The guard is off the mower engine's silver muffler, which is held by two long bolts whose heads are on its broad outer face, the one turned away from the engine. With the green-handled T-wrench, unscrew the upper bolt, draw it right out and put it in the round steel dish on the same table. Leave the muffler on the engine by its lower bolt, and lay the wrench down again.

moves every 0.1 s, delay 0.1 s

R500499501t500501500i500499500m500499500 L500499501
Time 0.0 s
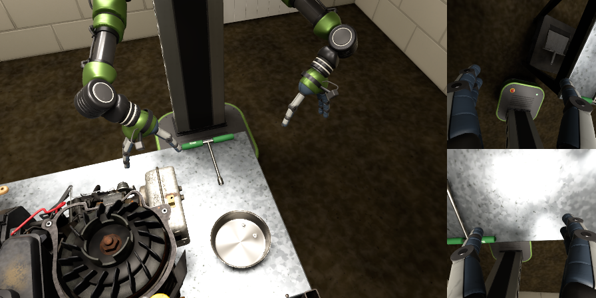C552 R448689391510599494404508474126t500425646i512574647m488574647e424607471 L560689426493597477412483455126t500575645i512426647m488426647e532608513

R504499504499496501500t500509500i500491500m500491500 L498497500497503498500
R511497508497489503500t500512500i500488500m500488500 L496492499493507494500
R521495513495480505500t500511500i500489500m500489500 L494487497487513489500
R530493519493471507500t500510499i500490499m500490499 L492481496481519484500
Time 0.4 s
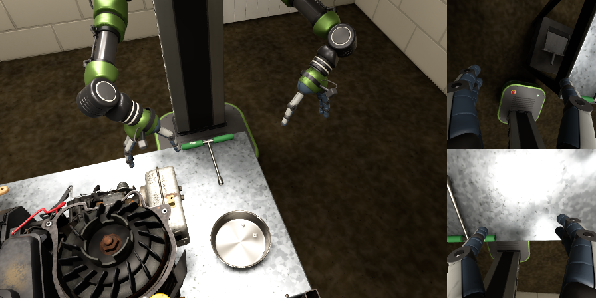C552 R450689392509599493405506469111t500435646i512563647m488563647e425607472 L559688426495596473410484459126t500575645i512426647m488426647e531608514

R537492523492465508500t500511500i500489500m500489500 L490478494477523481500
R541491525492461509500t500511500i500489500m500489500 L489475494475526479500
R543491526492460509500t500512500i500488500m500488500 L488474493474527478500
R543491527492459509500t500511500i500489500m500489500 L488474492474528478500
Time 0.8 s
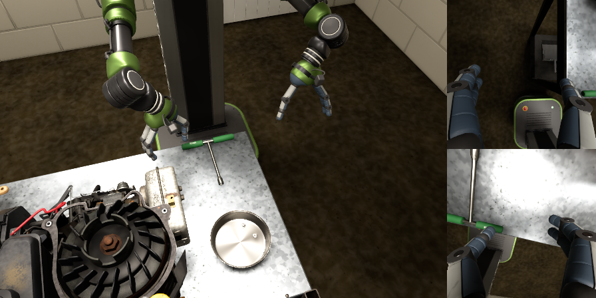C552 R462686399503599486426493433082t500450646i512549647m488549647e427608476 L556680423505586449401499488126t500575645i512426647m488426647e525607523

R544491527491458508500t500511500i500489500m500489500 L489474492474528478500
R544491528492457507500t500511500i500488500m500488500 L489474492474529478500
R544491528492457507500t500512500i500488500m500488500 L490474492474529477500
R544490528492458507500t500512500i500488500m500488500 L490474492474529477500
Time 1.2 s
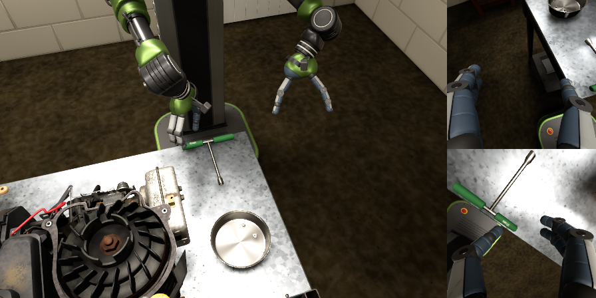C552 R474684406502598479459482411058t500462646i512537647m488537647e428608478 L553673420505570428403520513126t500575645i512426647m488426647e522607527

R544490528492459507500t500505499i500496499m500496499 L490474492475529477500
R543491527493460507500t500519494i500485496m500485496 L490474492475529477500
R538492524494464506500t500505499i500496499m500496499 L490475492475529477500
R531493520495470505500t500517495i500487497m500487497 L490474491475529477500
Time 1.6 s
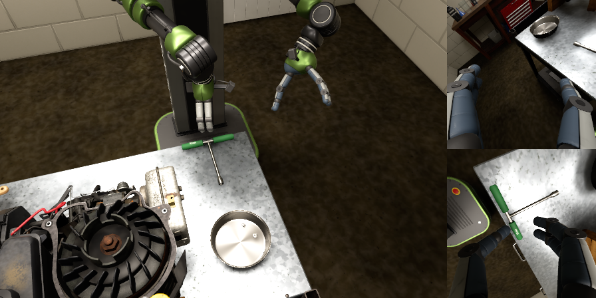C552 R488681415506596472502472404030t500477643i512524645m488524645e430608478 L550665417495548412418549531126t500575645i512426647m488426647e521606529

R522495514497479504500t500494503i500503502m500503502 L490474490475529477500
L490474490476530477500
R505498504 L490474490476530477500
R501499502 L491474490476530477500
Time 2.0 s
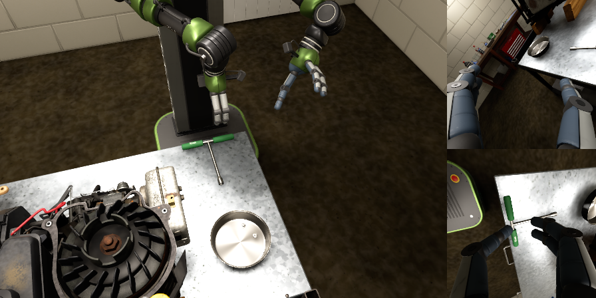C552 R495680419508595470525469408032t500475645i512524646m488524646e432607477 L547657414476527407445575537126t500575645i512426647m488426647e521607528

L491473490476530477500
L491473490477530477500
L491473490477529477500
L491475490478529477500
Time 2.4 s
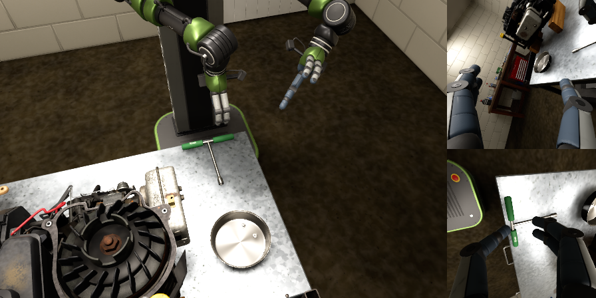C552 R495680419508595470525469408035t500473646i512526647m488526647e432607477 L544647410449513415480595526126t500575645i512426647m488426647e526608521

L492477491481526480500
L493481492484521483500
L495486495489515488500
hold
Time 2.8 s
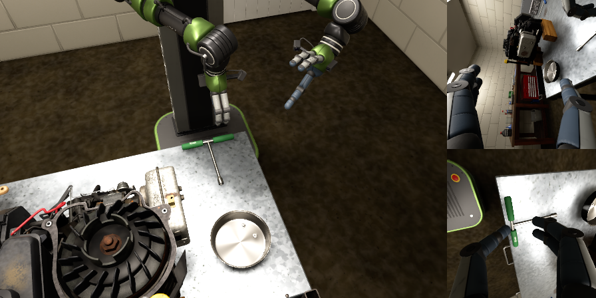C552 R495680419508595470525469408036t500473646i512526647m488526647e432607477 L541641408432510427503599511126t500575645i512426647m488426647e529608517

L498496500497504497500
hold
hold
L499499500
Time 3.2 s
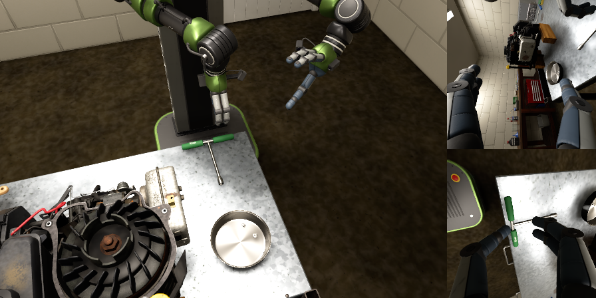C552 R495680419508595470525469408036t500473646i512526647m488526647e432607477 L541640407429510430507599507126t500575645i512426647m488426647e530608516

hold
hold
hold
R499499501 L499498501
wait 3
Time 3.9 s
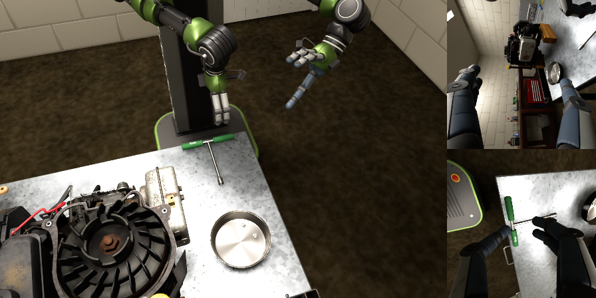C552 R495680419508595470525469408036t500473646i512526647m488526647e432607477 L541640407429510430507599507126t500575645i512426647m488426647e530608516

R499500501 L499500501
R499505501e500506500 L499505501e500506500
R500513501e500514500 L499513501e500514500
R500523501e500522500 L499523501e500522500
R500531500e501527499 L499531501e501527499
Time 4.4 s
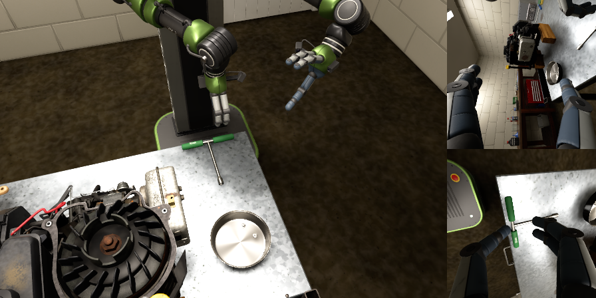C552 R495682419508595470525469408036t500473646i512526647m488526647e432609477 L541642407429510430507599507126t500575645i512426647m488426647e530609516

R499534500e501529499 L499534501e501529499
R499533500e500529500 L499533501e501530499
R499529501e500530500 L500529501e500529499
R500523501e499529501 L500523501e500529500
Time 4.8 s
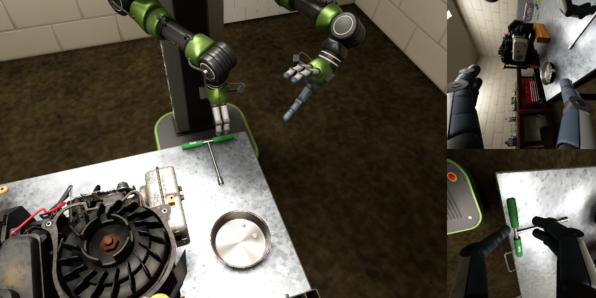C552 R495693419508595471525469408036t500473646i512526647m488526647e432619477 L540654407429510430507599507126t500575645i512426647m488426647e530620516

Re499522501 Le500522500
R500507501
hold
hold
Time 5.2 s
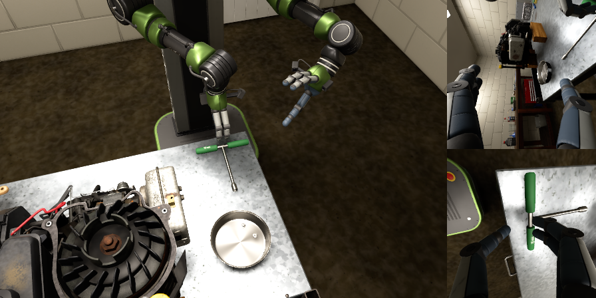C552 R495697419508595470525469408036t500473646i512526647m488526647e432625477 L541657407429510430507599507126t500575645i512426647m488426647e530625516

hold
hold
R509501493504501501500 L499500500
R520502486508501502500
R530503479513502503500
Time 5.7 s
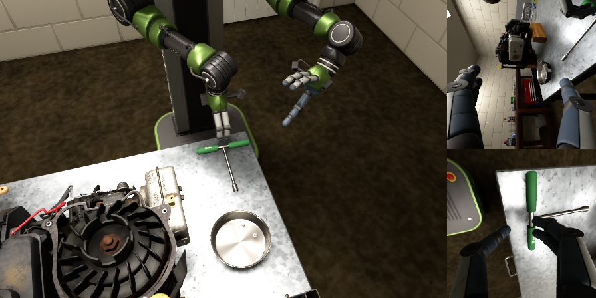C552 R496697418507596472525471408036t500473646i512526647m488526647e433625477 L541657407429510430507599507126t500575645i512426647m488426647e530626516

R533505477515502503500
R526507482516502504500
R516510489515501503500
R506508496511501502500
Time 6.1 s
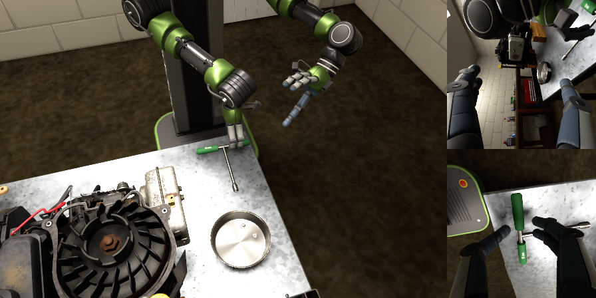C552 R506700412503599489524489404036t500473646i512526647m488526647e449619460 L541657407429510430507599507126t500575645i512426647m488426647e530626516

hold
hold
R499500501501500500500
hold
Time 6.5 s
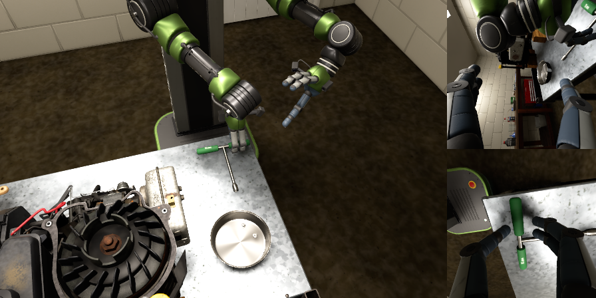C552 R506701412502600494523494403036t500473646i512526647m488526647e452617456 L541657407429510430507599507126t500575645i512426647m488426647e530626516

hold
hold
R501500502502500501500
R502500503503501501500
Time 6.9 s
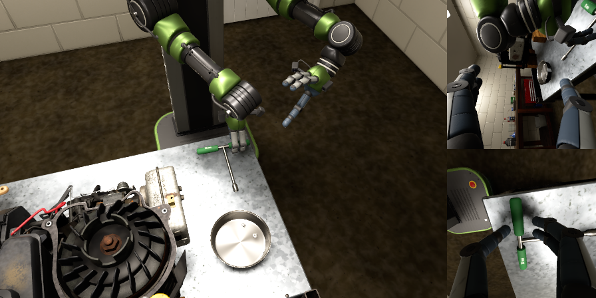C552 R506701412502600495524495403036t500473646i512526647m488526647e452617456 L541657407429510430507599507126t500575645i512426647m488426647e530626516

R503502503504501501500
R502504502503501501500
R501505501
R500506501502500500500
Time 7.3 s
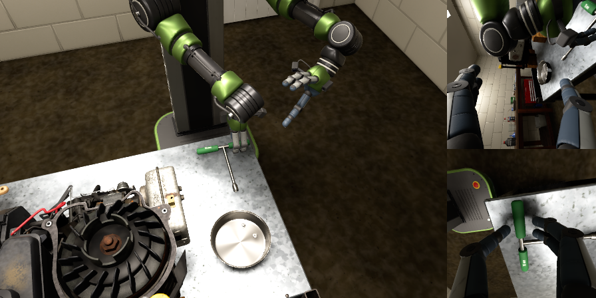C552 R507702412500600499523499403036t500473646i512526647m488526647e455615454 L541657407429510430507599507126t500575645i512426647m488426647e530626516

R499507501
R499507501501500500500
R499506500
R499506500
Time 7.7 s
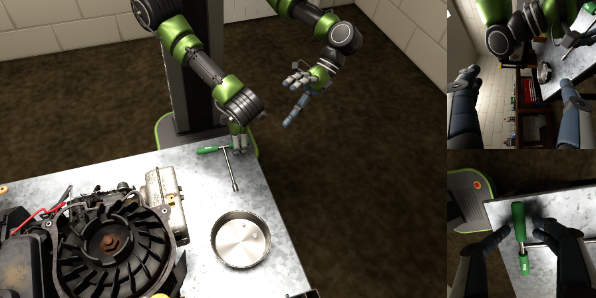C552 R507705413500600500523500403036t500473646i512526647m488526647e456614452 L541657407429510430507599507126t500575645i512426647m488426647e530626516

R499499501
R499499501
Ri500501500m500501500
hold
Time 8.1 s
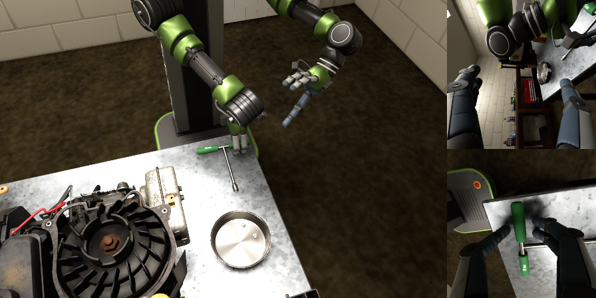C552 R507705412500600500523500403036t500473646i512526647m488526647e456614452 L541657407429510430507599507126t500575645i512426647m488426647e530626516

hold
hold
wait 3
R499500501t500506500i500495500m500495500
hold
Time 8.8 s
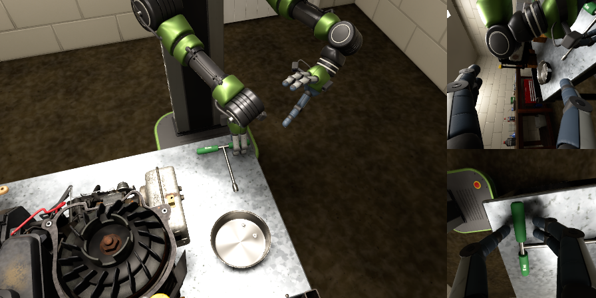C552 R507705413500600500523500403036t500473646i512526647m488526647e456614452 L541657407429510430507599507126t500575645i512426647m488426647e530626516

Rt500506500i500495500m500495500
Rt500506500i500495500m500495500
Rt500506500i500495500m500495500
Rt500506500i500495500m500495500
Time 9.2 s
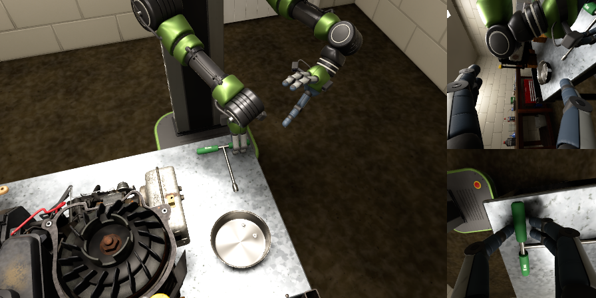C552 R507705413500600500523500403021t500481646i512519647m488519647e456614452 L541657407429510430507599507126t500575645i512426647m488426647e530626516

Rt500501500i500495500m500495500
Ri500498500m500495500
Rt500508497i500495498m500495498
Rt500524489i500484493m500485493
Rt500536478i500474487m500475487
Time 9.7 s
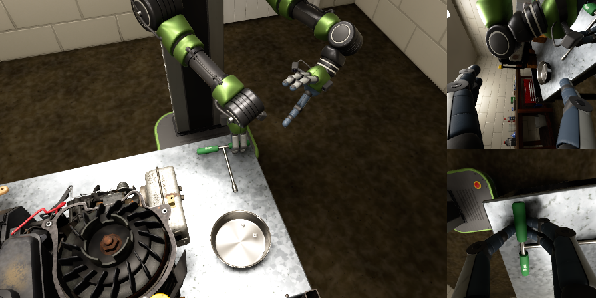C552 R507705413500600500523500403016t500483645i512516646m488515647e456614452 L541657407429510430507599507126t500575645i512426647m488426647e530626516

R499500501t500537476i500471485m500471485
hold
hold
R500493500495500499500t500535478i500470485
R500486499491500497500m500471485
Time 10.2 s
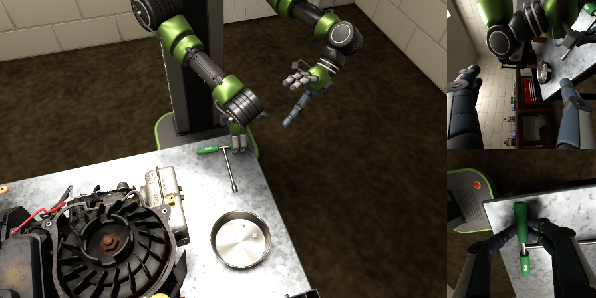C552 R507705413500600500523500403013t500486644i512516646m488515646e456614452 L541657407429510430507599507126t500575645i512426647m488426647e530626516

R500475496488501491500
R499468494489501484500
R499463490493502475500
R499461486497501469500
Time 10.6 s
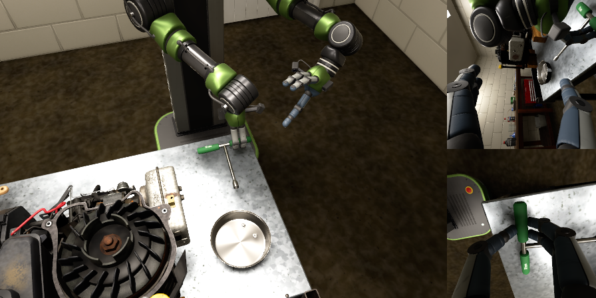C552 R508697411514598488520486403013t500486644i512516646m488515646e446620462 L541657407429510430507600507126t500575645i512426647m488426647e530626516

R499460483499502465500
R499460482500503463500
R500461483500504462500
R501461483499506462500
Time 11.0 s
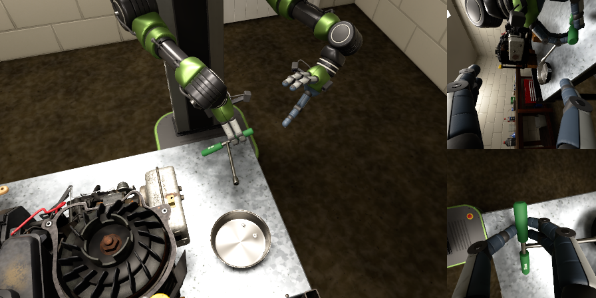C552 R509686406545589488513480403013t500486644i512516646m488515646e438623466 L541657407429510430507599507126t500575645i512426647m488426647e530626516

R501461482498508463500
R501461481497510463500
R502463478496512464500
R503464475496515464500
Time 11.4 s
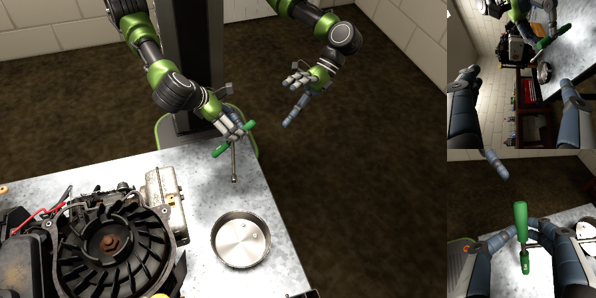C552 R510674400575564482496477403013t500486644i512516646m488515646e431624470 L541657407429510430507599507126t500575645i512426647m488426647e530626516

R504465472495517466500
R505465471495519467500
R506465470495521469500
R507465470496524470500
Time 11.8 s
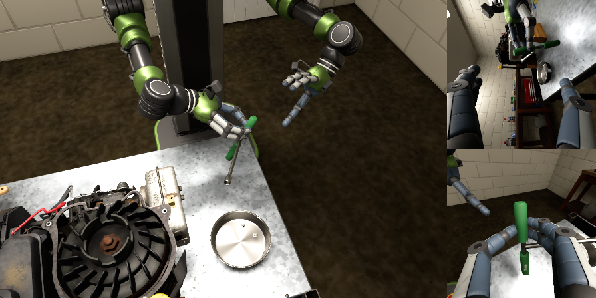C552 R512662391588533465471479407013t500486644i512516646m488515646e429625473 L540657407429510430507599507126t500575645i512426647m488426647e530626516

R507463469497526472500
R507463468498528473500t500534479i500470484m500470484
R508464467499530476500
R510467464500532478500
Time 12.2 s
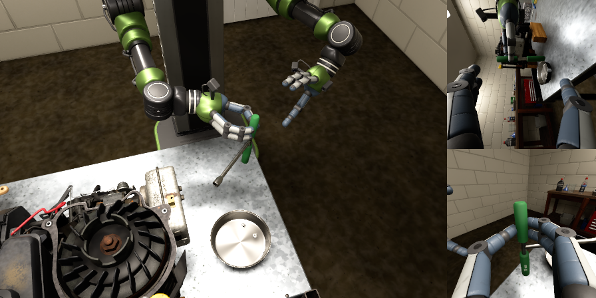C552 R515649379578503438438492422013t500486644i512516646m488515646e428625477 L540657407429510430507599507126t500575645i512426647m488426647e530626516

R512472459502533481500
R514478454504534484500
R516484451507534488500
R516487452509532491500
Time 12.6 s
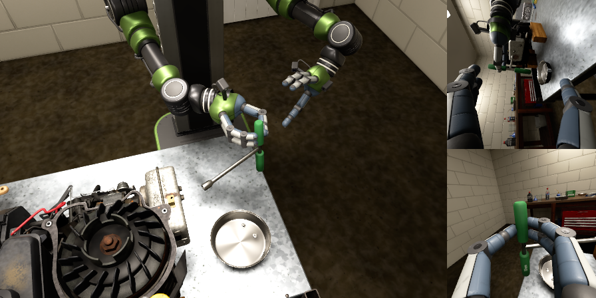C552 R518642366555493417417506444013t500486644i512516646m488515646e429625476 L540657407429510430507599507126t500575645i512426647m488426647e530626516

R515489458510527494500
R513491467509522496500
R509494480
R505496490504507499500
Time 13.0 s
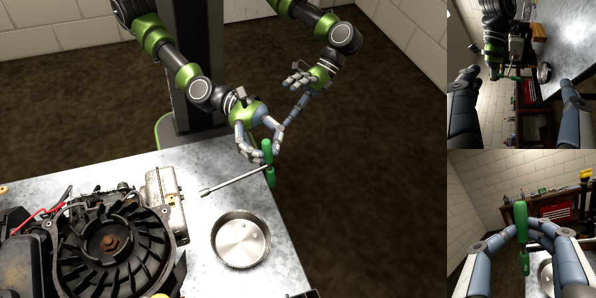C552 R521639353528499404406516472013t500486644i512516646m488515646e436623469 L541657407429510430507599507126t500575645i512426647m488426647e530626516

hold
hold
hold
hold
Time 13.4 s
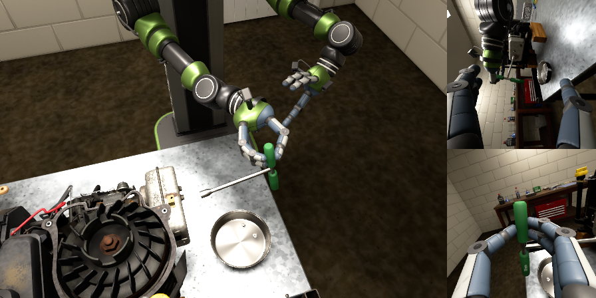C552 R522639351525501403405517476013t500486644i512516646m488515646e438623467 L541657407429510430507599507126t500575645i512426647m488426647e530626516

hold
hold
R500498502
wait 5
R499498501
Re500504500 Le500504500
Rt500533480m500470483 L499498501
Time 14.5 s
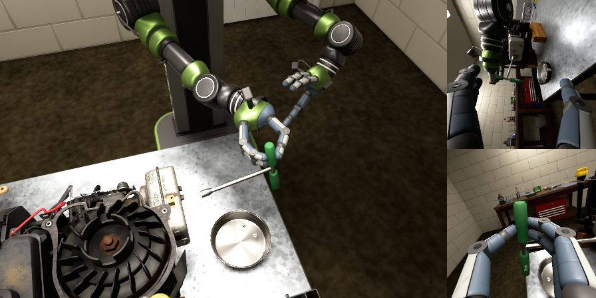C552 R522638351525501403405517476013t500486644i512516646m488515646e439623467 L541657407429510430507599507126t500575645i512426647m488426647e530626516

Re499510501 Le500510500
Re499513501 Le500512500
Re499516501 Le500516500
Re499518501 Le500518500
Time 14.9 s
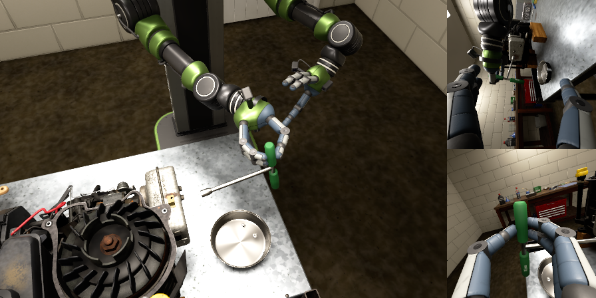C552 R522638351525501403405518476013t500486644i512516646m488515646e438625468 L541657407429510430507599507126t500575645i512426647m488426647e530628516

Re499520501 Le500519499
R499498501e499522501 Le501521499
Re499524501 Le501523499
Re499525501 Le501525498
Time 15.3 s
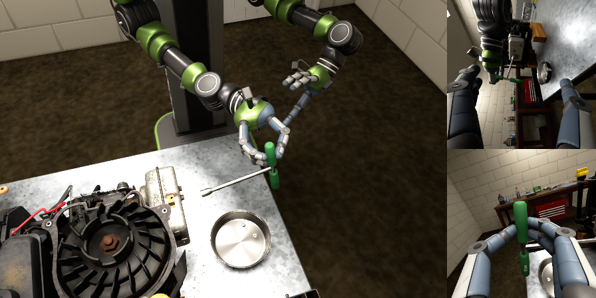C552 R522638351525501403405517476013t500486644i512516646m488515646e438631468 L541657407429510430507599507126t500575645i512426647m488426647e530633516

Re500527500 Le502527498
Re500528500 Le502528497
Re501529499 Le503529496
Re501529499 Le503529496
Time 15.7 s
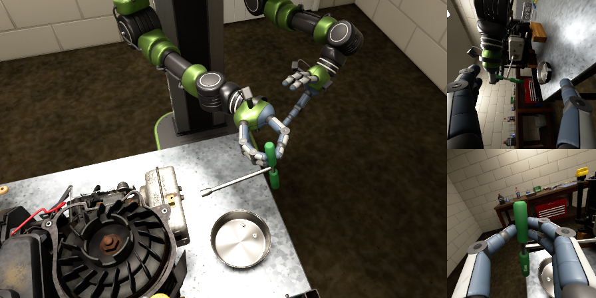C552 R522638351525501403405517476013t500486644i512516646m488515646e437641469 L541657407429510430507599507126t500575645i512426647m488426647e530644516

Re502529498 Le503529495
Ri500469483e502528498 Le504529494
Re502528497 Le504529494
Re503528497 Le505529493
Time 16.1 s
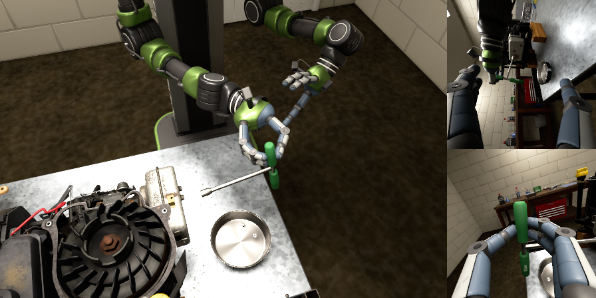C552 R522638351525501403405517476013t500486644i512516646m488515646e438650468 L541657407429510430507599507126t500575645i512426647m488426647e531653514

Re503528496 Le505529492
Re504528495 Le506529492
Re504528495 Le506529491
Re505528494 Le507529490
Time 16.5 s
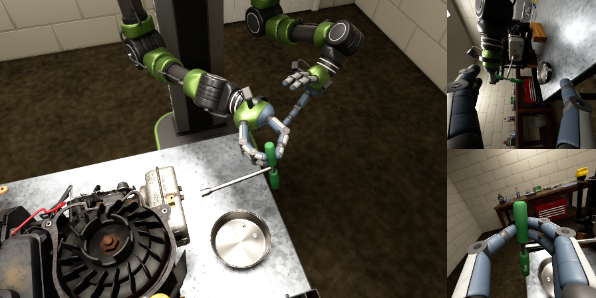C552 R522638351525501403405517476013t500486644i512516646m488515646e439659467 L540657407429510430507599507126t500575645i512426647m488426647e532662512

Re505528494 Le507529489
Re506527493 Le508529489
Re506527493 Le508529488
R499499501e506527492 Le509528487
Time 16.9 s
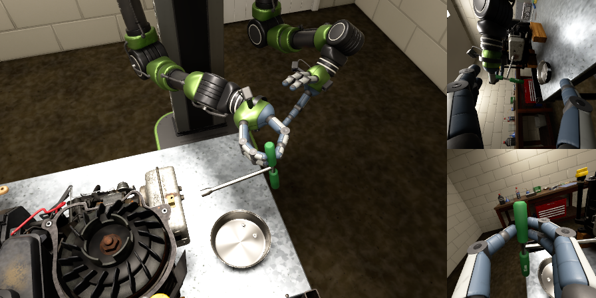C552 R522638351525501403405517476013t500486644i512516646m488515646e440667465 L541657407429510430507599507126t500575645i512426647m488426647e534671509

Re507526492 Le509528487
Re506523492 Le508525488
R499499501e505520493 Le507521489
Re505516494 L499500501e506517491
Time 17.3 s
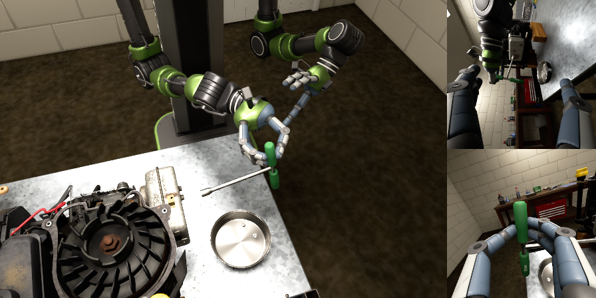C552 R522638351525501403405517476013t500486644i512516646m488515646e441673463 L541657407429510430507599507126t500575645i512426647m488426647e536677506

Re504513495 Le505514492
Rt500533481m500470483e504511496 Le505512493
hold
R499500501e502506497 Le503507496
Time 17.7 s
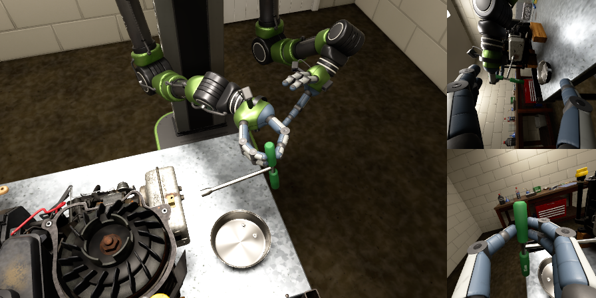C552 R522638351525501403405518476013t500486644i512516646m488515646e443679462 L541657407429510430507599507126t500575645i512426647m488426647e538683503

hold
hold
R499499501
hold
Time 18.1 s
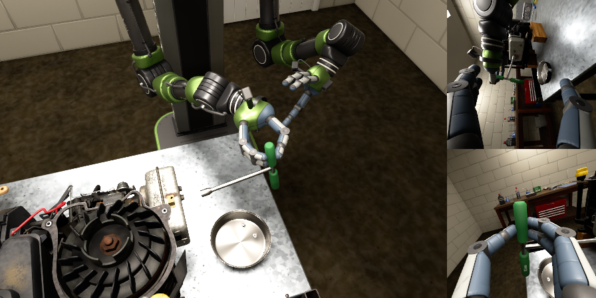C552 R522638351525501403405517476013t500486644i512516646m488515646e443680461 L541657407429510430507599507126t500575645i512426647m488426647e539683503

hold
R495499501499501500500 L495509493499501501500
R490499501 L491519485498502502500
R487500500 L485532475497503504500
R486500500 L480540467496504505500
R489499500 L476547461495504506500
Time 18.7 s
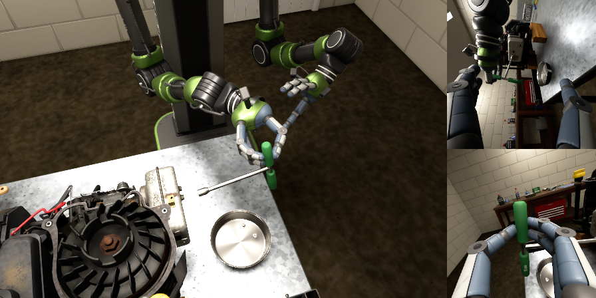C552 R520638351524500403404517476013t500486644i512516646m488515646e442680462 L539661403428508431505600505126t500575645i512426647m488426647e538684503

L473548458494505506500
L465541456494504506500
R499499501500501500500 L457530456495504505500
L449517456495504505500
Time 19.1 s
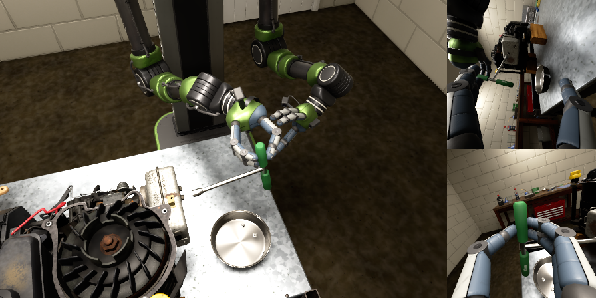C552 R518638351524500403404517476013t500486644i512516646m488515646e441680463 L531675391424499435499600500126t500575645i512426647m488426647e537683501

L444508457496503504500
R499499501 L441501457496503504500
L439499458497503504500
L440497461
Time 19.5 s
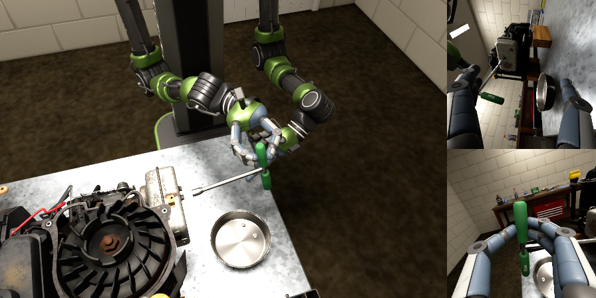C552 R518638351523500403404517477013t500486644i512516646m488515646e441680463 L515680377421492439493600495126t500575645i512426647m488426647e537682494

L442497464498501502500
L450497471
Rt500532482i500469482 L459497478
L473497486
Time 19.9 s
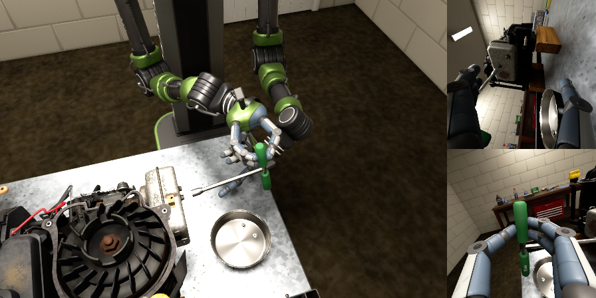C552 R518638351523500403404517477013t500486644i512516646m488515646e441680463 L496679364421488440490599493126t500575645i512426647m488426647e533679484

hold
hold
hold
hold
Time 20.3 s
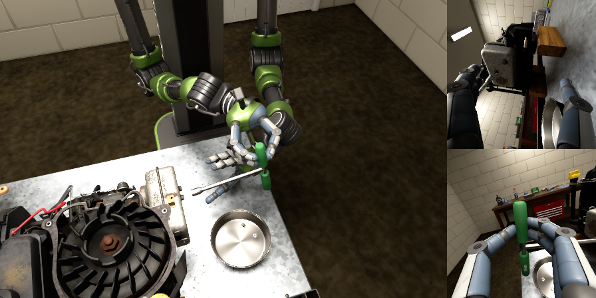C552 R518638351523500403404517477013t500485644i512515646m488515646e441680463 L491679361421488440490599492126t500575645i512426647m488426647e532679482

hold
hold
hold
L501499502
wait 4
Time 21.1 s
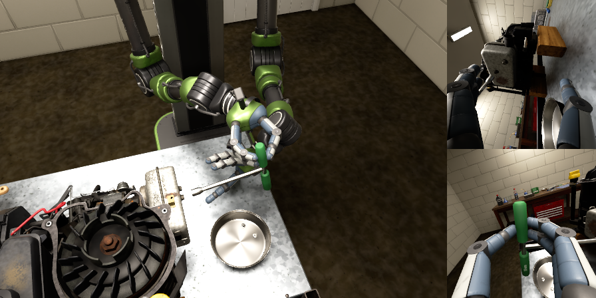C552 R518638351523500403404517477013t500485644i512515646m488515646e441680463 L491679361421488440490599492126t500575645i512426647m488426647e532679482

R496499499
R492500497
R490500496
R491500497
R493499498
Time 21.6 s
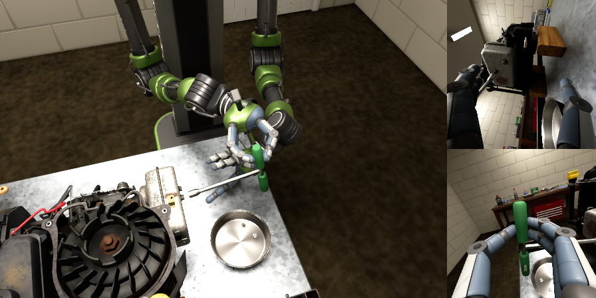C552 R516639350523500403404517477013t500485644i512515646m488515646e440681463 L491679362421488440491599492126t500575645i512426647m488426647e532679482

R494499499
R496499500
R496499501
R497500501
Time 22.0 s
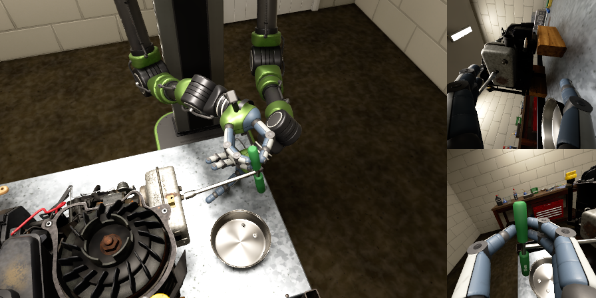C552 R514639349523500403404517477013t500485644i512515646m488515646e440681463 L491679362421488440490599492126t500575645i512426647m488426647e532679482

hold
R499501501
R499502501
hold
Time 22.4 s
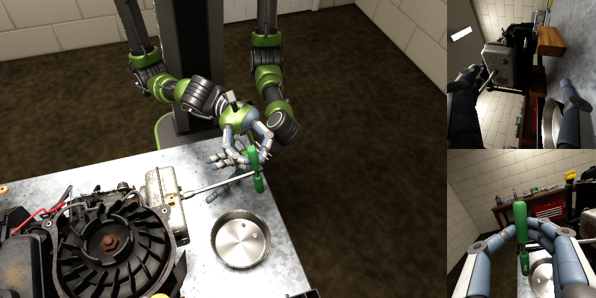C552 R514639349523500403404517477013t500485644i512515646m488515646e440681463 L491679362421488440490599492126t500575645i512426647m488426647e532679482

R499502500
R499504500499500501500
R500506501499500503500
R500508501498500506500
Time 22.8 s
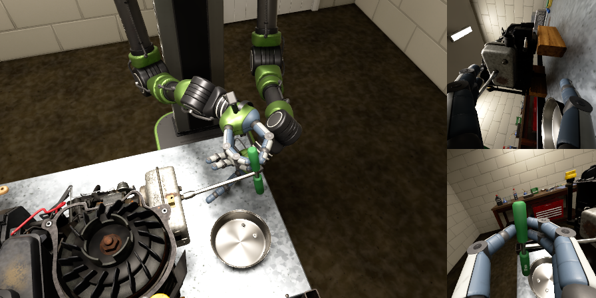C552 R514640349523500403404516477013t500485645i512515645m488514646e439681463 L491679362421488440490599492126t500575645i512426647m488426647e532679482

R500510501498500508500
R500511501498500509500
R500512501497500510500
R499512501497500510500
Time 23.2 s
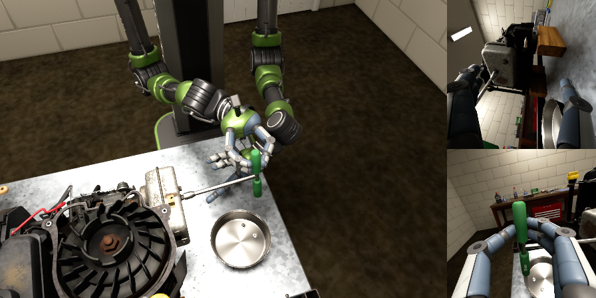C552 R515643350524500403403508476013t500485645i512515645m488514645e439681464 L491679362421488440490599492126t500575645i512426647m488426647e532679482

R499511500497500509500
hold
hold
R497501500500501501500
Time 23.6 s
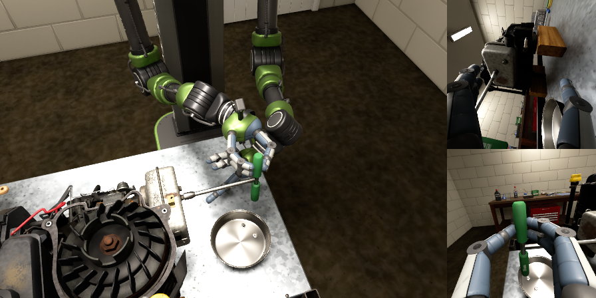C552 R516646350524499403403499476013t500484645i512514645m488514645e439681464 L491679362421488440490599492126t500575645i512426647m488426647e532679482

R496500500
hold
hold
R497499498503501501500
R497499497505501502500
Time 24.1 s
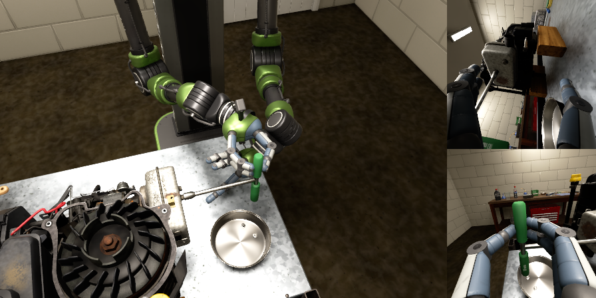C552 R516647350524499403403499476013t500484645i512514645m488514645e439681464 L491679362421488440490599492126t500575645i512426647m488426647e532679482

R497498496508501502500
R497499496508501502500
R496499499501500500500
R495501501493500498500
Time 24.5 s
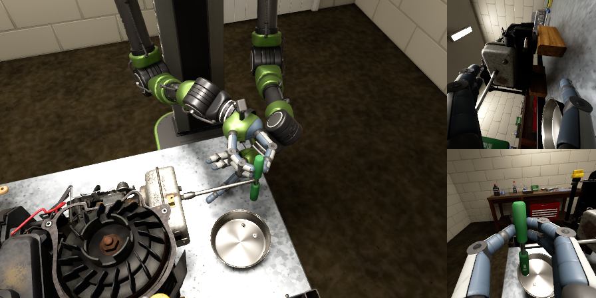C552 R516647349524506403403498476013t500484645i512514645m488514645e440681462 L491679362421488440490599492126t500575645i512426647m488426647e532679482

R494501504486500496500
R494502504484501496500
R496500504490501497500
R498499502498501499500
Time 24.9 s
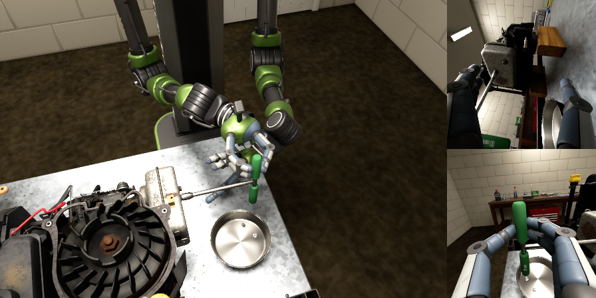C552 R515647350524496403403498476013t500484645i512514645m488514645e438681465 L491679361421488440491599493126t500575645i512426647m488426647e532679482

R499498500504501501500 L500499501
R499498499507500502500
hold
R499498500504500501500
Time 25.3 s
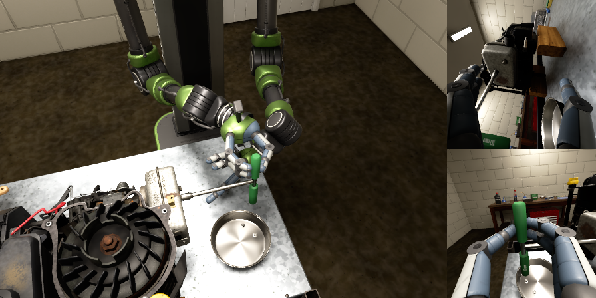C552 R515647350524497403403498476013t500484645i512514645m488514645e438681465 L491679362421488440490599492126t500575645i512426647m488426647e532679482

hold
hold
hold
hold
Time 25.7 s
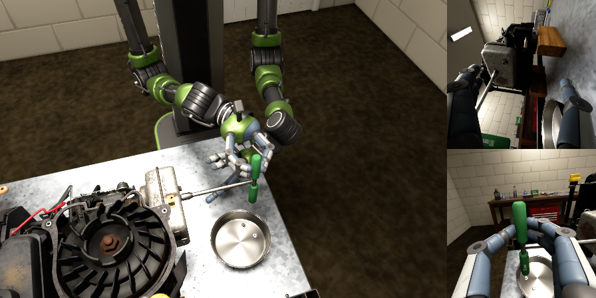C552 R515647349524500403403498476013t500484645i512514645m488514645e439681464 L491679362421488440490599492126t500575645i512426647m488426647e532679482

Rt500526487i500477489m500477488 L508500508
Rt500509497i500492497m500492497 L518500515
Rt500499500i500501500m500501500 L531501524
Rt500498500i500502500m500502500 L540500529
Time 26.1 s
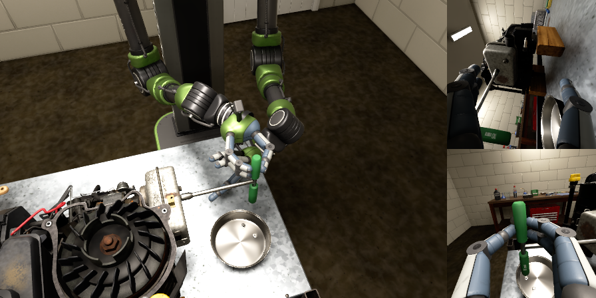C552 R515647349524500403403498476014t500483645i512515645m488514646e439681464 L494679364421488440491599493126t500575645i512426647m488426647e533679483

Rt500498500i500503500m500503500 L547499530
R500500501t500497500i500504500m500504500 L551497527
Rt500491500i500509501m500509501 L554495523
R499500502t500490500i500508501m500509501 L555493519499501499500
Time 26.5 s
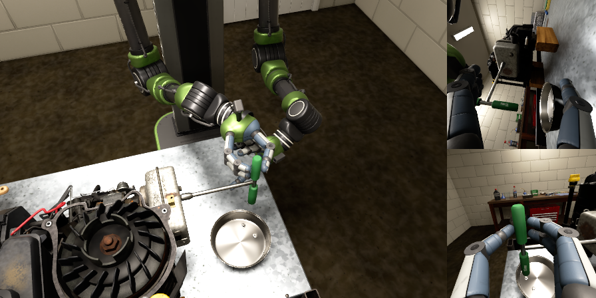C552 R515647349524500403403498476025t500478645i512520646m488520646e439681464 L510679373421488440491599493126t500575645i512426647m488426647e536681491

R497500512t500493500i500506501 L553485509495501497500
R494499523499500501500t500498500 L549477498490502494500
R489500531496500507500i500502500m500502500 L543469487485503491500
R484501533493500514500t500501500 L536464478482504489500
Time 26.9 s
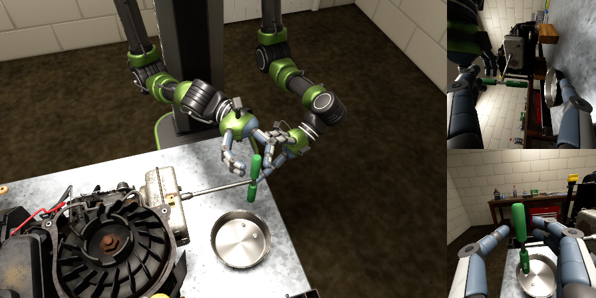C552 R514647353524499403403498476038t500471645i512526647m488526647e438682466 L525674375420487442494599487126t500575645i512426647m488426647e540681490

R480503527489500523500 L523464469481504488500
R477504519486500531500 L509465462481503488500
R476504513484499536500 L494470458483503489500
R475504509484498538500 L483474457485502490500
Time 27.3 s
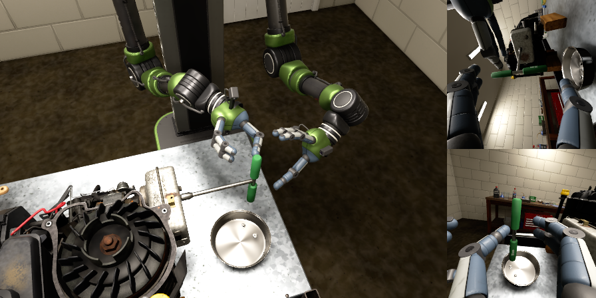C552 R508648361525494403407472478038t500472645i512527646m488527647e432684474 L532664366416487448505595468126t500575645i512426647m488426647e545676479

R476505504484497539500 L480479461488502492500
R477507499486496540500 L481484468490501494500
R479508492487495541500 L487489480
R480509488489493541500 L493494489496500498500
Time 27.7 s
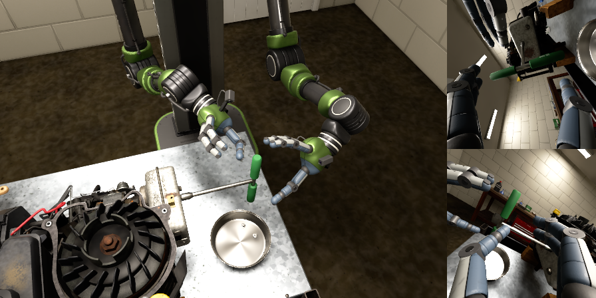C552 R500650361533489406432429484038t500472645i512527646m488527647e430684476 L526657353413487452512588455126t500575645i512426647m488426647e546670467

R481509484491492541500
R480509483493491541500
R481509483495491540500 L499499501
R481508483497490537500
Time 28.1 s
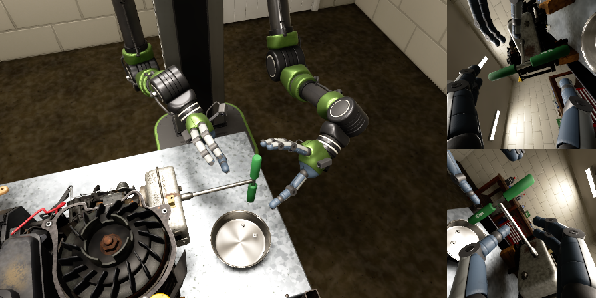C552 R495653357543496410465407487038t500472645i512527646m488527647e431683472 L525657352413487452513588453126t500575645i512426647m488426647e546670467

R484507486499491532500
R487506489500493525500
R492503493501496516500
R495501496501498509500
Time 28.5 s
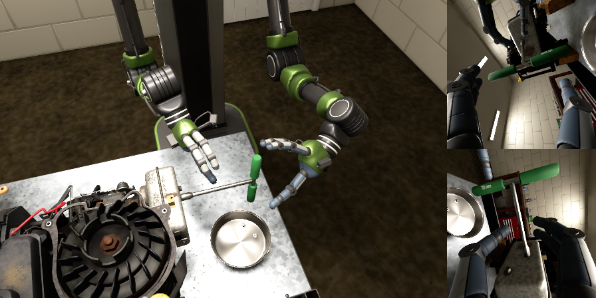C552 R491656352551511415500401487038t500472645i512527646m488527647e434681463 L525657352413487452513588453126t500575645i512426647m488426647e546670467

hold
hold
hold
hold
R506501492t500508500i500492500m500492500
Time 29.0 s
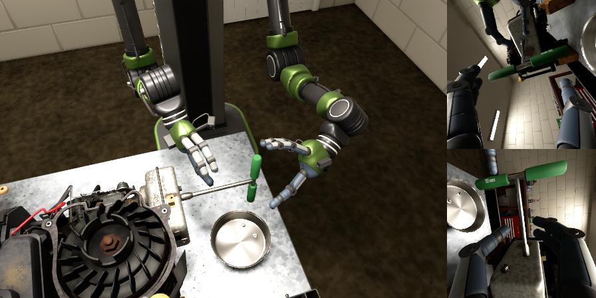C552 R490656352551513415504401487038t500472645i512527646m488527647e434681461 L525657352413487452513588453126t500575645i512426647m488426647e546670467

R511502483t500512500i500488500m500488500
R516504475t500512500i500488500m500488500
R518504472t500503500i500499500m500498500 L498499500
R518500471t500510496i500492497m500492497 L491499498
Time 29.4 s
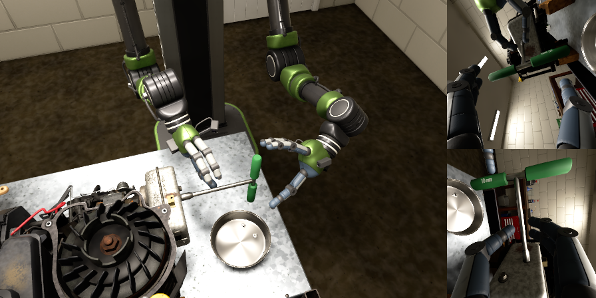C552 R493657348551513415504401487018t500482646i512517647m488517647e436680458 L525657352413487452513588453126t500575645i512426647m488426647e546670467

R517496471t500503500i500496500m500496500 L483498496
R516490472t500503501 L476498495
R515485474t500500502i500498501m500498501 L474498494
R512482480t500513494i500490496m500490496 L474499494
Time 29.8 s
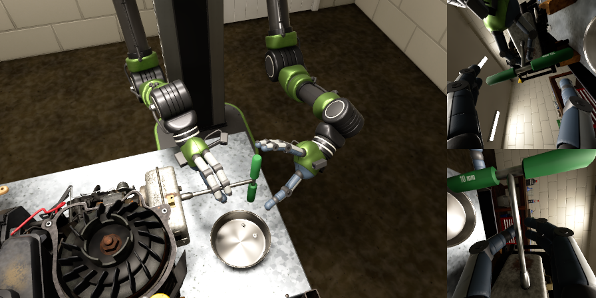C552 R499656337551513415504401487008t500487645i512512646m488512646e441676448 L520657350413487452513588453126t500575645i512426647m488426647e544670466

R508482487t500501500i500499500m500499500 L476499495
R504486493 L483499497
hold
Rt500497501 L496499500
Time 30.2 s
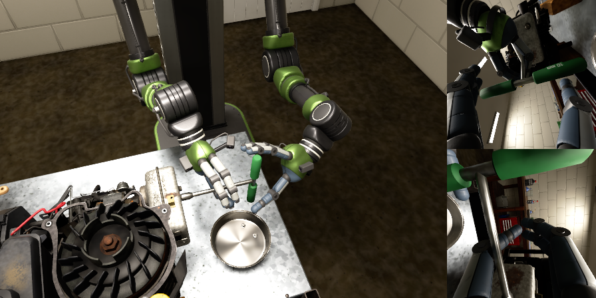C552 R501652333551513415504401487002t500490644i512509646m488509646e443673444 L514657349413487452513588453126t500575645i512426647m488426647e542670466

hold
hold
hold
Rt500501500 L499499501507500501500
L500498501513500503500
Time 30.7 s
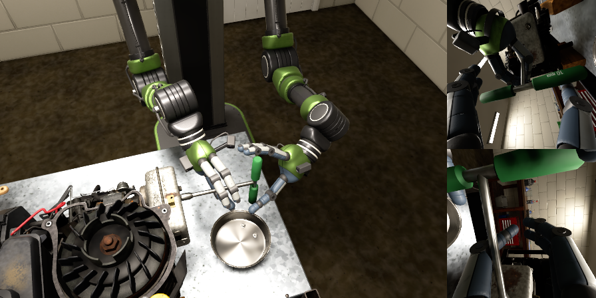C552 R502651332551513415504401487007t500486646i512511646m488511646e443673444 L513657348413487452513588453126t500575645i512426647m488426647e541670465

Rt500502500 L500498501519500505500
L500498501521500506500
L500498501522500506500
L500498501522500506500
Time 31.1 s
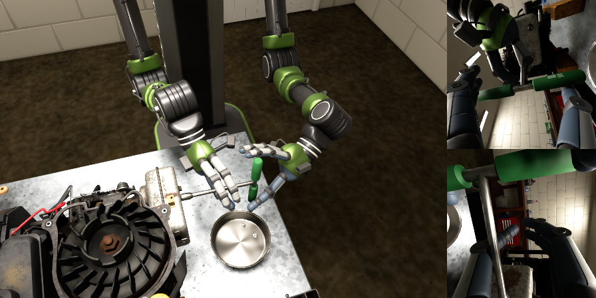C552 R501651332551513415504401487007t500486646i512511646m488511646e443673444 L513656348414491450509594468126t500575645i512426647m488426647e542668463

Rt500503499 L499499502522500506500
L499499502522500506500
L499499501524500507500
R500499500 L499500501527500508500
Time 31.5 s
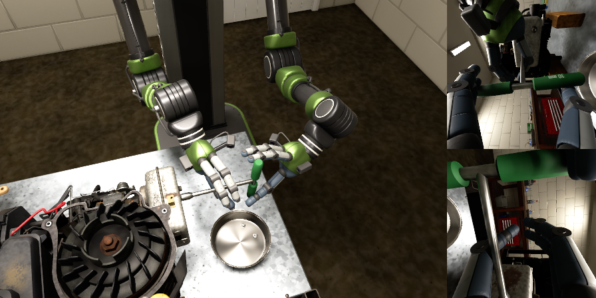C552 R501651333551513415504401487006t500487646i512511646m488511646e443673444 L513656348414497449505599486126t500576645i512426647m488424646e543666460

Rt500502500 L499500501532499510500m500504502
L499499500537499513500t500498501
L499499500542499515500m500507503
L499500501547499517500
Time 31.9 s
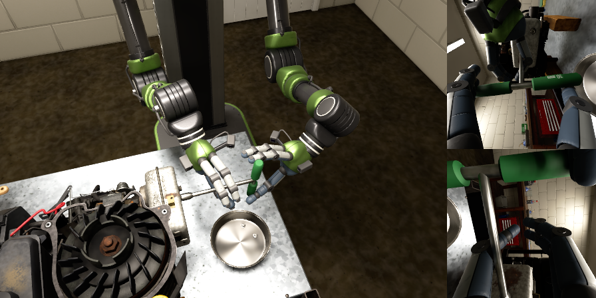C552 R501650333551513415504401487005t500489645i512511646m488511646e443673444 L514655348414501449506600493126t500575645i512426647m488421644e543665458

Rt500499500 L499501501548499517500m500510504
L499498499545499516500m500510504
L499498499535499512500m500510504
Lm500499500
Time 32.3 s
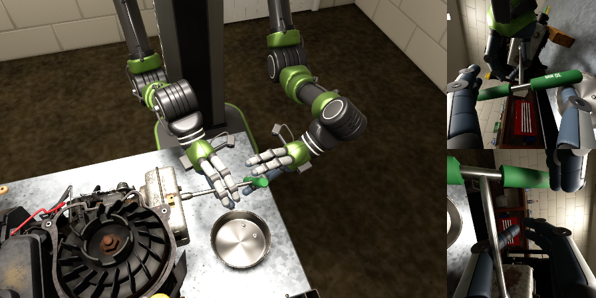C552 R501651333551513415504401487006t500488646i512511646m488511646e443673444 L513656348414509451494596527126t500575646i512426647m488428647e545659452

hold
Lm500496498
L500499501
Lt500500499
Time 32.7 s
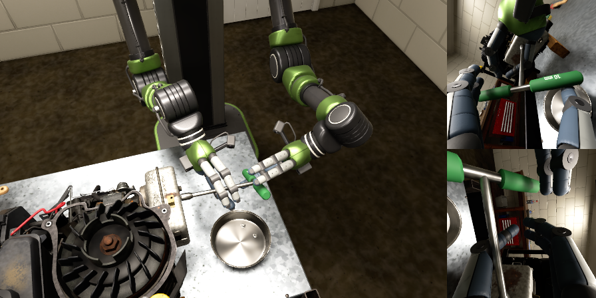C552 R501651333551513415504401487007t500487646i512511646m488511646e443673444 L513656348413512452488589543126t500575646i512426647m488427647e545656449

L501500500499499499500
L506502498493498491500m500499500
Rt500502499 L512504495484497480500t500501500
L520504491474496467500
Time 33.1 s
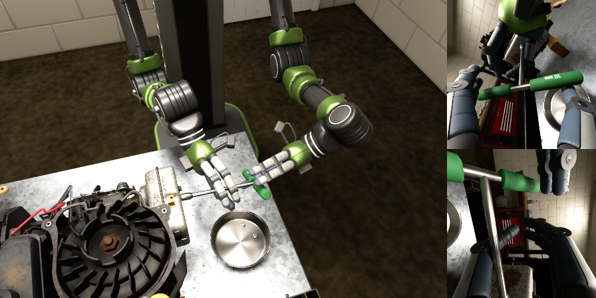C552 R501651333551513415504401487007t500487646i512511646m488511646e443673444 L514656348414513451490590542126t500574645i512426647m488426646e545656449

L527503488466495456500
L532497486459494446500
L534491486455494441500
L531485488456494442500
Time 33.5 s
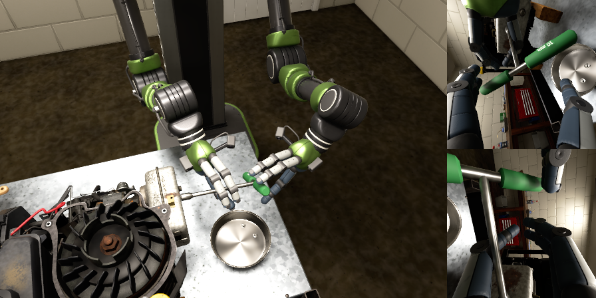C552 R501651332551513415504401487006t500488645i512511646m488511646e443673444 L522658343427531439534594508126t500575645i512426647m488426647e542662454

Rt500502500 L524482492461494448500
L517482495468495458500
L511485496475496468500
L508497489484497480500
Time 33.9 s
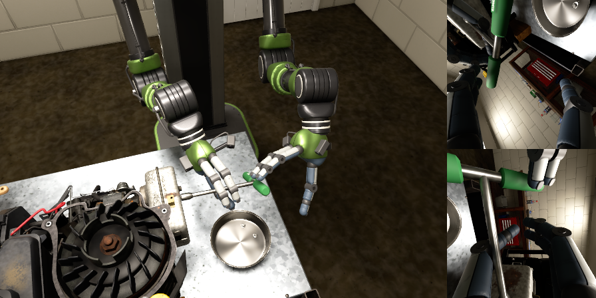C552 R501651333551513415504401487006t500488645i512511646m488511646e443673444 L531654340450536421577560479126t500575645i512426647m488426647e536668462

Rt500501500 L508513481
L507536478
L505554484
L500563505
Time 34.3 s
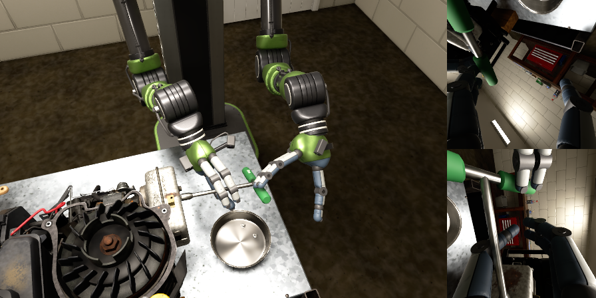C552 R501651332551513415504401487007t500487646i512511646m488511646e443673444 L533658334456534417584547475126t500575645i512424646m488426647e536669463

L493560528i500503501
Rt500503499 L487542550
R501497500500500500500t500504499 L482518562
L483485561
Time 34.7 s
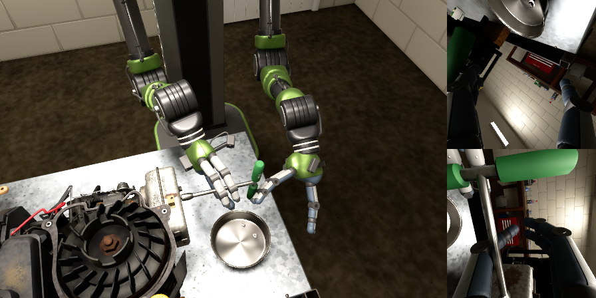C552 R501651333551513415503401487007t500487646i512511646m488511646e443673444 L532674339456534417584547475126t500575645i512427647m488426647e534674472

L486459551i500499500
Rt500502500 L492440527
L499434501i500499500
Rt500501500 L507442472m500498499
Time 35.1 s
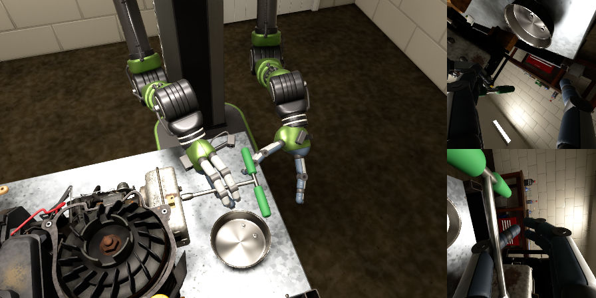C552 R502650333551513415503401487004t500489645i512511646m488511646e443673444 L528667355457534416585547475126t500575645i512427647m488427647e532679483

L514459451
Rt500501500 L517487441
Rt500500499 L517515441
Rt500500499 L513542457
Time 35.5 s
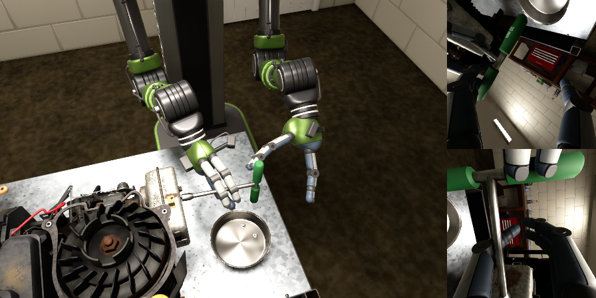C552 R502651332551513415503401487005t500489646i512511646m488511646e443673444 L530653344456534417585547475126t500575645i512426647m488425646e534672468

Rt500501499 L507559479
L499563509
L491556535i500505502m500501501
Rt500504499 L485533555i500504501
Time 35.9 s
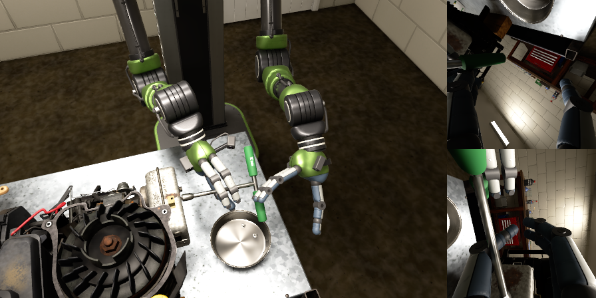C552 R502651333551512415503401488008t500486645i512511646m488511646e443673444 L533670335456534417584547475126t500575645i512425646m488425646e535673469

Rt500504500 L482510563499500499500
L486497550m500501500
L492494530i500498499
L496496513
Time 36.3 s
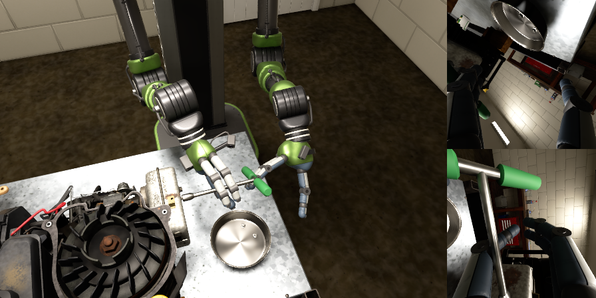C552 R502650333551512415503401487005t500488646i512511646m488511646e443673444 L529675350457534417585547475126t500575645i512428647m488427647e533679482

R500500500
Li500499500m500498499
hold
Rt500501499 Lm500498499
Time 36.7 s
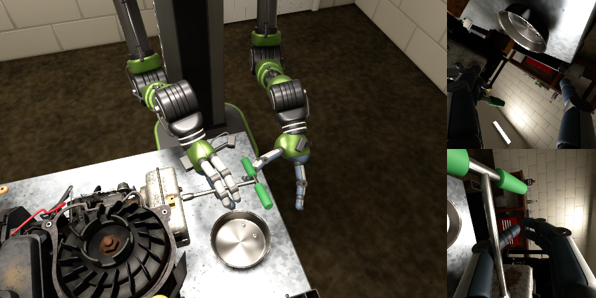C552 R502651333551513415503401487005t500489646i512511646m488511646e443673444 L528675353456534417585546475126t500575645i512426646m488427647e532680485

Lm500498499
Rt500500499 Lm500498499
L498486506
L496464514
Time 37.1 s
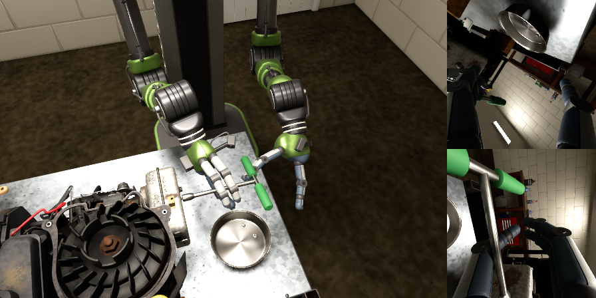C552 R502651333551513415503401487005t500489645i512511646m488511646e443673444 L528675353456534417585546474126t500575645i512426647m488426646e532680485

Rt500500501 L497445510
L501434496
R500499501 L508442472
L514458451m500499500
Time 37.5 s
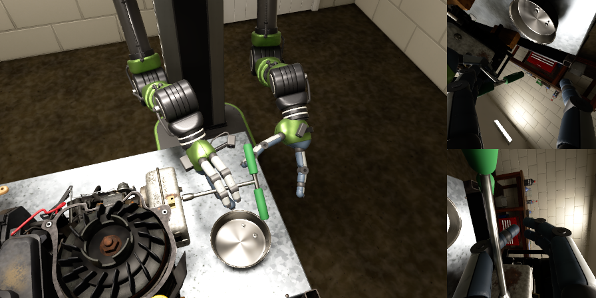C552 R502651333551513415503401487006t500487646i512511646m488511646e443673444 L528659355456534417585546475126t500575645i512426647m488425646e533677477

L517487440
L517515440
Rt500502499 L513541456m500502501
L507559478
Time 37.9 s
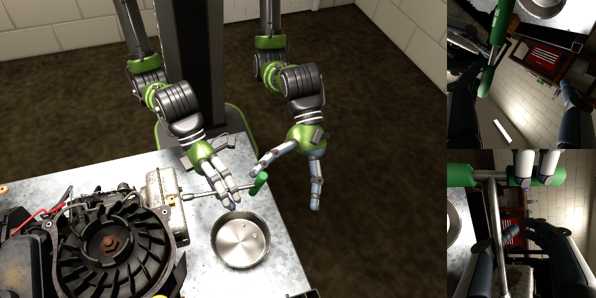C552 R502651332551513415503401487007t500487646i512511646m488511646e443673444 L532654339456534417585546474126t500575645i512426647m488423645e535670465

L499564507
Rt500504498 L492557534i500505502
Rt500504499 L486535554i500504502
Rt500504499 L482508565
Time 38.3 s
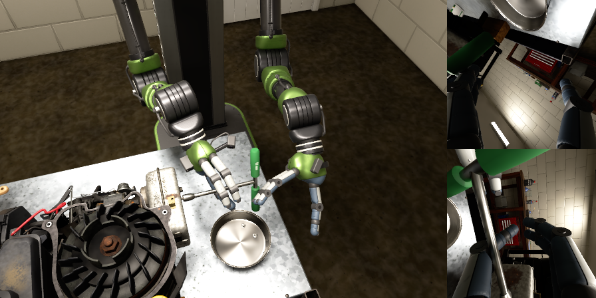C552 R502651333551512415503401488007t500487646i512511646m488511646e443673444 L533672336456534417585547475126t500575645i512426647m488425646e535673469

R500499501 L484477559
L487452545
Rt500502500 L494437519i500499499
L501433492
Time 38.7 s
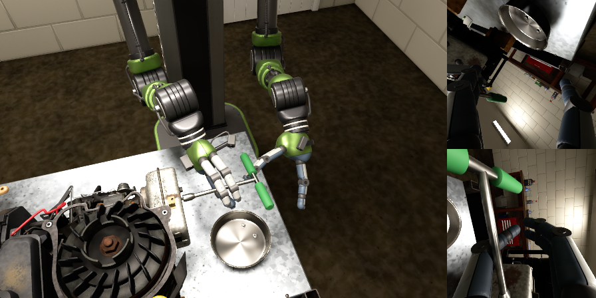C552 R502650333551512415503401487004t500489645i512511646m488511646e443673444 L528668355457534416585546475126t500575645i512427647m488427647e532679483

Rt500501500 L509446465
L515466446
Rt500501500 L517496440i500499500m500499499
Rt500500501 L517524444
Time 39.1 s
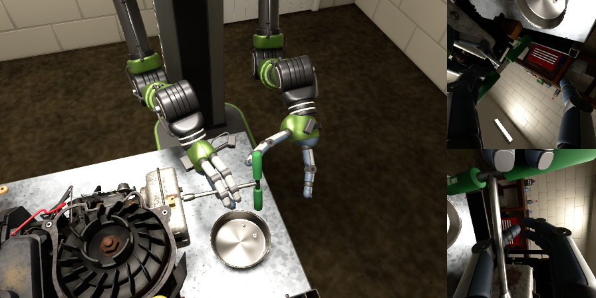C552 R502651333551513415503401487005t500489645i512511646m488511646e443673444 L530653345456534417585546474126t500575645i512427647m488425646e535671467

Rt500501500 L512547463
R500496502t500502499 L505562488m500502501
L497562517i500505502
Rt500505498 L489553543i500507503
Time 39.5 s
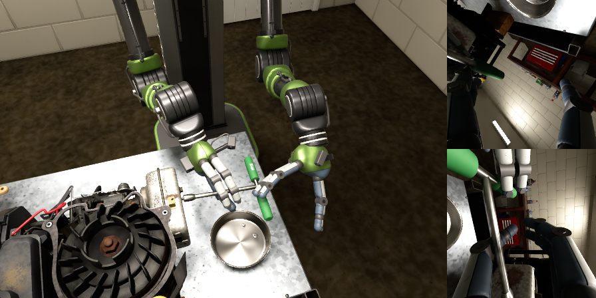C552 R502651333551512415503401487009t500485647i512511646m488511646e443673444 L534664333456534417584547474126t500575645i512421644m488425646e536670464

L483526559i500505501
Rt500504499 L481497565i500503501
L485468555
R500500500 L490446537i500498499
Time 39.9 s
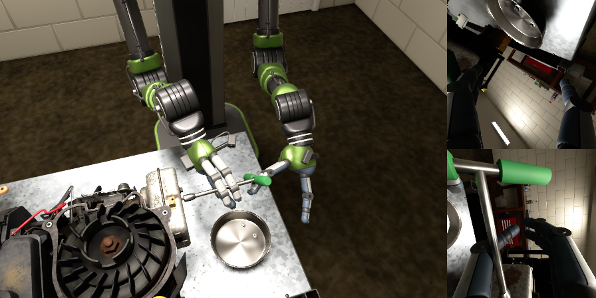C552 R502650333551512415503401488005t500488645i512511646m488511646e443673444 L530675348457534417585547475126t500575645i512429647m488427647e533678480

L497436509i500497499
Rt500501500 L504436481
R500499501 L511452458m500498499
Rt500501500 L517476442
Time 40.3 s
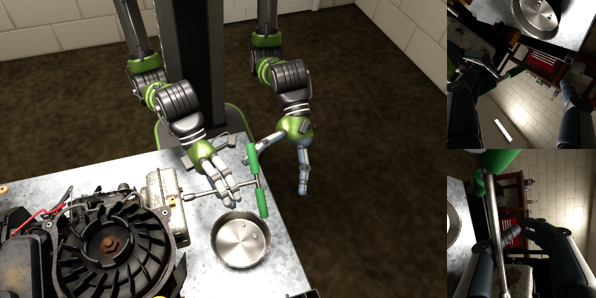C552 R502651333551513415503401487004t500490645i512511646m488511646e444673444 L528659354457534417585546475126t500575645i512427647m488427647e533677478

Rt500500499 L517506441
Rt500500499 L515534449
Rt500501499 L509554472m500501501
L502565498m500502501
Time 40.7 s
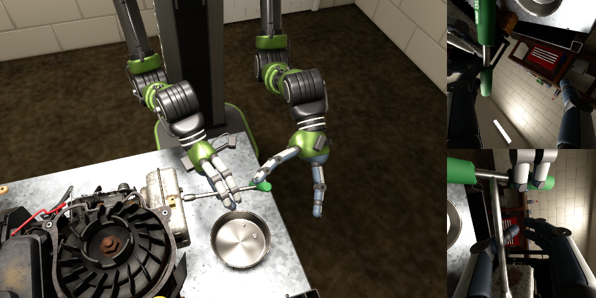C552 R502651333551513415503401487008t500485646i512511646m488511646e443673444 L533658335456534417585547474126t500575645i512422645m488424646e536669463

Rt500505499 L494559526i500506503
Rt500506499 L487544550i500506503
L483516562i500504501
Rt500504500 L482487564
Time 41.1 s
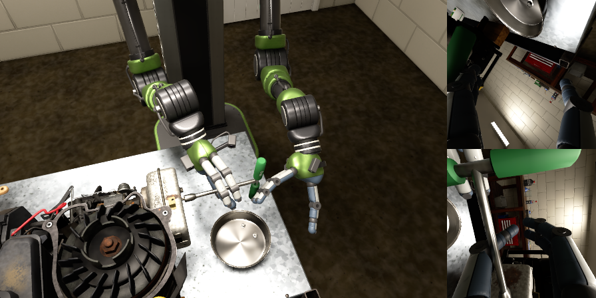C552 R502650333551512415503401488006t500487645i512511646m488511646e443673444 L533674339456534417585547475126t500575645i512426647m488426646e535674472

L487460549
R500500500 L492440528i500498499
Rt500501500 L500435499i500497499m500498499
L507439472
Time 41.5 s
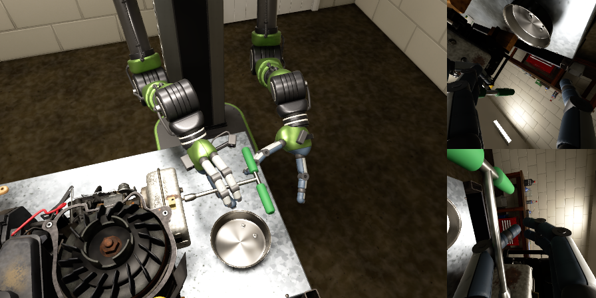C552 R502650333551513415503401487004t500490645i512511646m488511646e444673444 L528664356457534416585546475126t500575645i512428647m488427647e533678481

Rt500499500 L513461452
L517486439m500499500
L517517443
L514542455
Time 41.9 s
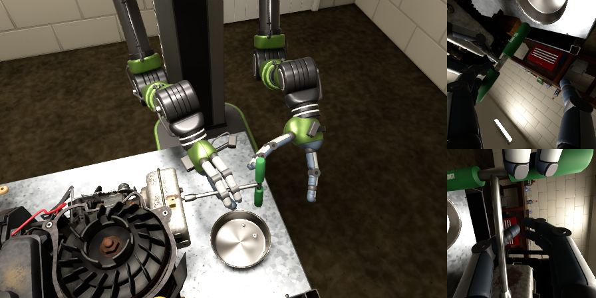C552 R502651332551513415503401487007t500487646i512511646m488511646e444673444 L532653341456534417585546474126t500575645i512426646m488424646e535670465

L507558481m500502501
L499565508
Rt500507498 L492555535i500507503m500501500
Rt500507498 L485536556i500508504m500501500
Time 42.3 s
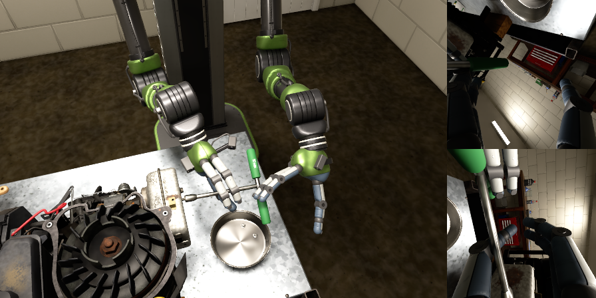C552 R502651333551512415503401488009t500485646i512511646m488511646e443673444 L534670335456534417584547474126t500575645i512423645m488425646e535673469

R501499501t500506498 L482505564
L483476561i500501501
L488452543i500499500
Rt500501500 L495436519i500498499
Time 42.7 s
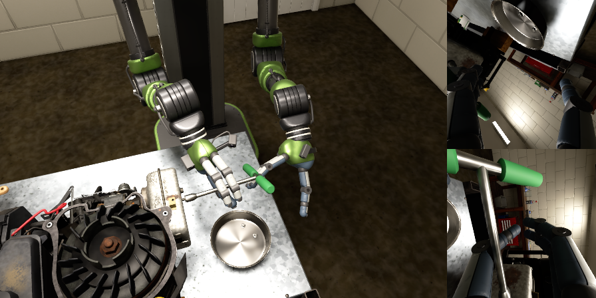C552 R502650333551512415503401488003t500491644i512511646m488511646e444673444 L529672353457534416585546475126t500575645i512428648m488427647e533679484

Rt500500501 L502436489
Rt500499500 L510445463
Rt500499500 L515470446m500498499
L518497438m500499500
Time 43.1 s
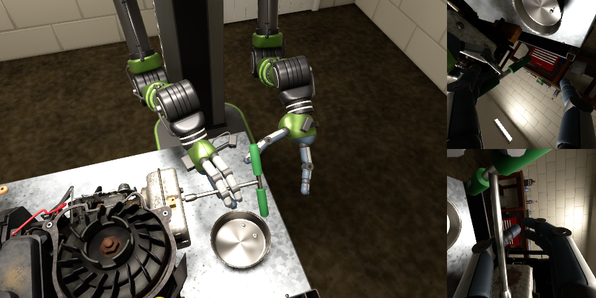C552 R502651333551513415503401487005t500489645i512511646m488511646e444673444 L530654350456534417585546474126t500575645i512426647m488426646e534674470

L516526447
L511549463
L504562490m500502501
Rt500505499 L496564518
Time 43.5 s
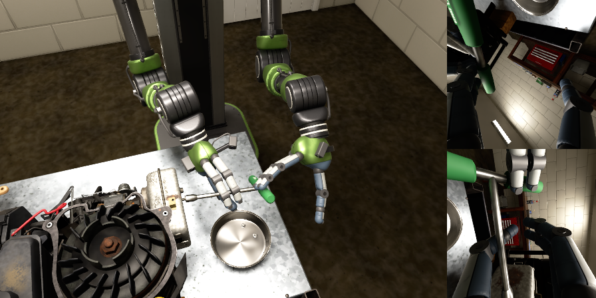C552 R502652333551513415503401487010t500484646i512511646m488511646e443673444 L534661334456534417584547474126t500575645i512421644m488425646e536670464

Rt500507499 L493552529i500507503m500501500
Rt500506499 L493532525i500506503
L496514514i500502501
Rt500503499
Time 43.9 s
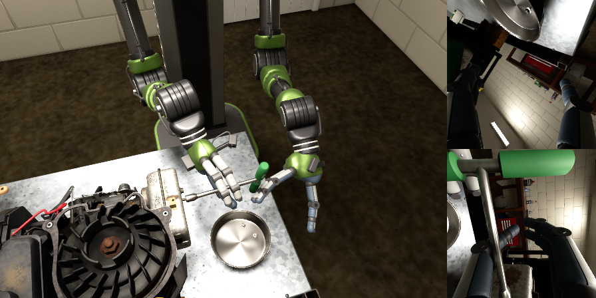C552 R502650333551512415503401488005t500488646i512511646m488511646e444673444 L533676340456534417585547475126t500575645i512427647m488426647e534675474

Li500499499
Li500498499
hold
Li500497499
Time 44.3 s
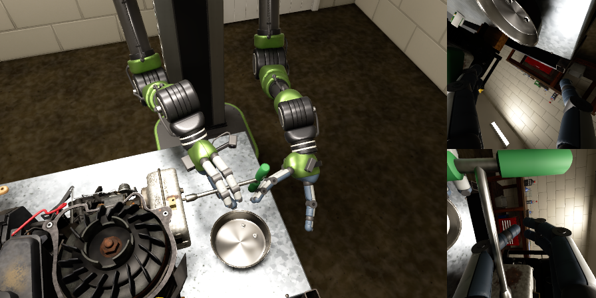C552 R502651333551513415503401487004t500489645i512511646m488511646e444673444 L533677341456534417585547475126t500575645i512428647m488426647e534675474

Rt500501500
L498498507
L493495527i500498499
R500498500t500501500 L488487545
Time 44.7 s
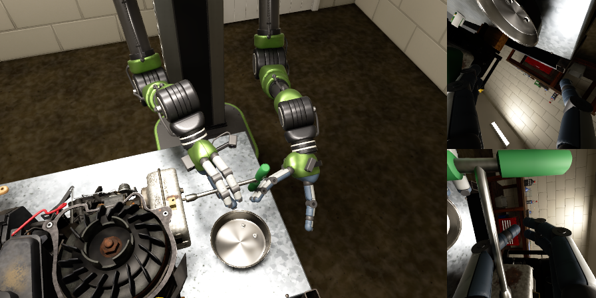C552 R502651333551513415503401487005t500489645i512511646m488511646e444673444 L532677341456534417585546475126t500575645i512426647m488426647e534676476

L486469552
R501499500 L488451542
Rt500500499 L495437518i500501500
L502435491
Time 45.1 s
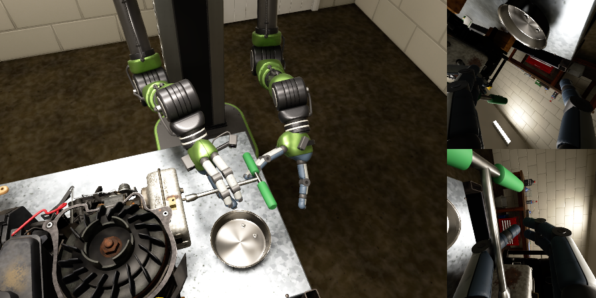C552 R503650333551513415503401487005t500489646i512511646m488511646e444673444 L529670354457534416585546475126t500575645i512425646m488427647e533679484

R500499499 L509446464m500498499
Rt500500501 L515466447
R500498500 L518495439
Rt500501500 L517521443
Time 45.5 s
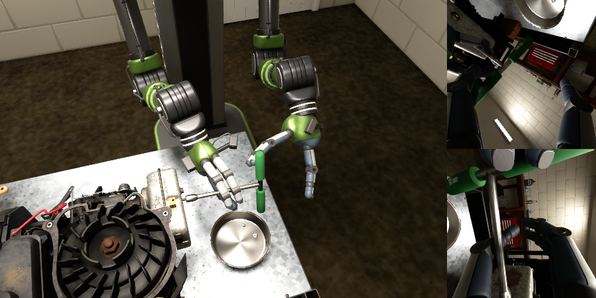C552 R503651332551513415503401487006t500487646i512511646m488511646e444673443 L531653345456534417585546474126t500575645i512426646m488425646e535671467

R500498501 L512546460m500501501
L505560484
L498563514i500504502
Rt500506498 L491553539i500507503
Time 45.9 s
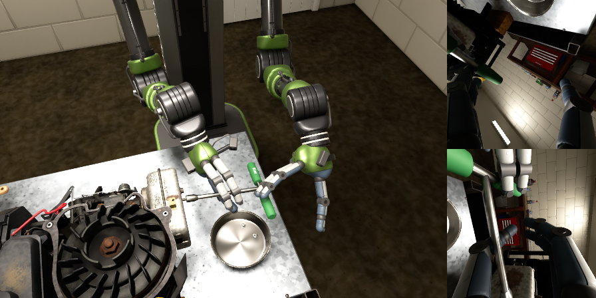C552 R503651332551512415503401488009t500484646i512511646m488511646e444673444 L535666333456534417584547474126t500575645i512422644m488425646e536671465

Rt500506498 L485531558i500506503m500501500
R501499500t500505499 L482503564i500504502
L484472557i500501501
Rt500503500 L488450541i500499499
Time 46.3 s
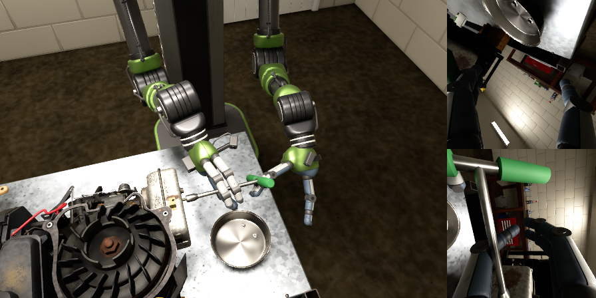C552 R503650332551512415503401488004t500489645i512511646m488511646e444673443 L531675349457534417585547475126t500575645i512428648m488428647e533679482

L496437514i500498499m500498499
Rt500501500 L503437487
L510449461
Rt500499500 L515470445m500499500
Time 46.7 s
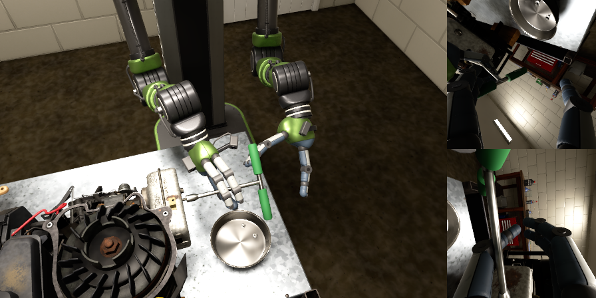C552 R503651332551513415503401487004t500490645i512511646m488511646e444673443 L529659354457534416585546475126t500575645i512427647m488427647e533677479

L517500440m500499500
L516526447
Rt500501500 L511550466
L504562490m500502501
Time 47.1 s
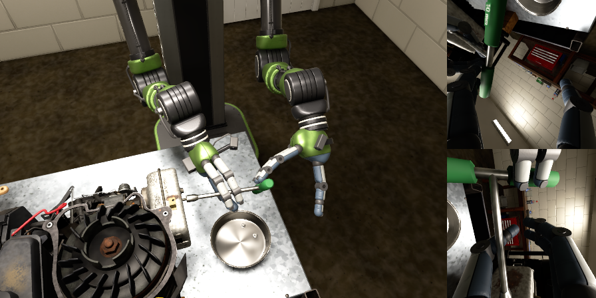C552 R503651332551513415503401487007t500487646i512511646m488511646e444673443 L534656337456534417585547474126t500575645i512426646m488424646e536669463

Rt500504499 L496562520
Rt500505499 L489550543i500506502
Rt500506498 L484525560i500505502
Rt500504499 L482496564i500502501
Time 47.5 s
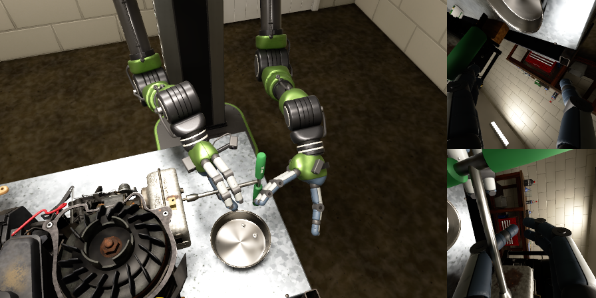C552 R503651332551512415503401488006t500487646i512511646m488511646e444673443 L533675340456534417585547475126t500575645i512427647m488426647e534676475

Rt500503499 L485466554i500499500
R500499501 L490446537
Rt500501500 L497435509
L505438482
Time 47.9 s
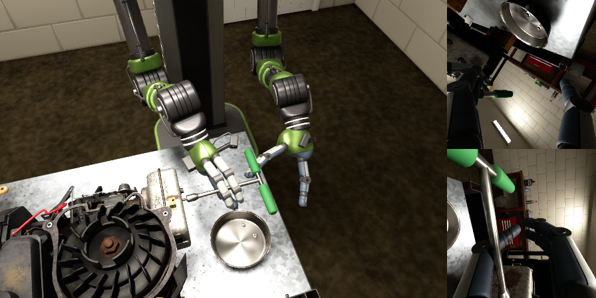C552 R503651332551513415503401487004t500490645i512511646m488511646e444673443 L529666355457534416585546475126t500575645i512427647m488427647e533679481

Rt500501500 L511453457m500499499
R500499501t500500501 L516476443
Rt500499500 L517506440
L515532449i500499500
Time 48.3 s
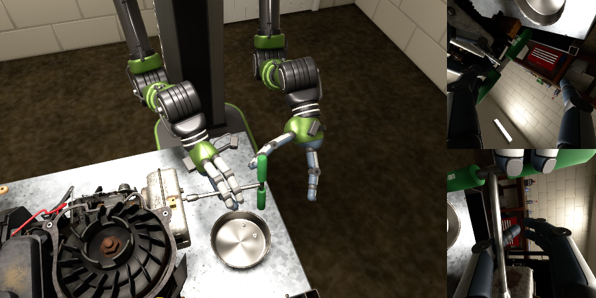C552 R503651332551513415503401487005t500488646i512511646m488511646e444673443 L532653343456534417585546474126t500575645i512427647m488425646e535670465

Rt500501499 L509554471
R500497502 L503563496
Rt500504499 L495560526i500503501
R501497502t500504499 L489544547
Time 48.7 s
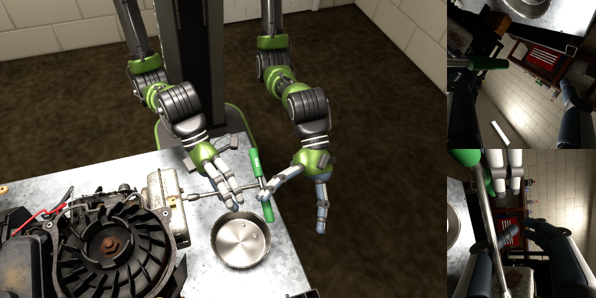C552 R503651332551512415503401487008t500486646i512511646m488511646e444673443 L535668333456534417585547474126t500575645i512425646m488426646e536672467

L484517561
Rt500503499 L483489563
L486461551
R500499501 L491443531
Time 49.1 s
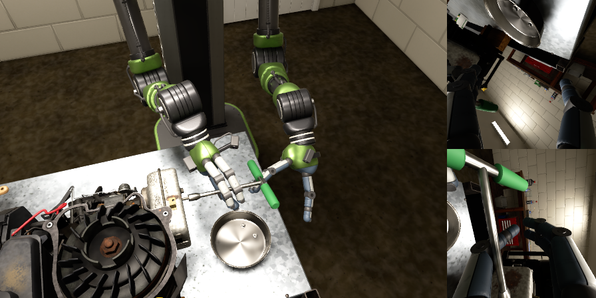C552 R504651332551513415503401487006t500488645i512511646m488511646e444673443 L531675348457534417585546475126t500575645i512427647m488426646e534678480

L500435503
L507439477
R501499501t500501500 L514458454
R501499501 L517482441
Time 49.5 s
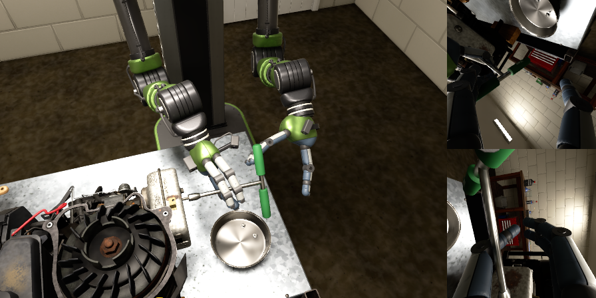C552 R504651332551513415503401487005t500489645i512511646m488511646e444673443 L530658353457534416585546475126t500575645i512427647m488426646e534677477

L517512441
Rt500501500 L514536453
L508556476
L501564502
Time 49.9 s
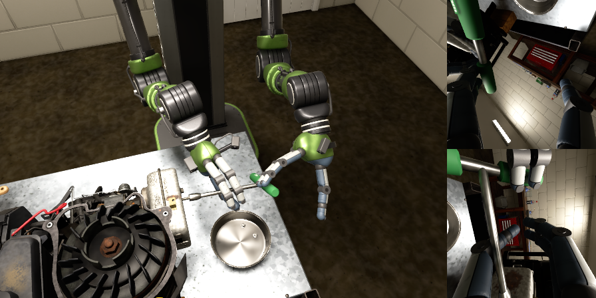C552 R504651332551513415503401487006t500488646i512511646m488511646e444673443 L536659334456534417585547474126t500575645i512425646m488426646e537669463

R500497502t500502500 L493558531
R501497502 L487540551
L483511563
L483483561
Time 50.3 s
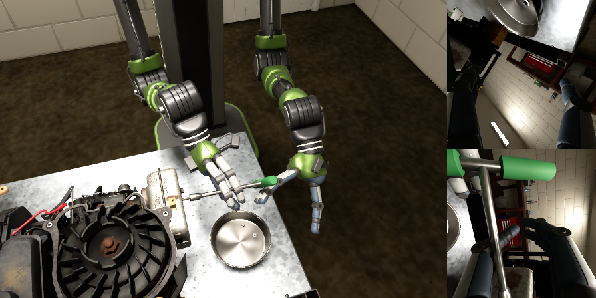C552 R504651332551512415503401487006t500488646i512511646m488511646e444673443 L534676342456534417585547475126t500575645i512426647m488426646e534677477

L487457547
L493440526
R500499501 L501435497
L508441474
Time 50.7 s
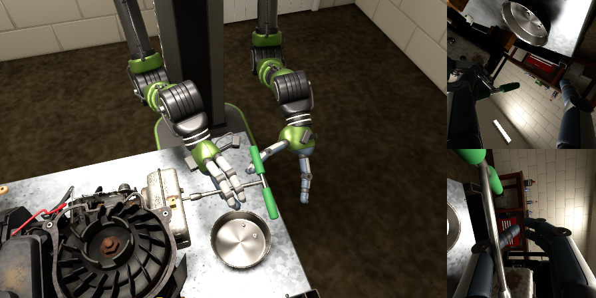C552 R504651332551512415503401487006t500488646i512511646m488511646e445672443 L530664355457534416585546475126t500575645i512426647m488426646e533678480

R501499501 L512459459
Rt500501499 L513476456
L511491462
L508499472
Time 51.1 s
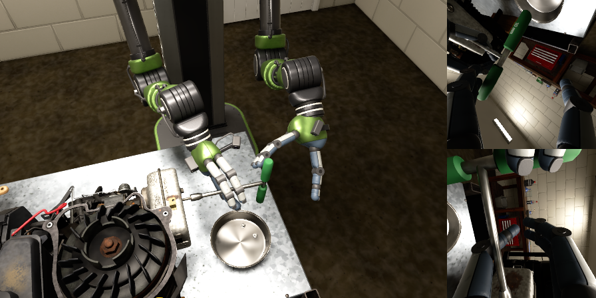C552 R504651332551513415503401487006t500488646i512511646m488511646e445672443 L533652345456534417585547475126t500575645i512426647m488426646e535672468

L505502483
L504500494
L505496504
L512492511
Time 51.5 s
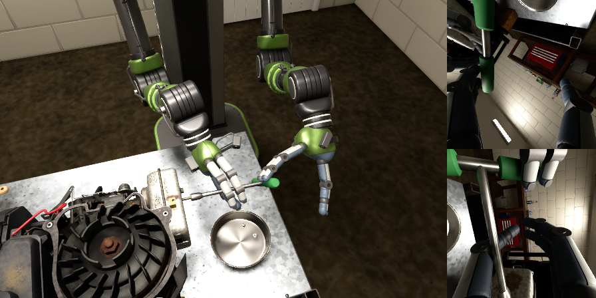C552 R505651332551513415503401487006t500488645i512511646m488511646e445673443 L535652338456534417585547474126t500575645i512426647m488426646e536669463

L525489515
L533488516
L528491512
hold
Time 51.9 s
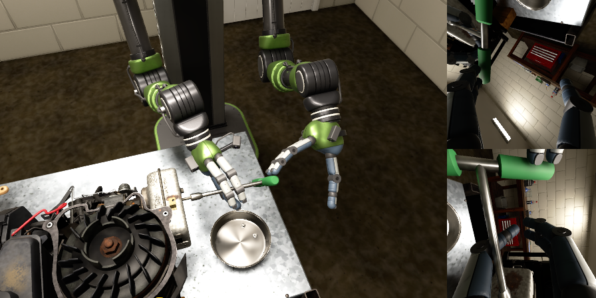C552 R505651332551513415503401487006t500488645i512511646m488511646e445673443 L543649342456534417585547475126t500575645i512426647m488426646e540670464

hold
L501498502
hold
hold
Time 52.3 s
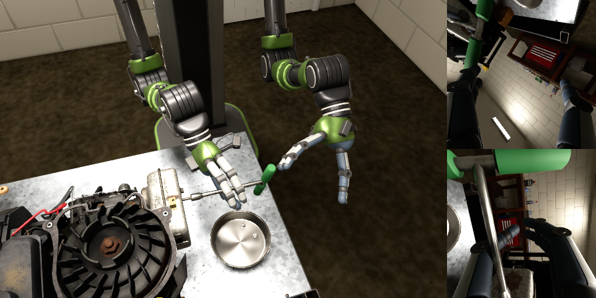C552 R505651332551513415503401487006t500488645i512511646m488511646e445673443 L545648343456534417585546474126t500575645i512426647m488426646e541670464

Rt500502500
hold
hold
Rt500501500
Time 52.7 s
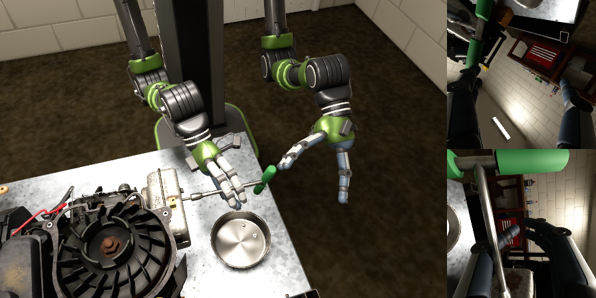C552 R505651332551513415503401487006t500488645i512511646m488511646e445673443 L545648343456534417585546474126t500575645i512426647m488426646e541670465

hold
hold
hold
hold
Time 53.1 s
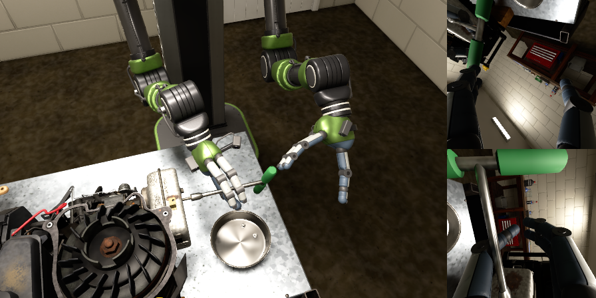C552 R505651332551513415503401487006t500488646i512511646m488511646e445673443 L545648343456534417585546475126t500575645i512426647m488426646e541670464

Rt500497500i500504500m500504500 L506499505502502503500
Rt500486500i500513500m500513500 L512499509503505506500
Rt500482499i500514500m500515500 L521499515505508510500
R500499501t500484499i500511500 L525500520507511513500
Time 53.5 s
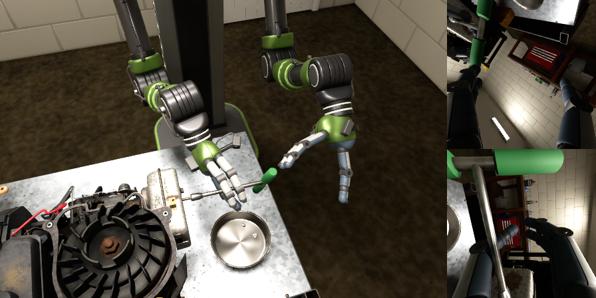C552 R505651332551513415503401487015t500483646i512515646m488515646e445673443 L547648344454534418583549474126t500575645i512426647m488426646e542669464

R500500501t500490499m500506500 L522502526508512516500
R500502501 L515505530509514517500
Rt500502500 L507508533509514518500
R499502501t500505500 L502509535509515518500
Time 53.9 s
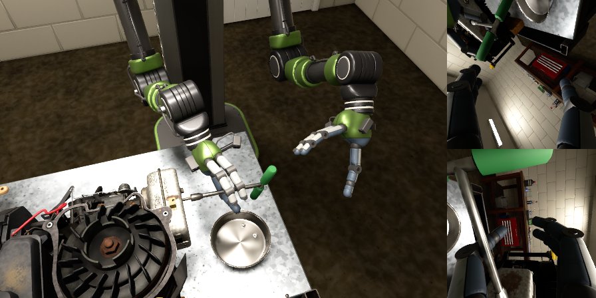C552 R505651332551513415503401487042t500467645i512525646m488526646e445672443 L553649351440532427571563469126t500575645i512426647m488426646e549668465

Rt500506501 L500510535509515518500
R499501501 L500509535509515517500
R499501501 L500510534509514517500
R499502501 L500509533509513516500
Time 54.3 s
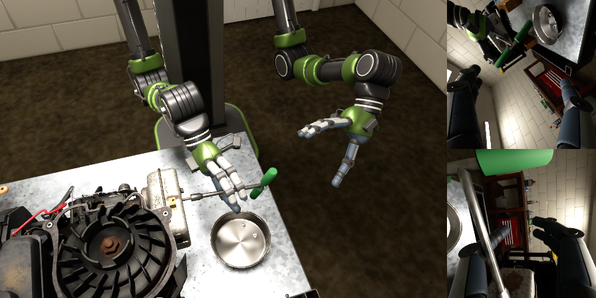C552 R505651332551513415504401487037t500472646i512526646m488526646e445673443 L553652362424525440553578466126t500575645i512426647m488426646e554669468

L499508529508512514500
L499506523506510511500
L499504515504507507500
hold
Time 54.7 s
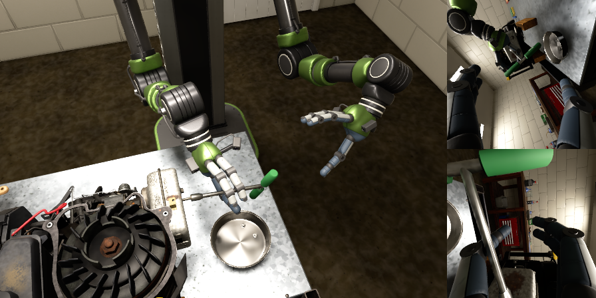C552 R505652332551513415504401487036t500473646i512526646m488526646e444673444 L553655372413516453534588468126t500575645i512426647m488426646e557669470

L499500504
hold
hold
hold
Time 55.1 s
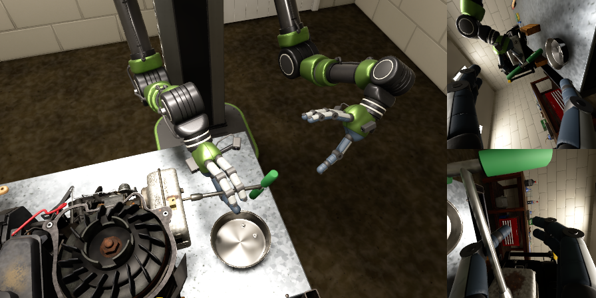C552 R505652332551513415504401487036t500473646i512526646m488526646e444673444 L553656373412515455531590468126t500575645i512426647m488426646e557669470

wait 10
R497504505
R495509510
R491513516
R488513521
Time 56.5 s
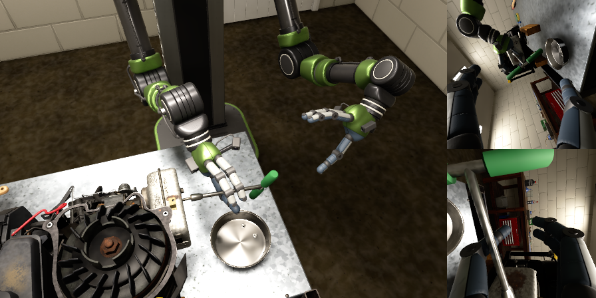C552 R504654334551513415504401487036t500473646i512526646m488526646e443674446 L553656373412515455531590468126t500575645i512426647m488426646e557669470

R485511526
R484508528
R483505529
R485501528500501498500
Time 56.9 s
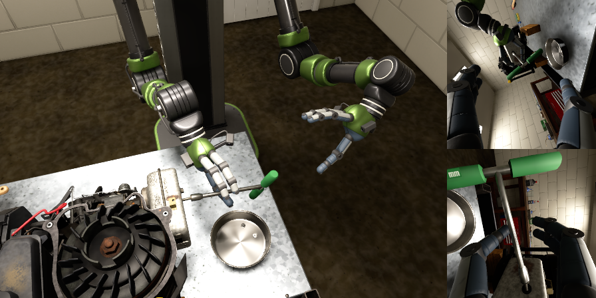C552 R500657341551513415504401487036t500473646i512526646m488526646e439678454 L553656373412515455531590468126t500575645i512426647m488426646e557669470

R493498526502506490500
R504495524504511481500
R513493522506515473500
R517491522508516468500
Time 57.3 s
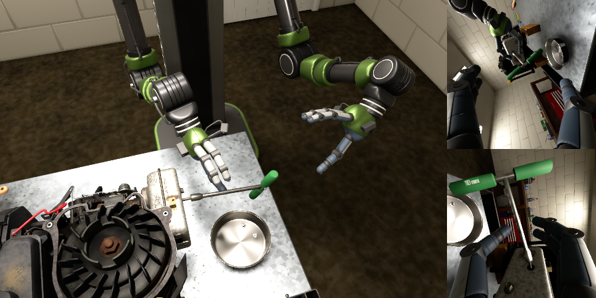C552 R498657349546510412492402485036t500473646i512526646m488526646e437681461 L553656373412515455531590468126t500575645i512426647m488426646e557669470

R519491521510516465500
R519490520512516464500
R520491516513515464500
R522491512515514464500
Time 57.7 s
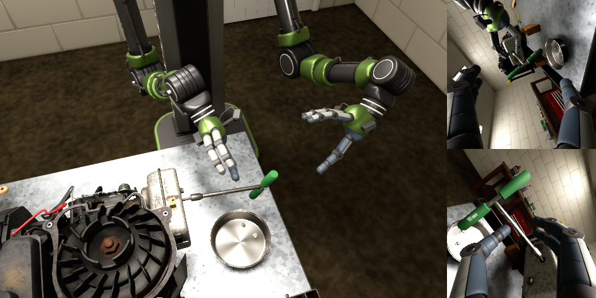C552 R503654354534505406459411480036t500473646i512526646m488526646e437682465 L553656373412515455531590468126t500575645i512426647m488426646e557669470

R523491507516512464500
R525490503517511464500
R525490500519510465500
R525490499520509465500
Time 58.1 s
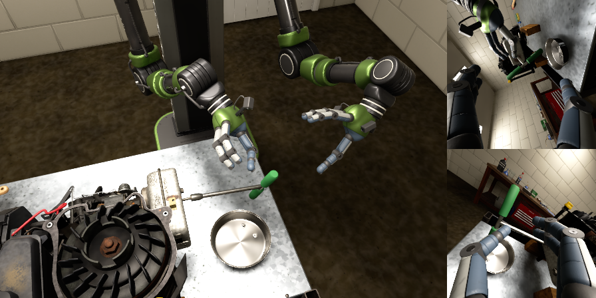C552 R510651357522512403423441475036t500473646i512526646m488526646e441681464 L553656373412515455531590468126t500575645i512426647m488426646e557669470

R524490499521507466500
R522492498520505469500
R518496491514503478500
R512500484508502487500
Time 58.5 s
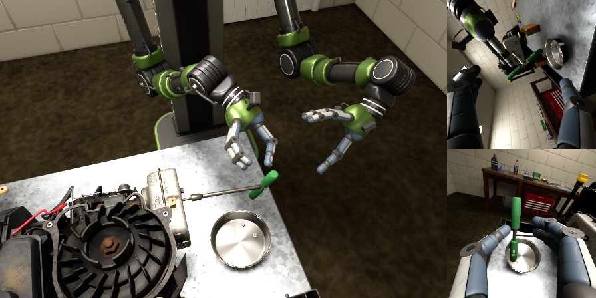C552 R517649356521524405407473473036t500473646i512526646m488526646e444679461 L553656373412515455531590468126t500575645i512426647m488426646e557669470

R508504479
R505505479
R503504482
R502504486
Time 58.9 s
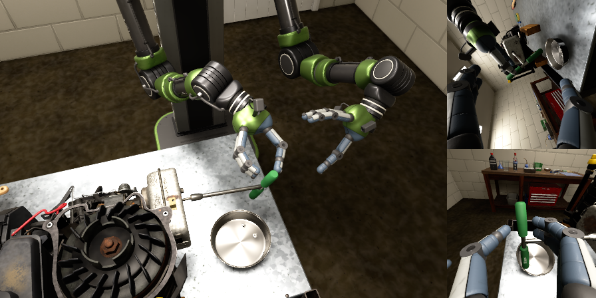C552 R521650350522528407405486473036t500473646i512526646m488526646e447677455 L553656373412515455531590468126t500575645i512426647m488426646e557669470

R501502491
hold
hold
hold
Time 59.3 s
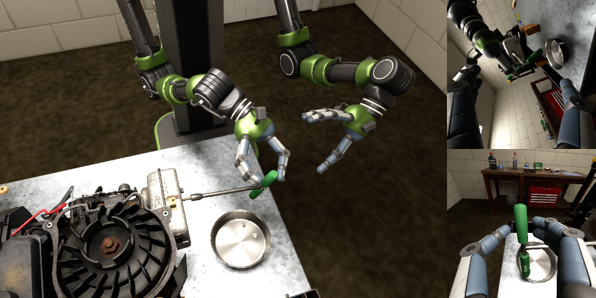C552 R522651347522528407405486473036t500473646i512526646m488526646e448676454 L553656373412515455531590468126t500575645i512426647m488426646e557669470

hold
R499499500t500506500i500495500m500495500
R498499500
Rt500506500m500495500
Rt500506500i500495500m500495500
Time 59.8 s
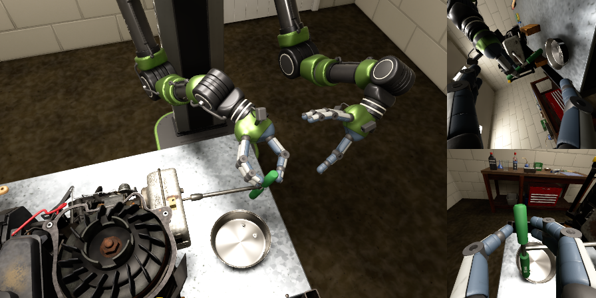C552 R522651347522528407405486473027t500478646i512522646m488522646e448676454 L553656373412515455531590468126t500575645i512426647m488426646e557669470

Rt500506500m500495500
Rt500506500i500496500m500495500
Rt500501499i500495500m500495500
Rt500500499m500495500
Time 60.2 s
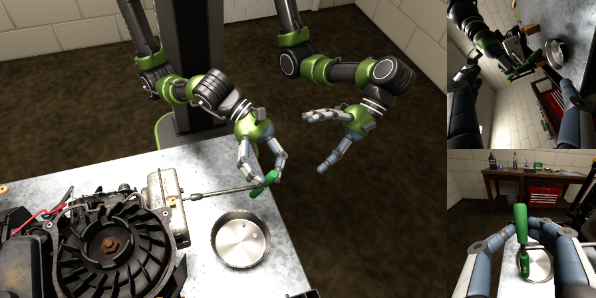C552 R522651347522528407405486473017t500483646i512518647m488517647e447676454 L553656373412515455531590468126t500575645i512426647m488426646e557669470

Rt500509496i500495498m500495498
Rt500525489i500485494m500485494
Rt500536478i500475487m500475487
Rt500538475i500472485m500472485
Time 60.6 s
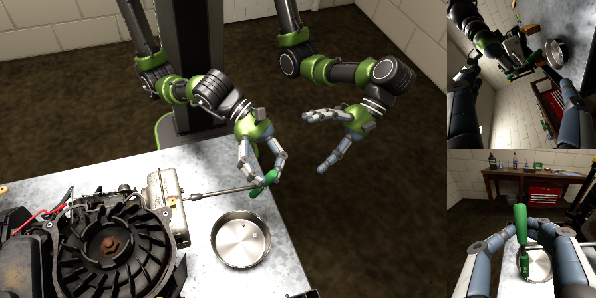C552 R522651347522528407405486473013t500485645i512516646m488515646e448676454 L553656373412515455531590468126t500575645i512426647m488426646e557669470

Rt500536476
Rt500535477m500471485
R499499500
R500499501
R502499501
R504499502
R506499503
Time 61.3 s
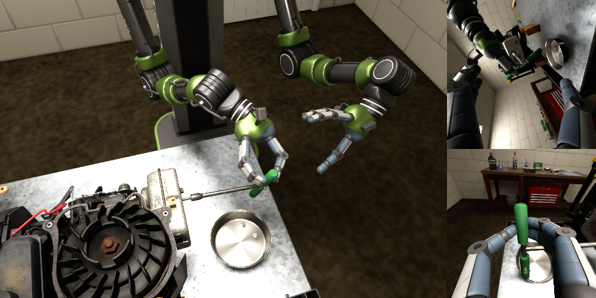C552 R522651347522528406405486474012t500486644i512516646m488515646e448676454 L553656373412515455531590468126t500575645i512426647m488426646e557669470

R509499504
R511499504
R511498503500500499500t500534479i500471485m500470484
R510496503501500498500
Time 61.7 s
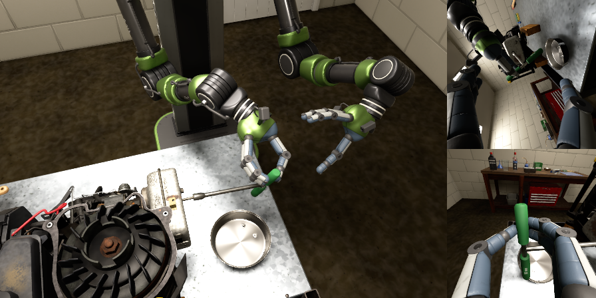C552 R524651347522528406405486474012t500486644i512516646m488516646e449676454 L553656373412515455531590468126t500575645i512426647m488426646e557669470

R508493502501500496500
R505490501502500494500
R503488500502501493500
R502488499502501492500
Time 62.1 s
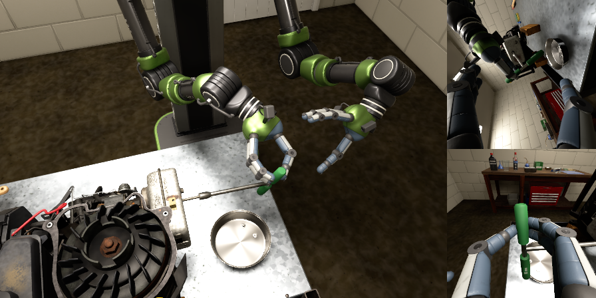C552 R527650348522529407404490474012t500486644i512516646m488515646e450675453 L553656373412515455531590468126t500575645i512426647m488426646e557669470

R502490500501501494500
R502492500501501495500
R504495501
R506496502 L499499501
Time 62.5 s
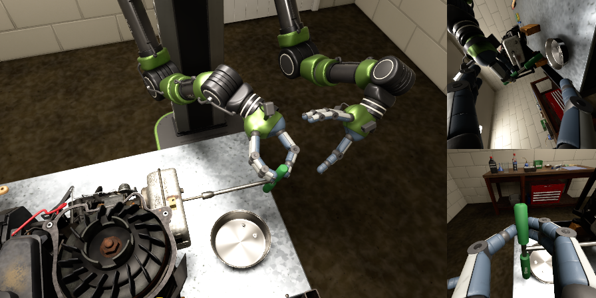C552 R528647347523529407403496475012t500486644i512516646m488515646e451675452 L553656373412515455531590468126t500575645i512426647m488426646e557669470

R507498503
R507498503
hold
hold
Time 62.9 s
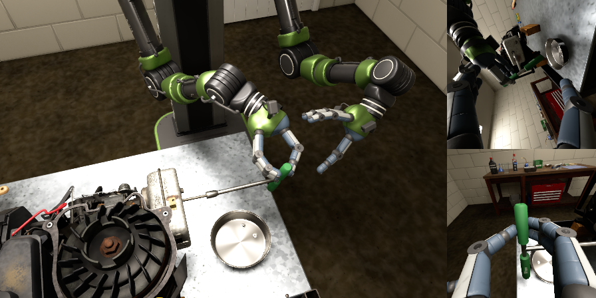C552 R530647348523529407403497475012t500486644i512516646m488515646e452674452 L553656373412515455531590468126t500575645i512426647m488426646e557669470

hold
hold
R499500502
R499502502
R499503503498500500500
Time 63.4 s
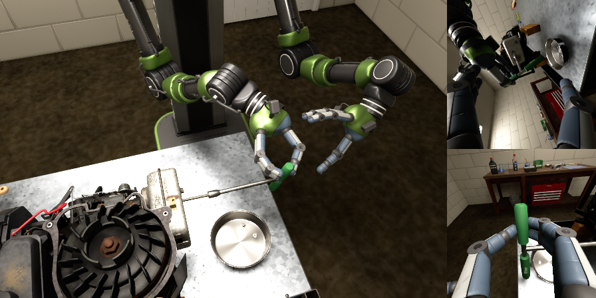C552 R530647348523529407403497475012t500486644i512516646m488515646e452674452 L553656373412515455531590468126t500575645i512426647m488426646e557669470

R499504504497500499500
R500503504496500499500t500534480i500471484m500470483
R501501504496500499500
R503500502500500500500
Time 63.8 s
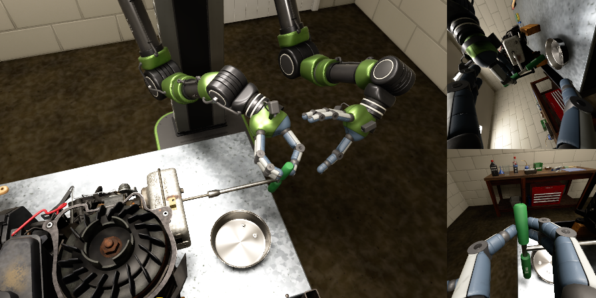C552 R531648349523525406403497475012t500486644i512515645m488515646e451675454 L553656373412515455531590468126t500575645i512426647m488426646e557669470

R504499500505500501500
R504499499508500501500
R504499499508500501500
R503499501503500500500
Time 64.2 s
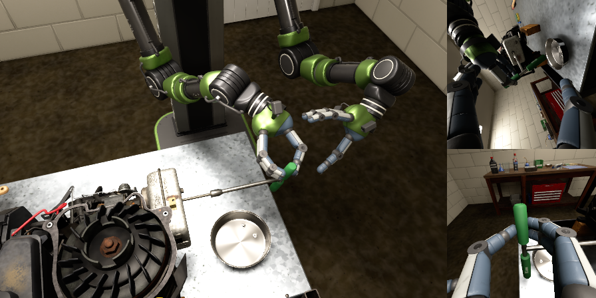C552 R532648349523531408403497475012t500486644i512515645m488515646e453674452 L553656373412515455531590468126t500575645i512426647m488426646e557669470

R503499503498500499500
hold
hold
R499498502498500499500
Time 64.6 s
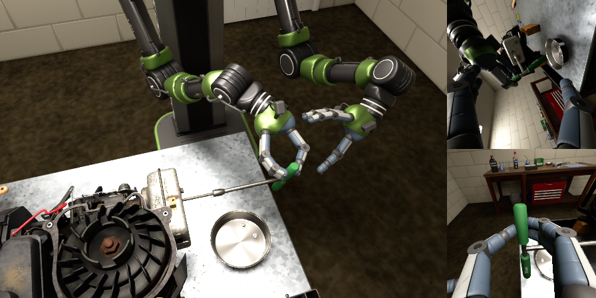C552 R533648349523530407403497475012t500486644i512515645m488515646e453674452 L553656373412515455531590468126t500575645i512426647m488426646e557669470

R499499501499500499500
hold
hold
R497499500 L496497498502492506500t500495500i500504500m500505500
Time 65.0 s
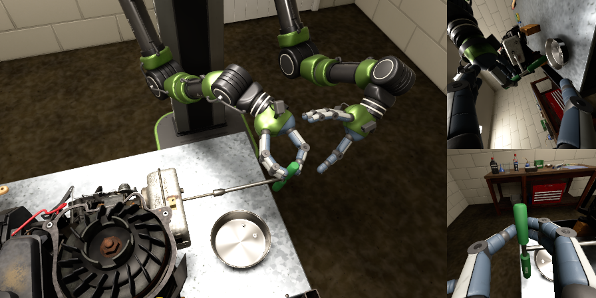C552 R533648349523528407403497475012t500486644i512515645m488515646e453674453 L553656373412515455531590468126t500575645i512426647m488426646e557669470

R495499500 L493495495504484513500t500487500i500512500m500513500
R492499499500500500500 L492493493507476521500t500488500m500513500
R490499499 L493492491509472526500t500489500i500510499m500512500
R490501498500500502500 L496492493510470529500t500489500i500510500m500512500
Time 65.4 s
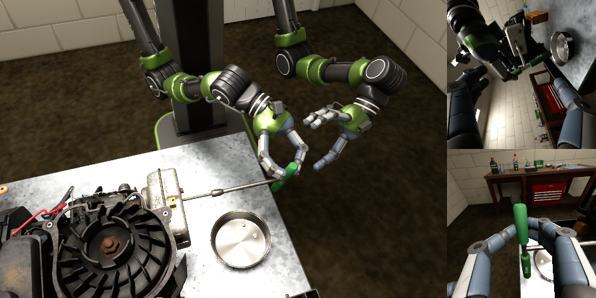C552 R532648349523528407403497475012t500486644i512515645m488515646e452675453 L551654370421504439520596479106t500562646i512439647m488440646e553673476

R490503498499500503500 L499492495511469531500t500488500i500511500m500512500
R492505499499499504500 L502493498511469533500t500489500i500512500m500512500
R493507500499499505500 L504494501511470535500t500489500i500511500m500512500
R494509500499499506500 L505496505511471536500t500489500i500511500m500512500
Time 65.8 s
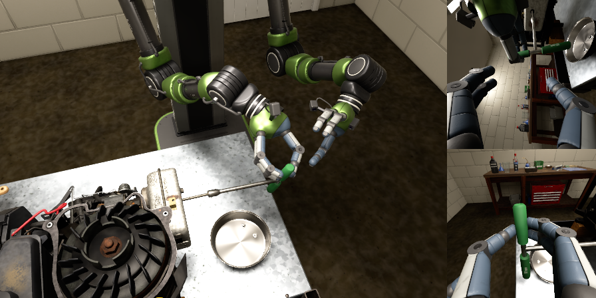C552 R530650349523528407404493474012t500485645i512515645m488514645e451675453 L553651369447489416491599493078t500548646i512452647m488455646e547678485

R494510500499499506500 L506498508511473536500t500489500i500512500m500512500
R494510500499500506500 L507500512511474537500t500488500i500512500m500512500
R494509500499500505500i500473487 L506501514511476537500t500488500i500512500m500512500
R494508499 L505502515510478535500t500489500i500511500m500505500
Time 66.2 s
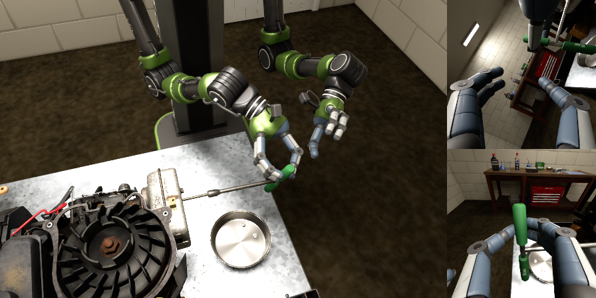C552 R530652349522528407405487473012t500485645i512514644m488513644e451675454 L556651371478485404455589496050t500534646i512466647m488469647e541682495

L504502515508482531500t500495500i500505500m500505500
L504502512506487522500i500501500m500501500
Lt500492498i500506499m500507499
R499499501 Lt500498500i500503500m500502500
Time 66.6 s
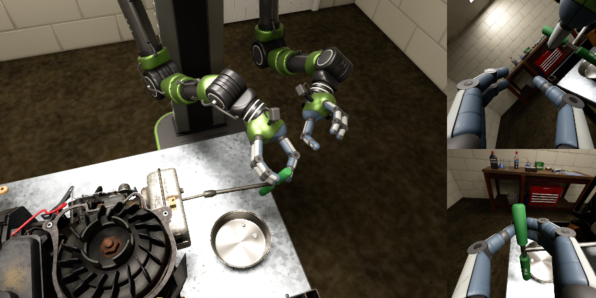C552 R529653348521528406405485474012t500485645i512514644m488514644e451675454 L558652375498489401433574493038t500527645i512472647m488473646e537683501

R499499501 Lt500493498i500506499m500505499
Lt500502500i500499500m500499500
Li500499500
Lt500504501
R500499502 L499499501
R501499502
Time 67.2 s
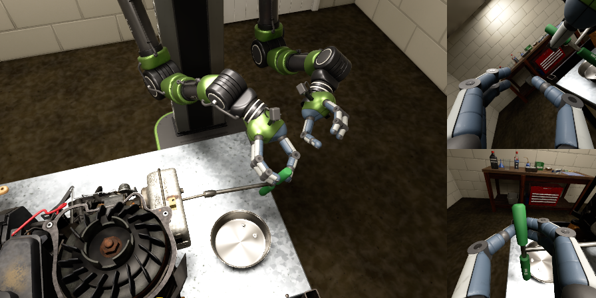C552 R529653348521528407405485474012t500485645i512514645m488514644e451675454 L558652375499490401432573493035t500527645i512474646m488475646e537683501

R503499502
R504499502
R504499502
R504499502
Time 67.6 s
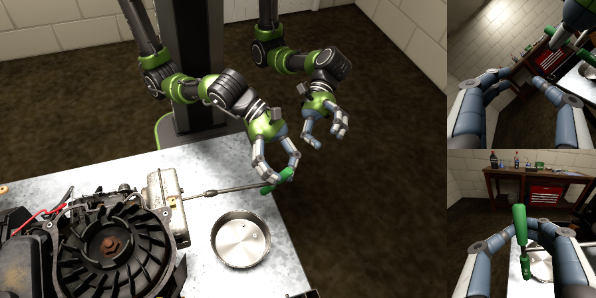C552 R530653349521528407405485474012t500485645i512514645m488514644e451675454 L558652375499490401432573493036t500527645i512474646m488475646e537683501

R502500502500500501500
R501501501499500502500
R500502501499500503500
R499502501499500503500
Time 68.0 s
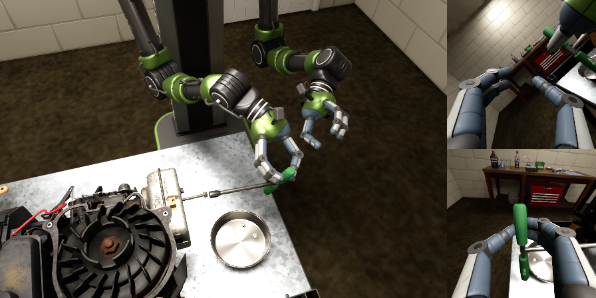C552 R531654349521528406405484474012t500485645i512514645m488513644e452675454 L558652375499490401432573493036t500527645i512474646m488475646e537683501

R499502501
hold
hold
hold
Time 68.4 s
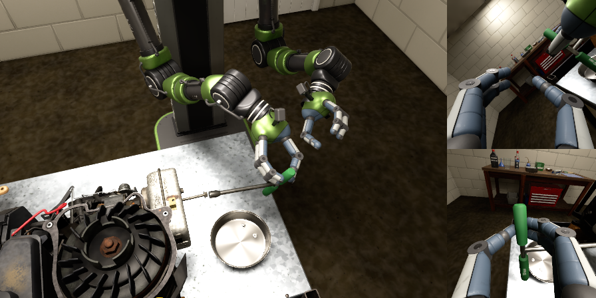C552 R531655349521528406405482474012t500485645i512514645m488513644e452675454 L558652375499490401432573493036t500527645i512474646m488475646e537683501

hold
R501502506502500501500
R502505511506501501500i500473486m500473485
R500509515512501502500
R496512517517502503500
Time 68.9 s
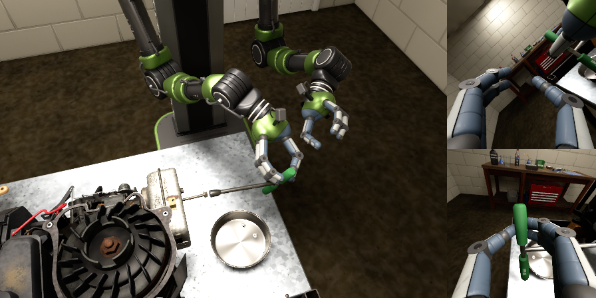C552 R531656351520533408405482473012t500485645i512514645m488513644e452675455 L558652375499490401432573493036t500527645i512474646m488475646e537683501

R493514517521503504500
R491515517524503504500
R490516516525503505500
R490517516526503505500
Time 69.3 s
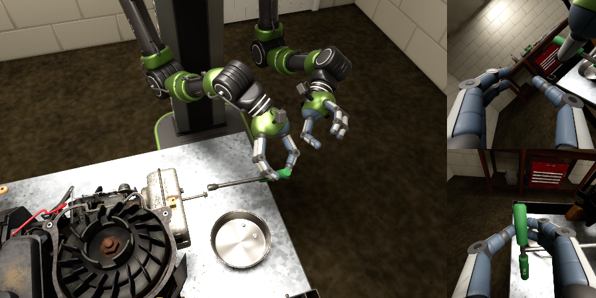C552 R530661356516551416405484472012t500485645i512514645m488513644e453674453 L558652375499490401432573493036t500527645i512474646m488475646e537683501

R490518516526503505500
R490519516526503504500
R489523515526503504500
R489526514526502503500
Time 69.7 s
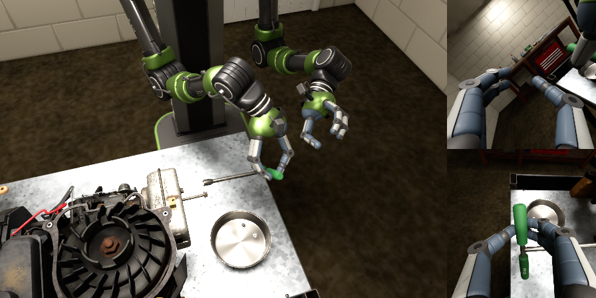C552 R527668361511573433405487471012t500485645i512514645m488513644e456672449 L558652375499490401432573493036t500527645i512474646m488475646e537683501

R489529514527502503500
R489529514527502503500
R488530514527502503500
R489531514526502503500
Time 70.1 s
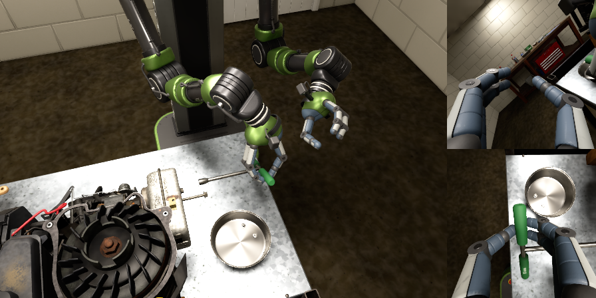C552 R523679366506591459405493470012t500485645i512514645m488514645e456669444 L558652375499490401432573493036t500527645i512474646m488475646e537683501

R489531514526502503500
R489532514526502503500
R489537514525501502500
R489541513523501502500
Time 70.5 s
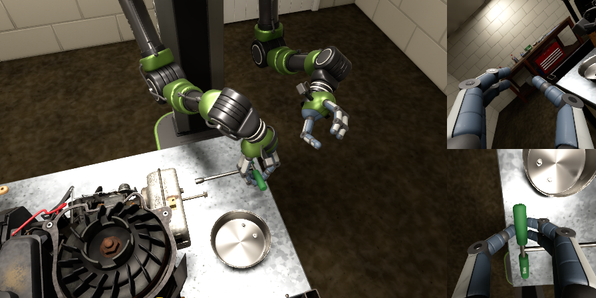C552 R520688370503598481404497471012t500485645i512514645m488514645e456667441 L558652375499490401432573493036t500527645i512474646m488475646e537683501

R492540511517500501500
R494536508511500500500
R497526505
R498518503
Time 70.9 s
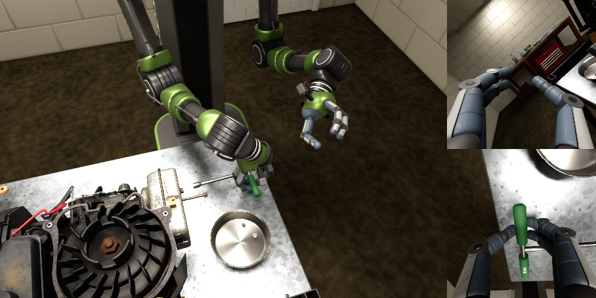C552 R518701374502600500404502471012t500485645i512514645m488514645e454667439 L558652375499490401432573493036t500527645i512474646m488475646e537683501

R499510501
R499507501
hold
hold
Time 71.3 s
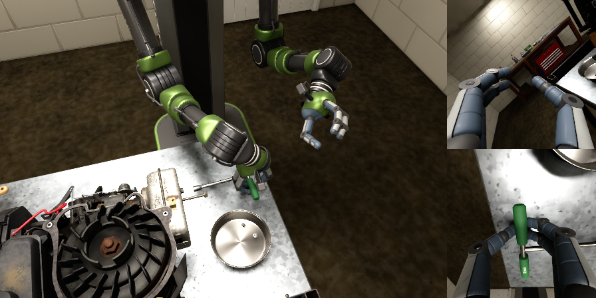C552 R518704374502600500404502471012t500485645i512514645m488514645e454668439 L558652375499490401432573493036t500527645i512474646m488475646e537683501

hold
hold
R500500501t500528485i500479490m500479490
Rt500510496i500493497m500492497
Rt500499500i500501500m500501500
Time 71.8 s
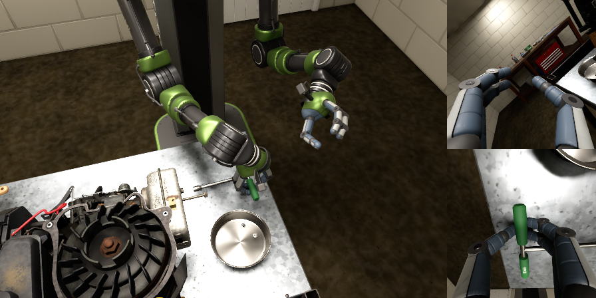C552 R518705374502600500404502471012t500485645i512515645m488514645e454668440 L558652375499490401432573493036t500527645i512474646m488475646e537683501

Rt500498500i500502500m500501500
R499498500t500497500i500502500m500502500
R499495500
R499487500t500498500i500501500
R499478500499500500500
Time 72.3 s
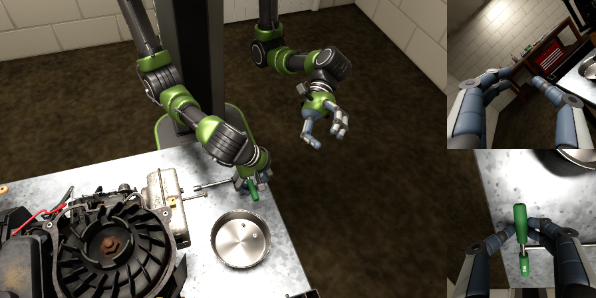C552 R518704374502600500404502471019t500481645i512518645m488517645e454667439 L558652375499490401432573493036t500527645i512474646m488475646e537683501

R495470499493496501500t500498500
R490464498486492502500t500498500i500502501m500502501
R484462496477486503500m500503501
R479462494471481504500t500499500i500502501m500503501
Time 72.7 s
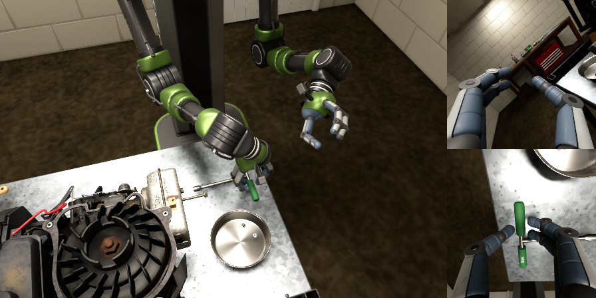C552 R516696373501600492406499466022t500479645i512519646m488518646e454668440 L558652375499490401432573493036t500527645i512474646m488475646e537683501

R476464493467478506500
R474464491465476508500t500499500i500501500
R473465491465476510500i500501500
R473465490466476512500
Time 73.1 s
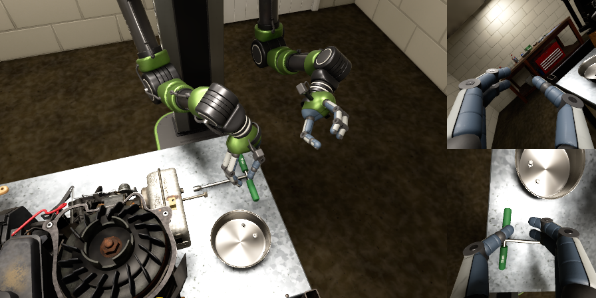C552 R509684370502591459416479449025t500478645i512520646m488520646e450672447 L558652375499490401432573493036t500527645i512474646m488475646e537683501

R472465488467475514500m500501500
R472466486468475516500
R471467483469475518500
R471467481470475520500
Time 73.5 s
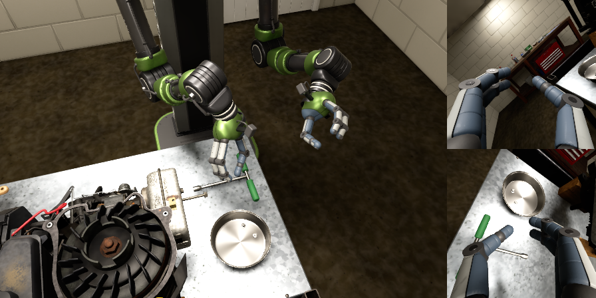C552 R501673365505571430436449443026t500478645i512521646m488521646e447676451 L558652375499490401432573493036t500527645i512474646m488475646e537683501

R470467480471475522500
R470467479472474523500
R469467478474475525500
R469468477475475527500
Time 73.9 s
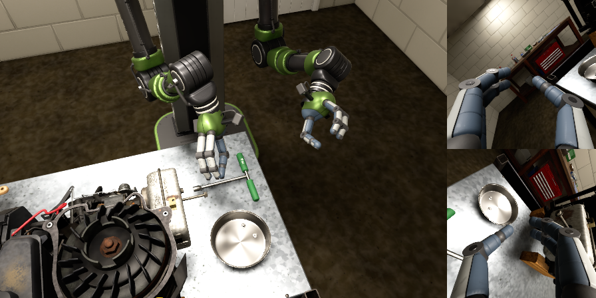C552 R493664359512552415462423448026t500478645i512521646m488521646e444677453 L558652375499490401432573493036t500527645i512474646m488475646e537683501

R471472474478477527500
R474479472481480525500 L500499501
R483489471487486518500
R492498472
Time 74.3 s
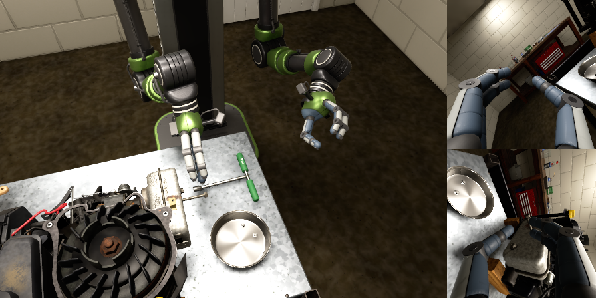C552 R484654349524533409500406466026t500478645i512521646m488521646e441677451 L558652375499490401432573493036t500527645i512474646m488475646e537683501

R499503476497497505500
R502505480
R502504485
R502503490
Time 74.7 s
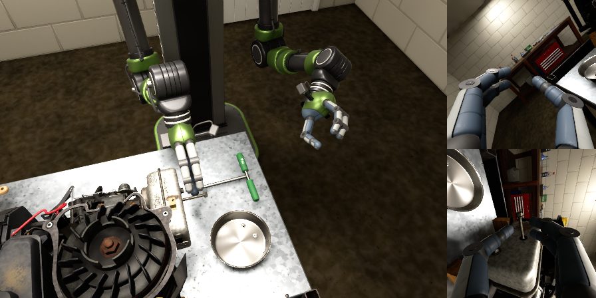C552 R483655342526531408508405470026t500478645i512521646m488521646e441676448 L558652375499490401432573493036t500527645i512474646m488475646e537683501

hold
hold
hold
R500499500
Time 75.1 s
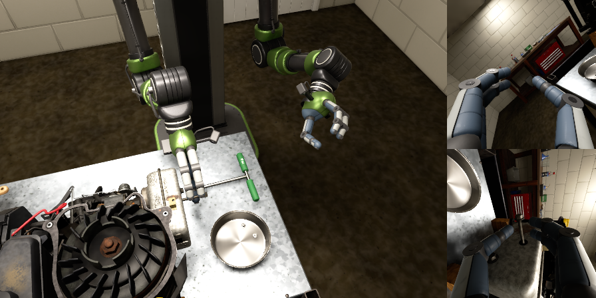C552 R484656339526531408508405470026t500478645i512521646m488521646e442675447 L558652375499490401432573493036t500527645i512474646m488475646e537683501

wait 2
Rt500503500i500496500m500497500
Rt500504500m500496500
Ri500496500
Rt500504500i500496500m500496500
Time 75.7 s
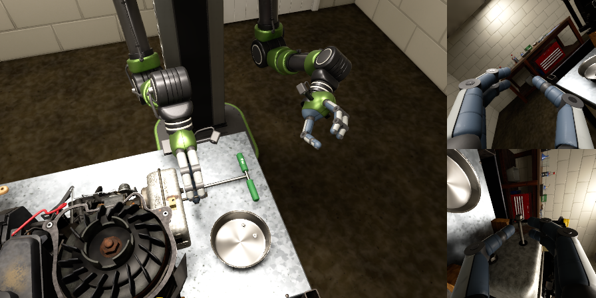C552 R484656339526531408508405470020t500481645i512518646m488518646e442675447 L558652375499490401432573493036t500527645i512474646m488475646e537683501

Rt500504500i500496500m500496500
Rt500504500i500496500m500496500
Rt500504500i500496500m500496500
Rt500504500i500496500m500496500
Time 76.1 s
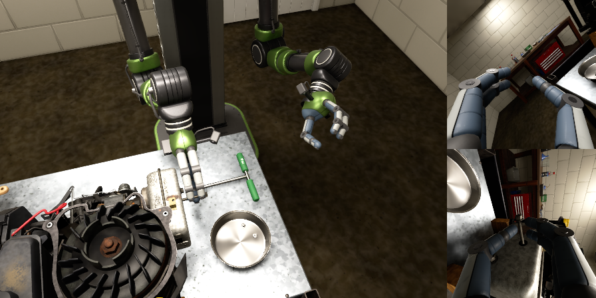C552 R484656339526531408508405470010t500486645i512513646m488513646e442675447 L558652375499490401432573493036t500527645i512474646m488475646e537683501

Rt500504500i500496500m500496500
Rt500504500i500495500m500496500
Rt500504500i500495500m500496500
Rt500499500i500495500m500496500
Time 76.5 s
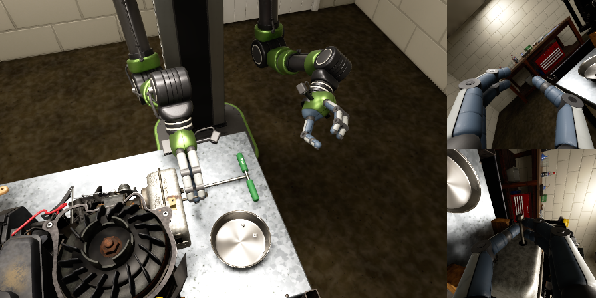C552 R484656339526531408508405470003t500489645i512509647m488510646e442675447 L558652375499490401432573493036t500527645i512474646m488475646e537683501

Rt500502499i500498499m500499499
Rt500506497i500497498m500497498
Rt500509496i500496497m500496498
hold
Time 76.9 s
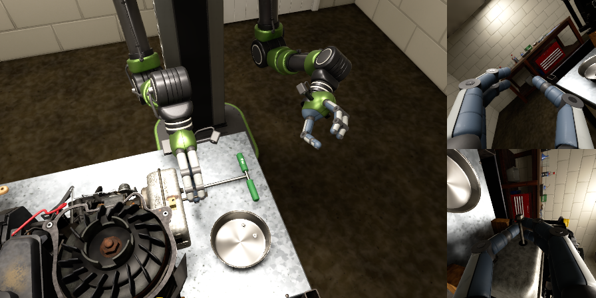C552 R484656339526531408508405470002t500489645i512508647m488509646e442675447 L558652375499490401432573493036t500527645i512474646m488475646e537683501

Ri500495498
Rt500506498
Rm500495498
hold
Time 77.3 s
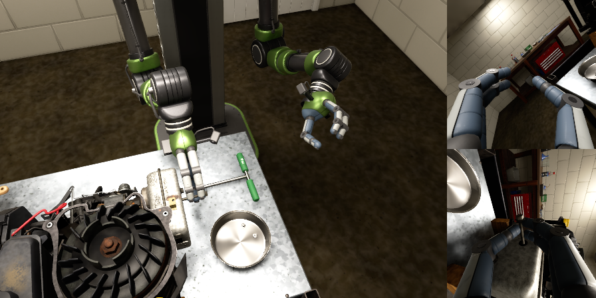C552 R484656339526531408508405470001t500490645i512508646m488509646e442675447 L558652375499490401432573493036t500527645i512474646m488475646e537683501

hold
R502499502
R504499502
R509499503
R512499504
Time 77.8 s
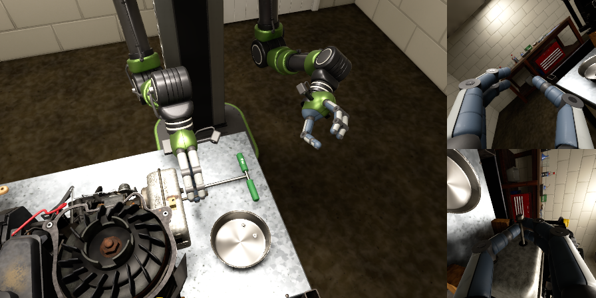C552 R484656339526531408508405470001t500490645i512508646m488509646e442675447 L558652375499490401432573493036t500527645i512474646m488475646e537683501

R514499505
R514500505
R511500504
R508500503
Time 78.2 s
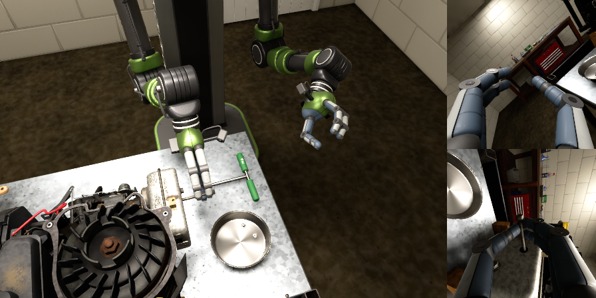C552 R489656341526531408508405470001t500490645i512508646m488509646e444674447 L558652375499490401432573493036t500527645i512474646m488475646e537683501

hold
hold
hold
R500499501
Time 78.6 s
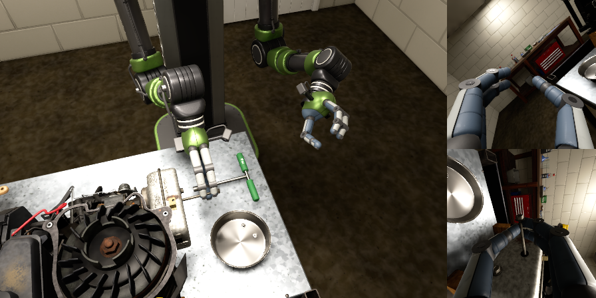C552 R490656341526531408508405470001t500490645i512508646m488509646e445674447 L558652375499490401432573493036t500527645i512474646m488475646e537683501

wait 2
R503499502
R507499503
R512499504
R516499505
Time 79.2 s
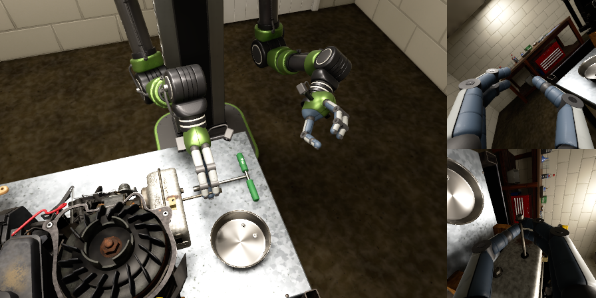C552 R492656341526531408508405470001t500490645i512508646m488509646e445674447 L558652375499490401432573493036t500527645i512474646m488475646e537683501

R520500506
R522501507501500500500
R522504504505501500500
R521509500511502499500
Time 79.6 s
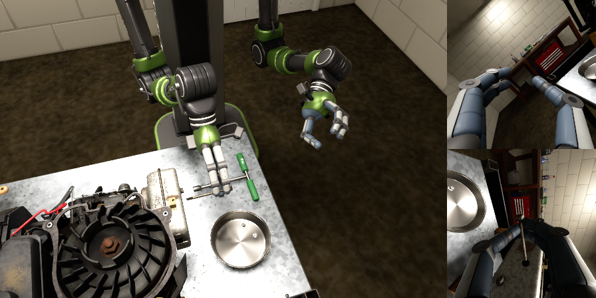C552 R498656343526531409508405470001t500490645i512508646m488509646e447674447 L558652375499490401432573493036t500527645i512474646m488475646e537683501

R520517494516503499500
R519525490521504498500
R519529487523505499500
R518530486524505499500
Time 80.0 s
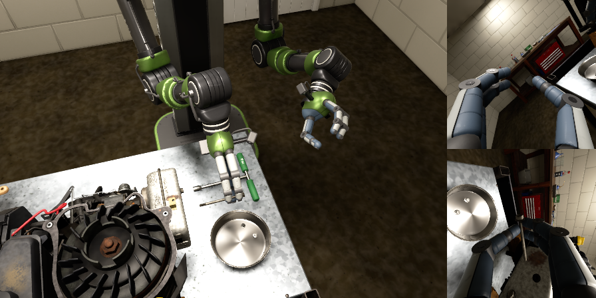C552 R504662341523546414506411454001t500490645i512508646m488509646e452670442 L558652375499490401432573493036t500527645i512474646m488475646e537683501

R516531486525506500500
R515532487525506500500
R513533488525507500500
R512534488524507500500
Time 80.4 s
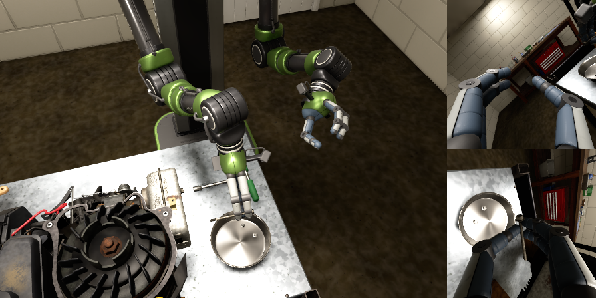C552 R510673337518567428502426432001t500490645i512508646m488509646e458661432 L558652375499490401432573493036t500527645i512474646m488475646e537683501

R512534489524508501500
R511534490523508501500
R510537491521507502500
R507539493517506502500
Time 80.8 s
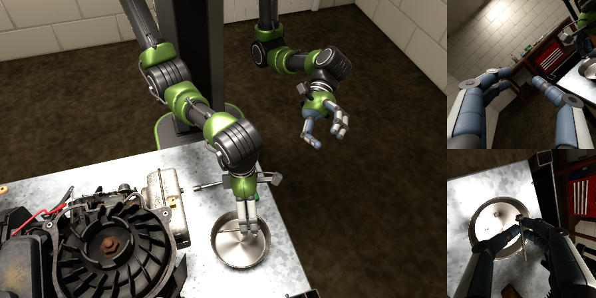C552 R514686333511585448496448415001t500490645i512508646m488509646e463647420 L558652375499490401432573493036t500527645i512474646m488475646e537683501

R504538495511504501500
R501534497
R500525499
R499517500
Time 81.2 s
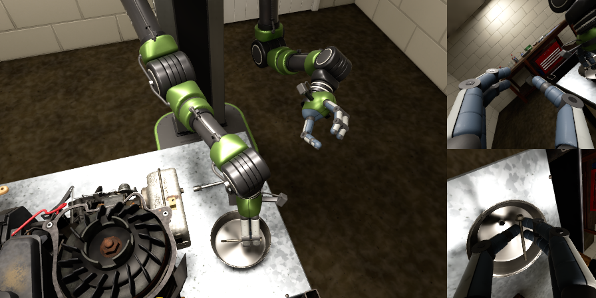C552 R515696332508589456493456410001t500490645i512508646m488509646e465639415 L558652375499490401432573493036t500527645i512474646m488475646e537683501

R499509501
R499506501
hold
hold
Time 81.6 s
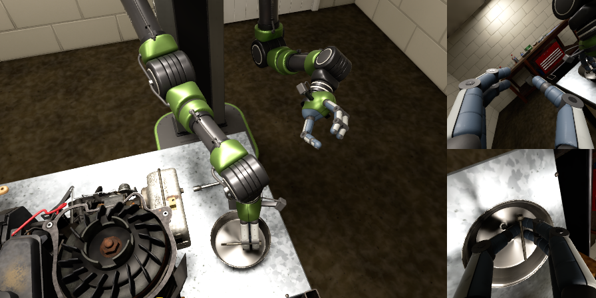C552 R515700331508589456493457410001t500490645i512508646m488509646e465639415 L558652375499490401432573493036t500527645i512474646m488475646e537683501

hold
hold
Rt500504498i500496498m500496498
Rt500501500i500499500m500499500
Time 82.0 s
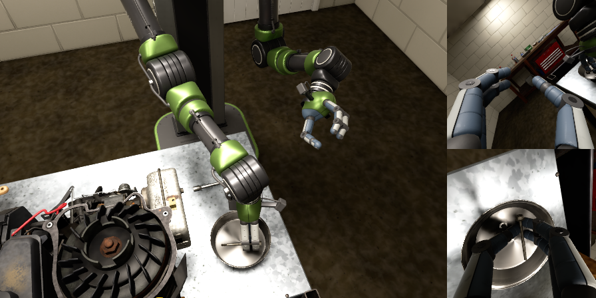C552 R515700331508589456493456410001t500490645i512508646m488509646e465638415 L558652375499490401432573493036t500527645i512474646m488475646e537683501

R499500502t500499500i500501500m500501500
Rt500498500i500502500m500502500
Rt500497500i500503500m500503500
Rt500495500i500504500m500504500
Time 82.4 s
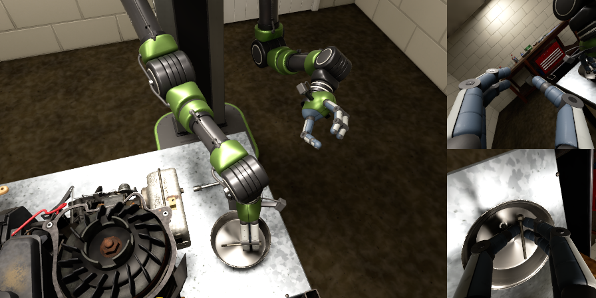C552 R515700331508589456493456410004t500489645i512510647m488511646e465639415 L558652375499490401432573493036t500527645i512474646m488475646e537683501

R499499501t500493501i500506500m500505500
Rt500492501
Rt500492501
Rt500492501
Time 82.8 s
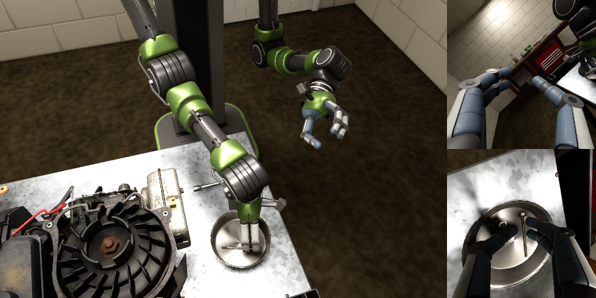C552 R515700331508589456493456410014t500485644i512516647m488516646e465639415 L558652375499490401432573493036t500527645i512474646m488475646e537683501

Rt500492502m500501500
hold
hold
R499501502
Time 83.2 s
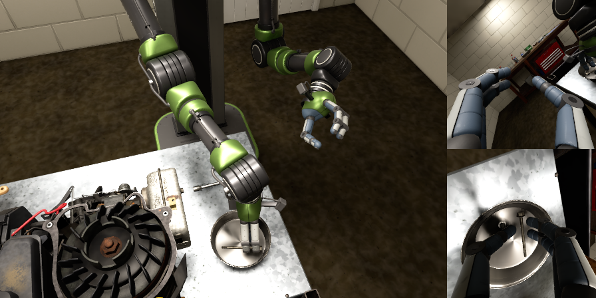C552 R515700331508589456493456410017t500483644i512516647m488516646e465638415 L558652375499490401432573493036t500527645i512474646m488475646e537683501

R499500502t500493503
hold
hold
hold
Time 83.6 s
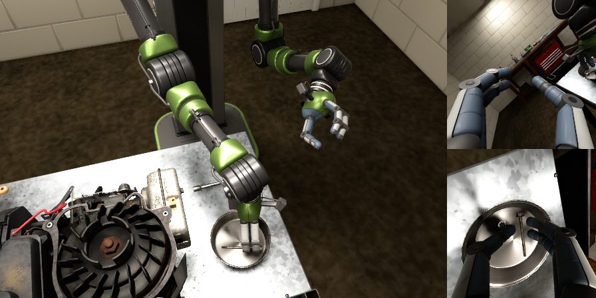C552 R515699331508589456493456410018t500482645i512516647m488516646e465638415 L558652375499490401432573493036t500527645i512474646m488475646e537683501

hold
R499492503499500500500
R499482505497500500500
R499466509492501500500
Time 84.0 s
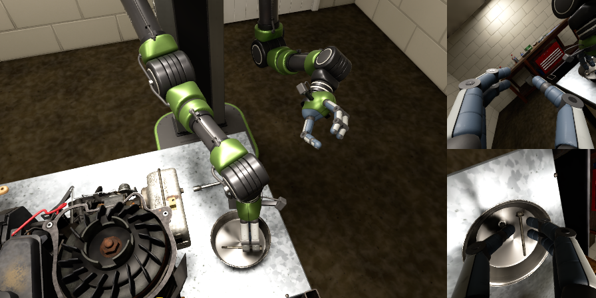C552 R515698332508589455493456411022t500477647i512516647m488516646e465640416 L558652375499490401432573493036t500527645i512474646m488475646e537683501

R500453512486501500500t500503499
R500448516481502501500t500505498
R501449518477502501500t500505498
R501454519475503501500t500503499
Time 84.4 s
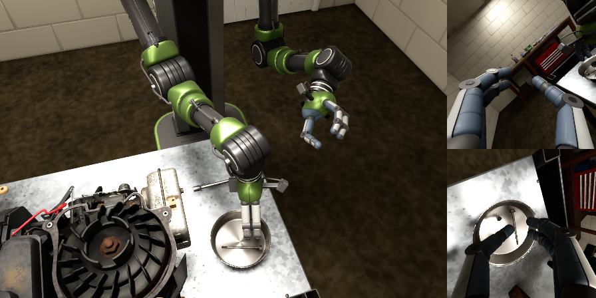C552 R515683335507580441492441419019t500481646i512516647m488516646e464651424 L558652375499490401432573493036t500527645i512474646m488475646e537683501

R501459519474503501500
R501463518475503501500
R501467517476503501500
R500472514480503500500
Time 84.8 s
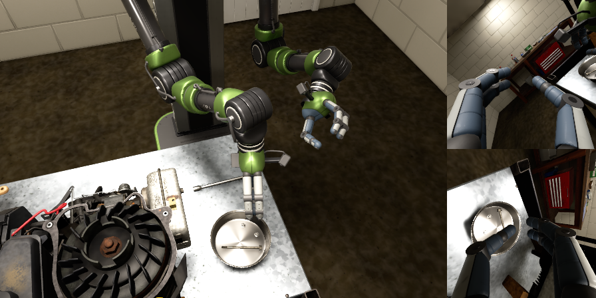C552 R516672339505564423491424436017t500482645i512516647m488516646e464658432 L558652375499490401432573493036t500527645i512474646m488475646e537683501

R500478511484502500500
R500485507489501500500
hold
hold
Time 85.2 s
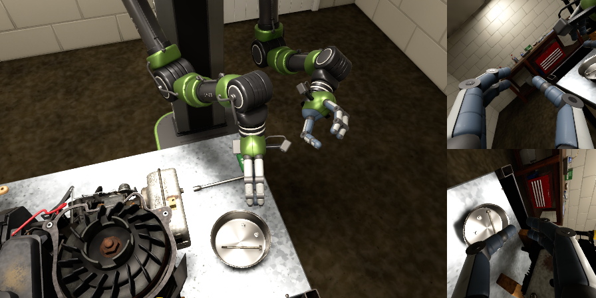C552 R516666342503551414490414449017t500482645i512516647m488516646e463663439 L558652375499490401432573493036t500527645i512474646m488475646e537683501

hold
hold
hold
hold
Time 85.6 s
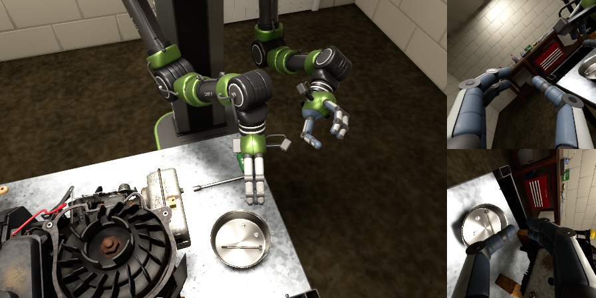C552 R516665342503549413490414451017t500482645i512516647m488516646e463664440 L558652375499490401432573493036t500527645i512474646m488475646e537683501

hold
hold
hold
hold
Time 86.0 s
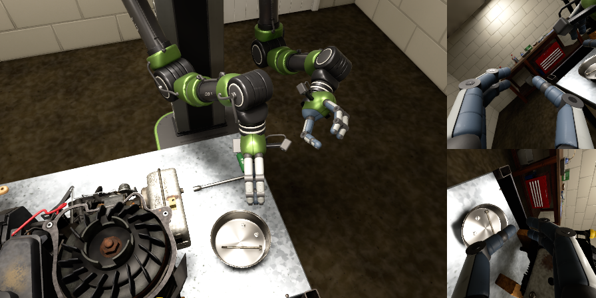C552 R516665342503549413490414451017t500482645i512516647m488516646e463664440 L558652375499490401432573493036t500527645i512474646m488475646e537683501

done
